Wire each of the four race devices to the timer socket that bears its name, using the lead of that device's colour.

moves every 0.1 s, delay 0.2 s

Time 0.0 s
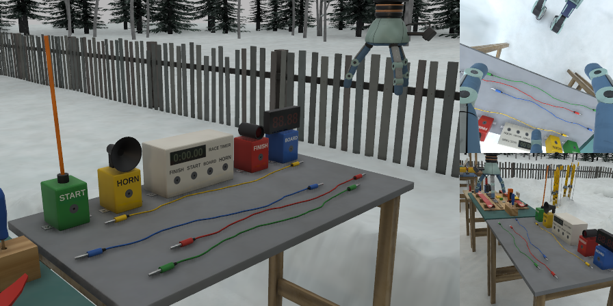C515 R587540539500600499420500440143t500418647i571541647m429541647e646463478

hold
B503502500
B511507500
B521514500
B532520500
B541526500
B547530500
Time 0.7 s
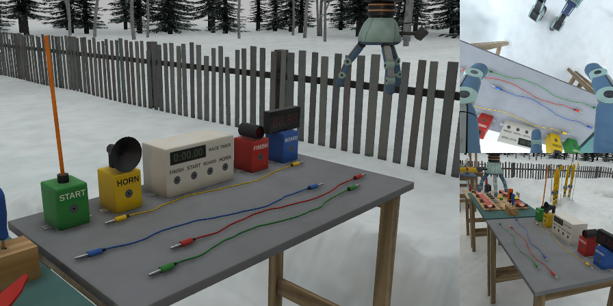C515 R581540541500600499420499440143t500418647i571541647m429541647e642463479

B551533500
B553534500
B553534500
B550532500
B545529500
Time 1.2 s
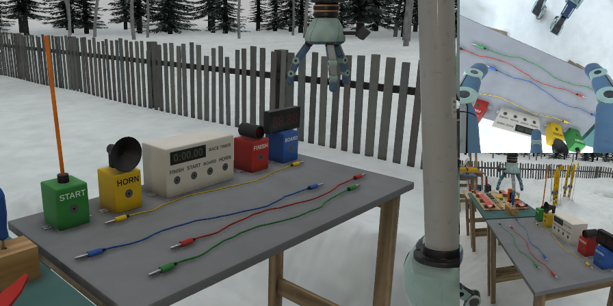C515 R551540553500600499420500440143t500418647i571541647m429541647e613463490

B538524500
B528518500
B518512500
B508505500
hold
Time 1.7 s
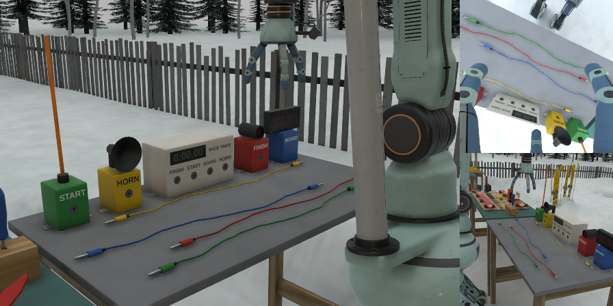C515 R527540562500600499420500440143t500418647i571541647m429541647e588463500

hold
hold
hold
hold
hold
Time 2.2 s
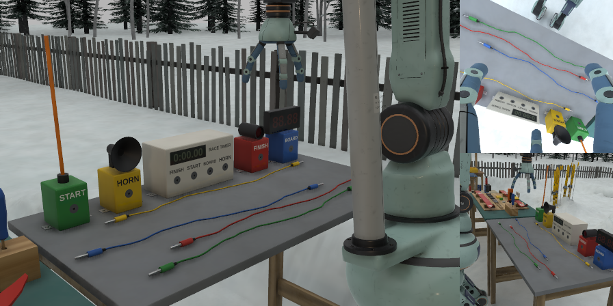C515 R527540562500600499420500440143t500418647i571541647m429541647e586463501

hold
R500501500
R500506500e500506500
R500513500e500513500
R501518499e500520500
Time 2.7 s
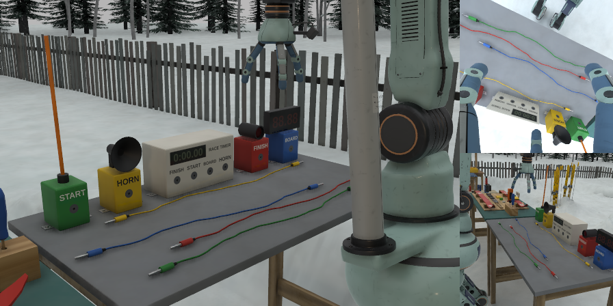C515 R527540562500600499420500440143t500418647i571541647m429541647e586463501

R501521499500500500500e500522500
R500525500e500522501
R499523501e500521501
R499522500e500520500
R500519500e500519500
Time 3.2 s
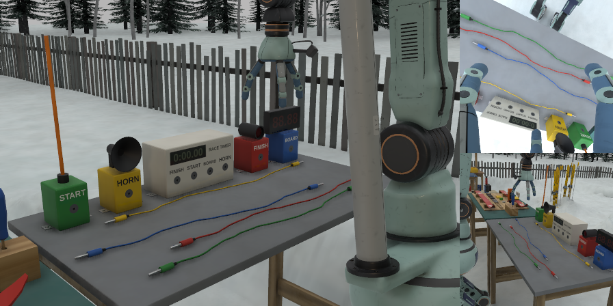C515 R527552562500600499420500440143t500418647i571541647m429541647e586473501

R500520500e500519500
R500519500e500519500
R500520500e500520500
R500522500e500520501
R500520500e500519501
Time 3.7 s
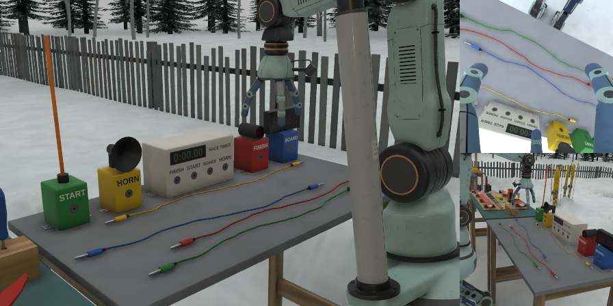C515 R527563562500600499420500440143t500418647i571541647m429541647e586483501

R500518501e500519500
R500519501e500520501
R500520500e500521501
R499520500e501521500
R500519500e501522500
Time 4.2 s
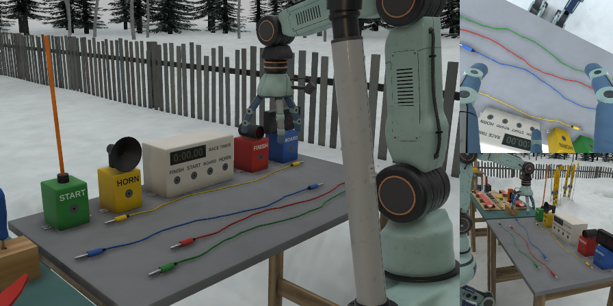C515 R527574562500600499420500440143t500418647i571541647m429541647e586494502

R500515500e502522499
R500508499e502515499
R500502499
hold
hold
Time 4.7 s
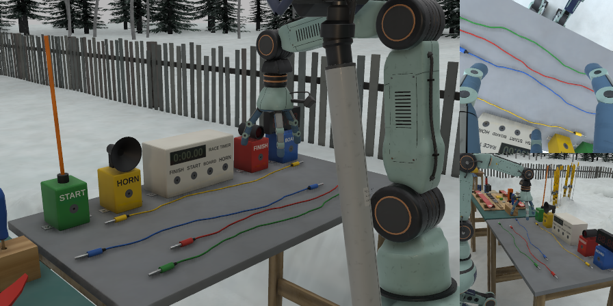C515 R527581562500600499420500440143t500418647i571541647m429541647e587505502

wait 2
Rt500506500i495497500m505497500
Rt500516504i483490504m517490504
Rt500541507i472484506m528484506
Rt500541505i472484504m528484504
Rt500545498i472484500m528484500
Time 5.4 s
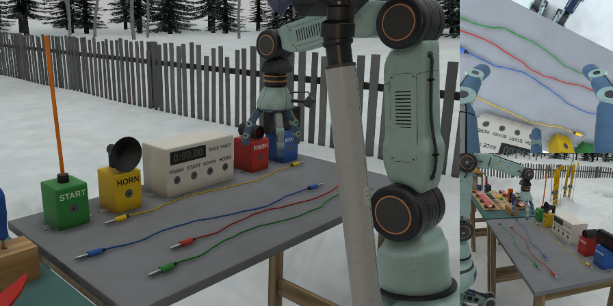C515 R527581562500600499420500440135t500424648i565538648m435538648e587505501

Rt500546486i476486497m524486497
Rt500544479i481489495m519489495
Rt500540471i487493496m513493496
Rt500531466
Rt500523472
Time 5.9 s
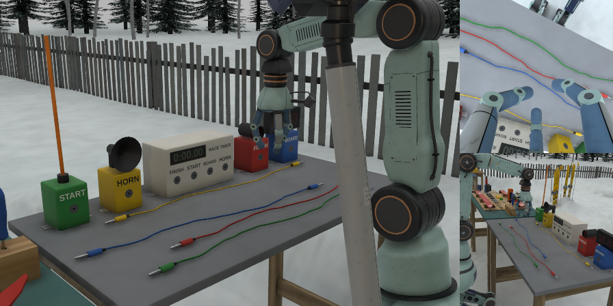C515 R527581562500600499420500440030t500494642i527515649m473515649e587505501

hold
Rt500505490
R501501502500501500500
R504504513500505502500t500500496
R507508527499509504500t500500497
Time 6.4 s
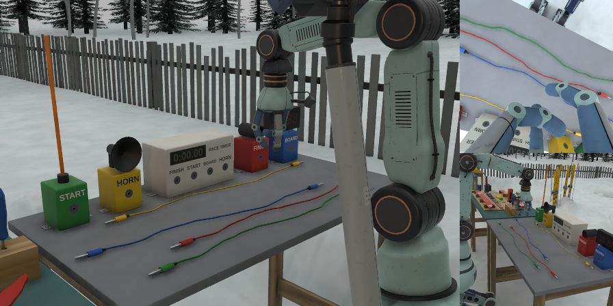C515 R527581562500600499420500440034t500528606i520512647m480512647e587505501

R512512542499514505500
R515515553499519506500
R516517557498521507500
R517517558498521507500t500500501
R517517559499521507500
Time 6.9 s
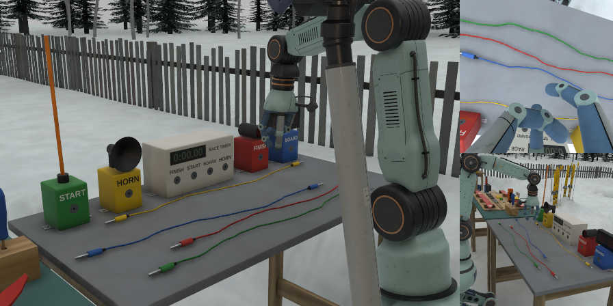C515 R531586579493600498410492458034t500529601i520512647m480512647e580506508

R517518560499522507500
R517518560499522507500t500500501
R516518559500521507500
R516518559502522507500
R516518559503522507500
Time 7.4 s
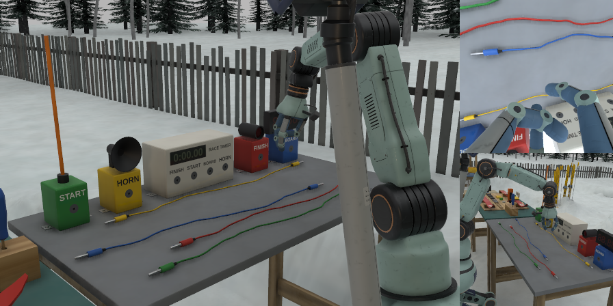C515 R539595611479598499402479496034t500529602i520512647m480512647e574513530

R516517558504522507500
R516518558505522507500
R515517558505521507500
R515517558504521507500
R514517556504521507500
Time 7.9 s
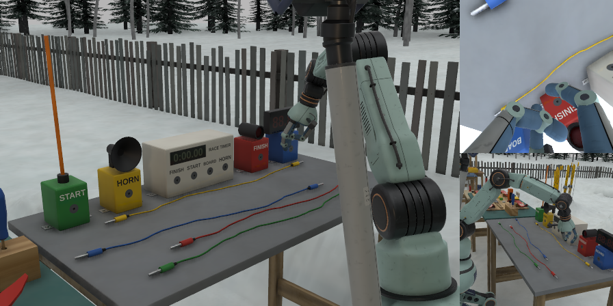C515 R548604642469594513412466533034t500529602i520512647m480512647e576525550

R513515550504519507500
R509512538503514505500
R506508527503510503500
R502504514502506502500
R500501504
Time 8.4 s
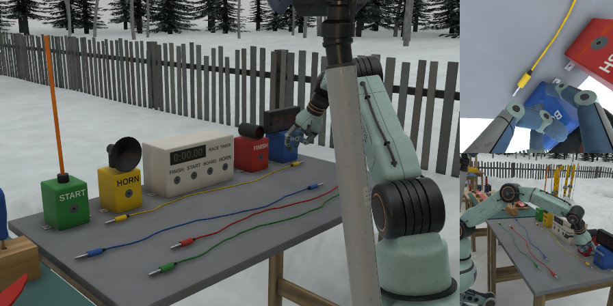C515 R555612670465589529432455558034t500529602i520512647m480512647e580540567

hold
hold
R496512500500502499500
R494524500500503499500
R495526499500503500500
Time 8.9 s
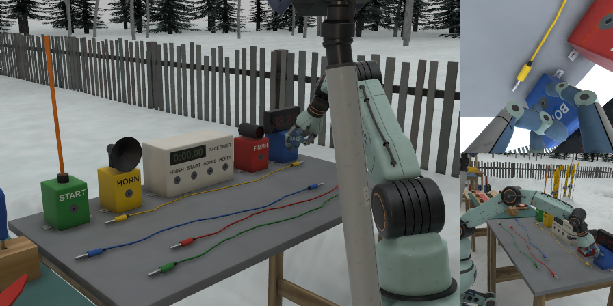C515 R556613674465588532436453561034t500529602i520512647m480512647e580543568

R498521499501502500500
R499518499
R500517499
R507510493
R514504485
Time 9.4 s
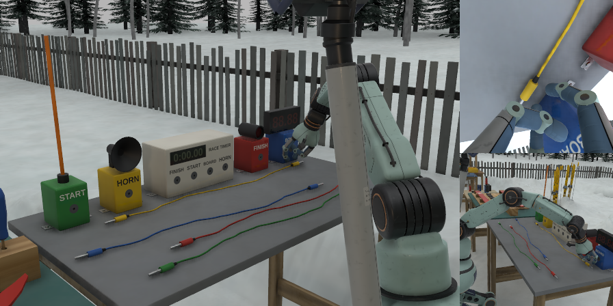C515 R554625674468588534438453563034t500529602i520512647m480512647e578544569

R518500481i500498500
R518500481i500496500
R518500481i501495499
R518500481i501495499
R518501481
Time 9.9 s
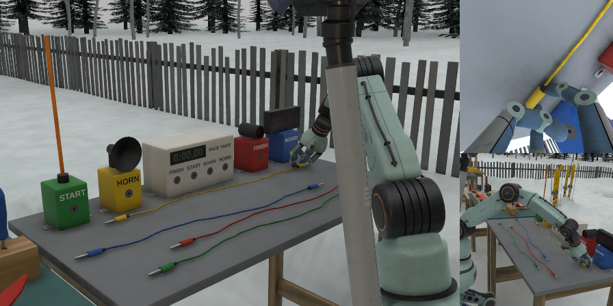C515 R561628667467588535439452563034t500529602i520512647m480512647e580538565

R517500482
R513493487i500499500
R506485493499501499500i499501500
R501481498499505500500i499503501
R498483500500510500500
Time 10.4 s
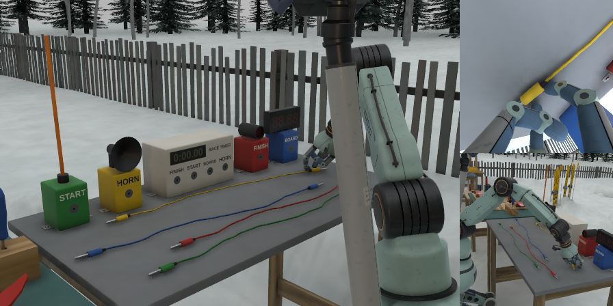C515 R570627657467588535439452563034t500529602i521508646m480512647e583531559

R497485500500517500500
R497486500500524500500
R497486499500527500500
R497486499500527500500
R497488498500527500500
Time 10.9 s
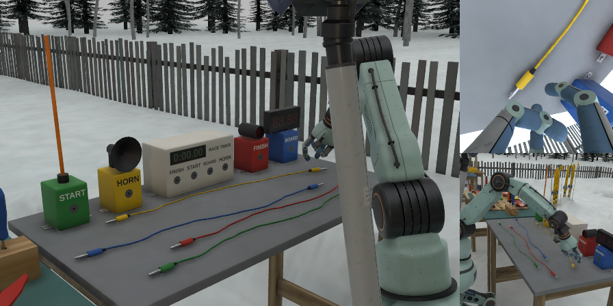C515 R569618657477588541456453577034t500529602i520511647m480512647e580526552

R496490499501528501500
R496493499501528501500
R497496499500528500500
R498498500500528500500
R498499500500528500500
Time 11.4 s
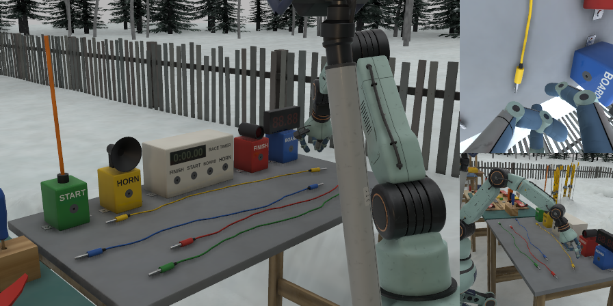C515 R568612656500588548499452588034t500529602i520511647m480512647e575523547

R498500500500528501500
R498501500500528501500
R498503500500526500500
R497503500500524500500
R498502500500518500500
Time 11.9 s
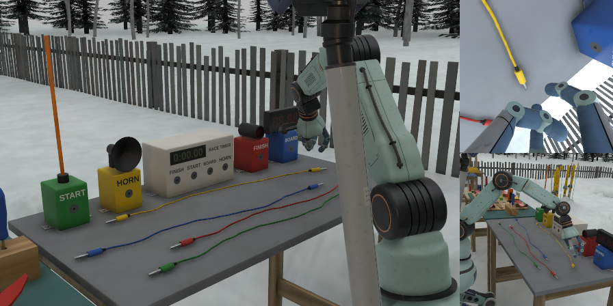C515 R568611656523588541543453577034t500529602i520511647m480512647e571526550

R499502500500512500500
R500501500501507500500
hold
R500500499500500500500
hold
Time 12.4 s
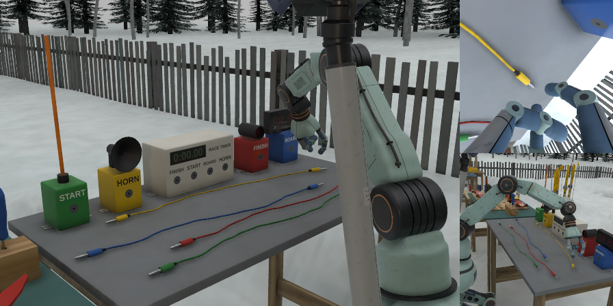C515 R568612656534588533563453561034t500529602i520511647m480512647e568531555

R500500500
hold
R500501500500502500500
R500503500500506500500
R500504499500510500500
R499505499500514500500
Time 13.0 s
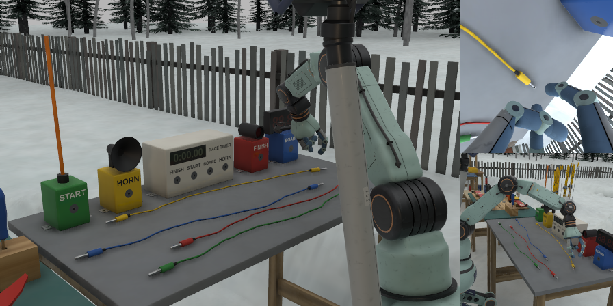C515 R568613655535588532565453559034t500529602i520511647m480512647e567531555

R499506499500516500500
R499506499500517500500
R500508499499516500500
R500510499499514500500
R500515499500510500500
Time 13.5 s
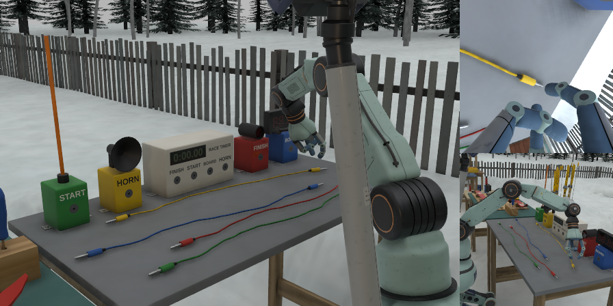C515 R568616654542588521579453540034t500529602i520511647m480512647e565537560

R500522499
R500523499
R500519500
R500512500
hold
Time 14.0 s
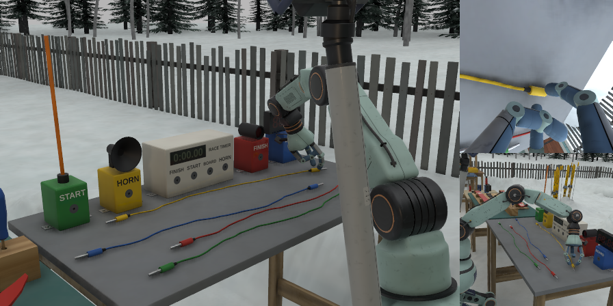C515 R568625654545588516583453530034t500529602i520511647m480512647e564543565

hold
hold
hold
Ri489494498m510494499
Ri483490491m517490491
Ri483490491m517490491
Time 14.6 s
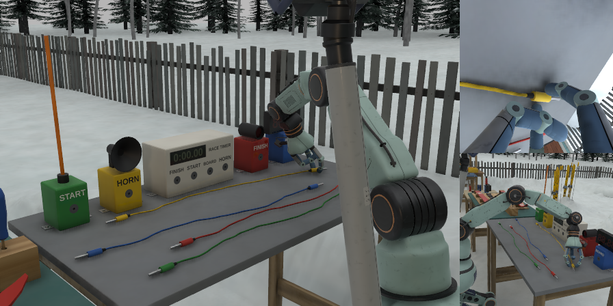C515 R568627654544588516583453531034t500529602i520511647m480512647e563544565

Ri484491489m516490489
Ri482494489m517493489
Ri481497489m518496489
Ri482499490
Rm518498490
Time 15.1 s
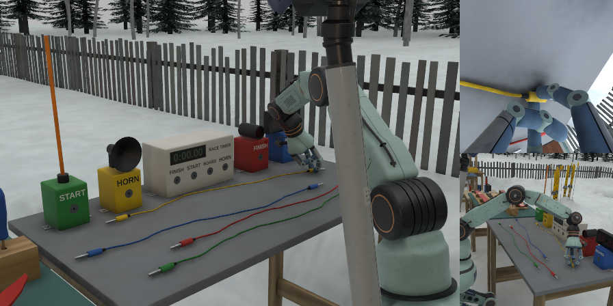C515 R568627654544588516583453531019t500529602i511501642m488502643e563544565

hold
hold
R500494500
R500487500
R500478500
R500471500
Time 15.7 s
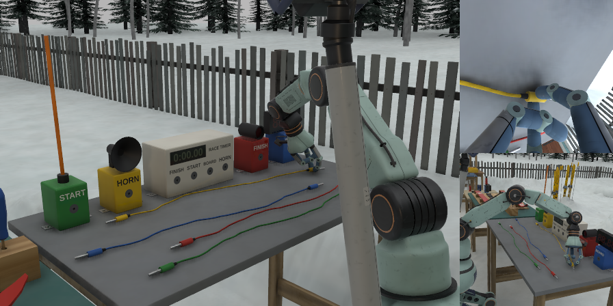C515 R568626654544588516583453531019t500529602i511501642m488502642e564544565

R501471500
R501477500
R500487500
hold
hold
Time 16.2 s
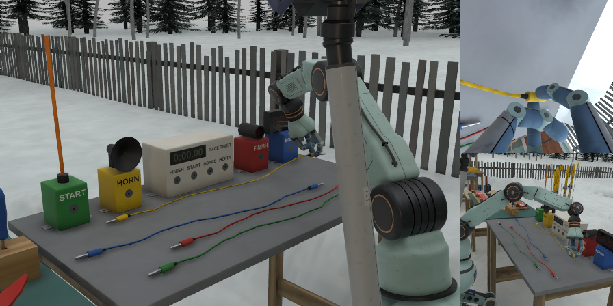C515 R568613654544588516583453531019t500529602i511501642m488502642e565540562

hold
R512501508
R524502516
R534504521
R540504524
R542503525
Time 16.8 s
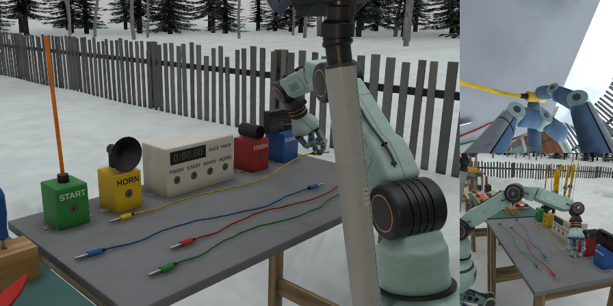C515 R573613657544588516583453531019t500529602i511501642m488502642e566542564

R541504525
R542504526
R542504526
R538503522500498500500
R529502516500495500500
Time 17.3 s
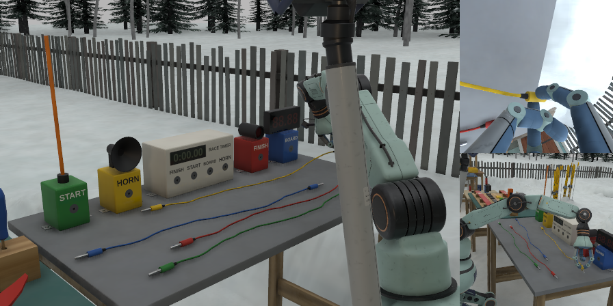C515 R594615671544588516583453531019t500529602i511501642m488502642e576553575

R506498502501490499500
R482495487501485499500
R469492477501482500500
R462492471500479500500
R456492466500475500500
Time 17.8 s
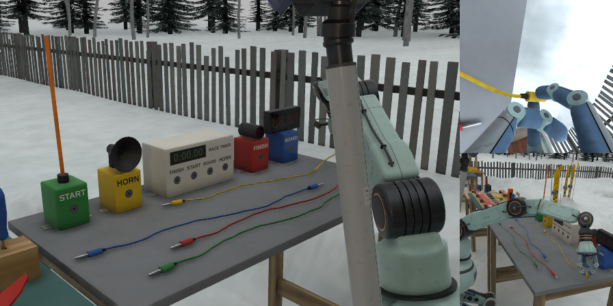C515 R603615675542588522578453542019t500529602i511501642m488502642e581552575

R451491462500472500500
R452492462499472501500
R452493463499472501500
R453495464499473500500
R452496463499473500500
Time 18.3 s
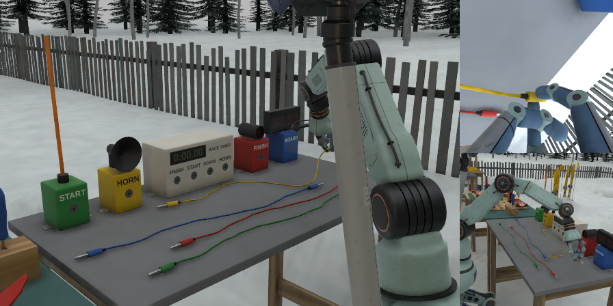C515 R579610657527588540550452572019t500529602i511501642m488502642e573527552

R453497464499473500500
R453499464499472500500
R453500465499472500500
R453501466499472501500
R455502468499473501500
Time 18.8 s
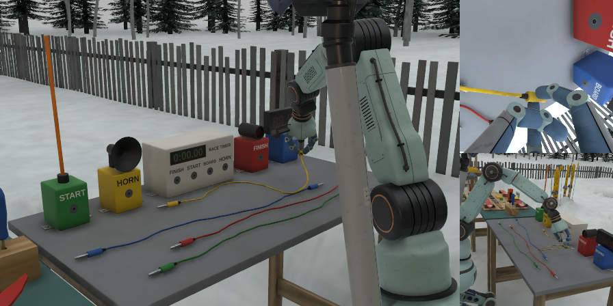C515 R553608638505588548508452587019t500529602i511501642m488502642e572515533

R458502472499472500500
R461502478499472500500
R460503485499475500500
R460504491499478500500
R466505500499483501500
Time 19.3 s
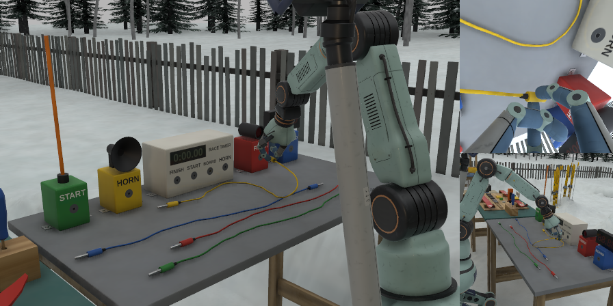C515 R529609622481588544463452580019t500529602i511501642m488502642e572512525

R477504507499488501500
R487502507499493501500
R496501503500497500500
hold
R500500500500500501500
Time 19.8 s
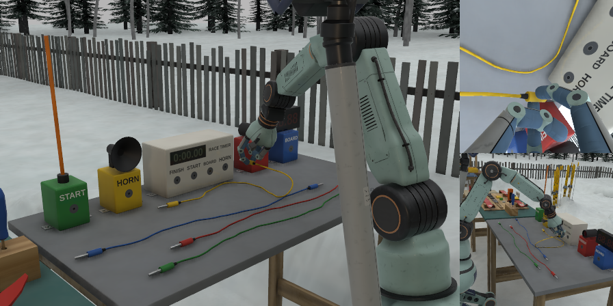C515 R513611621469588536443453567019t500529602i511501642m488502642e568515530

hold
hold
R492506496500500499500
R484511493
R480514493
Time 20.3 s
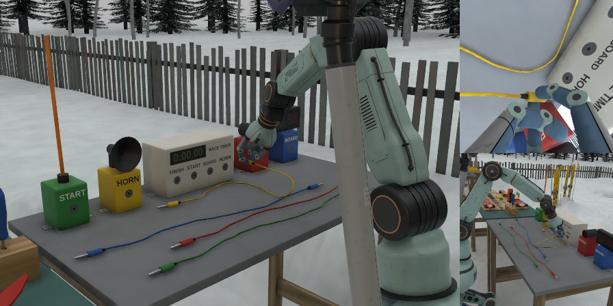C515 R513611621468588536443452566019t500529602i511501642m488502642e568515530

R481513495
R485508501
R488503506
R491501508
R493500507
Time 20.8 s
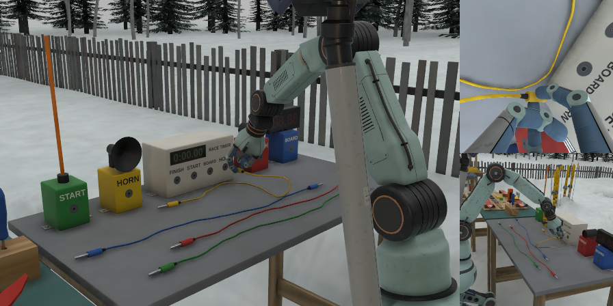C515 R504616619469588536442453567019t500529602i511501642m488502642e564518533

R494500507
R493500507
R492500508
R492500509
R494500507500500500500
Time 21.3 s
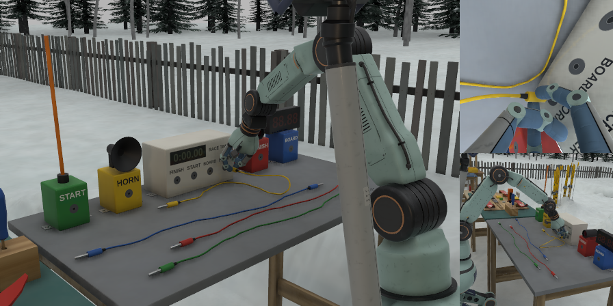C515 R500617623469588536442453567019t500529602i511500642m488501642e561520536

hold
hold
hold
Rt500500499i499503499m502503499
Rt500499498i508505499m492505499
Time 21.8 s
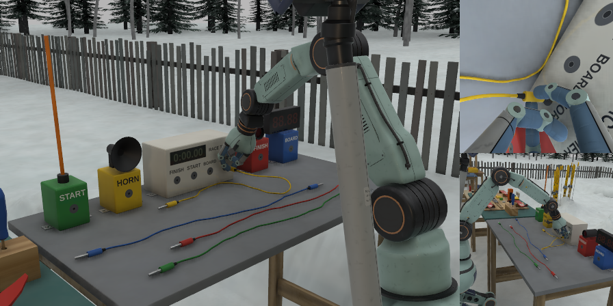C515 R499617625469588535442453567019t500529602i511498641m488499641e560522538

hold
Ri508504498m492504498
Ri511508503m489508502
Rt500500501i505507505m495507505
Ri499506504m501505504
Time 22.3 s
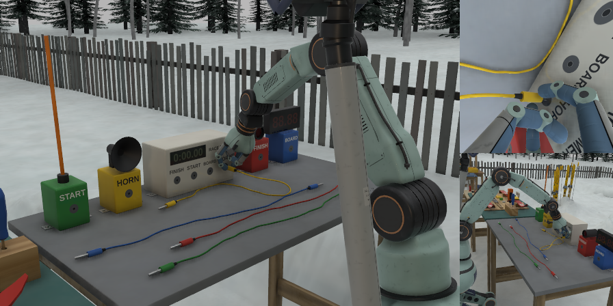C515 R498617625469588535442453567027t500528600i517502639m482503640e560522538

Rt500501502i496503503m505502503
Ri497502503m504502503
hold
Ri500501502
hold
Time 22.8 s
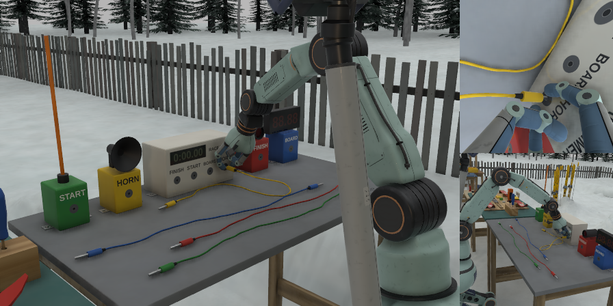C515 R498617625469588535442453567033t500528602i520510645m480510645e560522538

hold
R504500496
R508501492500499500500
R510501491500498500500
R510501491500497500500
R510501491
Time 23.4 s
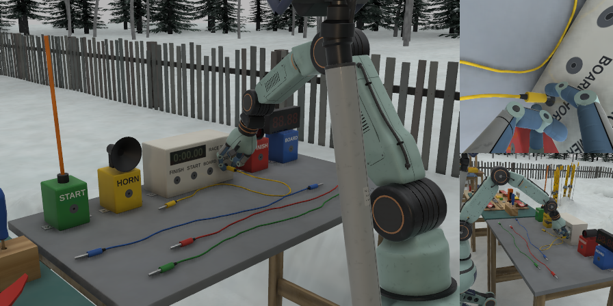C515 R500617623469588535442453566034t500529602i520511647m480512647e561521537

R509500492500498500500
R505500495
hold
hold
hold
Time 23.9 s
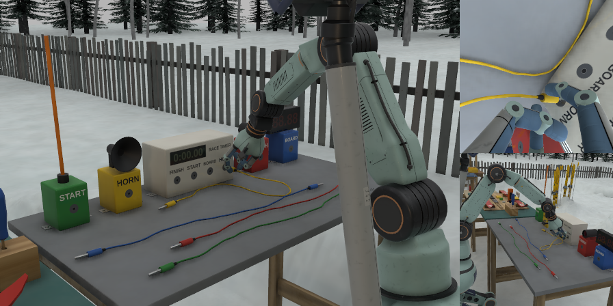C515 R504617619468588534439453564034t500529602i520511647m480512647e564518534

Ri491495500m508495500
Ri484491497m516491497
Ri484491496m516491496
Ri488493496m512493496
Ri487493494m512493495
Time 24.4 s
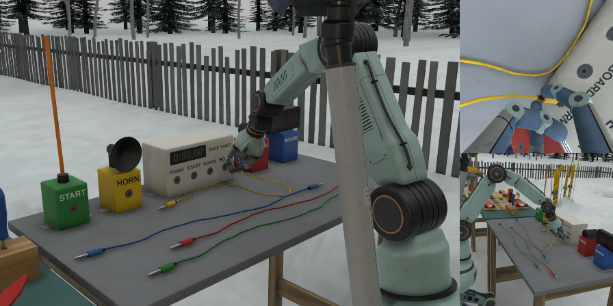C515 R504617619468588534439453564020t500529602i511506646m489506646e564518534

Ri481492490m518491491
Ri479492488m520491489
Ri476492485m523492486
Ri474493482m525493482
Ri473495482m526494482
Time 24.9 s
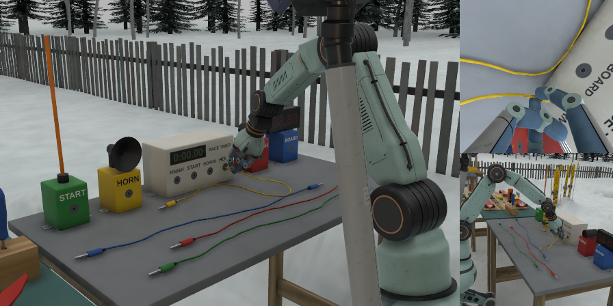C515 R504617619468588534439453564015t500529603i508502646m492502646e564518534

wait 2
R496502504
R491502510
R487502514i493502497m508501497
R485502516i488508496m512507496
R483503518500500500500i486515497m516514496
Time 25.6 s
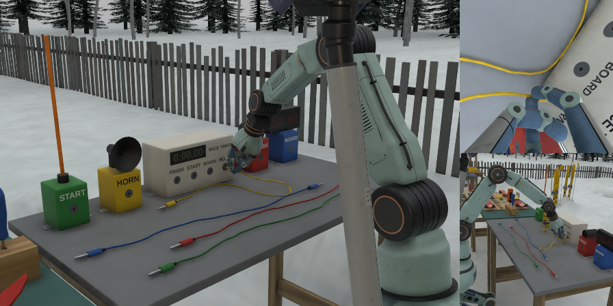C515 R503617621468588534439453564016t500529602i508494643m492495643e563519535

R482503519i487516500m514515499
R484503517i490517503m512516501
R490504511i489517504m512516502
R495504505
R500504500
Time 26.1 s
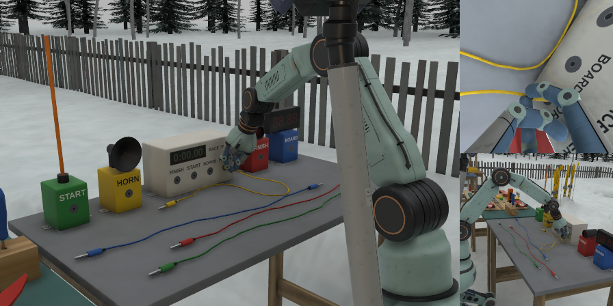C515 R499616625469589533439455565024t500529602i508487639m492487640e560523539

R503505497
R503505496
R501504499
Ri489506493m510506494
Ri487509493m514506492
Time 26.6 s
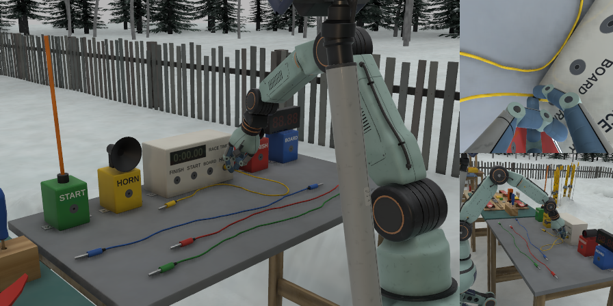C515 R501616622468589534439454564015t500529602i508499647m492500646e562520537

Ri485511492m516508491
R498502502i500511497m501509497
Ri508512499m491511499
Ri509510499m490509499
Ri512509500m489508499
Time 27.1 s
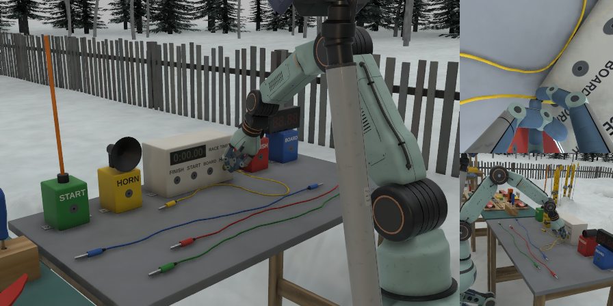C515 R502617622468589533439454564016t500529602i510503643m492503642e562520537

Ri518507501m483506501
Ri508501503m492502503
Ri501499504m498500505
Ri494498503m505499504
hold
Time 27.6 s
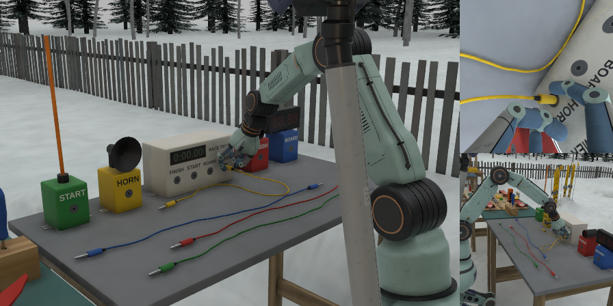C515 R501617623468589534439453564042t500529602i527513644m475513644e561520537

hold
Ri498500500
hold
hold
R505490494
R508480487
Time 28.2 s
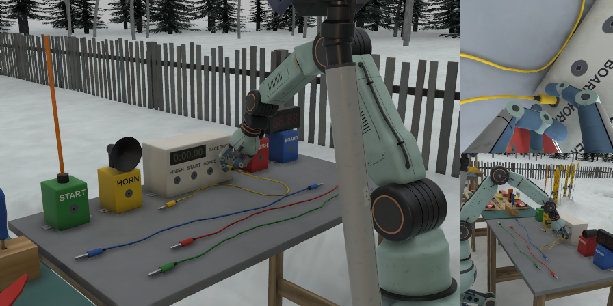C515 R501617623468589534439453564035t500529602i520512646m480511647e562520537

R500478479500499500500
R485483473500498500500
R468490467500497500500
R457494463500497500500
R452499461500497500500
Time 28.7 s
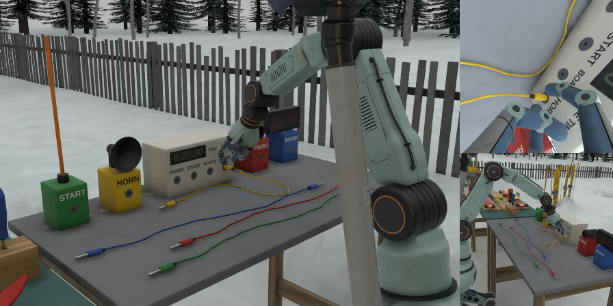C515 R498609613467588534438453563034t500529602i520512646m480511647e565516529

R451502460500496500500
R451504460499496501500
R452506460499496501500
R454508462500496501500
R459508466500496501500
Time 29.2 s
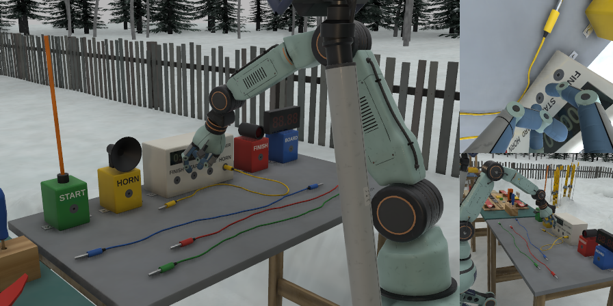C515 R473609591465588531434453559034t500529602i520512646m480511647e559516525

R468507473
R478505482500498500500
R489503491500498500500
hold
hold
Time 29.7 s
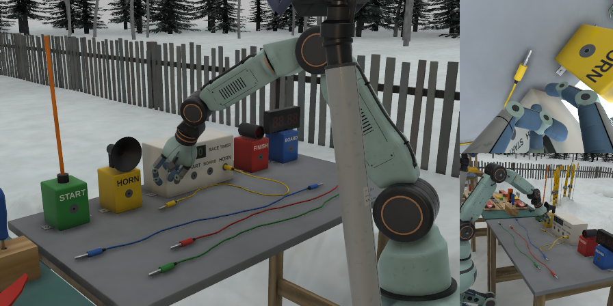C515 R455612577464588530431453555034t500529602i520512646m480511647e549520524

hold
R501512501499498501500
R502524502499496501500
R503527502500496500500
R502523500500497500500
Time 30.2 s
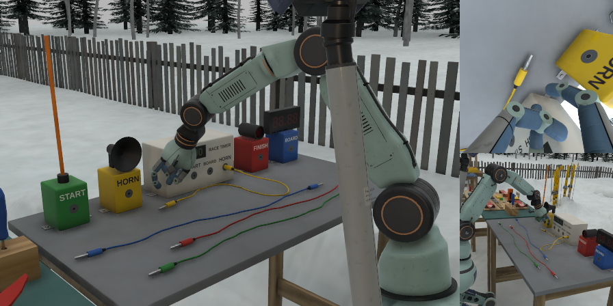C515 R455616577462588528430453554034t500529602i520512646m480511647e548520525

R501519500
R502517499
R507511492
R514504484
R518500481
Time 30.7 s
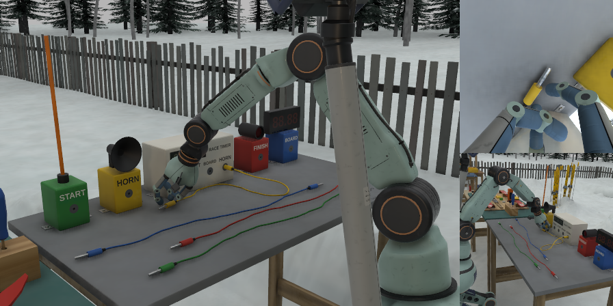C515 R457627576461588527428453551034t500529602i520512646m480511647e545523527

R518498481
R514494485
R509489489
R504484496500496500500
R501482501500492499500
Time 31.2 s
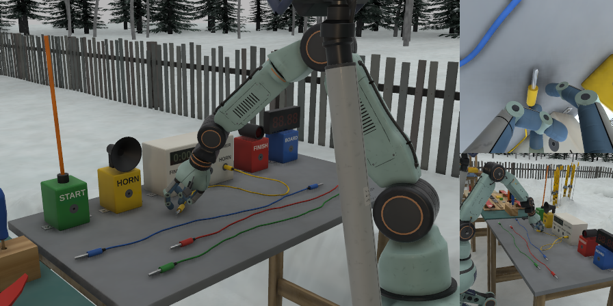C515 R465626568461588527428452551034t500529602i520512646m480511647e552518523

R501483504500485499500
R501485504500478500500
R501486504500473500500
R501486504500471500500
R500488503500471500500
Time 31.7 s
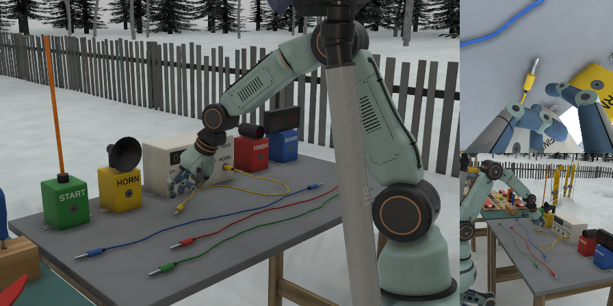C515 R466617568456588516417453531034t500529602i520512646m480511647e557515522

R500490503500471500500
R501493503500472500500
R501495503500472500500
R501498503501472500500
R500500503501471500500
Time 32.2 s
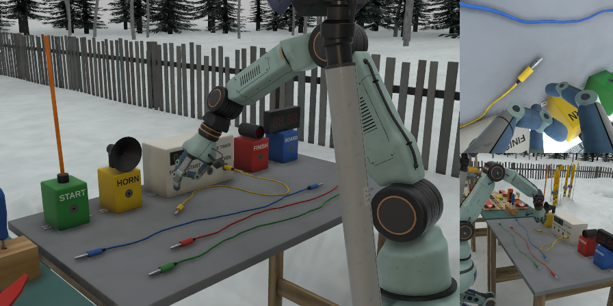C515 R466611569453588491413452485034t500529602i520512646m480511647e557517526

R500501503500472500500
R500502502500473500500
R500503502500474500500
R500503502500476500500
R500502502500481499500
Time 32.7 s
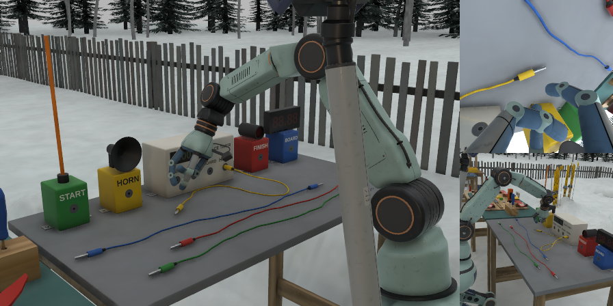C515 R466611569463588470433452444034t500529602i520512646m480511647e551524534

R500501501500488500500
R500501500500494500500
hold
hold
R500500500500500500500
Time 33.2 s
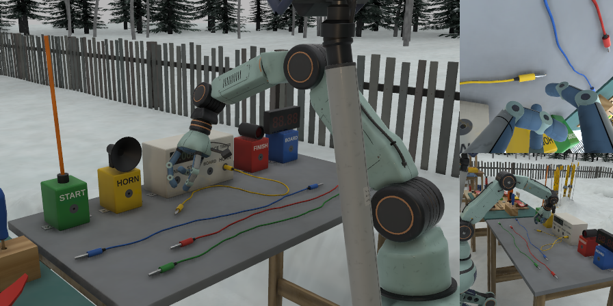C515 R467612570472588461449453428034t500529602i520512646m480511647e546530539

R500500500500499500500
R499502501500496500500
R498503501500492500500
R497505501500487500500
R496506501500485500500
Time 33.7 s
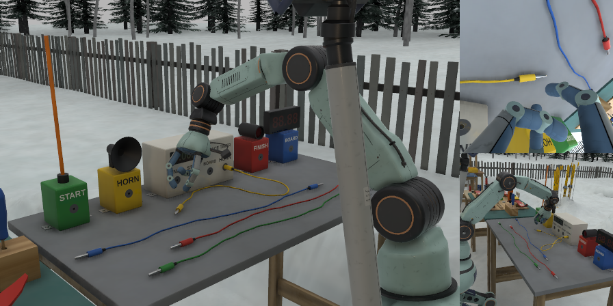C515 R467613570474588460452453426034t500529602i520512646m480511647e545530540

R496507501500484500500
R497506501501483500500
R497508501501484500500
R496511501500487500500
R497518500500493499500
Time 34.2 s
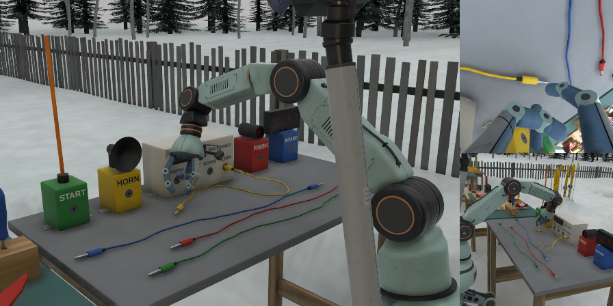C515 R465616570486588455476453415034t500529602i520512646m480511647e538538543

R498524500
R500522500
R500516501500500501500
R500508500
R500503500500500500500
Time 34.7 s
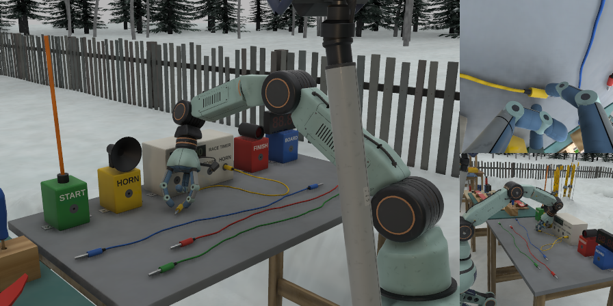C515 R464626570491588454483453413034t500529602i520512646m480511647e534545546

hold
hold
Ri490494500m510494499
Ri483490491m517490491
Ri483490491m517490491
Ri484490490m516491490
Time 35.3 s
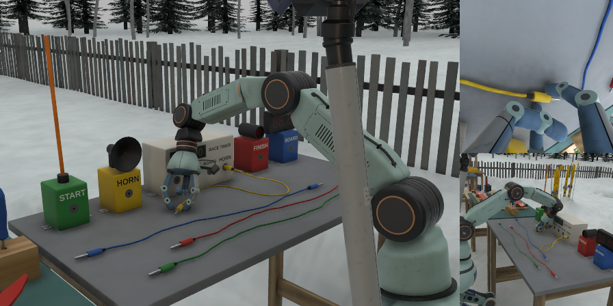C515 R464627570491588454483453413033t500529602i519511646m481511647e533546546

Ri483494489m518494489
Ri481497489m519497489
hold
Rt500500499m518499490
Rt500499498
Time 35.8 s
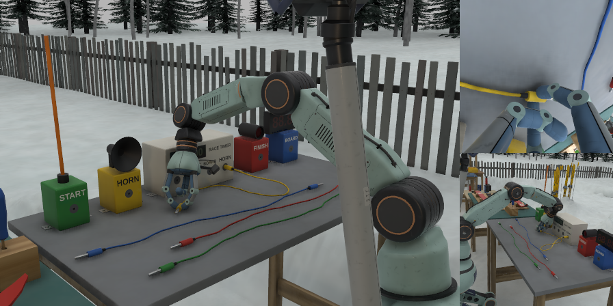C515 R464627570491588454483453413019t500529603i512502642m489501642e533546546

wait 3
R500494500
R500487500
R500478500
R500471500
R500471500
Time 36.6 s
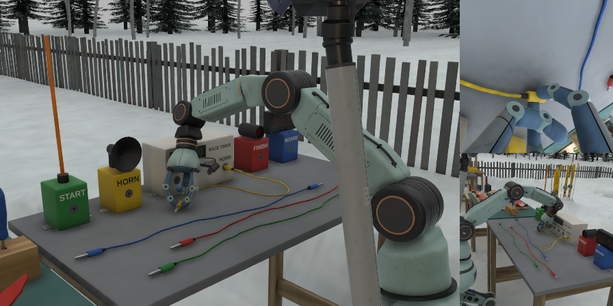C515 R464624571491588454483453413018t500528600i512502642m489501642e534545546

R500477500
R500487500
hold
R500500500
hold
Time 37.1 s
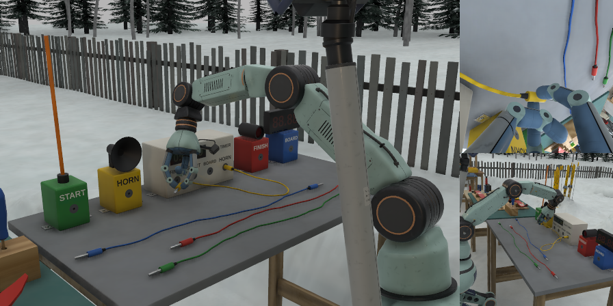C515 R464612570491588454483453413018t500528600i512502642m489501642e535542544

R500500500500501500500
R499499497500506500500
R498497495500512500500
R497495492500519500500
R497494490500524500500
R497494489500526501500
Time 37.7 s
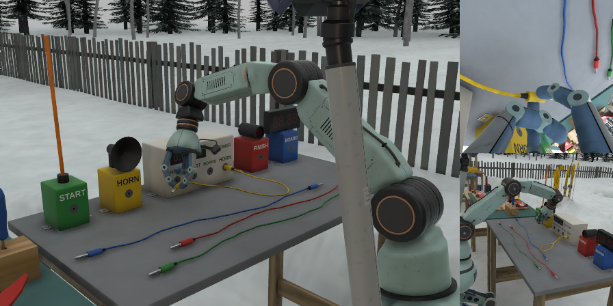C515 R463611569485588455473453416018t500528601i512502642m489501642e537539543

R497495489500527501500
R496495490500527500500
R496495489500527500500
R495496487499528501500
R494496486500528501500
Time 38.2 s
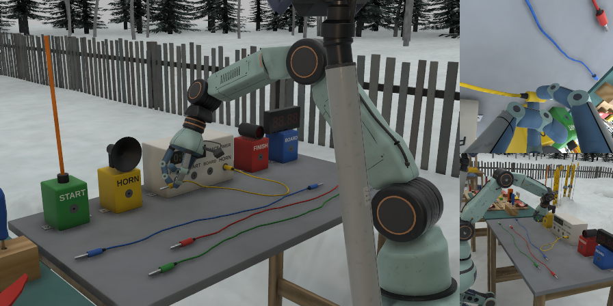C515 R461609564466588468436453439018t500528600i512502642m489501642e546526535

R494498485500528500500
R494499486500527500500
R494501489500527500500
R493502491500528500500
R492502495500527501500
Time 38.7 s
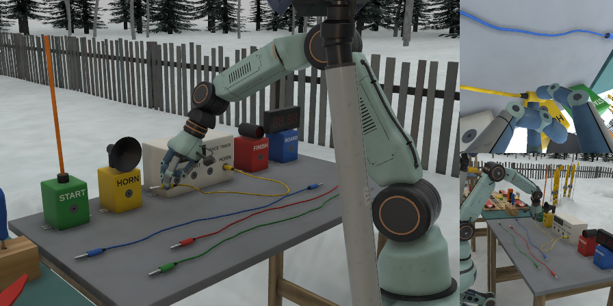C515 R457608557454588489414453479018t500528601i512502642m489501642e554518525

R491501498500527501500
R492501500499528500500
R492502501499528500500
R492502503500528501500
R492501505500528501500
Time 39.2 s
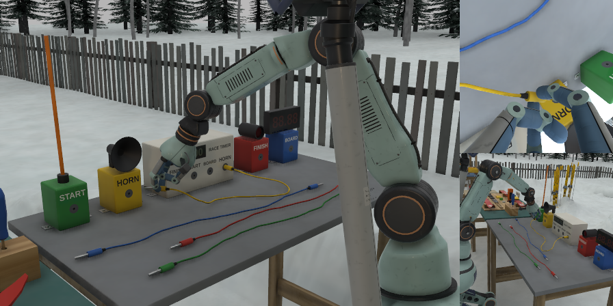C515 R453609556455588513415453524018t500528600i512502642m489501642e555516520

R492501506500526501500
R492502506500524500500
R493501505500519500500
R496501504500513500500
R499501502500507500500
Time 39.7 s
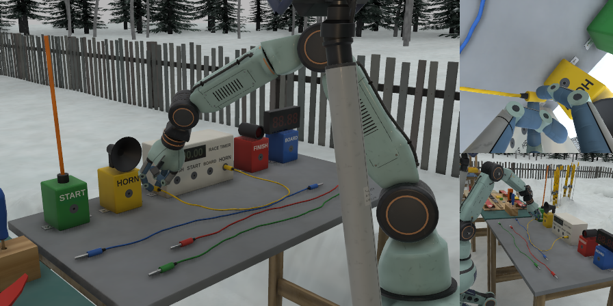C515 R449610559465588532436452560018t500528601i512502642m489501642e548518519

hold
hold
R493507497
R486514494
R482516494
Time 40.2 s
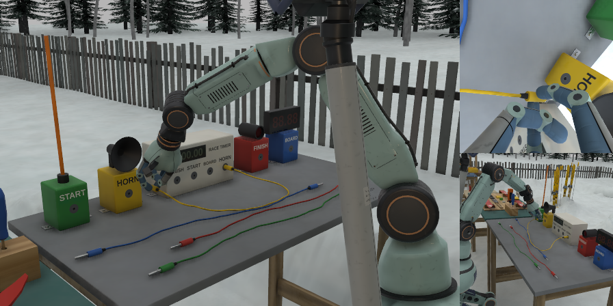C515 R449610560468588536441452565018t500528600i512502642m489501642e546520518

R483513496
R486509501
R489504506
R492500508
R494500507
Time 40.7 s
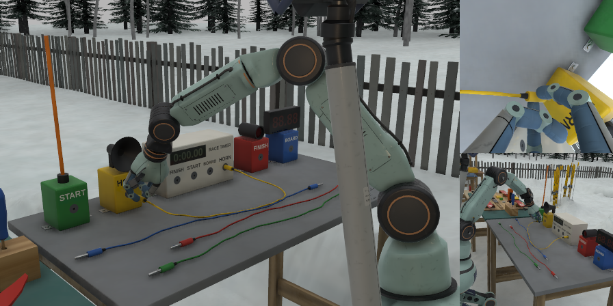C515 R440617559468588536441452565018t500528601i512502642m489501642e538525519

R494500507
R493500508
R492500509
R492499509
R494500507
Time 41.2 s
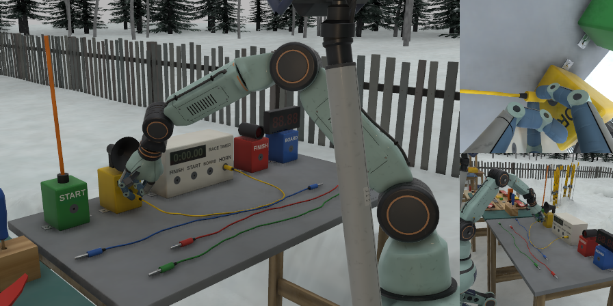C515 R436617562468588535441452565018t500528600i512500642m489500642e534528521

hold
hold
hold
Rt500501502i501504500m498503500
Rt500501500i508505499m492505499
Rt500500499
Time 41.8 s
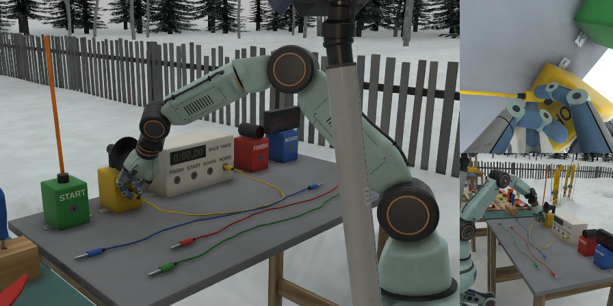C515 R435617564468588535441452565018t500527601i512499641m489499641e533530521

Ri508504498m492504498
Ri510508503m491508503
Rt500500501i504507505m496507505
Ri498505504m501505504
Ri496502503m503502503
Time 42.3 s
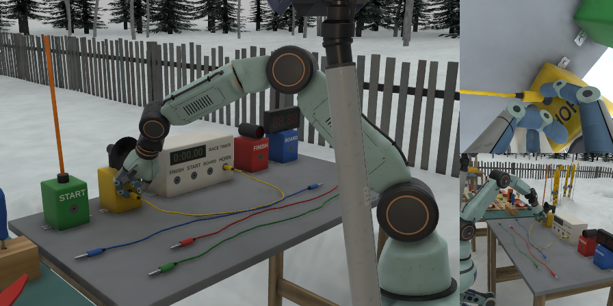C515 R434617564468588535441452565031t500528600i521505640m480504639e533530522

Rt500500502i497501503m502501503
Rm501501503
hold
Ri499501500
R501500499
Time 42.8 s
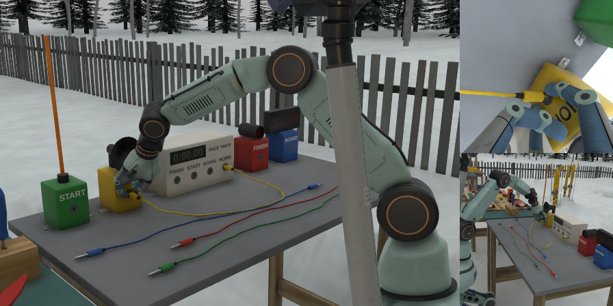C515 R435617564468588535441452565034t500528603i520511647m480511647e533530522

R504500496
R508501492500499500500
R509501491
R510501491499498500500
R509501491
R508501492500499499500
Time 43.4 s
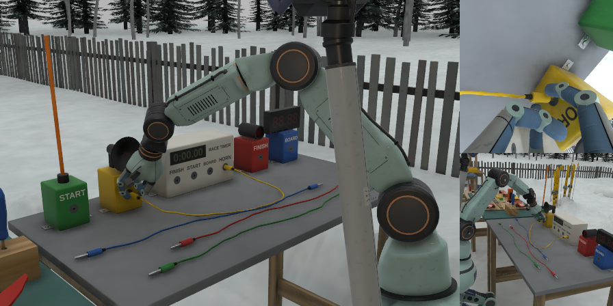C515 R437617562468588535441452565033t500528603i519512646m480511647e535528521

R505500495
R502500498
hold
hold
Ri485491498m516491497
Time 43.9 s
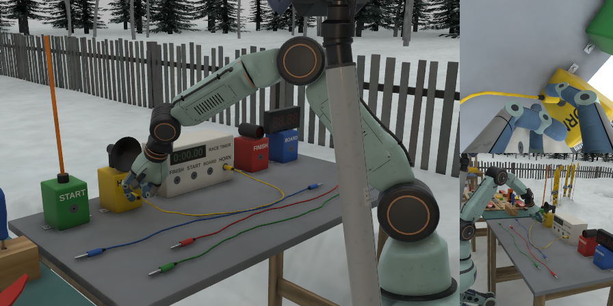C515 R441617558467588534439453564033t500528603i519512646m480511647e538525519

hold
Ri485491497m516492496
Ri484491494m508496497
Ri480491490m512494494
Rm518493490
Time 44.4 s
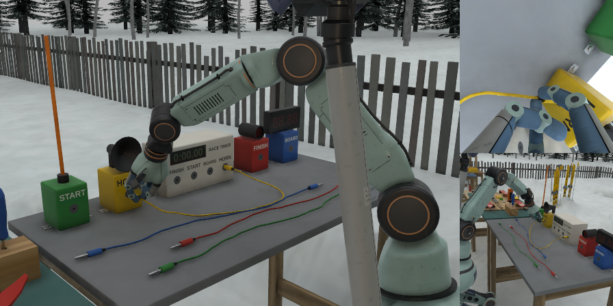C515 R441617558467588534439453564017t500528603i510505646m491504646e538525519

Rm522492487
Rm525493484
Rm526494482
Rm527496482
hold
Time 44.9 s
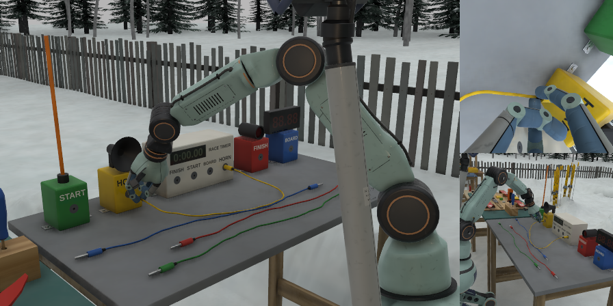C515 R440617559467588534439453564014t500528603i509501647m493502646e538525520

hold
R496501504
R490501510
R487500513
R485500514m502507502
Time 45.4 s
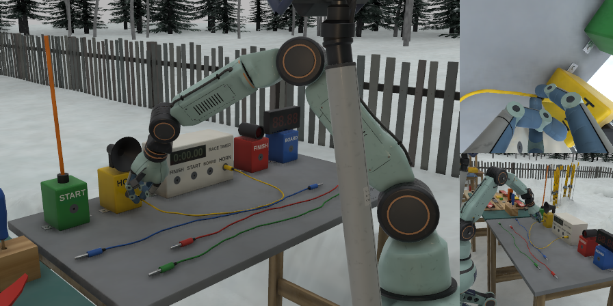C515 R440617559468588534439453564014t500528603i511499647m495500644e537526520

R483500516m501519506
R482500517m497525510
R487501514m495527510
R493499508m496527510
R500500503m506522502
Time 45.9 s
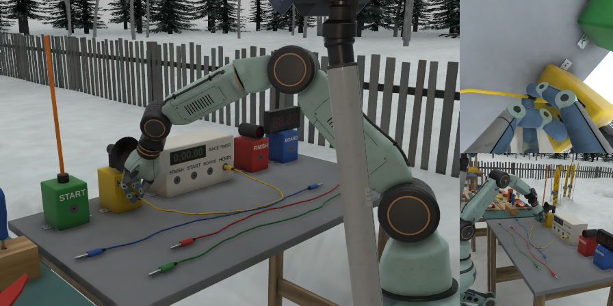C515 R435617564469589534438454564022t500528603i507487642m492489641e532531522

R507499497
R509498495i485510496m509509498
R509498494i484505493m509501497
R507498496i483501491m509496497
Rm508494497
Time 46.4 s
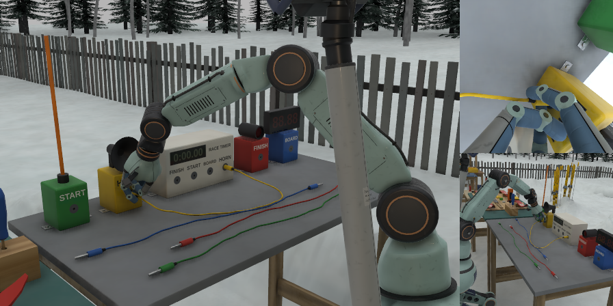C515 R435618563468588534439453564025t500528603i505491643m486519651e533529521

Ri483496489m508495497
hold
Ri508504503m490495499
Ri512507501m478487498
Ri511507500m478488497
Ri511507499m491494496
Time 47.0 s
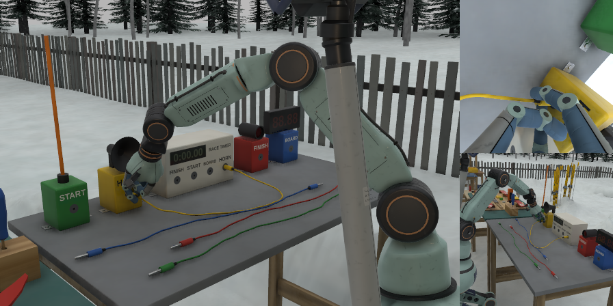C515 R437618562468588534439453564024t500528603i507496645m484516651e534528521

Ri513508502m507501497
Ri507507502m512504498
Ri502506502m510503499
Ri498504501m506502500
Ri498503500
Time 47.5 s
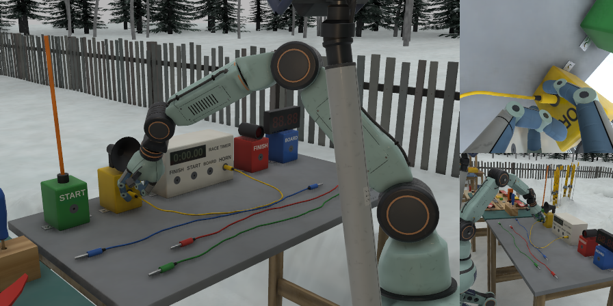C515 R437617562468588534439453564036t500528603i522507646m476510647e535528521

hold
hold
R506489494
R510480487500499500500
R509479481500494500500
R503485478500488500500
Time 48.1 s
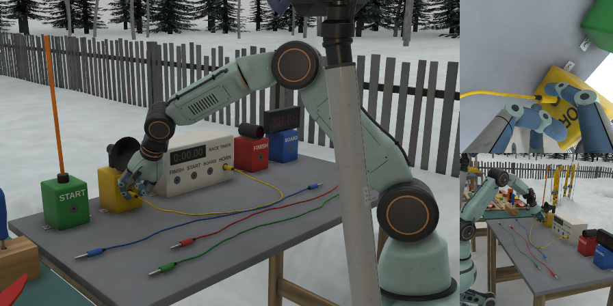C515 R438616561468588534439453564033t500528603i520511646m480511647e536527520

R497490473500481500500
R493494467500475500500i500501500
R490497464500472500500
R488498462500471500500
R487500460499471500500
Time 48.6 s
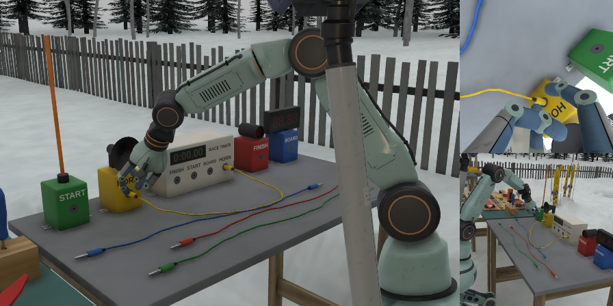C515 R439608547459588525424452545034t500528603i520511646m480511647e543521517

R487502458499471499500
R488504463500471500500
R490504469500472500500
R491504470500471500500
R490505469500471500500
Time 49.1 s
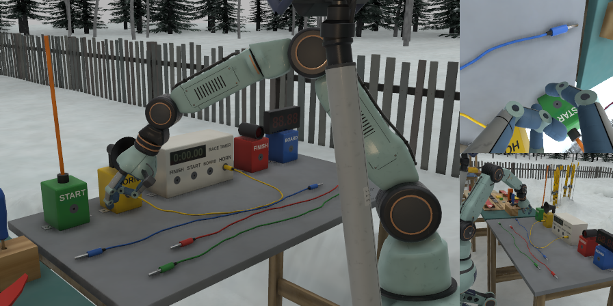C515 R432609525453588500412453500034t500528603i520512646m480511647e542521515

R490506470500473500500
R490506472500475500500
R492505477500480500500
R494503484499486500500
R497501492499493500500
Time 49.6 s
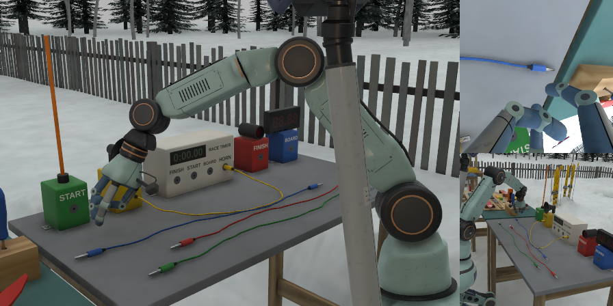C515 R427611508459588478423453457034t500528603i520512646m480511647e534526514

R500501498500498500500
hold
hold
R500512500500499500500
R499524500500498500500
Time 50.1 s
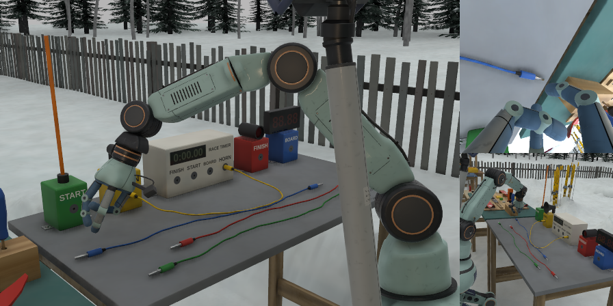C515 R426612504462588472429453447034t500528603i520512646m480511647e531528514

R499529501500497499500
R499528501
R500522500500499500500
R500516500
R500508500
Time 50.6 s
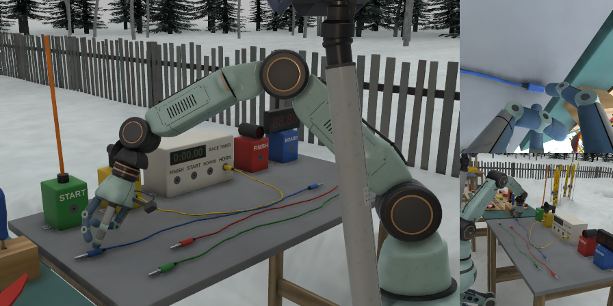C515 R426623504464588471431453445034t500528603i520512646m480511647e527532515

hold
hold
Ri492495500m508495499
Ri484491493m517490492
Ri483490491m517490491
Ri484491490m516491490
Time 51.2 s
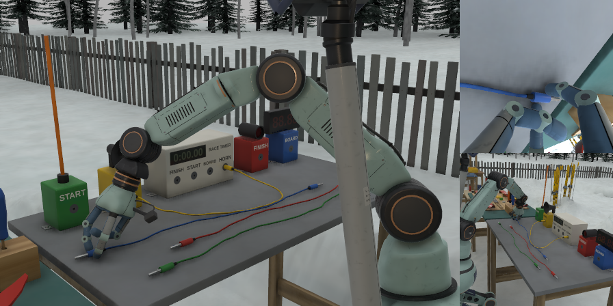C515 R426627504463588471431453445032t500528603i519511647m481511647e526534515

Ri483493489m517493489
Ri481496489m518496489
Ri481498489
Rm518499490
hold
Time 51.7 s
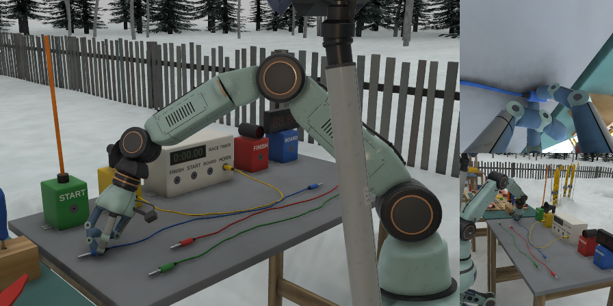C515 R426627504463588471431453445019t500528603i512502642m489501642e526534515

Rt500500498
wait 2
R500494500
R500487500
R500478500
R500471500
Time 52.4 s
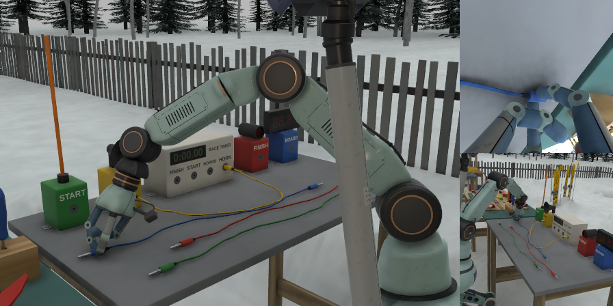C515 R426626504464588471431453445018t500528601i511502642m489501642e526533515

R500472500
R500477500
R500487500
hold
hold
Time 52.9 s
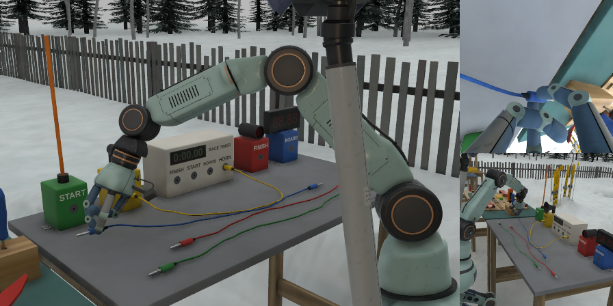C515 R426613504463588471431453445018t500528601i511502642m489501642e530530514

hold
R509499510500504500500
R520497522500509500500
R531495534500514500500
R537495543500517500500
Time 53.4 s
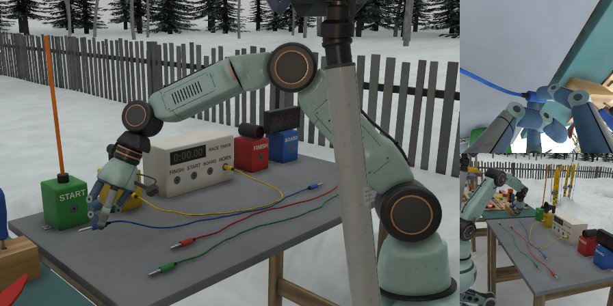C515 R428612507462588472429453448018t500528601i511502642m489501642e532528515

R541495547500519500500
R542495548500521500500
R542496547500522500500
R542496547500522500500
R542496548500522499500
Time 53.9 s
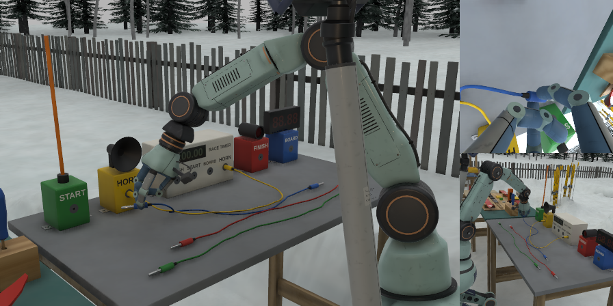C515 R448609531454588486416452475018t500528601i511502642m489501642e550517518

R541497548501521499500
R541498549501518499500
R542498549501516500500
R542499548500516500500
R542499549500517499500
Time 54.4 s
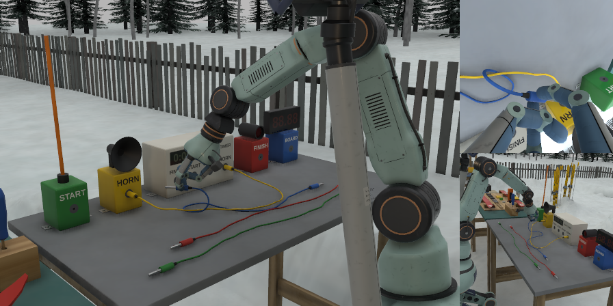C515 R471608557452588504413452507018t500528601i511503642m489501642e565511517

R541500549501518499500
R540501549501519499500
R539502551501522500500
R536503551500524500500
R529504551500522499500
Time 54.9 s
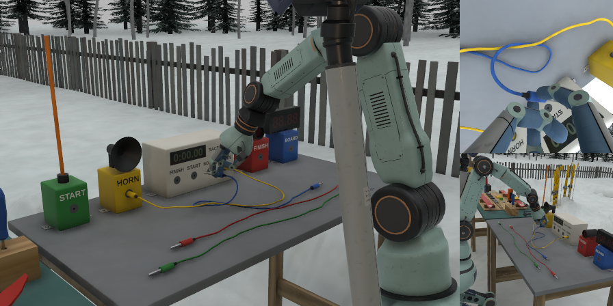C515 R493608584456588519420452536018t500528601i511503642m489501642e572509517

R519504548501518499500
R506504538501513500500
R496504527501509500500
R494502514
R497501504
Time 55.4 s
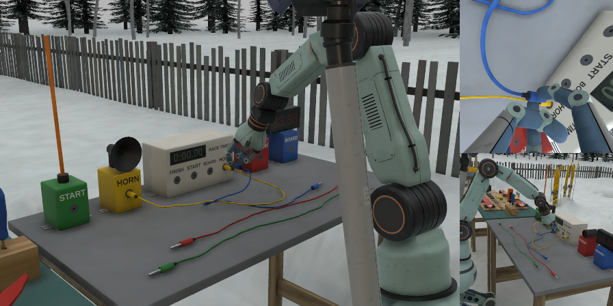C515 R503610608464588532436452560018t500528601i511503642m489501642e569512524

R499500500501501500500
hold
R500500500500500500500
hold
hold
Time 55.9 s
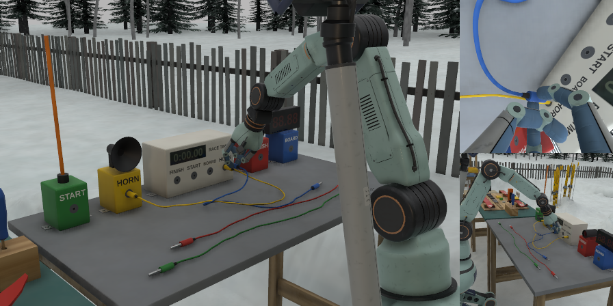C515 R502610610465587534438451561018t500528601i511503642m489501642e567514526

R492506496
R484513492
R481516492
R482514495
R485508501
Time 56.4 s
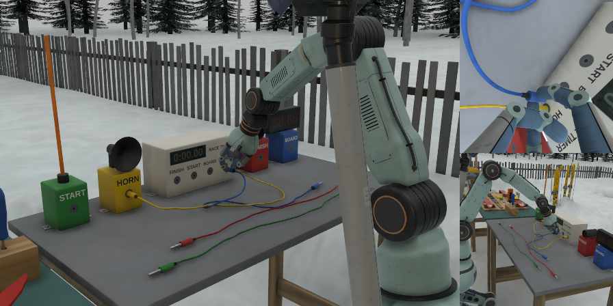C515 R498614608465587534437452561018t500528601i511503642m489501642e565514527

R488504506
R491501507
R493500507
R493500507
R493500508
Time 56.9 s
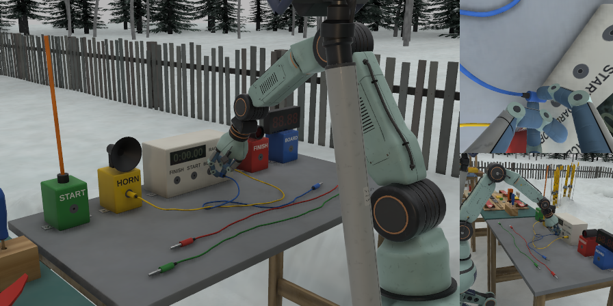C515 R491617610466588534437452561018t500528601i511503642m489501642e561518531

R492500508
R493500508
R494500507
hold
hold
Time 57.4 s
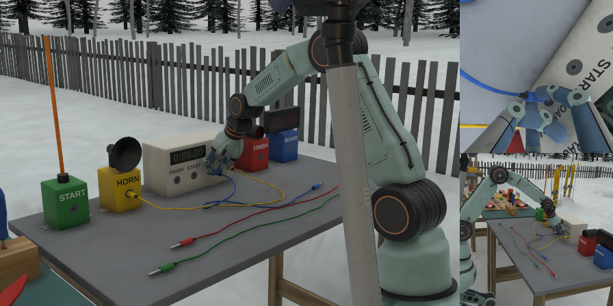C515 R488617613465588534437452561018t500528601i511500641m488498641e558520534

hold
Rt500500501i502503499m499504499
Ri508505499m492505499
Rt500500499
Ri508504498m492504498
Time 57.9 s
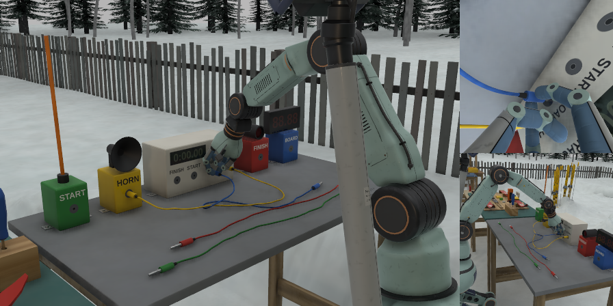C515 R487617614465587534437452561019t500528601i512500640m488499641e558520534

Ri509507503m490508503
Ri504506505m496507505
Rt500500501i498504504m502505504
Ri496502503m504503503
Rt500500502i498501503m503502503
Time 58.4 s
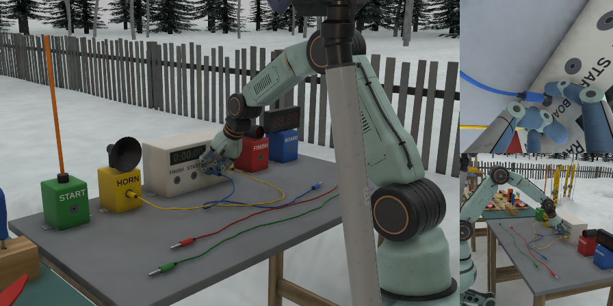C515 R487617614465587534437451561036t500528600i523509643m476509643e558520535

Ri500501503
Ri500501502
hold
R501500499
R504500496500501500500
R507500493
R508501491499501499500
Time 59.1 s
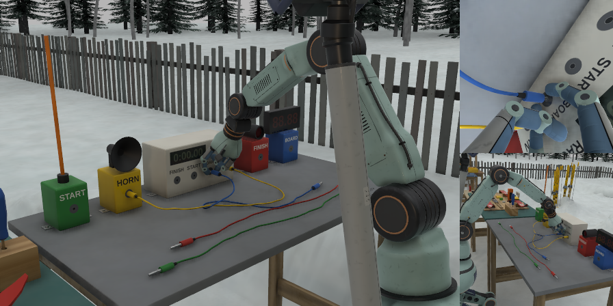C515 R487617614465587534437451561034t500528602i520511647m480511647e558520534

R509501491499502499500
R508501491
R507501492499501499500
R504500496
R502500499
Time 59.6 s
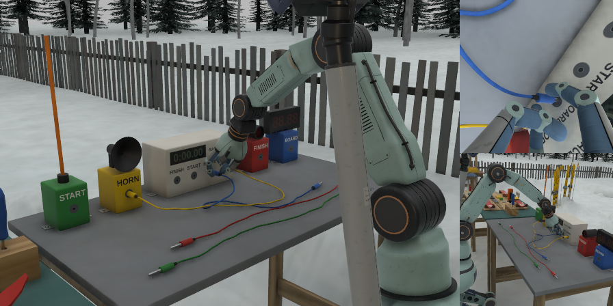C515 R491617609467588534439452563034t500528602i520511647m480511647e561518531

hold
hold
Ri492495500m508495500
Ri484491497m516491497
Ri484491496m516491496
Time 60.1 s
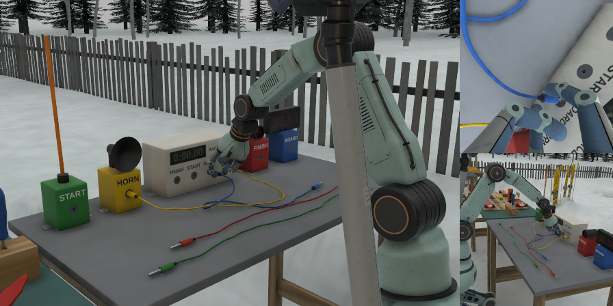C515 R493617608468588534439453564034t500528602i520511647m480511647e561517531

Ri488493496m512493496
Ri485493493m514493493
Ri481492490m520491489
Ri479492489m522492488
Ri477493486m524493485
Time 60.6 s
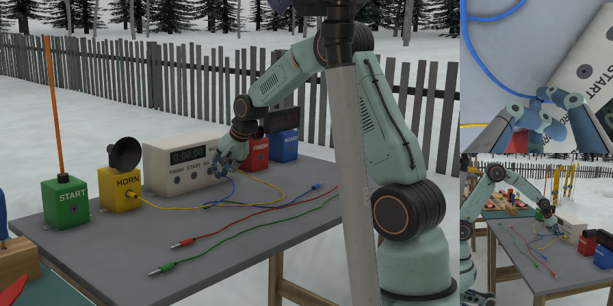C515 R493617608468588534439453564015t500528602i509503646m491503646e561517531

Ri474495483m527495482
Ri473496482m528497482
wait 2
R495500505
R490500510
R487500514i492501496m508502496
R485501516i487507496m512508496
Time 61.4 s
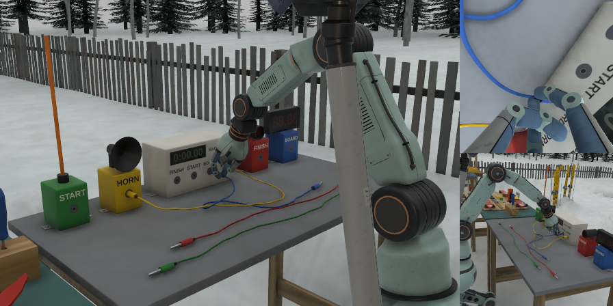C515 R492617609468589533438454564014t500528602i508498644m492498645e561518531

R484502517i483513496m515514495
R483501518i484514498m514515498
R488501513i482513497m516514497
Ri483513499m516514499
R496502505
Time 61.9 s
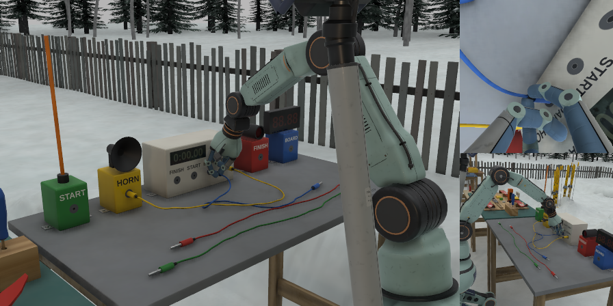C515 R488617614469589532438455564021t500528602i508489640m491490640e557521535

R501502500
R503503497
R504503496
R502503498
R500502501
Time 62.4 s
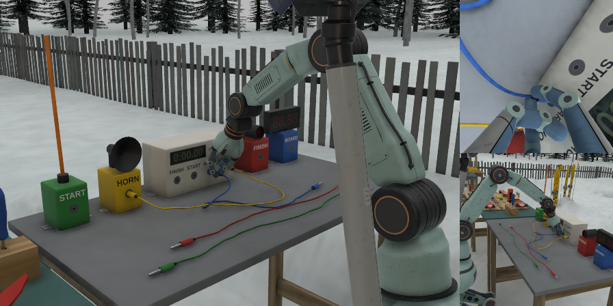C515 R489617612468589533438454564015t500528602i508497645m491497645e558520534

Ri490503493m512502494
Ri489505493m517502490
Ri504508498m501506497
Ri509511499m491511499
Ri509511499m490510499
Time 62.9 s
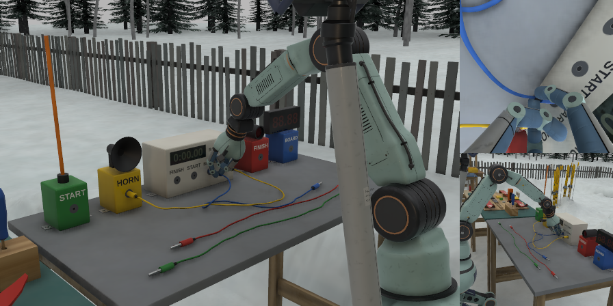C515 R490617611468589533438454564015t500528602i509501645m492501644e559519533

Ri512511500m489508498
Ri515508502m485507500
Ri506501503m492503503
Ri499498503m498501504
Rm504499503
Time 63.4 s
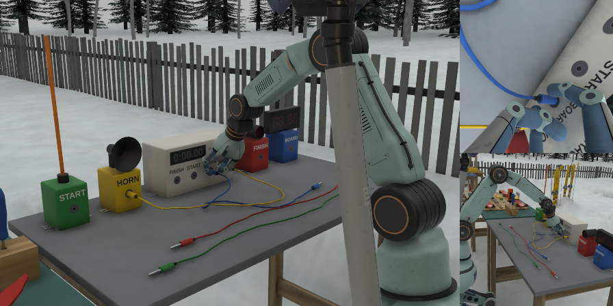C515 R489617612468589534439454564038t500528602i524514644m478511642e559519533

Ri495498501
Ri497499500m503499501
hold
hold
R505490494
R512481489500501500500
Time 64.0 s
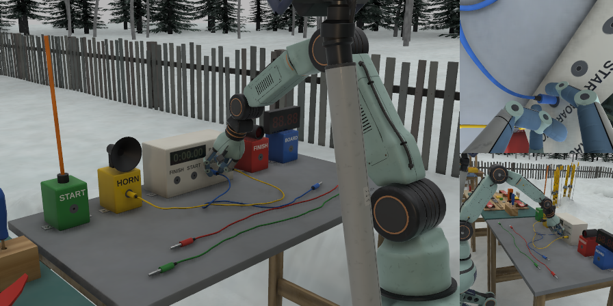C515 R490617612468588534439453564034t500528602i520511647m480511646e559519533

R519479489500505500500
R524484493500510500500
R534490497500517500500
R543494500500523500500
R548497501500526500500
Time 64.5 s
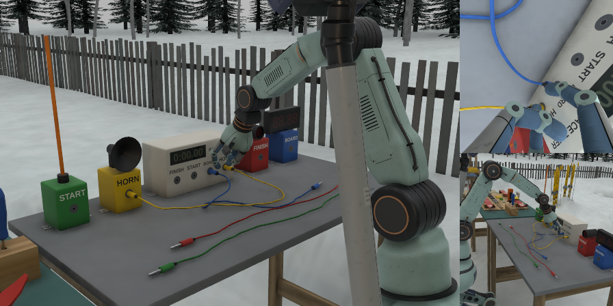C515 R497610608470588536444453568034t500528602i520511647m480511647e565514526

R549498502499527500500
R554500503499528500500
R556502503500528500500
R550504503500527499500
R542504503500527499500
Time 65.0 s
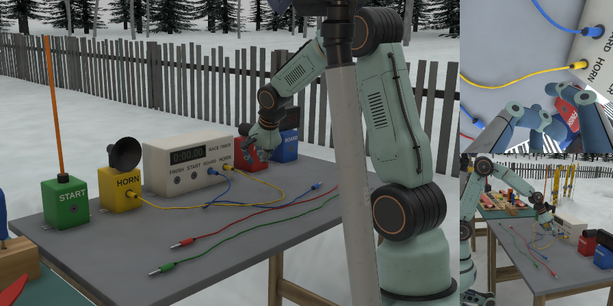C515 R523608609489588545481453586034t500528602i520511647m480511647e573509518

R541505503500528499500
R541506502500528499500
R541506503500526499500
R537506503500523500500
R530505502500518500500
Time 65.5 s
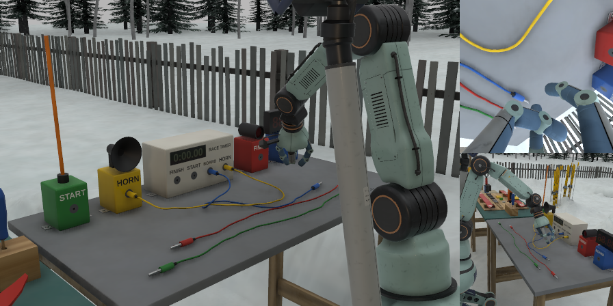C515 R549610610513588545526453584034t500528602i520511647m480511647e575509517

R521503501500513499500
R511501501
R503500500500502500500
R500500500
hold
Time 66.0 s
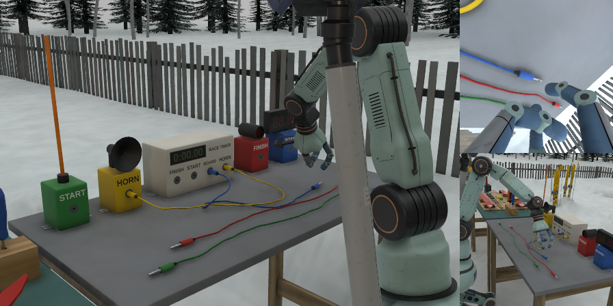C515 R563612611525588539549453574034t500528602i520511647m480511647e574509519

R500502500
R499512499500501499500
R498523498500502499500
R498528498
R499527498500501500500
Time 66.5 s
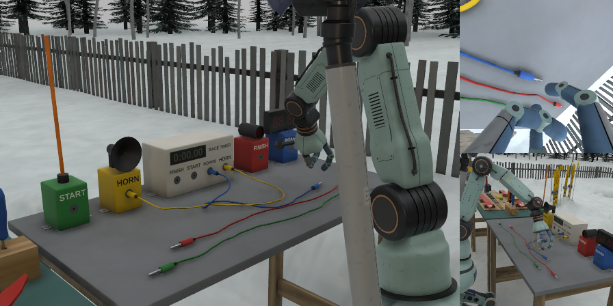C515 R563614611526588539550453573034t500528602i520511647m480511647e574510520

R499522499
R500516499
R500508500
hold
hold
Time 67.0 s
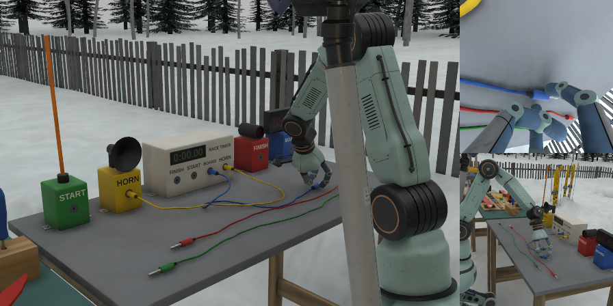C515 R562627610527588539551453572034t500528602i520511647m480511647e571513527

hold
Ri489494499m510494499
Ri483491491m517491491
Ri483491491m517491491
Ri484491490m516491490
Ri483494489m517494489
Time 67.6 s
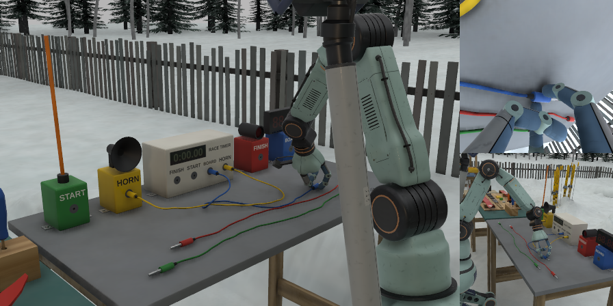C515 R562627610527588539551453572023t500528602i513507646m487507645e570513528

Ri481497489m519497489
hold
Rt500500499i482499490m518499490
Rt500500498
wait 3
R500494500
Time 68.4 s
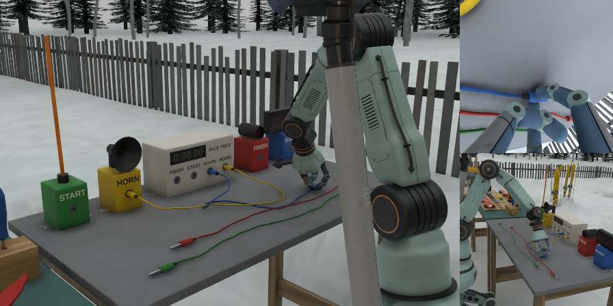C515 R562627610527588539551453572018t500528600i511501642m489502642e570513527

R500487500
R500478500
R500472500
R500472500
R500477500
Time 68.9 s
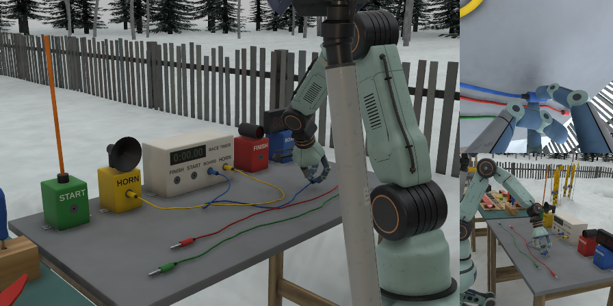C515 R562620610527588539551453572018t500528600i511501642m489502642e572512524

R500487500
hold
hold
hold
R504498511500495499500
R508496522500488499500
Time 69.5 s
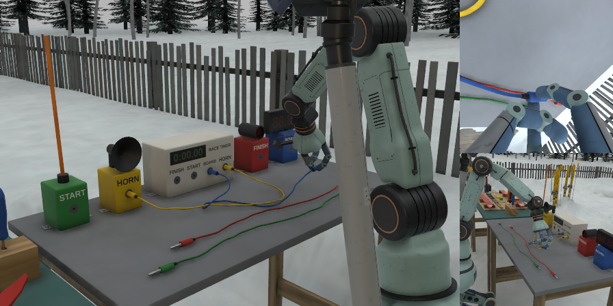C515 R562612610527588539551453572018t500528600i511501642m489502642e574510519

R511495532500481500500
R513493538500477500500
R514493541500475500500
R514494543501474500500
R516495546502474499500
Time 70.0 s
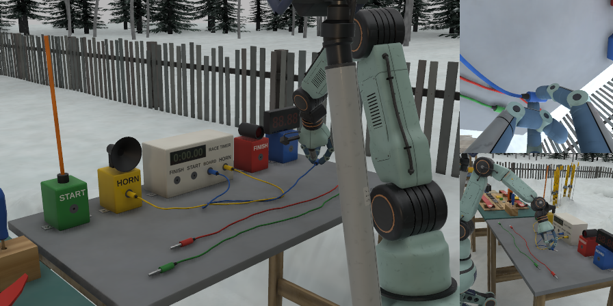C515 R566610623517588544531453583018t500528600i511501642m489502642e575511523

R517496549502474499500
R518498551501473500500
R517499553501472500500
R513501549501473500500
R509503545501473500500
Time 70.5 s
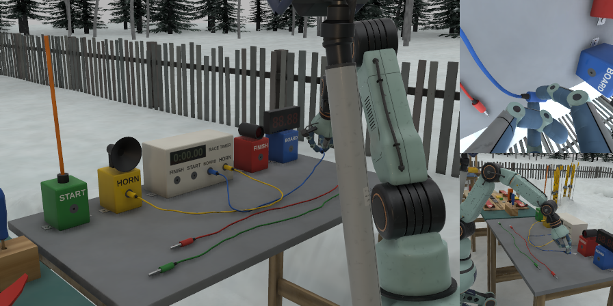C515 R574608649494588547490452587018t500528600i511501642m489502642e578518540

R502505542501474500500
R495505538501477500500
R491504529501483500500
R490503518501488500500
R493501509
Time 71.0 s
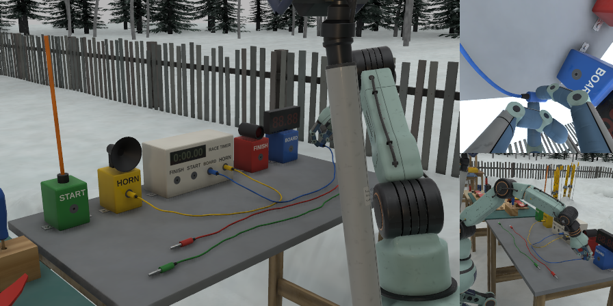C515 R576609672473588540451452573018t500528600i511501642m489502642e586536563

R497500503501498501500
hold
hold
R492505497
R483511493
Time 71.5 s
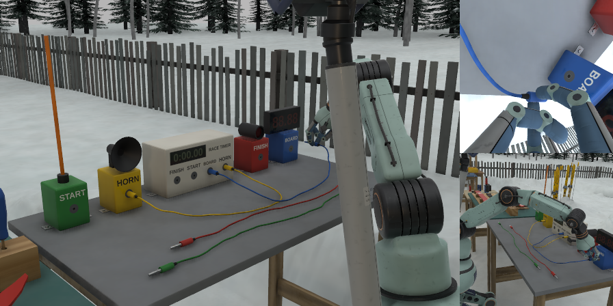C515 R573610677468587537443451566018t500528600i511501642m489502642e587542569

R479514492
R480512494
R482508500
R486504505
R491502507
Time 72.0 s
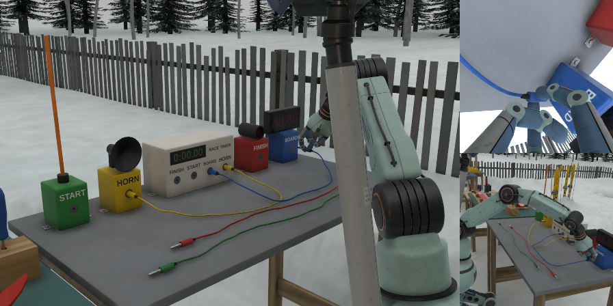C515 R565615674468587537443451566018t500528600i511501642m489502642e583540567

R493500507
R493500507
R493500508501500500500
R493499509
R492499508
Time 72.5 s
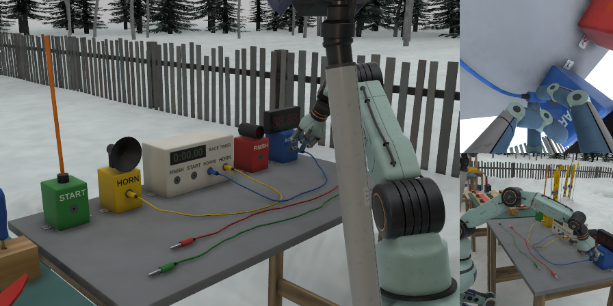C515 R559616678468587537443451566018t500528600i511501642m489502642e581544570

R494500506
R496500503
hold
hold
Rt500500499i502504499m498504499
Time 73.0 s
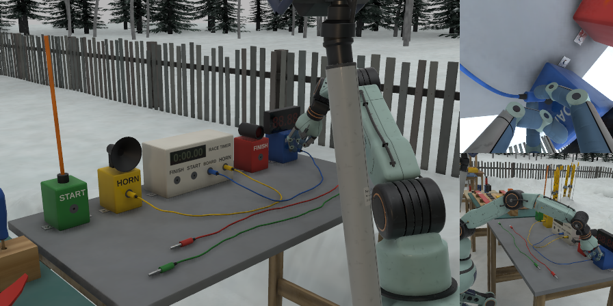C515 R557616681468587538443451566018t500528600i511499641m489500641e580547572

Ri508505499m492505499
hold
Rt500500501i508504498m492504498
Rt500500502i509507504m491507504
Ri504507505m497506505
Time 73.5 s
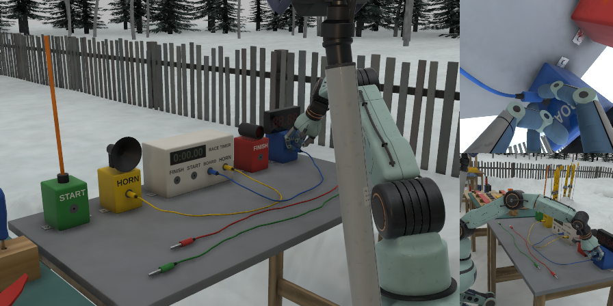C515 R556616681468587538443450566027t500528599i517503640m482504640e580547572

Rt500500502i499505504m502504504
Ri497503503m503502503
Ri498502503m502501503
hold
hold
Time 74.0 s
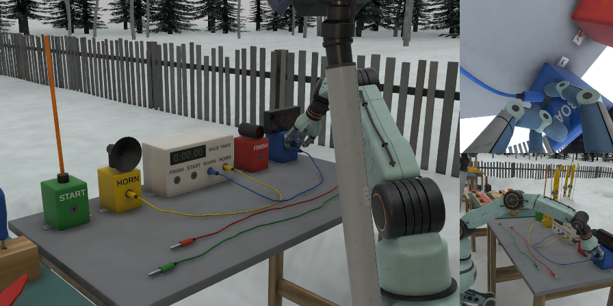C515 R556616681468587538443450566033t500528602i520510645m480510645e580547572

hold
R504500496499499499500
R508501493499498499500
R510501491499497499500
R509501491
R508500492499498499500
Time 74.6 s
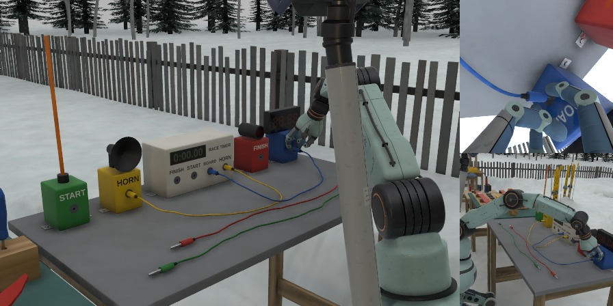C515 R558617679468587537442451565034t500528602i520512647m480511647e581546571

R508500493499498499500
R505500495
R502500498
hold
hold
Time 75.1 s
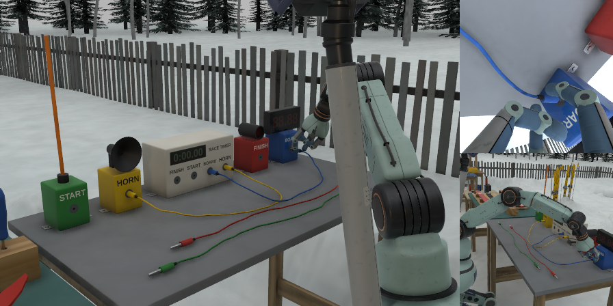C515 R562617675468588535439453564034t500528602i520512647m480511647e582543569

Ri491495500m509496500
Ri484491497m516491497
Ri484491496m517491496
Ri488493496
Ri488493494m510495495
Ri482491491m515493492
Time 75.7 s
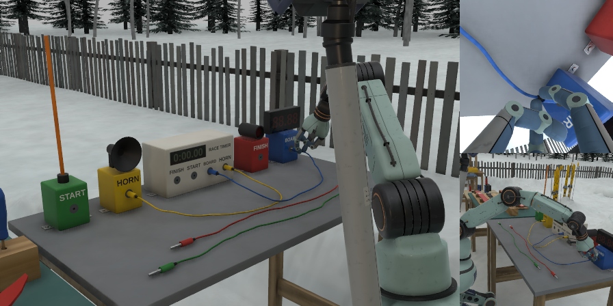C515 R562617675468588534439453564017t500528602i510505646m491505646e582543569

Ri479491488m520492488
Ri478491486m523491485
Ri475491482m525492482
Ri475493482m526494482
hold
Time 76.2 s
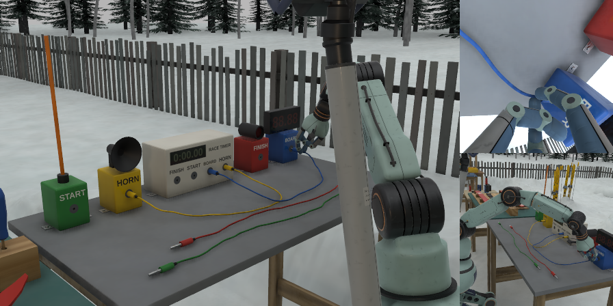C515 R562617675468588535439453564014t500528602i507502646m492502646e582543569

hold
R496501505
R491501510
R488501513
R486502515i490508498m510508498
R484503517i487516499m513516499
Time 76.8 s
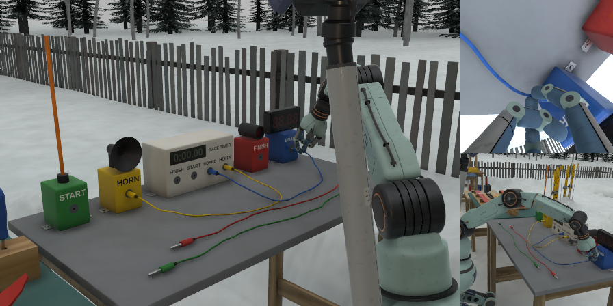C515 R560616677468588534439453564016t500528602i508494643m492495642e582545570

R485502515i486515499m514515499
R487503513i486515500m513516500
R489504511i486515501m511517502
R494504505i487516502m509518503
R499504499
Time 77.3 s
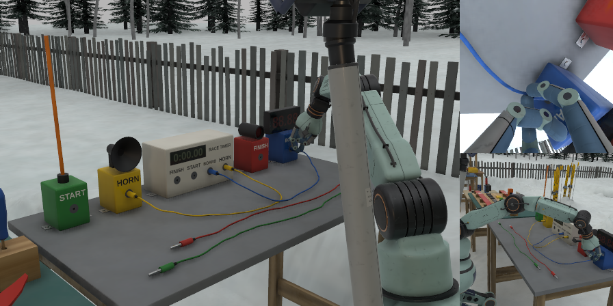C515 R557616681469589533439454564023t500528602i509487641m493488640e581552575

R502505497
R503505496i491515499m507514499
R501504498i488516495m512517496
Ri486515493m514515492
Ri483513491m519511490
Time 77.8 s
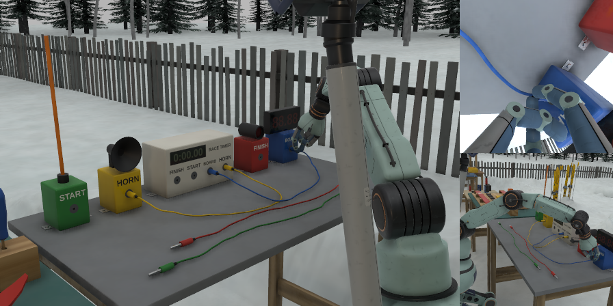C515 R559616678468588534439453564014t500528602i508499645m492499645e581547572

Ri478509488m523508488
Ri492510494m510510494
Ri507514498m493514498
Ri507513498m492513498
Ri508512498m492511498
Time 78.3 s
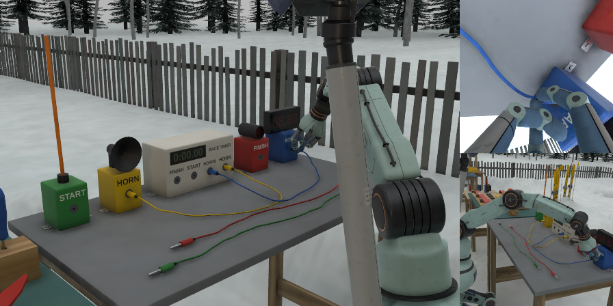C515 R560617678468589534439454564015t500528602i509504642m492504642e581547571

Ri511513500m489510499
Ri510502503m490501503
Ri504497506m495497506
Ri498494505m501495505
Ri497495504m503496504
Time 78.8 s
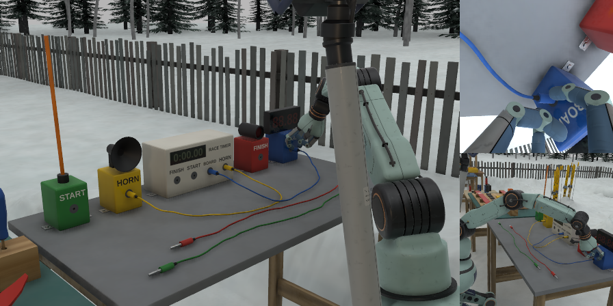C515 R559617679468588534439453564039t500528602i522517641m478516641e581547572

hold
hold
hold
R503500497
R506500494
R505500494
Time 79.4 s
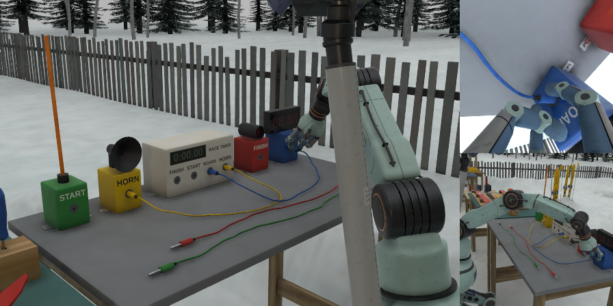C515 R559617679468588534439453564034t500528602i520511646m480512646e581547572

hold
hold
hold
Ri484492497m515491497
hold
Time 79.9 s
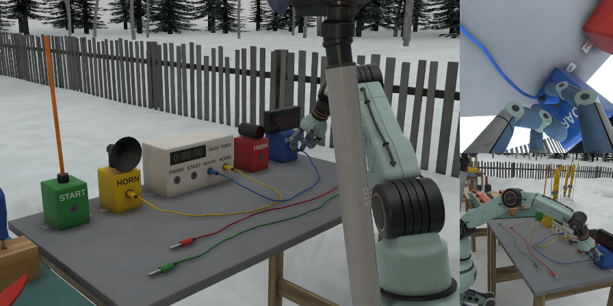C515 R561617677468588534439453564034t500528602i520511646m480511646e582545570

Ri484491496m516491496
hold
R500500500i487493494m513493494
Ri482491491m519491491
Ri481491490m520492490
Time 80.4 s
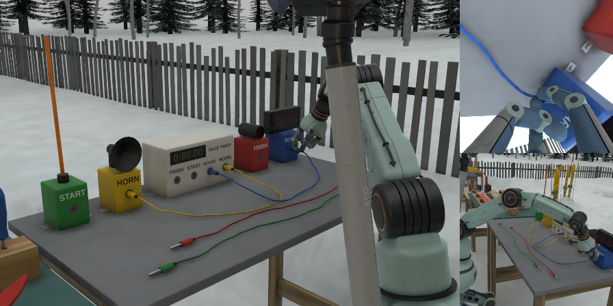C515 R560617677468588535439453564016t500528602i509504646m491504646e581545570

Ri478492487m522492487
Ri475492483m526493483
Ri474494482m527494482
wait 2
R496502504
R491502510
R488502513
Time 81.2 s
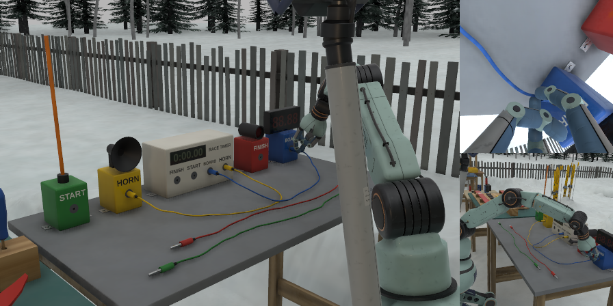C515 R560616677468588535439453564014t500528602i508502646m493502646e581545570

R486502514i489507496m508507496
R484503516i485514496m511517496
R483503516i486515498m509518498
R485503515i488516502m507519502
R488503512i490517505m504520506
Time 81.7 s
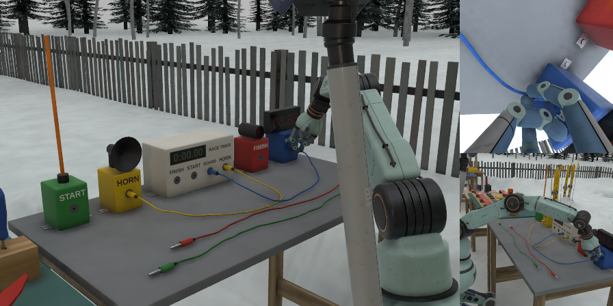C515 R557616681469589533439454565022t500528602i509487639m493488639e581552575

R495503505i492518507m502521509
R501503499
R504504495
R506504494i494520503m509518503
R503504497i494520500m512517500
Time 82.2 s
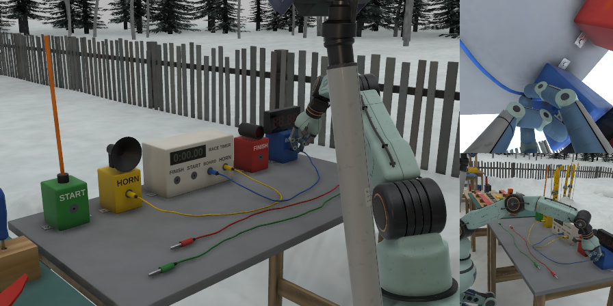C515 R557616681468589534439454565022t500528602i507487641m491489641e580551574

Ri491518496m516514497
Ri487515493m520511493
Ri482512492m523509490
Ri490512495m511510495
Ri507514498m493514499
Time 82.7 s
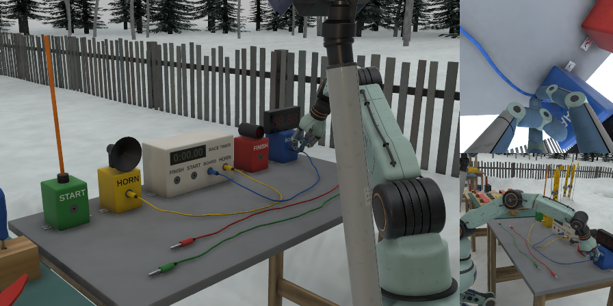C515 R560617678468589534439454564015t500528602i510503644m493503645e581547571

Rm492513499
Ri508512497m491511498
Ri511511499m490512499
Ri510500501m485506500
Ri505496505m492500504
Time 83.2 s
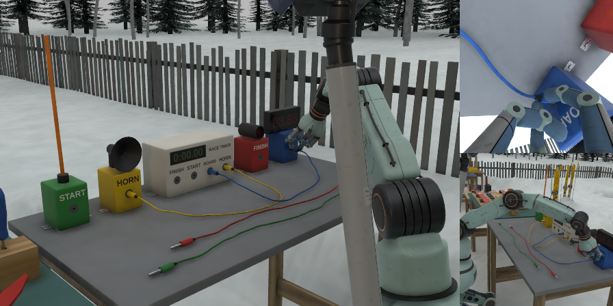C515 R559617679468588534439453564029t500528602i515515641m488512643e581547572

Ri498494504m497496504
Ri496496504m503495503
hold
Ri498499502m502499501
hold
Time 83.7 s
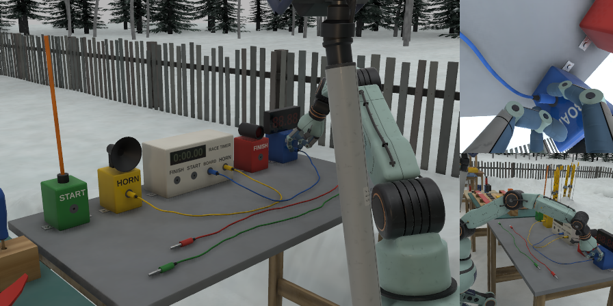C515 R559617679468588534439453564037t500528602i522512644m478513645e581547572

hold
R504500496
R507500493
hold
hold
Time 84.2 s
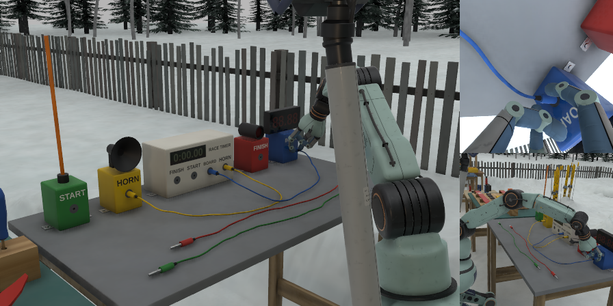C515 R560617678468588534439453564034t500528602i520511646m480512646e581546571

R500501500
hold
Ri491495500m509495500
Ri485491497m515491497
Ri484491497m516491497
Ri488493496m512493496
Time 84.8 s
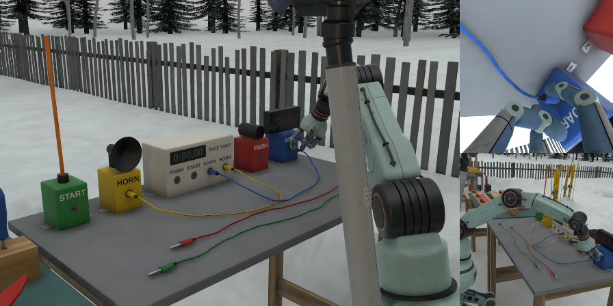C515 R561617677468588534439453564032t500528602i519511647m481511647e582545570

Ri489494495m510494496
Ri483492491m515492492
Ri479491488m520491489
Ri477492486m521491488
R501501499i475493483m524492485
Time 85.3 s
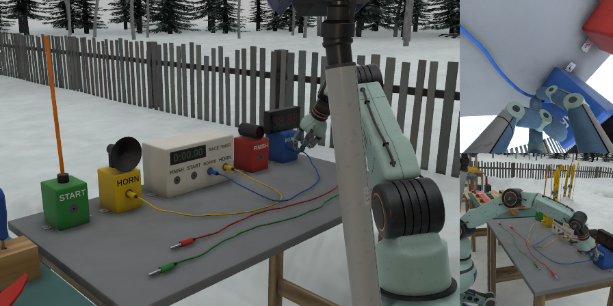C515 R560617677468588535439453564015t500528602i508503646m491503646e581545570

Ri474494482m526493482
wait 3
R497501503
R493501508
R490501511
R488502512i492505498m507504498
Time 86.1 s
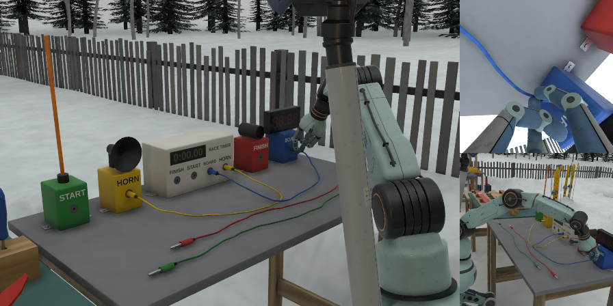C515 R560616678468588534439453564014t500528602i508499645m492500645e581546571

R487502513i487513497m512512498
R485502515i486515498m513516499
R483502517i486515500m511517501
R481503519i487516502m509518503
R483503516i489517505m504521507
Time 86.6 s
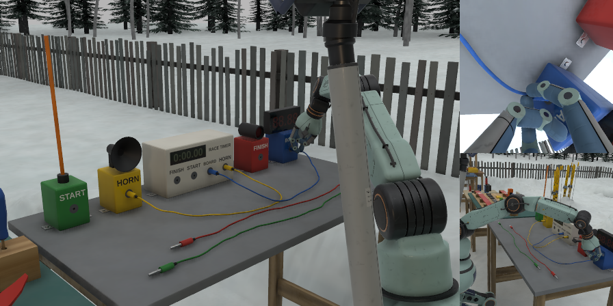C515 R557616681469589533439454565024t500528602i510486639m493487639e581552575

R487504512
R493505506i498521507m501522507
R500505499i503524508m497525509
R505505493i506526508m493527509
R507504491i507527508m492528509
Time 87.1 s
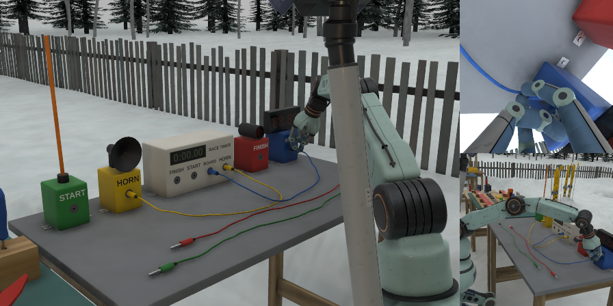C515 R556616682469589533439454565029t500528602i509482639m492483639e580554576

R504502494i503526506m495527507
Ri492520502m506521503
Ri488492496m517489493
Ri489484494m516478489
Ri486475489m515474487
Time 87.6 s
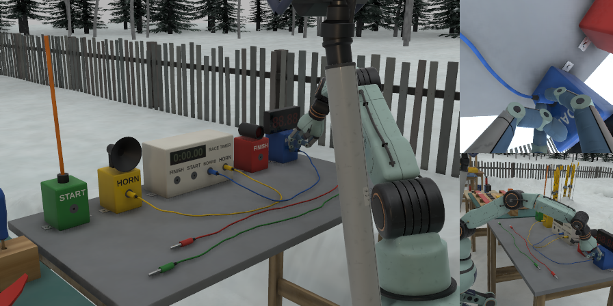C515 R559617679468588534439453564032t500528602i511517648m487518649e581547572

Ri486484490m513485490
Ri502500498m505499497
Ri506512500m501510500
Ri507519500m497520501
Ri508524500m493525501
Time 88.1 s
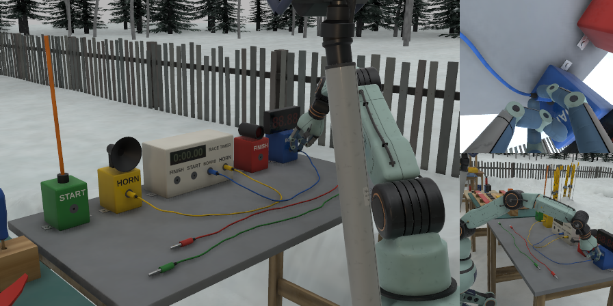C515 R559616679468588535439453564020t500528602i513504646m488503646e581547572

Ri505512502m489524502
Ri502497502m493504502
Ri500488501m497489501
Ri498488499m500478498
Ri499493498m502485497
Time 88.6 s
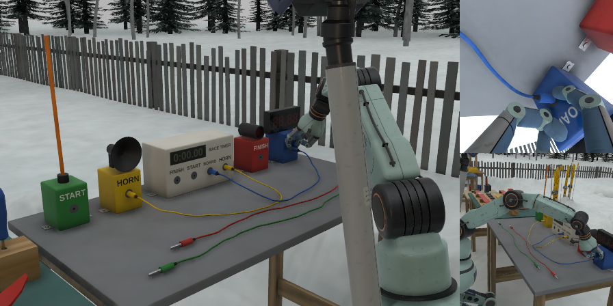C515 R559617679468588534439453564046t500528602i520522648m479527649e581547572

Rm501494498
hold
Ri501499500
hold
R502500498
R505500495
R506500494
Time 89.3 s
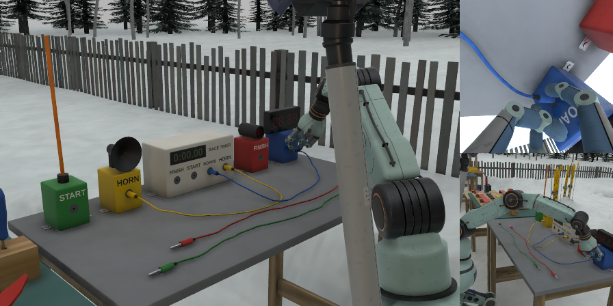C515 R559617679468588534439453564033t500528602i520511647m480511647e581547572

hold
hold
hold
Ri484491497m516491497
hold
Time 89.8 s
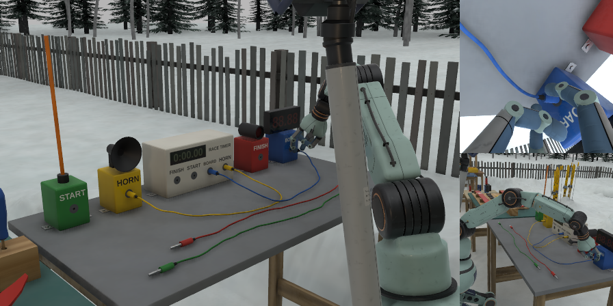C515 R561617677468588535439453564033t500528602i520511647m480511647e582545570

Ri484491496m516491496
Ri491495497
Ri487493493m512494494
Ri481491489m517492490
Ri479490487m521491487
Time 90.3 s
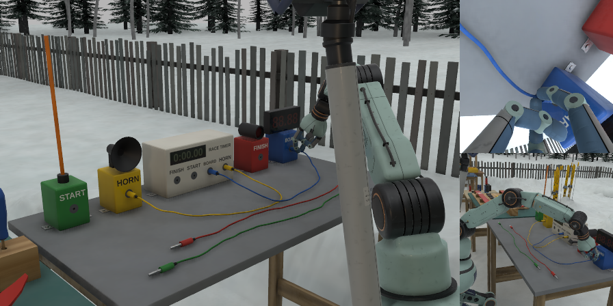C515 R561617677468588535439453564016t500528602i509504646m491504646e582545570

Ri477491485m523492485
Ri475492482m525493483
Ri475493482m526494482
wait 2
R498502503
R493502508
R490501511
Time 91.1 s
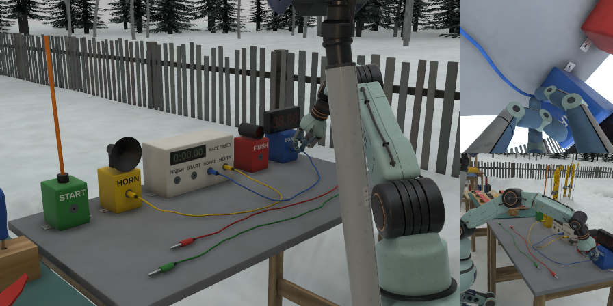C515 R560616677468588535439453564013t500528602i507502645m492502645e581545570

R489502513i491505498m510505498
R487502514i486513498m514513498
R485503515i485515499
R483503517i485515500m511517501
R481504519i486515502m508518503
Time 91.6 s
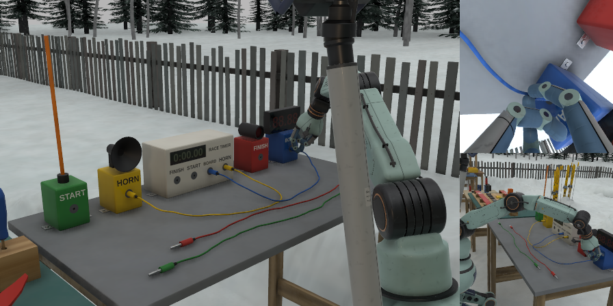C515 R558616681469589534439454565020t500528602i509490641m494490641e581551574

R482505517i489517504m504521506
R486505512
R494506506
R501506499
R505506493
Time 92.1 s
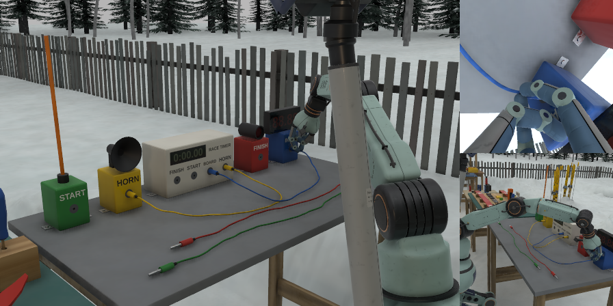C515 R556615682469589533439455565032t500528602i508480638m492480637e580556577

R506505492
R503505496i492519499m510518499
R500504500i490518495m514515495
Ri490517495m518512492
Ri484513491m522509489
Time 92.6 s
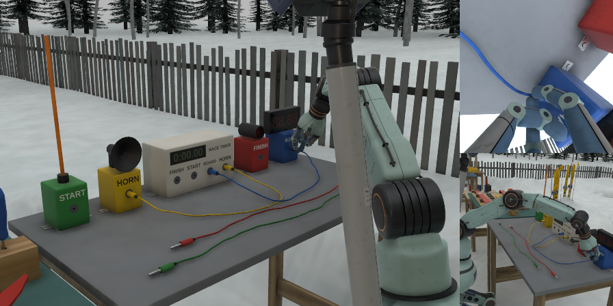C515 R559616678468588534439453564014t500528602i507498645m491499645e581547572

Ri498514496m508510494
Ri507514498m492513498
Ri508513497m491511498
Ri509512498m490508498
Ri515510501m486509501
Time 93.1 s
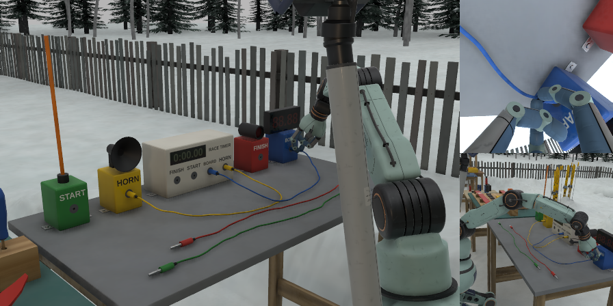C515 R560617678468589534439454564017t500528602i511505641m492505641e581547572

Ri507499504m489502504
Ri501495505m495499506
Ri495493504m502497504
Ri495496503m504497503
hold
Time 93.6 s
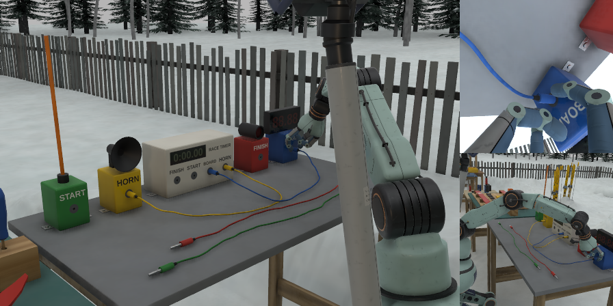C515 R559617679468588534439453564041t500528602i525516643m476514644e581547572

Ri499499501
hold
hold
R503500497
R506500494
R505500495
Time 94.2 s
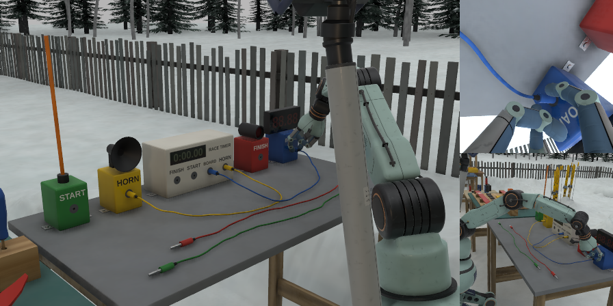C515 R559617679468588534439453564034t500528602i520511646m480512647e581547572

hold
hold
hold
Ri491495500m508495500
Ri485491498m516491497
Ri484491497m516491496
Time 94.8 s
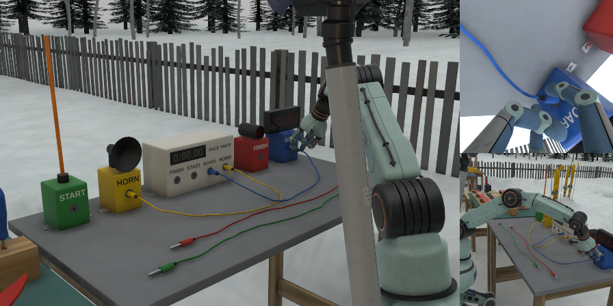C515 R561617677468588534439453564034t500528602i520511646m480512647e582545570

Ri488493496m512493496
Ri489494495m510495496
Ri486493492m515492492
Ri486494493m520491489
Rm522491487
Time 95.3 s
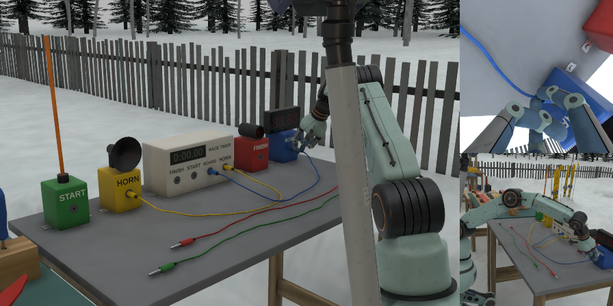C515 R560617677468588534439453564016t500528602i509504646m491504646e581545570

Rm524492484
Rm525492483
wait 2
R496501503
R492501507
R489501510
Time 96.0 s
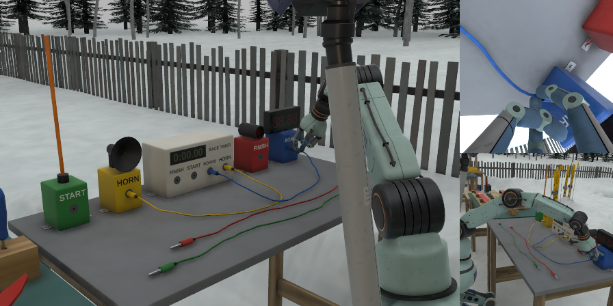C515 R560617678468588535439453564014t500528602i510502646m494502646e582545570

R487501511
R486501512m504509500
R484502514m506520501
R483502515m501523504
R482503516m498524506
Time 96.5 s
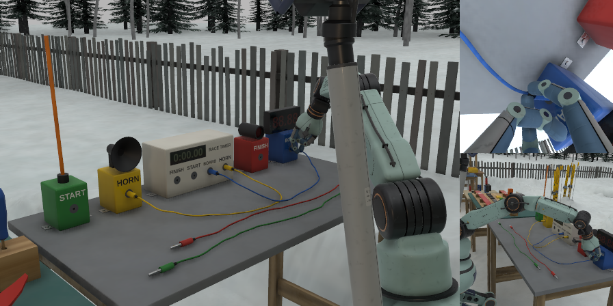C515 R557616681468589534439454564024t500528602i511487642m494487640e581551574

R484503515m493527510
R488503512m489529514
R495503505
R502503498
R510502492t500501500m524502492
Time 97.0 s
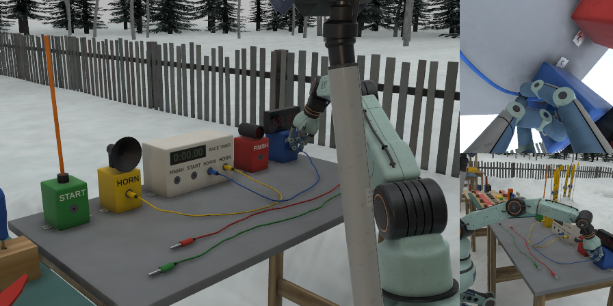C515 R555616683469589533439454565028t500528602i507479636m485495645e580556577

R513501490t500501501m529499488
R509501494i490509499
Ri484500492m523492488
Rt500500499i482497489m520490489
Ri482496489m520490490
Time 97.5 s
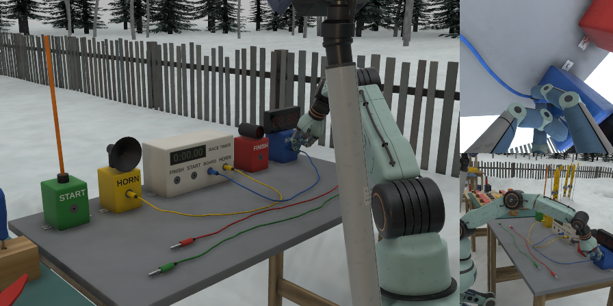C515 R559617679468588535440453564023t500529603i508496644m489516649e581547572

Ri507504501m517502493
Ri511507499m516503493
Ri511507500m515503494
Ri511507499m510500495
Rt500500501i512507501m504496497
Ri506503502m499493498
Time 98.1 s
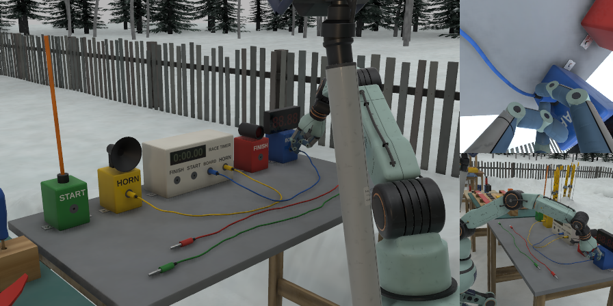C515 R560617679468588535440453564028t500529602i516500643m493520648e581547572

Ri501500502m495490499
Rm492489500
Rm492491502
Rm494498503
Ri498503501m498503501
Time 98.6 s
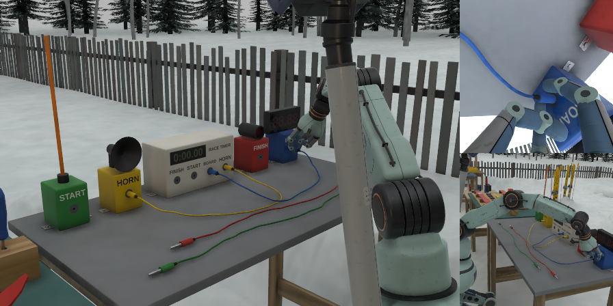C515 R559617679468588534439453564032t500529603i524504645m486512647e581547572

Ri498505501m500504499
Ri498506501m500503498
R501498499m499501498
R505490495i499503500
R509482488500499500500m499500499
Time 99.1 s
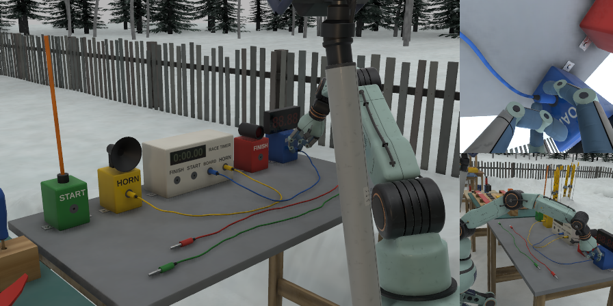C515 R559617679468588534439453564033t500529603i521508646m482511648e581547572

R504480478500496500500
R496484469500493500500
R484491459499490500500
R475496452499487500500
R471498449499485500500
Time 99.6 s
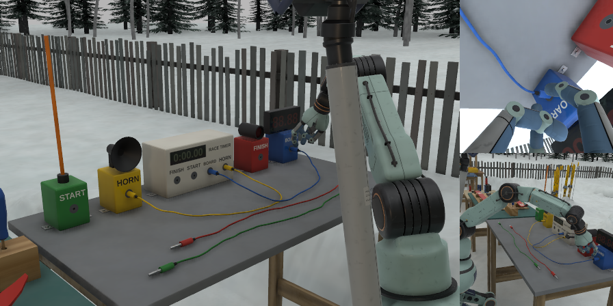C515 R560609670466588533436453560034t500529603i520511646m481512647e581537564

R470498448499484500500
R470498447499484500500
R470499447499484500500
R470499448499485500500
R470499449499485500500
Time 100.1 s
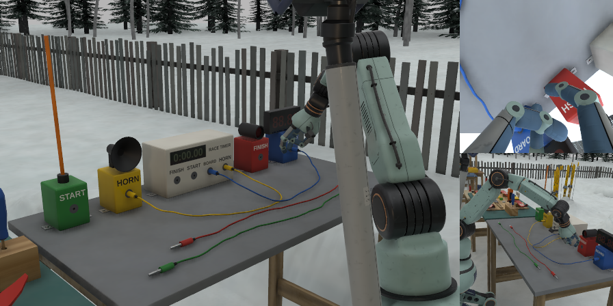C515 R545608642459588523422453541034t500529603i520511646m481512647e577522547

R470499449499485500500
R469500448499486500500
R470501448499487500500
R469501447499487500500
R470501448499488500500
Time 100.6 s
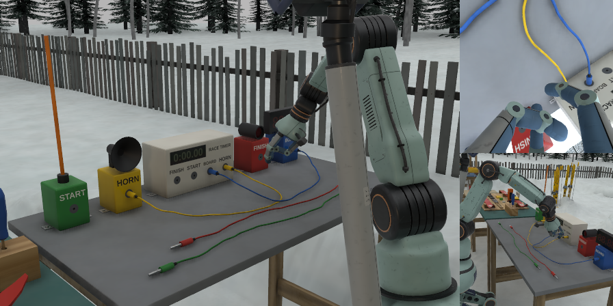C515 R530608614454588511414453520034t500529603i520511646m481512647e574514531

R470501448499488500500
R470501448499485500500
R470501449499483500500
R469502448499481500500
R469503448499481500500
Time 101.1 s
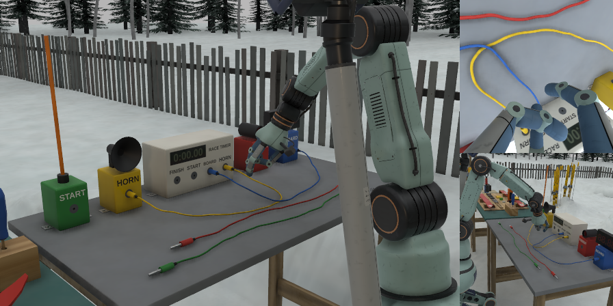C515 R514608585453588500412453499034t500529603i520511646m481512647e575509517

R469502448499482501500
R469502449499482501500
R469503448500482500500
R469504448500483500500
R469503448499484501500
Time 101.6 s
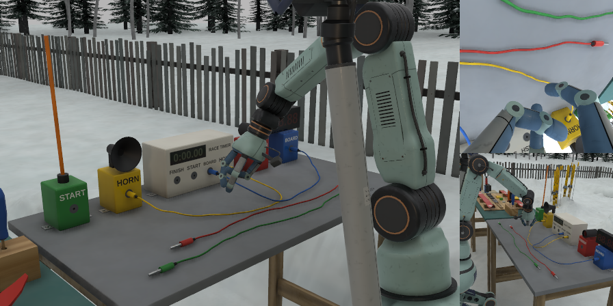C515 R498609556456588484417453469034t500529603i520511646m481512647e576508513

R468503448499484501500
R470503451499485500500
R473503456499487500500
R479502466499490501500
R486501477499493501500
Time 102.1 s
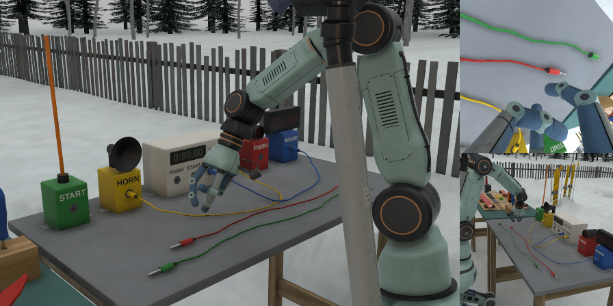C515 R482611528463589472430454446034t500529603i520511646m481512647e571509514

R493501489
hold
hold
hold
R498512500
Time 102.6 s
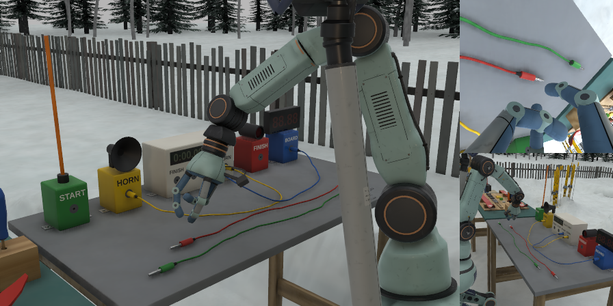C515 R476612517466588468436453439034t500529603i520511646m481512647e567510514

R497524500
R497529501
R499527500
R500522500
R500516500
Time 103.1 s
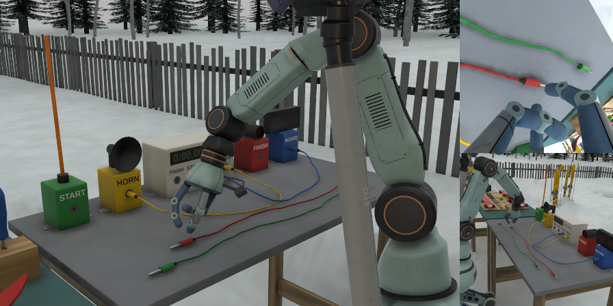C515 R475620517466588467436453439034t500529603i520511646m481512647e562512516

R500509500
hold
hold
hold
Ri491496501m508495500
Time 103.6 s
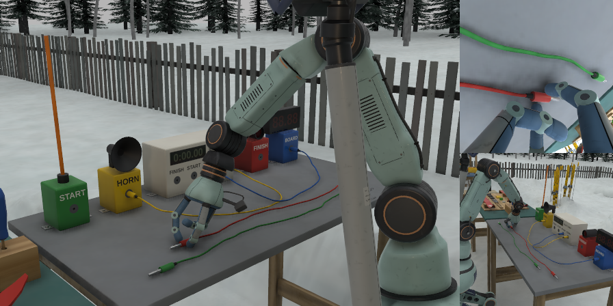C515 R475627517466588468436453439034t500529603i520511646m481512647e558514518

Ri483491491m517490491
Ri483491491m517490491
Ri484490490m516490490
Ri483493489m517494489
Ri482496489m519496489
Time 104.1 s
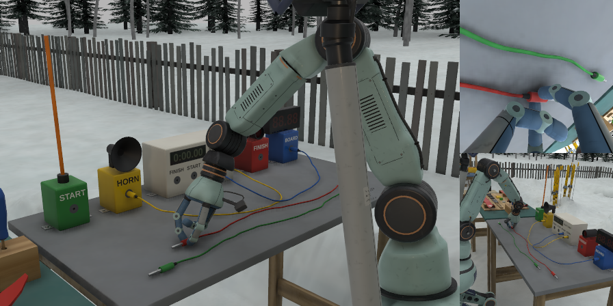C515 R475627517466588468436453439020t500529603i512504643m488503643e558514518

Rm518498490
Rt500499499i482498490m518499490
Rt500499498
hold
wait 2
R500494500
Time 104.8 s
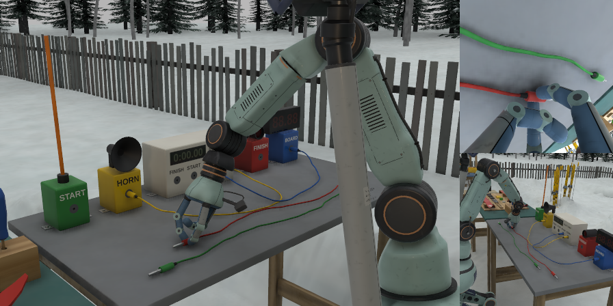C515 R475627517466588468436453439018t500528601i511502642m489501642e558514518

R500487500
R500478500
R500471500
R500471500
R500477500
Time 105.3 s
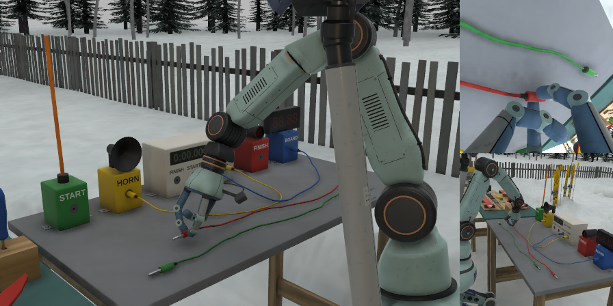C515 R475620517466588468436453439018t500528601i511502642m489501642e561512517

R499487500
hold
R500500500
hold
hold
hold
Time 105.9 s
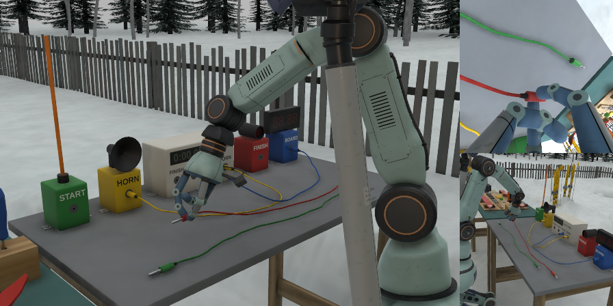C515 R475612517466588468436453439018t500528601i511502642m489501642e566510515

R502498510500505500500
R504497520500512500500
R506495530500519500500
R507494536500524501500
R507494539500527501500
R507494537500527500500
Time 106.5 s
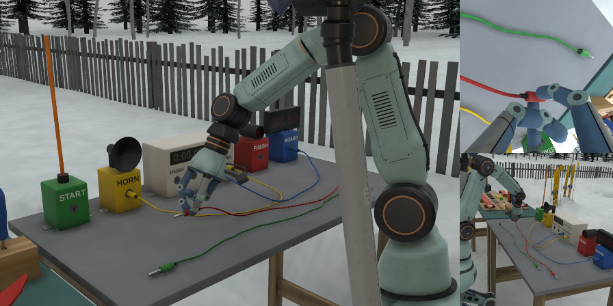C515 R476611525461588473427453450018t500528601i511502642m489501642e569509514

R507495537500527500500
R507496539501528500500
R508496545501528500500
R508497550501527501500
R508499550500528501500
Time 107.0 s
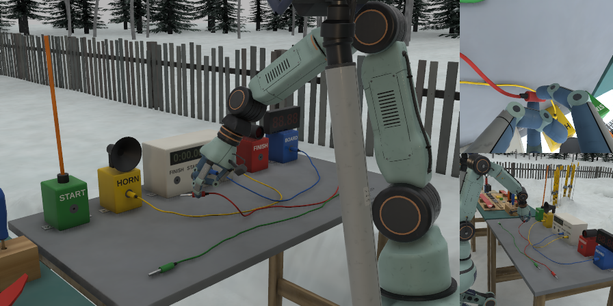C515 R480608546452588496412452493018t500528601i511502642m489501642e574508513

R507501546500528500500
R504502540501527500500
R500503537501527500500
R494503536501526500500
R490504534501524500500
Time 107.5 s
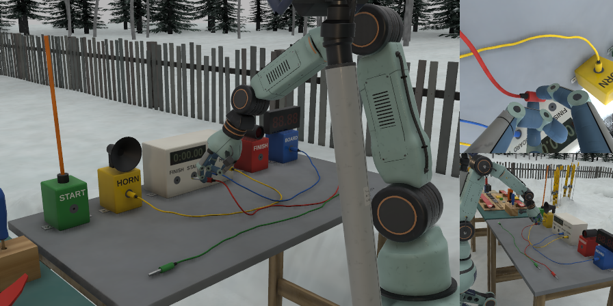C515 R483608572456588520421452537018t500528601i511502642m489501642e571509515

R488504526501518500500
R489503516501512500500
R493502508501507500500
hold
hold
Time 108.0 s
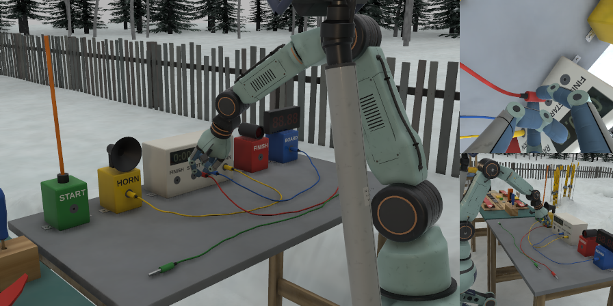C515 R479609588466587535440451563018t500528601i511502642m489501642e562513522

hold
R493507496
R486514493
R482517493
R483514496499500501500
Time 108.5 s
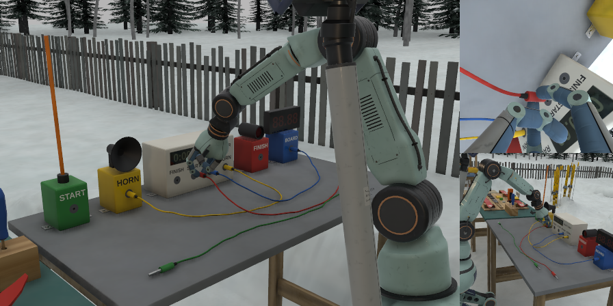C515 R477611588467587537441451564018t500528601i511502642m489501642e561514522

R486509501
R489504506500500500500
R491501507
R493500507
R494499507
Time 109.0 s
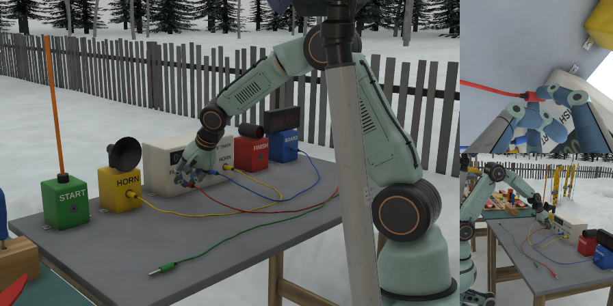C515 R469617587467587536442451565018t500528601i511502642m489501642e554518526

R493499508
R492500509
R492500508
R494500506
hold
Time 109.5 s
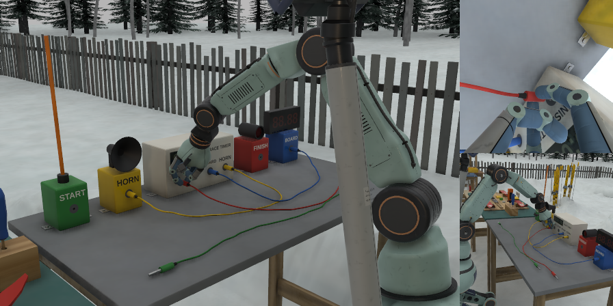C515 R465617591467587536441452565018t500528601i512500642m489500642e550521528

hold
Ri502503499m498504499
Ri508505499m492505499
Rt500500501
Ri508505498m492504498
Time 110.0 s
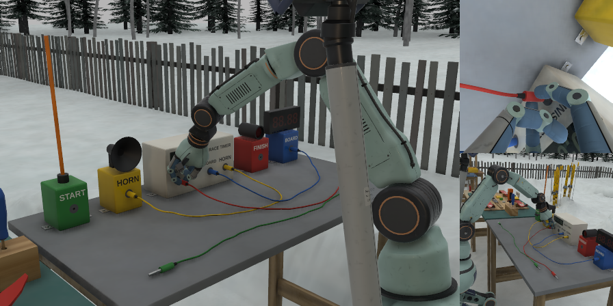C515 R464617592467587536441451565019t500528601i512499641m488500641e550522529

Rt500501501i509508503m491508503
Ri504507505m496507505
Rt500500499i498504504m502504504
Rt500499498i496502503m503502503
Ri497501503m502501503
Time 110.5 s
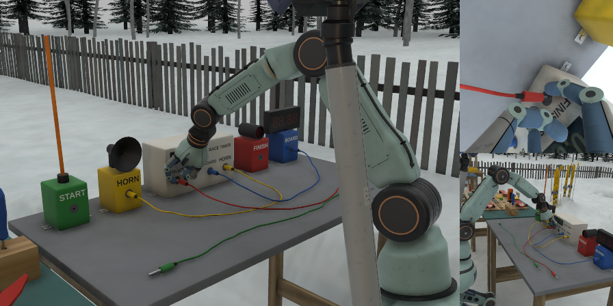C515 R464617592467587536441451565037t500529602i523510643m477510643e549522529

hold
Rt500500501m500501502
hold
R501500500t500501502m501500500
R504500496
R508501493499499500500
R509501491499498499500
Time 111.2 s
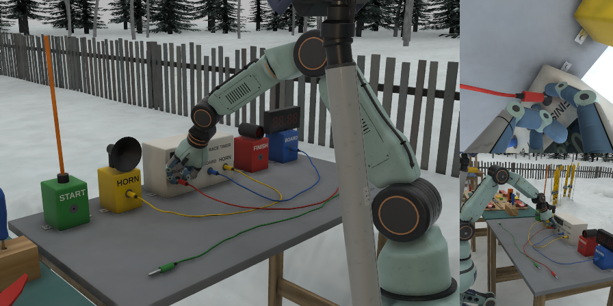C515 R464617592467587536441451565034t500528601i520511647m480511647e549522529

R509500491
R509501491499499499500
R508501492499499499500
R505500495
R502500498500499500500
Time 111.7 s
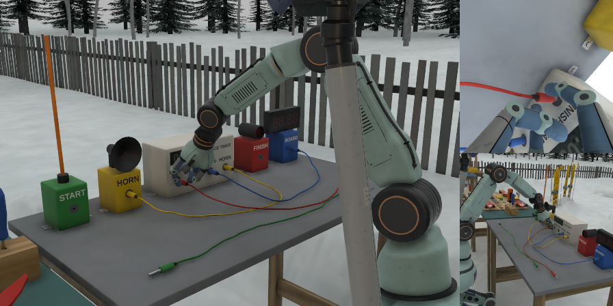C515 R469617588467588534440453564034t500529602i520511647m480511647e553519526

hold
hold
Ri491495500m508496500
Ri484491497m516491497
Ri483491496m516491496
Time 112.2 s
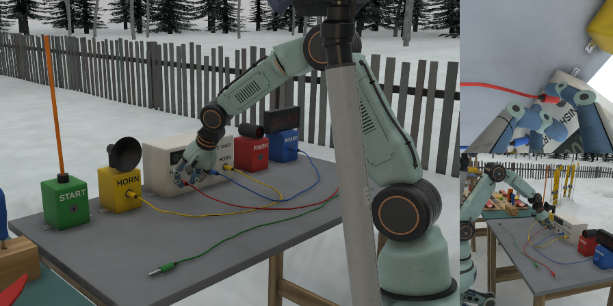C515 R470617586467588534439453563034t500529602i520511647m480511647e554518526

Ri487493495m512493496
Ri484492492m513494494
Ri479491487m518492490
Ri477492486m521492488
Ri475493483m523493486
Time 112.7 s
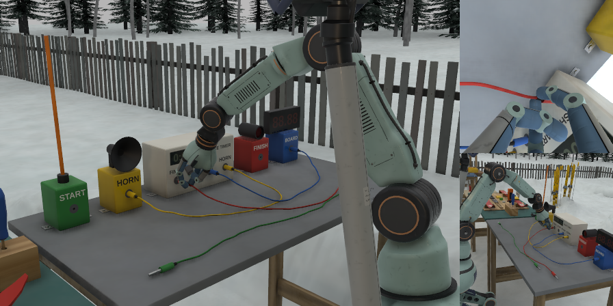C515 R470617587467588534439453563016t500529602i509503646m491503646e554518526

Ri474494482m525494483
Ri473496482m527495482
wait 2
R496500504
R491500510
R487500514i492501497m508501497
R485501516i487507496m512507496
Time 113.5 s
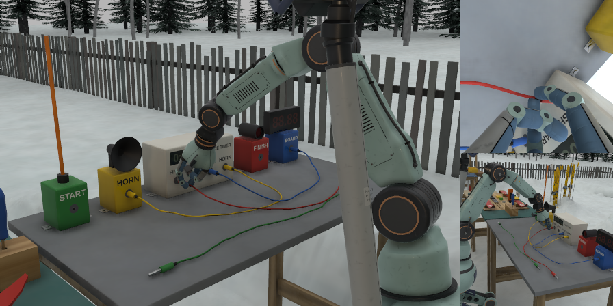C515 R469617587467588534439453564014t500529602i508499644m492499644e553519526

R484501517i483513496m516514497
R483501518i483513498m515515499
R488502513i482513497m516514499
R491502510i483513498m514515501
R496503505
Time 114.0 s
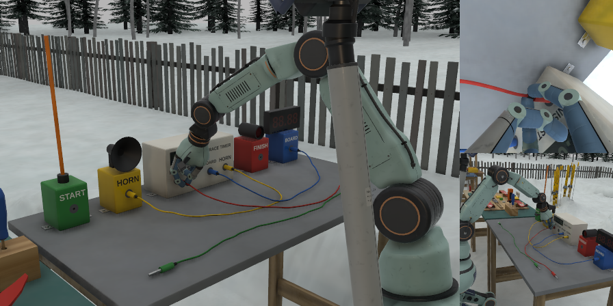C515 R465617592468589533438454564022t500529602i509489641m492489640e549522529

R500503500
R503503497
R504503496
R502503498
Ri491504496m507504496
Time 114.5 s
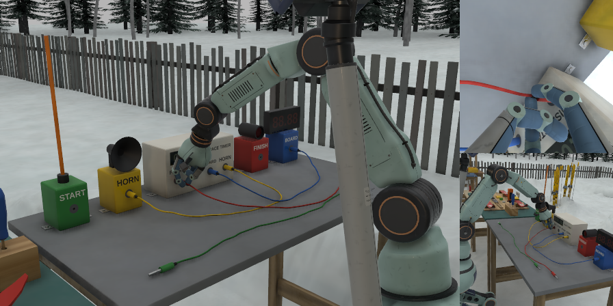C515 R466617590467588533439453564016t500529602i509497645m492497645e551521528

Ri486504491m511505493
Ri482506490m513507492
Ri498508496m497509497
Ri509511499m491511499
Ri510509498m490509498
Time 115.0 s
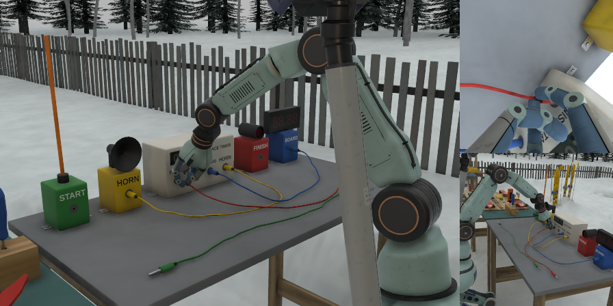C515 R467617589467588533439453564015t500529602i508501644m491502644e551520528

Ri512508499m487509500
Ri518507502m485506502
Ri508502504m494501504
Ri501500504m501499504
Ri494499503m506498503
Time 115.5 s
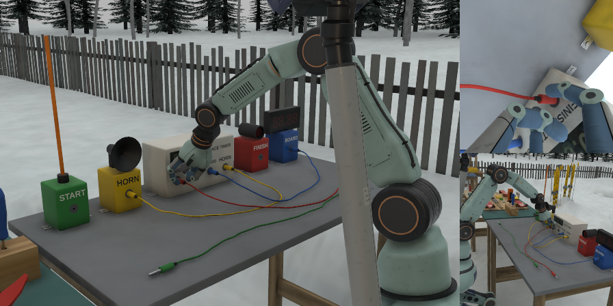C515 R467617590467588534439453563040t500529602i524512643m476513643e551520528

hold
hold
hold
Ri499500500
hold
R501498499
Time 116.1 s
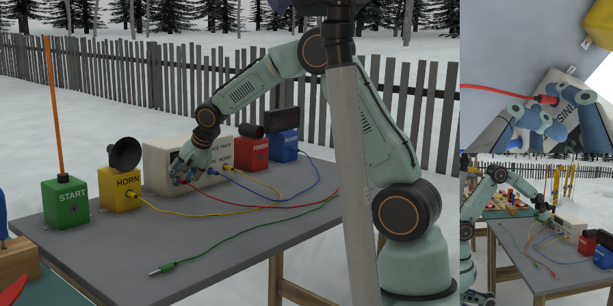C515 R467617590467588534439453563035t500529602i521511647m480511647e551520528

R505490495
R511482491500501500500
R521480493500504500500
R530483499500508500500
R541489508500513500500
R549495516500517500500
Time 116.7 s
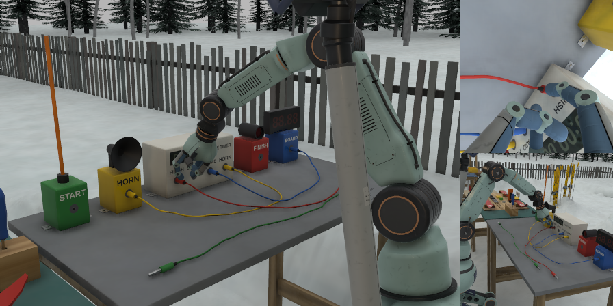C515 R472611587468588535440453565034t500529602i520512647m480511647e557516524

R554498520500519499500
R556499521499520499500
R556499521500520500500
R556498521500519500500
R557499521500519499500
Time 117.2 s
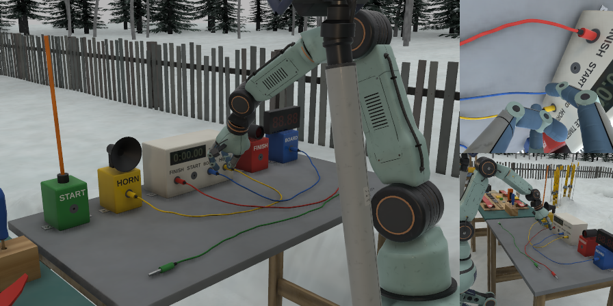C515 R498608595480588542463453580034t500529602i520512647m480511647e568511519

R557500522500518499500
R557501522500517499500
R557502521500516499500
R557503521500518499500
R556503522500520499500
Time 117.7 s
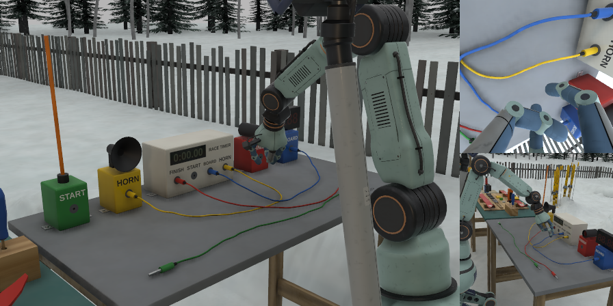C515 R529608607494588547491453588034t500529602i520512647m480511647e574509516

R556503522500522499500
R556504522500523499500
R556505522500523499500
R555505522500523499500
R556505522501522499500
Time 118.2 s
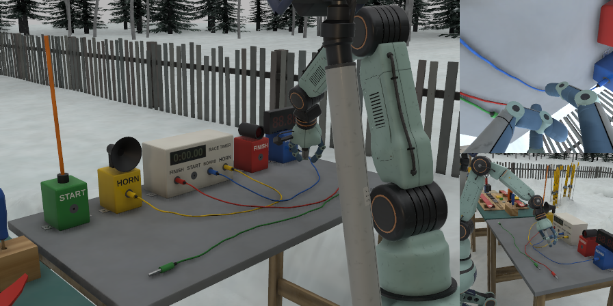C515 R560609618512589545524454585034t500529602i520512647m480511647e575509519

R556505523501521499500
R552505521500520499500
R547505519500518499500
R537504515500513499500
R525503510501509500500
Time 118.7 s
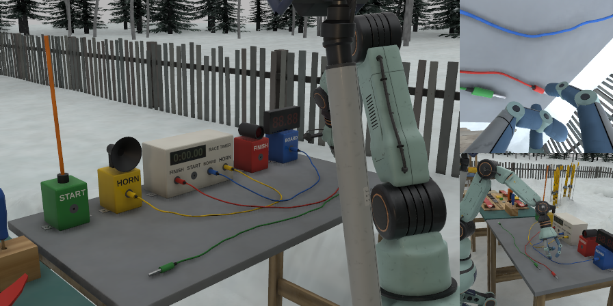C515 R589612630529589536555454569034t500529602i520512647m480511647e576514532

R512501505
hold
R500500500500500499500
hold
hold
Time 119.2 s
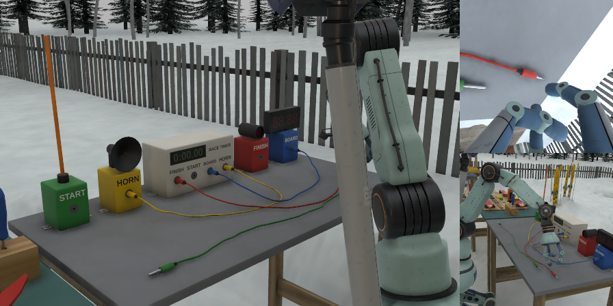C515 R601613634534588533564453561034t500529602i520512647m480511647e578516538

R498511502500501500500
R497522503500503500500
R497527503
R498525501500502500500
R499520500
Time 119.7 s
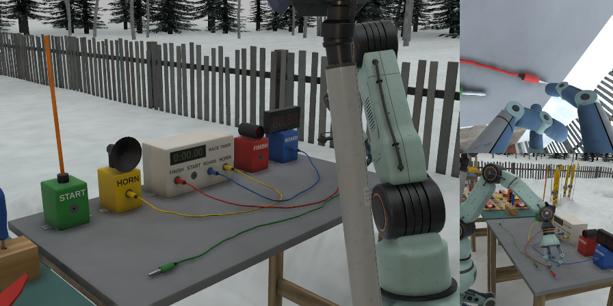C515 R601618635535588532565453559034t500529602i520512647m480511647e578518541

R500515500
R500508500
hold
hold
hold
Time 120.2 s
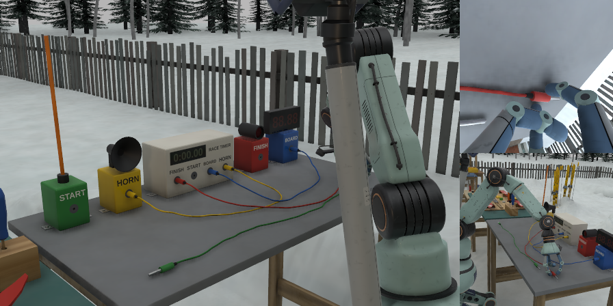C515 R600627635536588531566453558034t500529602i520512647m480511647e577521546

Ri492495500m508496500
Ri484491493m517491492
Ri483490491m517491491
Ri484491490m517491490
Ri483493489m517493489
Ri482496489m518496489
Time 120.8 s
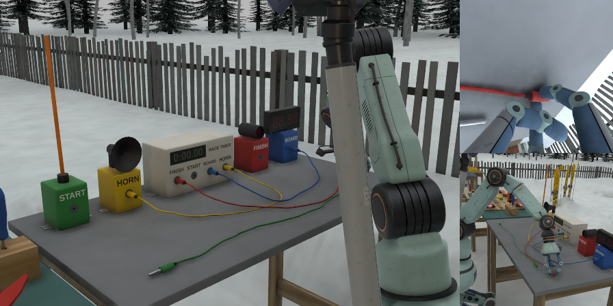C515 R600627635536588531566453558021t500529602i512505644m488505644e577521545

Ri481498489
Rm518499490
Rt500499498
hold
hold
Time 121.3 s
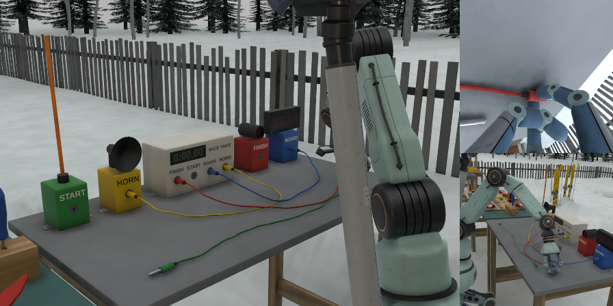C515 R600627635536588531566453558019t500529602i512502642m489501642e577521545

hold
R500494500
R500487500
R500478500
R500472500
R500472500
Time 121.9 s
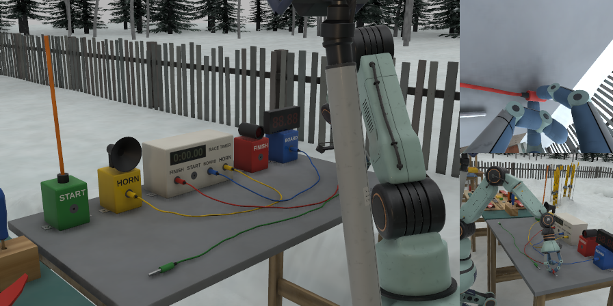C515 R600624635535588531566453558018t500528600i512502642m489501642e578520544

R501476500
R501486500
hold
hold
hold
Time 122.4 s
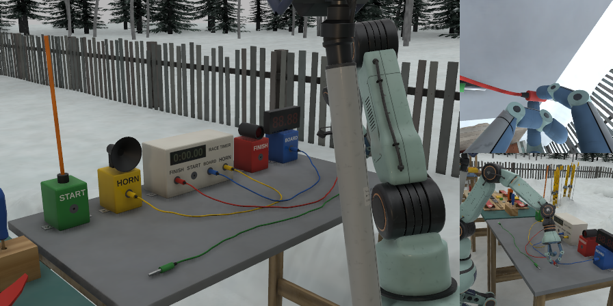C515 R600612635535588531566453558018t500528600i512502642m489501642e578517539

R492498501500494500500
R483497502500487500500
R476495503500481500500
R471494504500476500500
R469494505500473500500
R469494504500472500500
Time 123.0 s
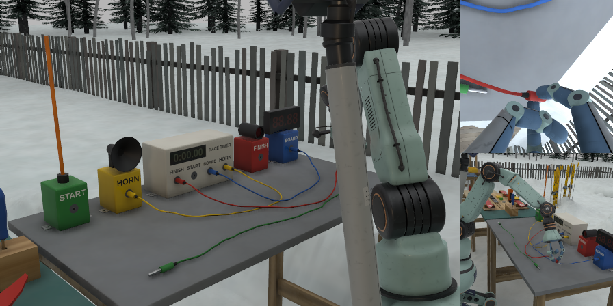C515 R594611636530588536556453569018t500528600i512502642m489501642e577516536

R469495504500472500500
R467496505500473501500
R463497506500473501500
R461497507500472500500
R462499507500471500500
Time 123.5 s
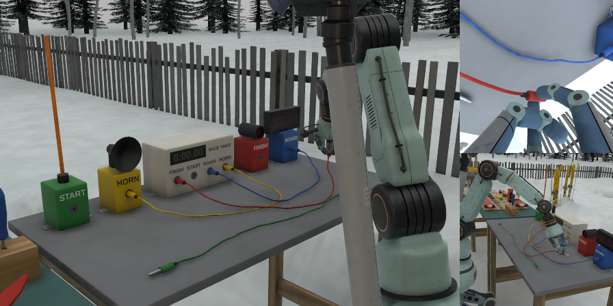C515 R576608639508588546515453587018t500528600i512502642m489501642e576514532

R465501507500472500500
R468503508500472500500
R470503511500472500500
R473503514500474501500
R475504517500476501500
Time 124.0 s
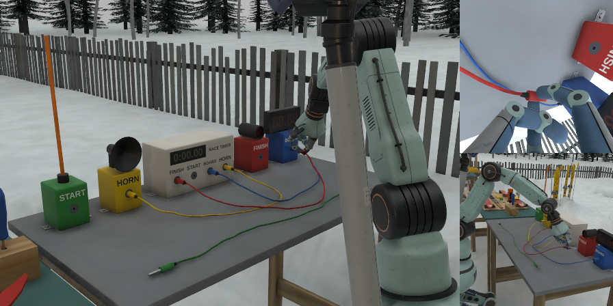C515 R556608642484588544470453583018t500528600i512502642m489501642e575516536

R481504515501481500500
R487503511501487500500
R494500506500493501500
hold
hold
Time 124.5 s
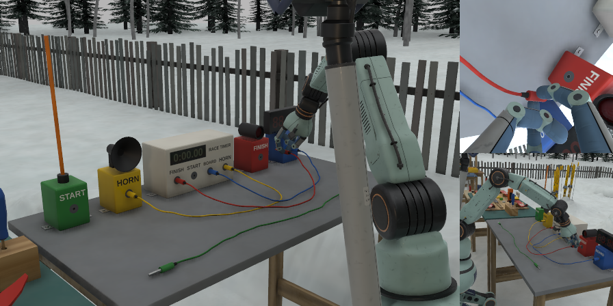C515 R543610649468588535441452566018t500528600i512502642m489501642e574523547

hold
hold
R492507496500500499500
R485513492
R481516492499500498500
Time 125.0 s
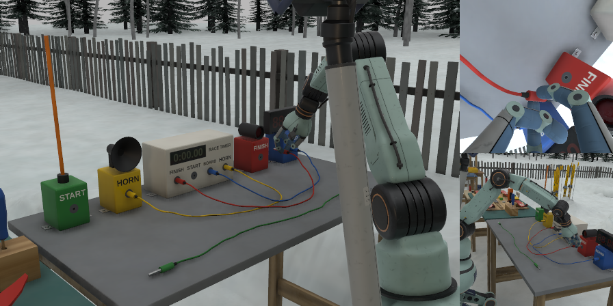C515 R543610650467588535440452564018t500528600i512502642m489501642e574524548

R482513495
R484509500
R488504505
R491502507
R493500507
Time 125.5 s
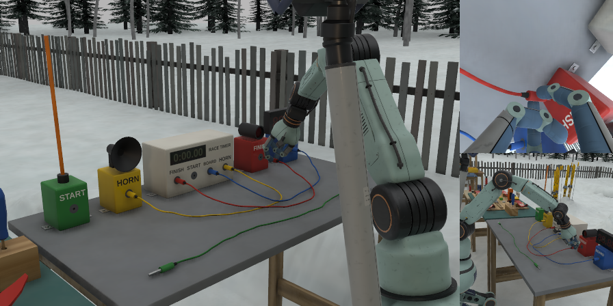C515 R534616648469589534439454565018t500528600i512502642m489501642e570525549

R493500507
R493500508
R492500509
R492500508
R494500506
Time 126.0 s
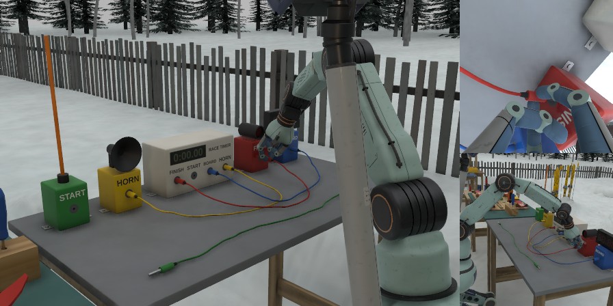C515 R530617651469589533439454565018t500528600i512501642m489500642e569528552

hold
hold
Ri501503498m499503499
Ri508505499m492505499
Rt500500501i508505499
Ri508504498m492504498
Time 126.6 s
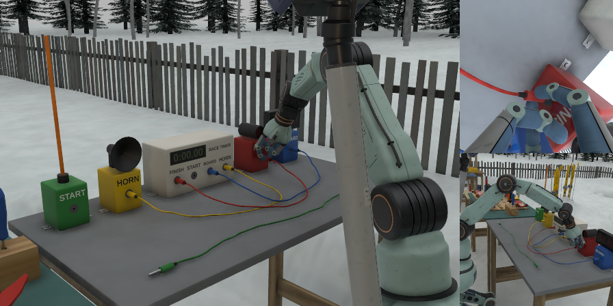C515 R528616653469589533439454565018t500528600i512500641m489499641e568530554

Rt500501502i508507503m490508503
Ri503506505m496507505
Ri498504504m501505504
Rt500500498i497502503m503502503
Ri498502503m502501503
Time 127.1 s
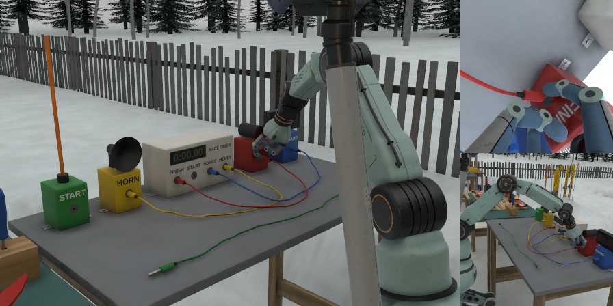C515 R528617653469589534439454565035t500528602i522508642m477508642e568530554

hold
hold
hold
R504501496t500500502m501500500
R508501493500499500500
R509500491t500500502
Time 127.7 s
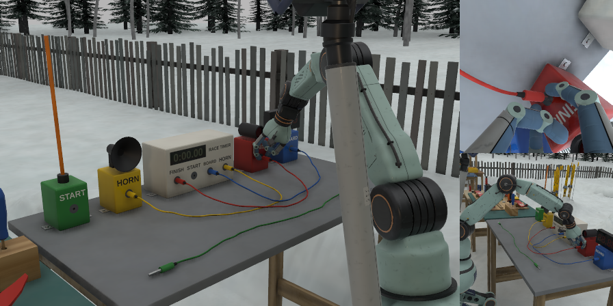C515 R528616653469589534439454565034t500528600i520512647m479511647e568530554

R509501491
R508502491501500500500
R507501492
R505500495
hold
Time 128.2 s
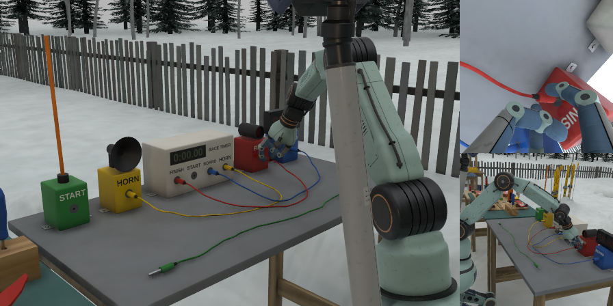C515 R532617649468588534439453564034t500529602i520512647m480511647e570526550

R500500500
hold
Ri492495500m508496500
Ri485491497m516491497
Ri484491497m517491496
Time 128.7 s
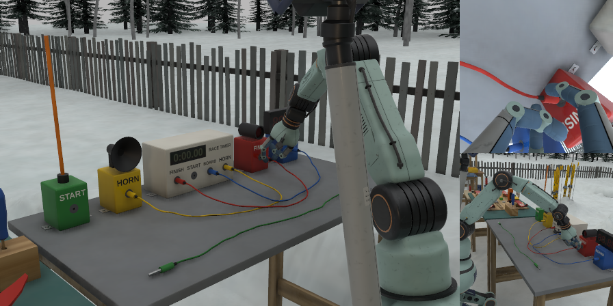C515 R534617648468588534439453564034t500528602i520512647m480511647e570525549

Ri488493496
Ri485493494m513493494
Ri481492491m518492490
Rm522491486
Ri482493490m525492483
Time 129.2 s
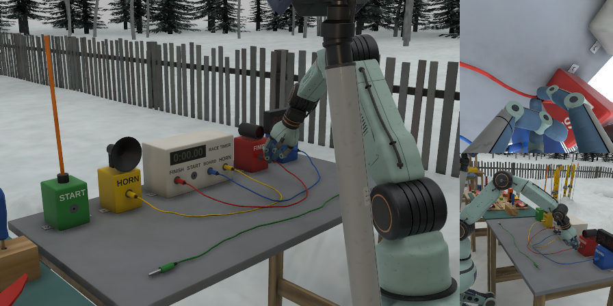C515 R533617648468588534439453564016t500529602i509504646m491504646e570525549

Rm526493482
Rm527495482
hold
hold
R496501504
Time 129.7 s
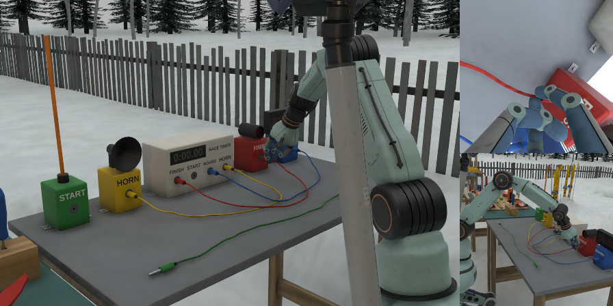C515 R533617648468588535439453564014t500528602i509501647m493502646e570526549

R491501510
R487501513
R485502515m504507500
R483502516m506518501
R483503516m503522504
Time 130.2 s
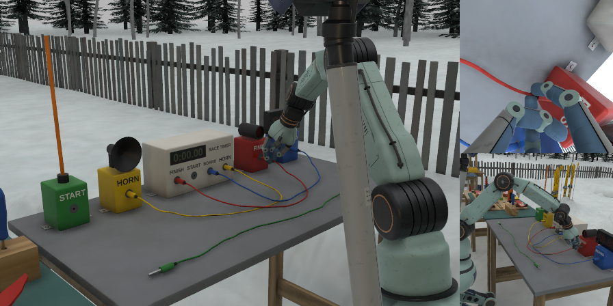C515 R532617650469589534439454564019t500528602i511492644m495492641e569528552

R487504513m502522505
R492503509501500501500m502523507
R497503504m501523509
R502503499
R505503497
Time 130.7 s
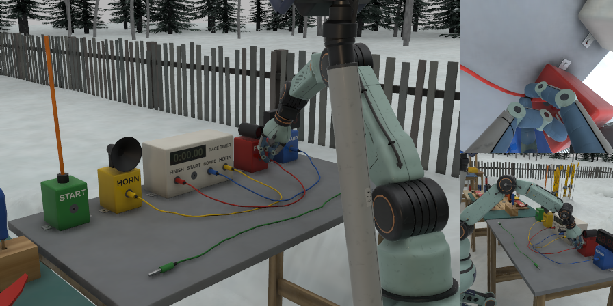C515 R528616653469589533439454564024t500528602i507486641m490488640e568531554

R506503496
R504503499m512508496
Rm520508491
R500502502m525507487
Rm528505484
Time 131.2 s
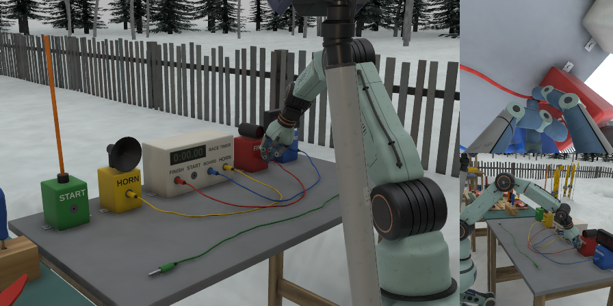C515 R530617650468588534439453564015t500528602i506498645m489500647e569528552

Ri503503500m512508493
Ri511507500m492513499
Ri511508499m491510499
Ri510509499m489507499
Ri513509500m485504500
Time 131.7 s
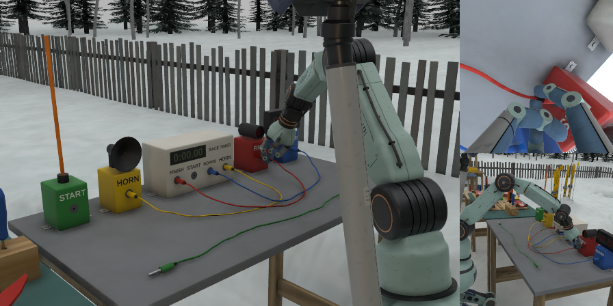C515 R531618651468589534439454564015t500528602i511500646m494503642e569528552

Ri506505502m485502503
Ri501503502m493501505
Ri496501501m501501504
Rm505500502
Ri497501500m504500501
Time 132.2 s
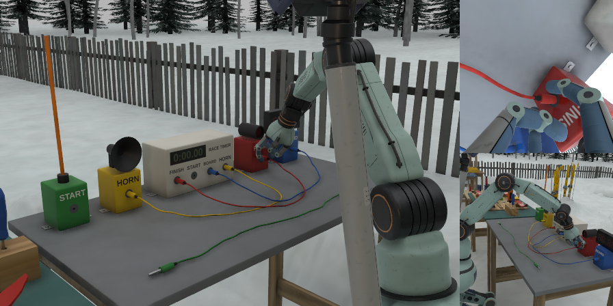C515 R530617651468588534439453564039t500529602i524510646m475511644e569528552

hold
Rm501500501
hold
R501498499
R505490495
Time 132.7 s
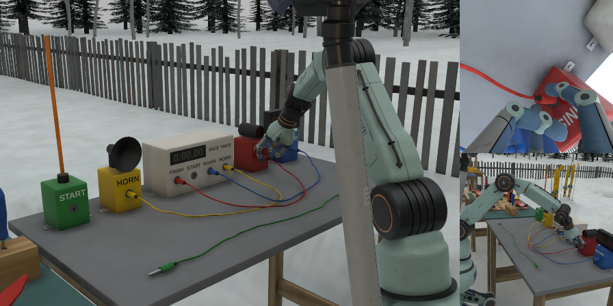C515 R530617651468588534439453564034t500528602i520511646m479511647e569528552

R511481490
R516480485500504500500
R519484483500510500500
R524490480500517500500
R528495478500523500500
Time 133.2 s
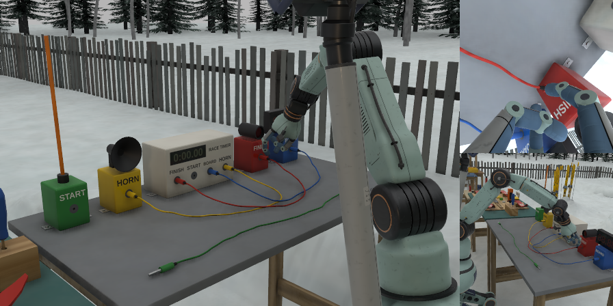C515 R536610646470588536442453566034t500529602i520511646m480511647e571523546

R531497477500526500500
R532497476499527500500
R535498474499528500500
R536500473500528500500
R536502473500528500500
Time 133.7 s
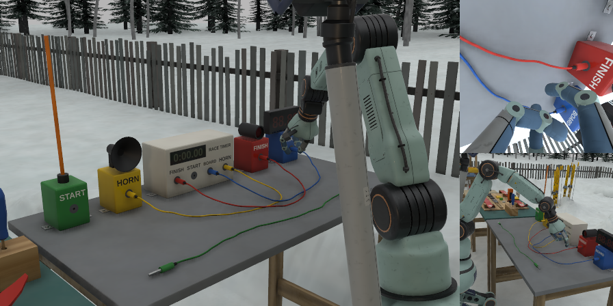C515 R552608634487588545476453585034t500528602i520511646m480511647e574514531

R534503476499527500500
R531504478499528500500
R529504480500529499500
R527504480500528499500
R528505480500528500500
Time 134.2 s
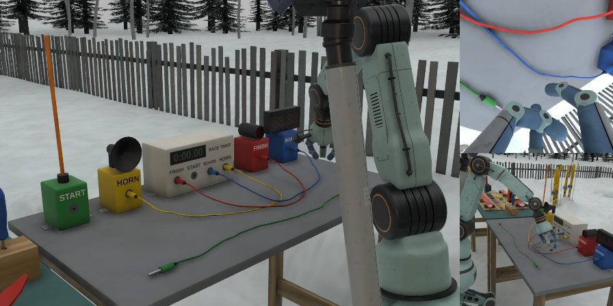C515 R571609621511588546522453586034t500528602i520511646m480511647e577509519

R528505480499527500500
R526505482499524500500
R521504486500519500500
R514503490500513500500
R507502495
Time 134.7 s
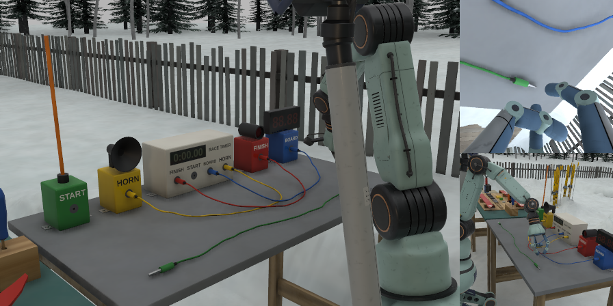C515 R587611610531588535558453566034t500529602i520511646m480511647e577508517

R502501498500502500500
hold
hold
R500512499
R500524498499499499500
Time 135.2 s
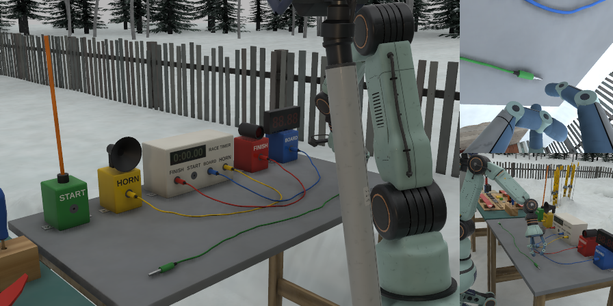C515 R589612608534588533564453561034t500529602i520511646m480511647e577508516

R499529498
R499527499500499500500
R500523499
R500516499
R499508499
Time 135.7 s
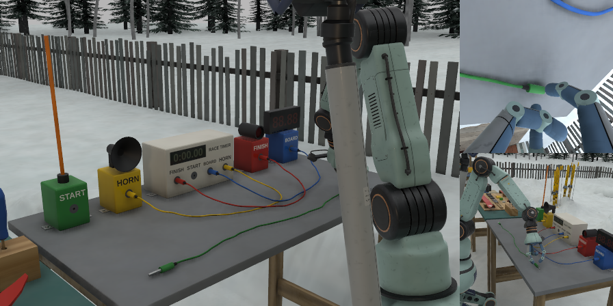C515 R589624608534588532563453562034t500528602i520511646m480511647e576510523

hold
R500500500
hold
hold
hold
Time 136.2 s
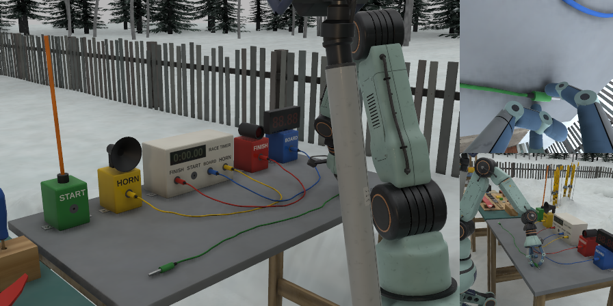C515 R589627607534588533563453562034t500528602i520511646m480511647e576511525

Ri490494499m511494499
Ri483490491m517491491
Ri483490491m517491491
Ri484491490m517491490
Ri483494489m518494489
Ri481497489m519497489
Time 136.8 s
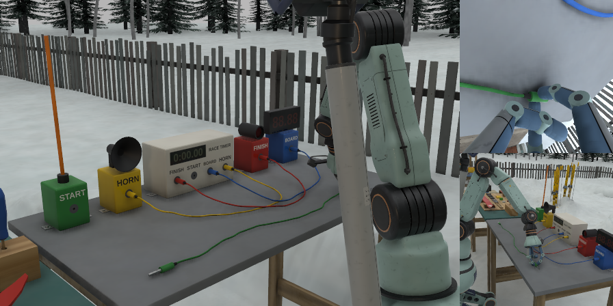C515 R589627607534588533563453562020t500529602i512503643m488503643e576511525

Rm518499489
hold
hold
R500494500
R500487500
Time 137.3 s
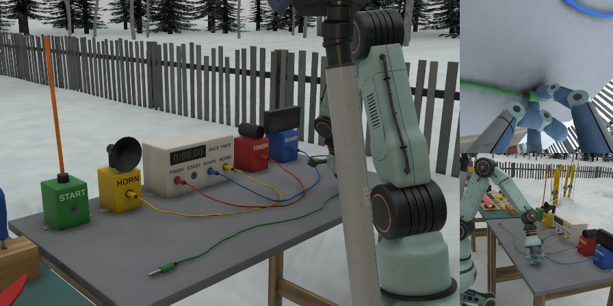C515 R589627607534588533563453562019t500528602i512502642m489501642e576511525

R501478500
R501471500
R500471500
R500477500
R500487501
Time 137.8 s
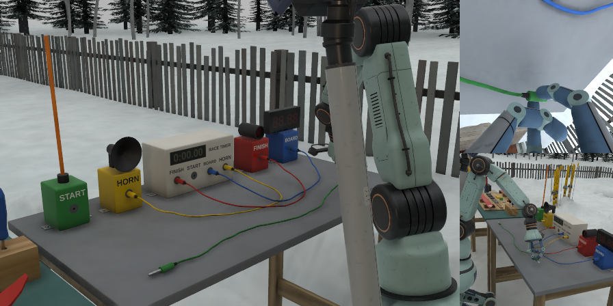C515 R589617607534588533563453562019t500528602i512502642m489501642e577509520

hold
R500500500
hold
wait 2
R486498498500494500500
R470496495500487500500
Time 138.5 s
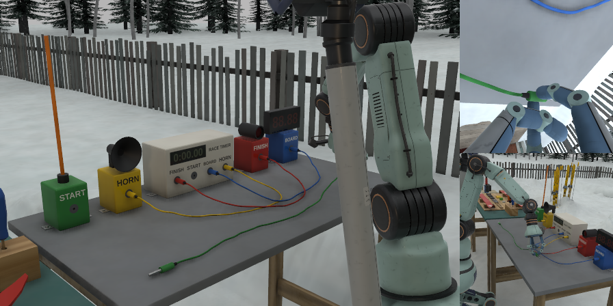C515 R589612608534588533563453562019t500529602i512502642m489501642e577508516

R456495491500480500500
R447494490500475500500
R443494490500472500500
R443495490500472501500
R444495490500472501500
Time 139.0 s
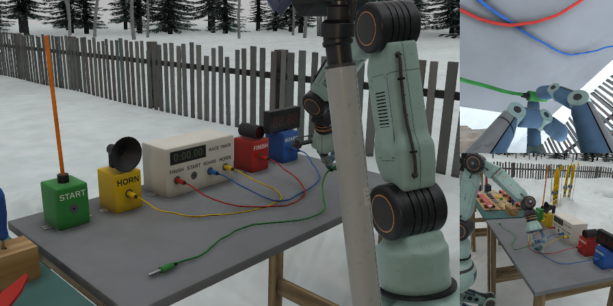C515 R572610604524588541543453577019t500528602i512502642m489501642e578507510

R444496490499473501500
R440497490499474501500
R439498490500477501500
R438499490500476501500
R437500490500474501500
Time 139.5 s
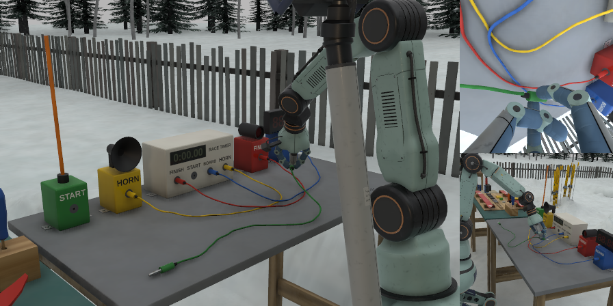C515 R540608599502588547501453588019t500529602i512502642m489501642e580506508

R440502492500472501500
R444503496500472500500
R448503502500474501500
R452504507500478501500
R464504512500483501500
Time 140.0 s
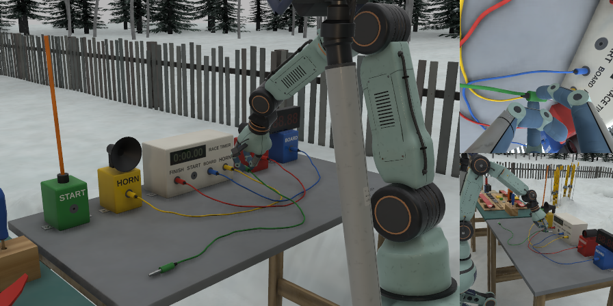C515 R508608594480588543461453579019t500528602i512502642m489501642e573509515

R476504513500488501500
R488502509500493501500
hold
hold
hold
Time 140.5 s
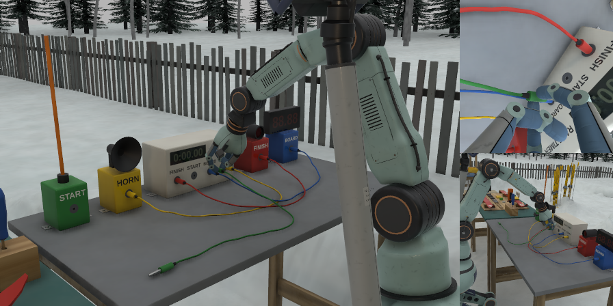C515 R491610599468588535441453565019t500529602i512502642m489501642e565513523

R493507497
R485514494
R481516494
R482514496500501501500
R485509501
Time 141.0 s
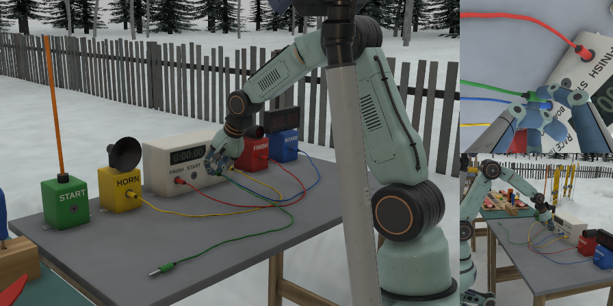C515 R488613597468588535441453565019t500528602i512502642m489501642e563514525

R489504506
R492500507
R494500506
R493500507
R493500508
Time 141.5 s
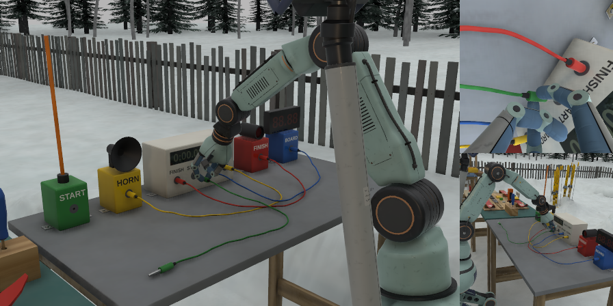C515 R480617598468588535442452566019t500529602i512502642m489501642e557518528

R493500509501500500500
R493500509
R494500506
R497500503500500500500
hold
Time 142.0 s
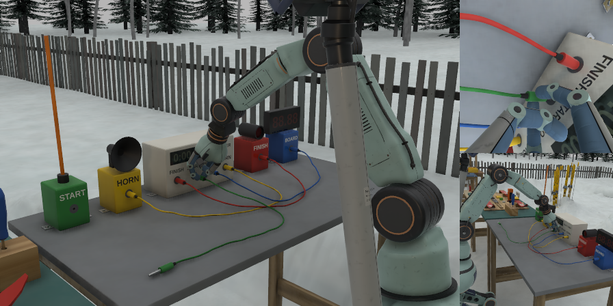C515 R477617602468588536441452565019t500528602i512500642m489500641e555520531

hold
Ri508505499m492505499
hold
Ri508505499m492505499
Ri510507501m490507501
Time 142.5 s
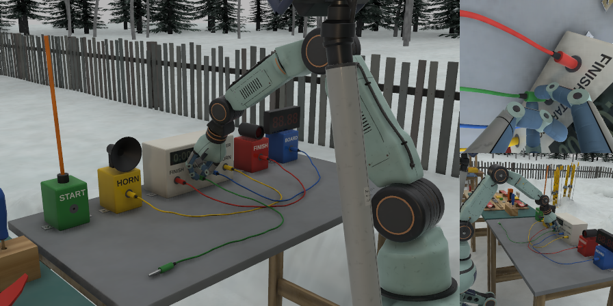C515 R476617603468588536441452565020t500529602i513500640m488501640e554520531

Rt500500498i506507504m494507504
Ri501506505m499505505
Ri497503503m503502503
Ri497502503m503501503
Ri498501502m501501502
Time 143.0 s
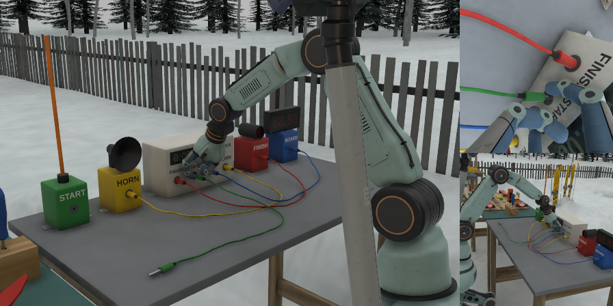C515 R476617603468588536441452565036t500528601i523510644m478510644e554520531

Rt500500501
Rm500501501
Rt500500502
R501500499
R505501495500499500500
R510501490500498499500
R513501488499498499500
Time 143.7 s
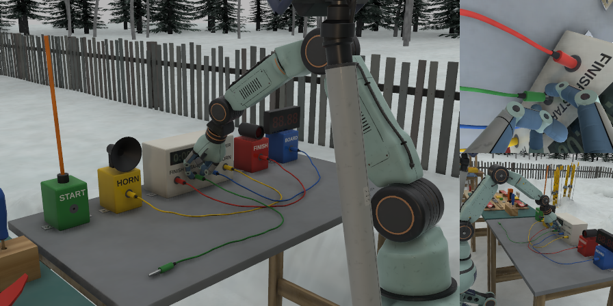C515 R476617603468588536441452565034t500529602i520511646m480511646e554520531

R511501489
R507502493
R502501498500499500500
R500500500
hold
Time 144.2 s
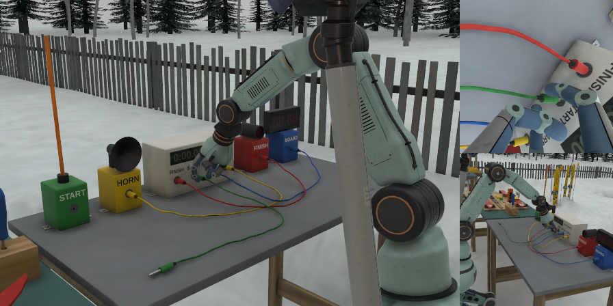C515 R481617598468588534440453564034t500528603i520511646m480511646e558517528

Ri491495500m509495500
Ri485492498m515491498
Ri484491497m516491497
Ri485491495m512493496
Ri481491492m514494494
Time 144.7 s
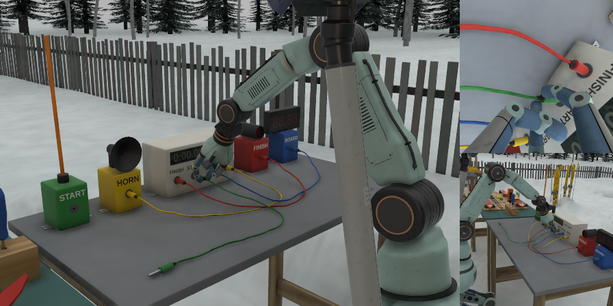C515 R481617598467588534439453564022t500529603i512506646m488506646e558517528

Ri479492489m519492490
Ri476493486m522493487
Ri474494482m525494484
Ri473496482m527495482
Ri472498482m528497482
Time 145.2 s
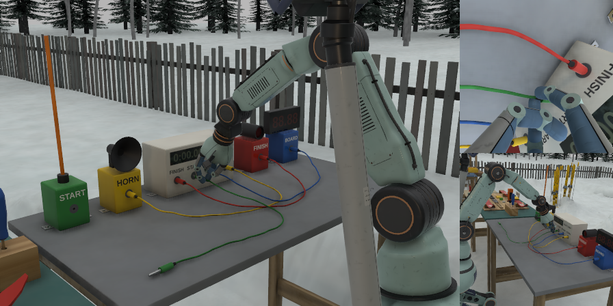C515 R481617598467588534439453564014t500528603i508501646m492502646e558517528

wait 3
R496500505
R491500510
R487500514
R485501517i490506496m510505497
R484501518i485514496m514512497
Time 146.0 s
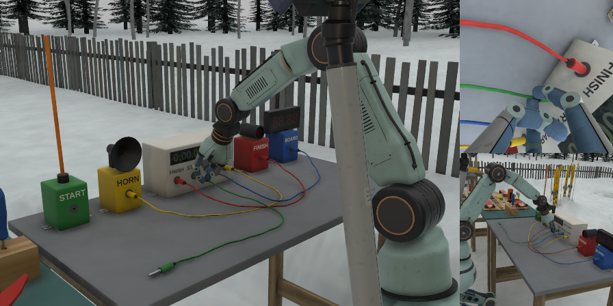C515 R480617599468588534439453564015t500529603i508496644m492497644e557518529

R485502516i483513495m516514496
R488501513i482513495m515514497
Ri482512497m514515499
R495502506m513516501
R500502500
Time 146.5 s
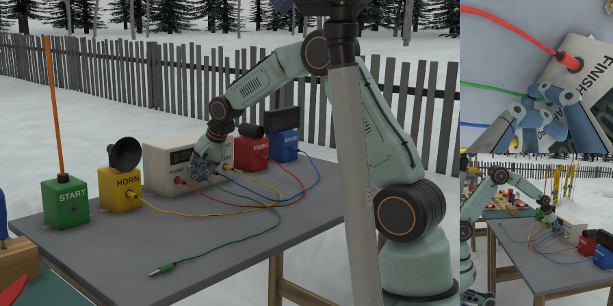C515 R476617603468589533438454564021t500529603i510489640m493490640e553521532

R503502497
R504502497
R502502499
Ri488506495m509506496
R498501502i482506491m513505492
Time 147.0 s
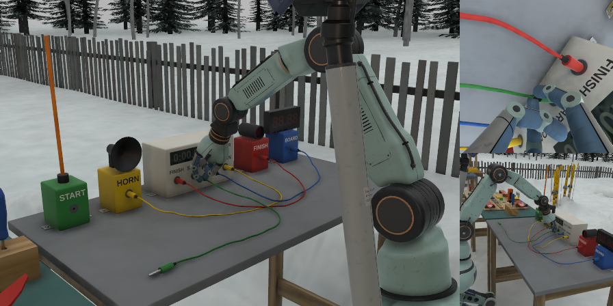C515 R479617601467588534439453564015t500529603i509499646m493500645e556519530

Ri477507487m516507491
Ri489508493m503508495
Ri508513499m492512499
Ri509510499m491510499
Ri511508498m489509499
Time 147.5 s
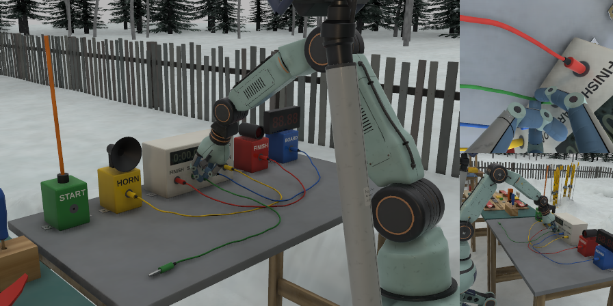C515 R479618600468588534439453564014t500529603i507502642m491503643e556519530

Ri515508501m483507501
Ri517505503m491500503
Ri507501505m498498504
Ri498500504m504498503
Ri493498503m505499502
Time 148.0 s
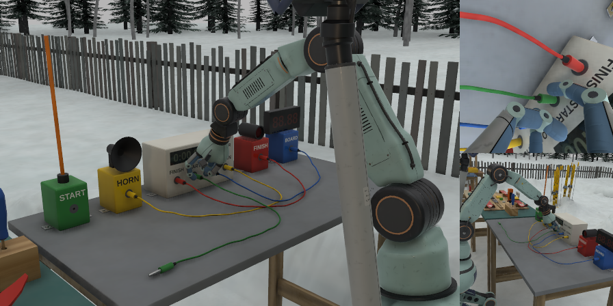C515 R478617601467588534439453564042t500529603i526512643m474513644e556519530

Ri494499501
Rm502500501
Ri498500500
hold
R501499499i499500500
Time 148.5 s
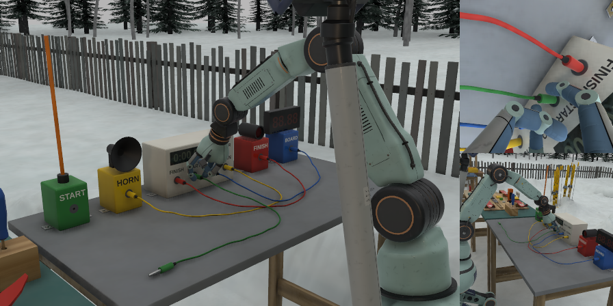C515 R478617601467588534439453564035t500529603i521511647m480511647e556519530

R505491495
R509482489
R509480480500497500500
R506482472500492500500
R499489460500485499500
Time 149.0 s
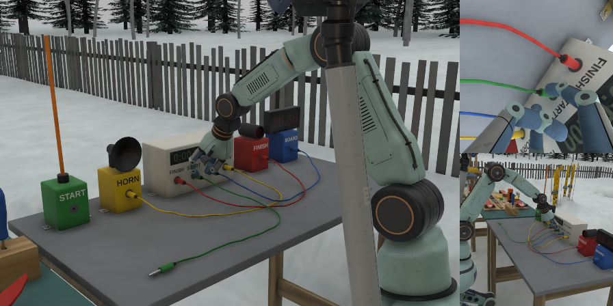C515 R481612598467588534439452563034t500529603i520511647m480511647e558517527

R494494449500479499500
R492497443499476500500
R492498442499475500500
R491499441499475500500
R490500440499476500500
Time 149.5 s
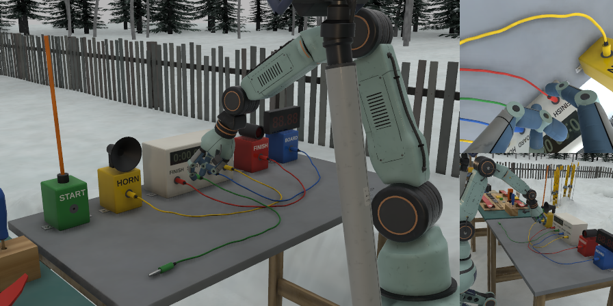C515 R479608572458588521421453539034t500528603i520511647m480511647e568511518

R490501440499478500500
R490502440499479499500
R491502443499478499500
R491503445499476500500
R491504446499474500500
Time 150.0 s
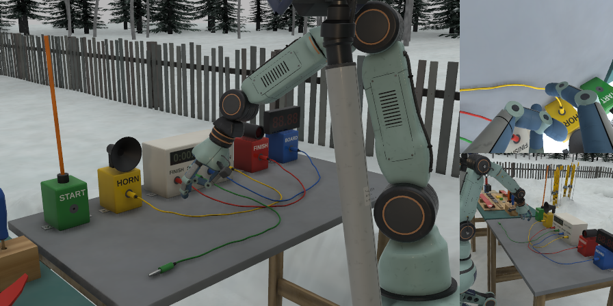C515 R474608540453588503412453504034t500528603i520511647m480511647e573508512

R490504445499472500500
R490504444499472500500
R490505442499473500500
R490506445499475500500
R491505450499477500500
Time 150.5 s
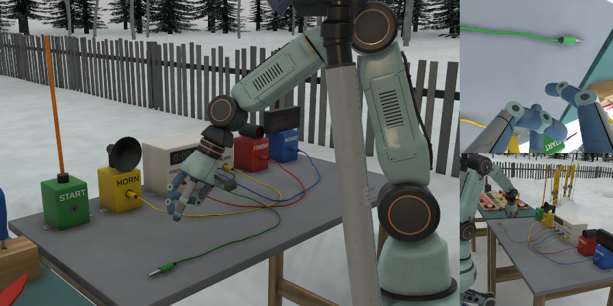C515 R470610510458588480420453462034t500529603i520511647m480511647e570508512

R493504460500482500500
R495503471500488500500
R497501485499493500500
R499501495
hold
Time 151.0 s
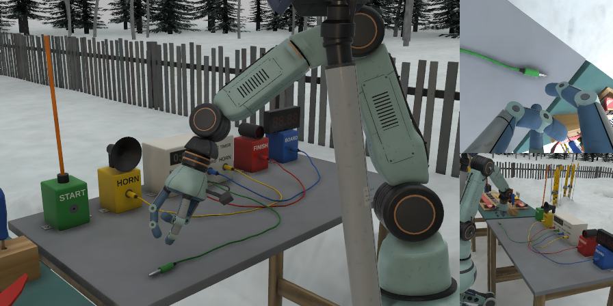C515 R467612488466589468436454439034t500529603i520511647m480511647e562510511

hold
R500512500500498501500
R500524499500496501500
R500529498500496500500
R501527498
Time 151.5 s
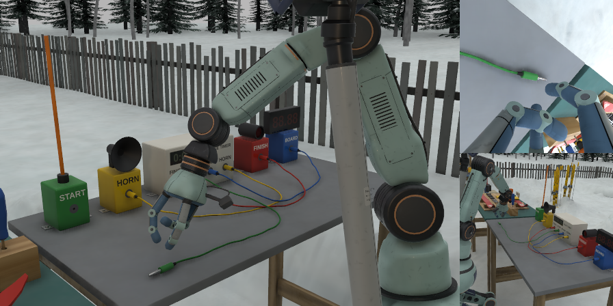C515 R467615487467588466438453437034t500528603i520511647m480511647e560511511

R501522499500499500500
R500516500
R500509500
hold
hold
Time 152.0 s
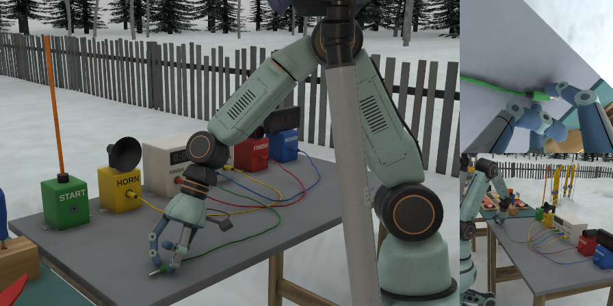C515 R467627487468588465440453435034t500529603i520511647m480511647e552514511

hold
R499499501500499500500
R499499501500498500500
hold
hold
hold
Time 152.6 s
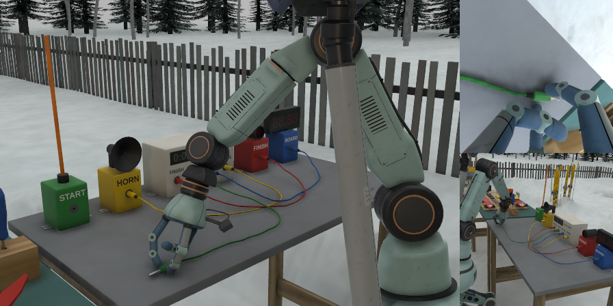C515 R467627487469588465441453434034t500529603i520511647m480511647e552515511

Ri492495500m508495500
Ri484491493m516491492
Ri483490491m517490491
Ri483491490m517491490
Ri483493489m517493489
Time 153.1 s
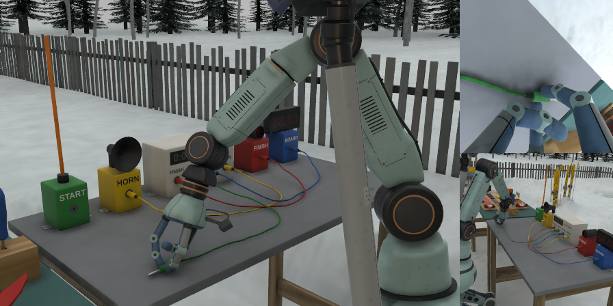C515 R467627487469588465442453434022t500529603i513506645m488506645e552515511

Ri481496489m518496489
Ri481498489
R500500500t500500499m518499490
Rt500500498
hold
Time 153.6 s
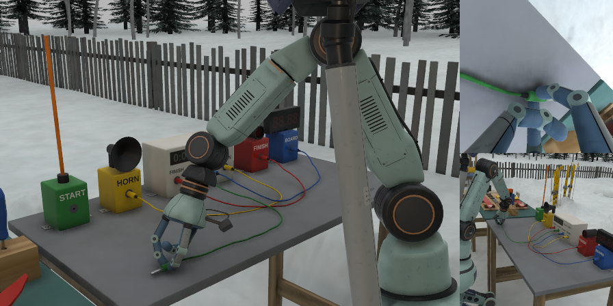C515 R467627487469588465442453434019t500528603i511502642m489501642e552515511

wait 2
R500494500
R500487500
R500477500
R500471500
R500472499
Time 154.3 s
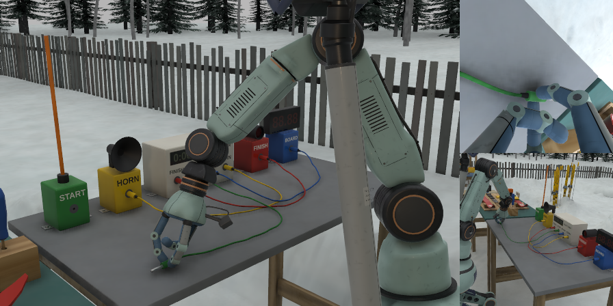C515 R467624487469588465441453434019t500528601i511502642m489501642e553514511

R500477499
R500487500
hold
hold
hold
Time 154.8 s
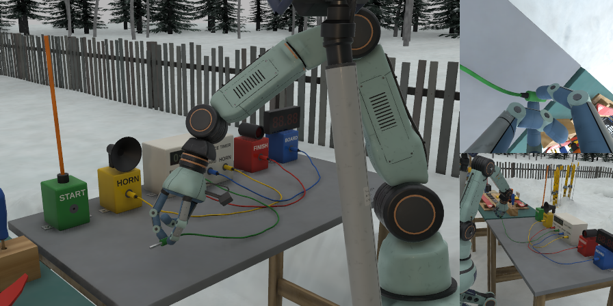C515 R467612487469588465442453434019t500528601i511502642m489501642e560511511

R493498506500506500500
R487496512500514500500
R481495518500521500500
R478494522500525501500
R477494523500527501500
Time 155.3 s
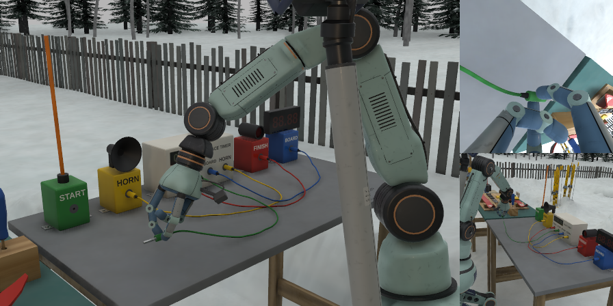C515 R463611490464588469433453443019t500528601i511502642m489501642e560511511

R476495523500528500500
R475495522500529500500
R474496523500529501500
R471497527500529501500
R468497530500529501500
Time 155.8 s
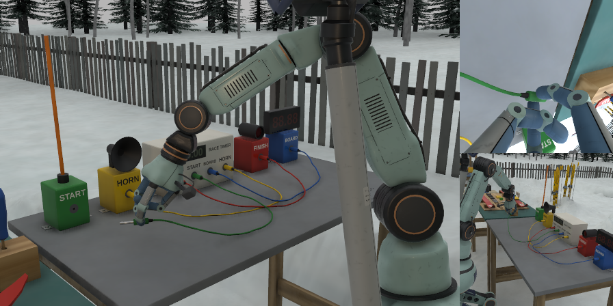C515 R450608503454588491413453483019t500528601i511502642m489501642e556513511

R469499529500529500500
R472501526500529500500
R473502524501530501500
R474502524501529501500
R474503525500528501500
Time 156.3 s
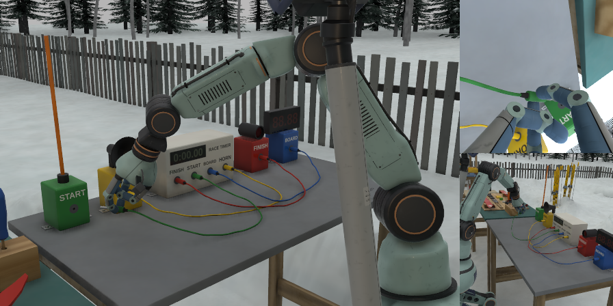C515 R434608519456588515417453529019t500528601i511502642m489501642e543519510

R475504525500525501500
R480504520501520500500
R487503513501514500500
R494501506500507501500
R498500502
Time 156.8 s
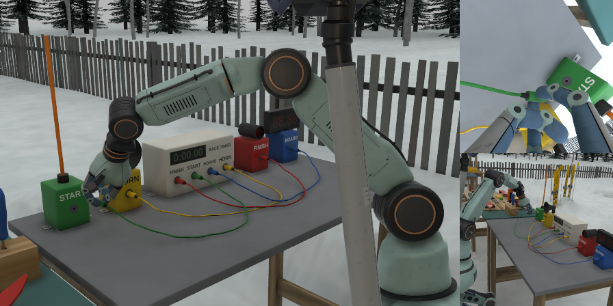C515 R421609531467588534438452562019t500528601i511502642m489501642e527531509

hold
hold
R493507496
R485514494500500499500
R481517494
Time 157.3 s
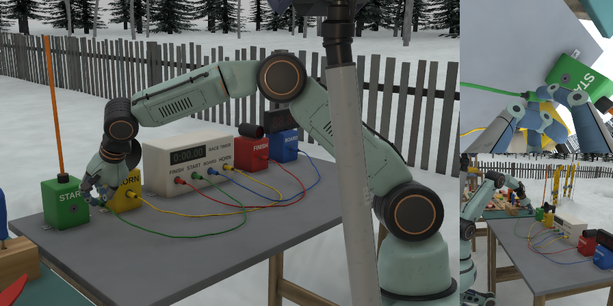C515 R420610532467588535440452564019t500528601i511502642m489501642e525533509

R482514496
R486509501
R489504506500499500500
R492501508
R493500507
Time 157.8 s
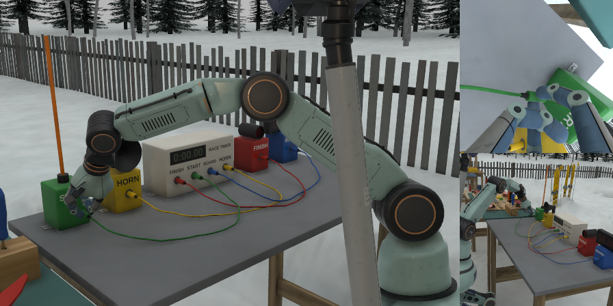C515 R411616531468588535440453564019t500528601i511502642m489501642e517542507

R493500507
R492500508
R493500509
R493500508
R494500507
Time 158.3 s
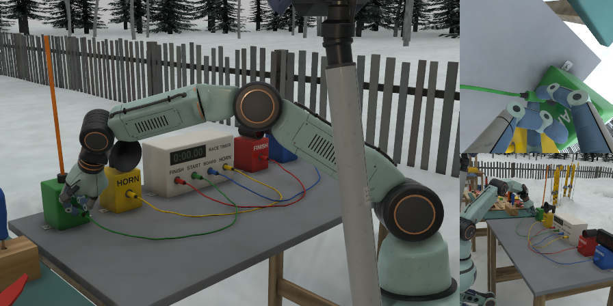C515 R407617534468588534439453564019t500528601i511501642m489501642e513547508

hold
hold
hold
Ri502504500m498504500
Ri508505499m492505499
Rt500500501
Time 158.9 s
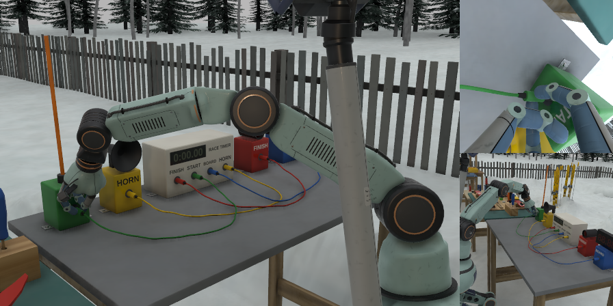C515 R406616536468588534439453564019t500528601i511499641m489499641e512550509

Ri508504498m492504498
Rt500500502i509508503m491507503
Rt500500501i504507505m496507505
Ri499504504m501505504
Rt500500498i497502503m503503503
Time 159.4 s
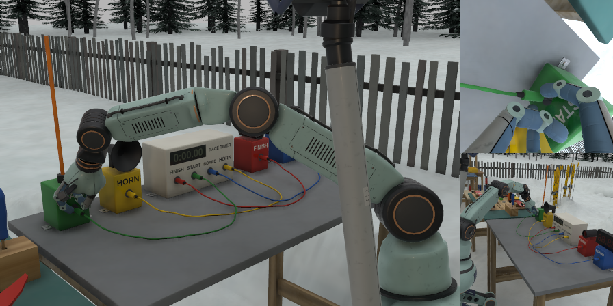C515 R406617537468588535439453564031t500529602i520505640m480505640e512550509

Rt500499498i498501503m502501503
Ri499501502m501501502
hold
hold
R504501496t500501502
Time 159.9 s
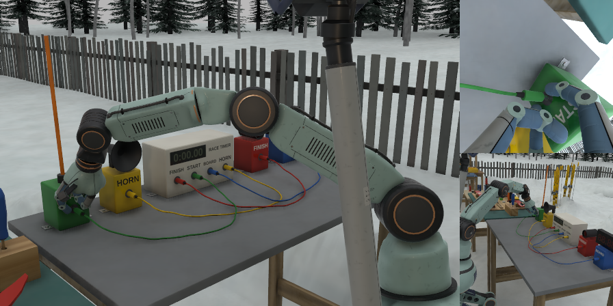C515 R406617537468588535439453564034t500528600i520511646m480511646e512550509

R508501492
R510500490
R510501491
R509502491
R508501492500499500500
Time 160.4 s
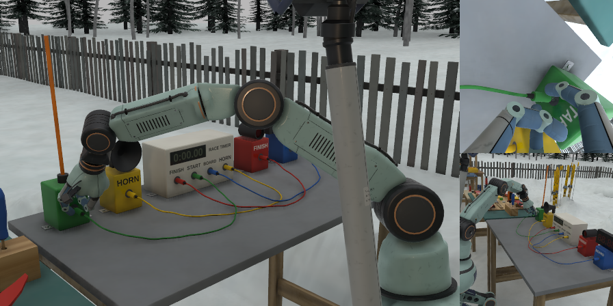C515 R409617533468588535439453564034t500529602i520511646m480512646e514546508

R505500495
hold
hold
hold
Ri491495500m508495500
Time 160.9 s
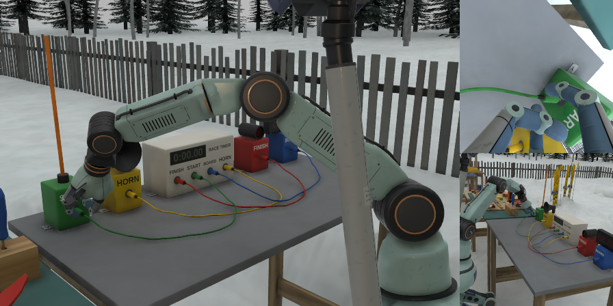C515 R412617531467588535439452563034t500529602i520511646m480512646e517542508

Ri485492498m515491498
Ri484491497m516491497
Ri487493496m512493496
Ri483491492m510495496
Ri481491490m515493492
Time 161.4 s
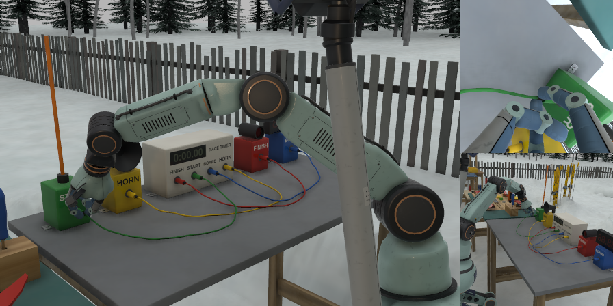C515 R412617531467588535439452563018t500529602i510505646m491505646e517542508

Ri481492490m521491488
Rm523491485
Rm525493483
Rm526494482
hold
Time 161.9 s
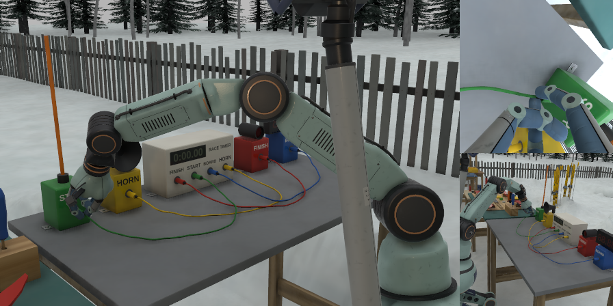C515 R411617531467588535439452563015t500529602i509501647m493502646e516542508

hold
R496501504
R491501509
R487501513
R485502515m506508499
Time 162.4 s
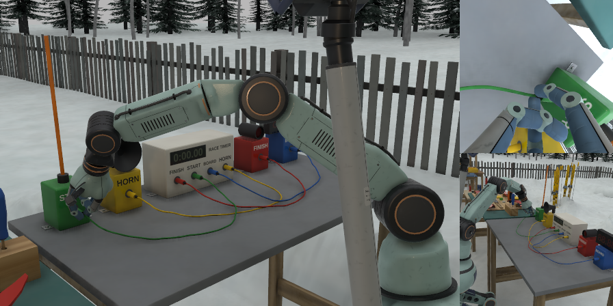C515 R410617532467588534439453563015t500529602i511498646m494498644e516543508

R484502517m509518500
R484503518m505520504
R488503515m506520504
R494503510m506520506
R498503505m506520507
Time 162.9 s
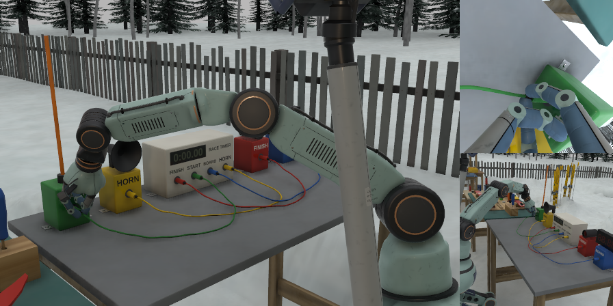C515 R406616536468589534438454564024t500529602i507487641m490488640e511551509

R503503500
R506504498
R507504497
R504503499m514512495
R502502502m519512491
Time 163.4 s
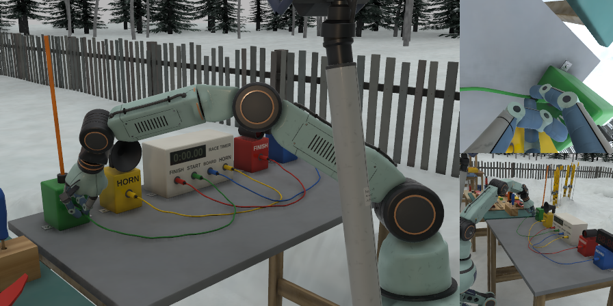C515 R408617534467588534439453564016t500529602i507495645m490497646e513548509

Rm521511490
Rm524508487
R499499502i502503500m507510495
Ri511508500m492512499
Rm491510499
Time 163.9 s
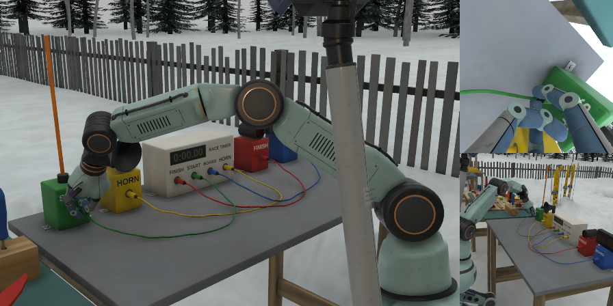C515 R409618534468588534439453564014t500529602i508497646m494503643e514546509

Ri510509499m490508498
Ri510509498m485505499
Ri508507501m489501503
Ri503504502m495500505
Ri498502503m502499505
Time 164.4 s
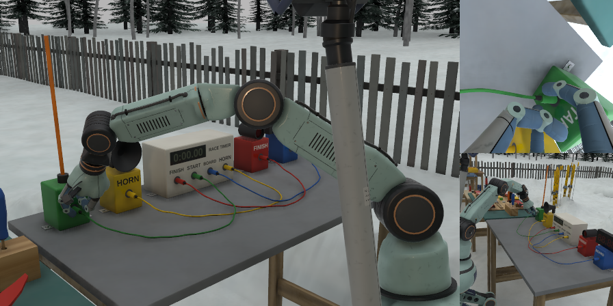C515 R408617534468588534439453563033t500529602i521508644m481512640e514546509

hold
hold
Ri498500500
hold
hold
R505490495
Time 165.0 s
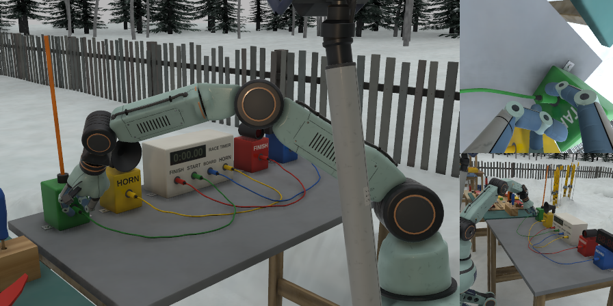C515 R408617534467588535439453563034t500529602i520511647m480511646e514546509

R511480489m500500501
R517475487499500499500
R523475487498500498500
R534474487497500497500
R544472486496500496500
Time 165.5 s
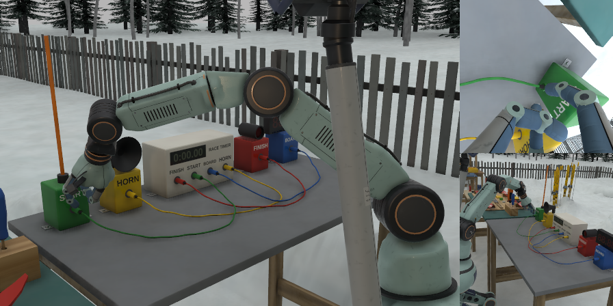C515 R414609530468588534438453564034t500529602i520511647m480511647e518540507

R548470486495500495500
R550470486495500495500
R551470486495501495500
R550471486494501494500
R546473487494500494500
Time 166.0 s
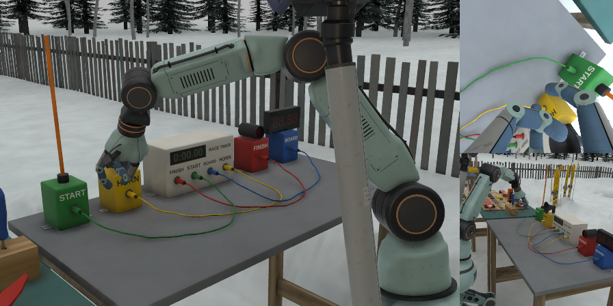C515 R438594523474593527436462567034t500529602i520511647m480511647e538522508

R542475489495500495500
R532481492496500496500
R522487494497500496500
R511494497
R503498498
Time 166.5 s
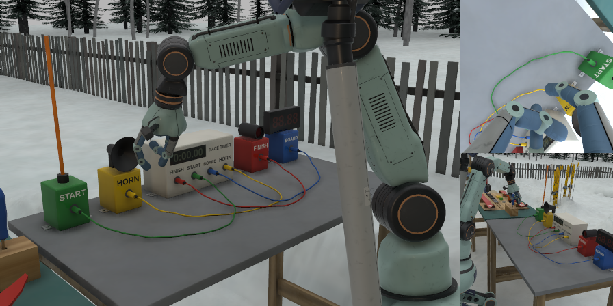C515 R460581517481596519433473569034t500529602i520511647m480511647e557512508

hold
hold
hold
hold
hold
hold
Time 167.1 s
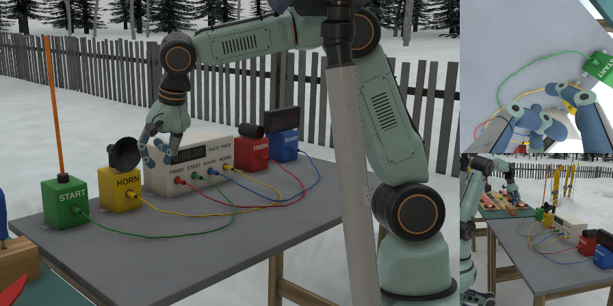C515 R462580516482597519433474570034t500529602i520511647m480511647e559511508

hold
hold
hold
hold
hold
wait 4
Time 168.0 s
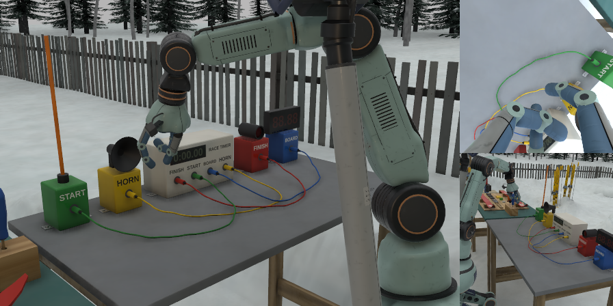C515 R462580516482597519433474570034t500529602i520511647m480511647e559511508

done
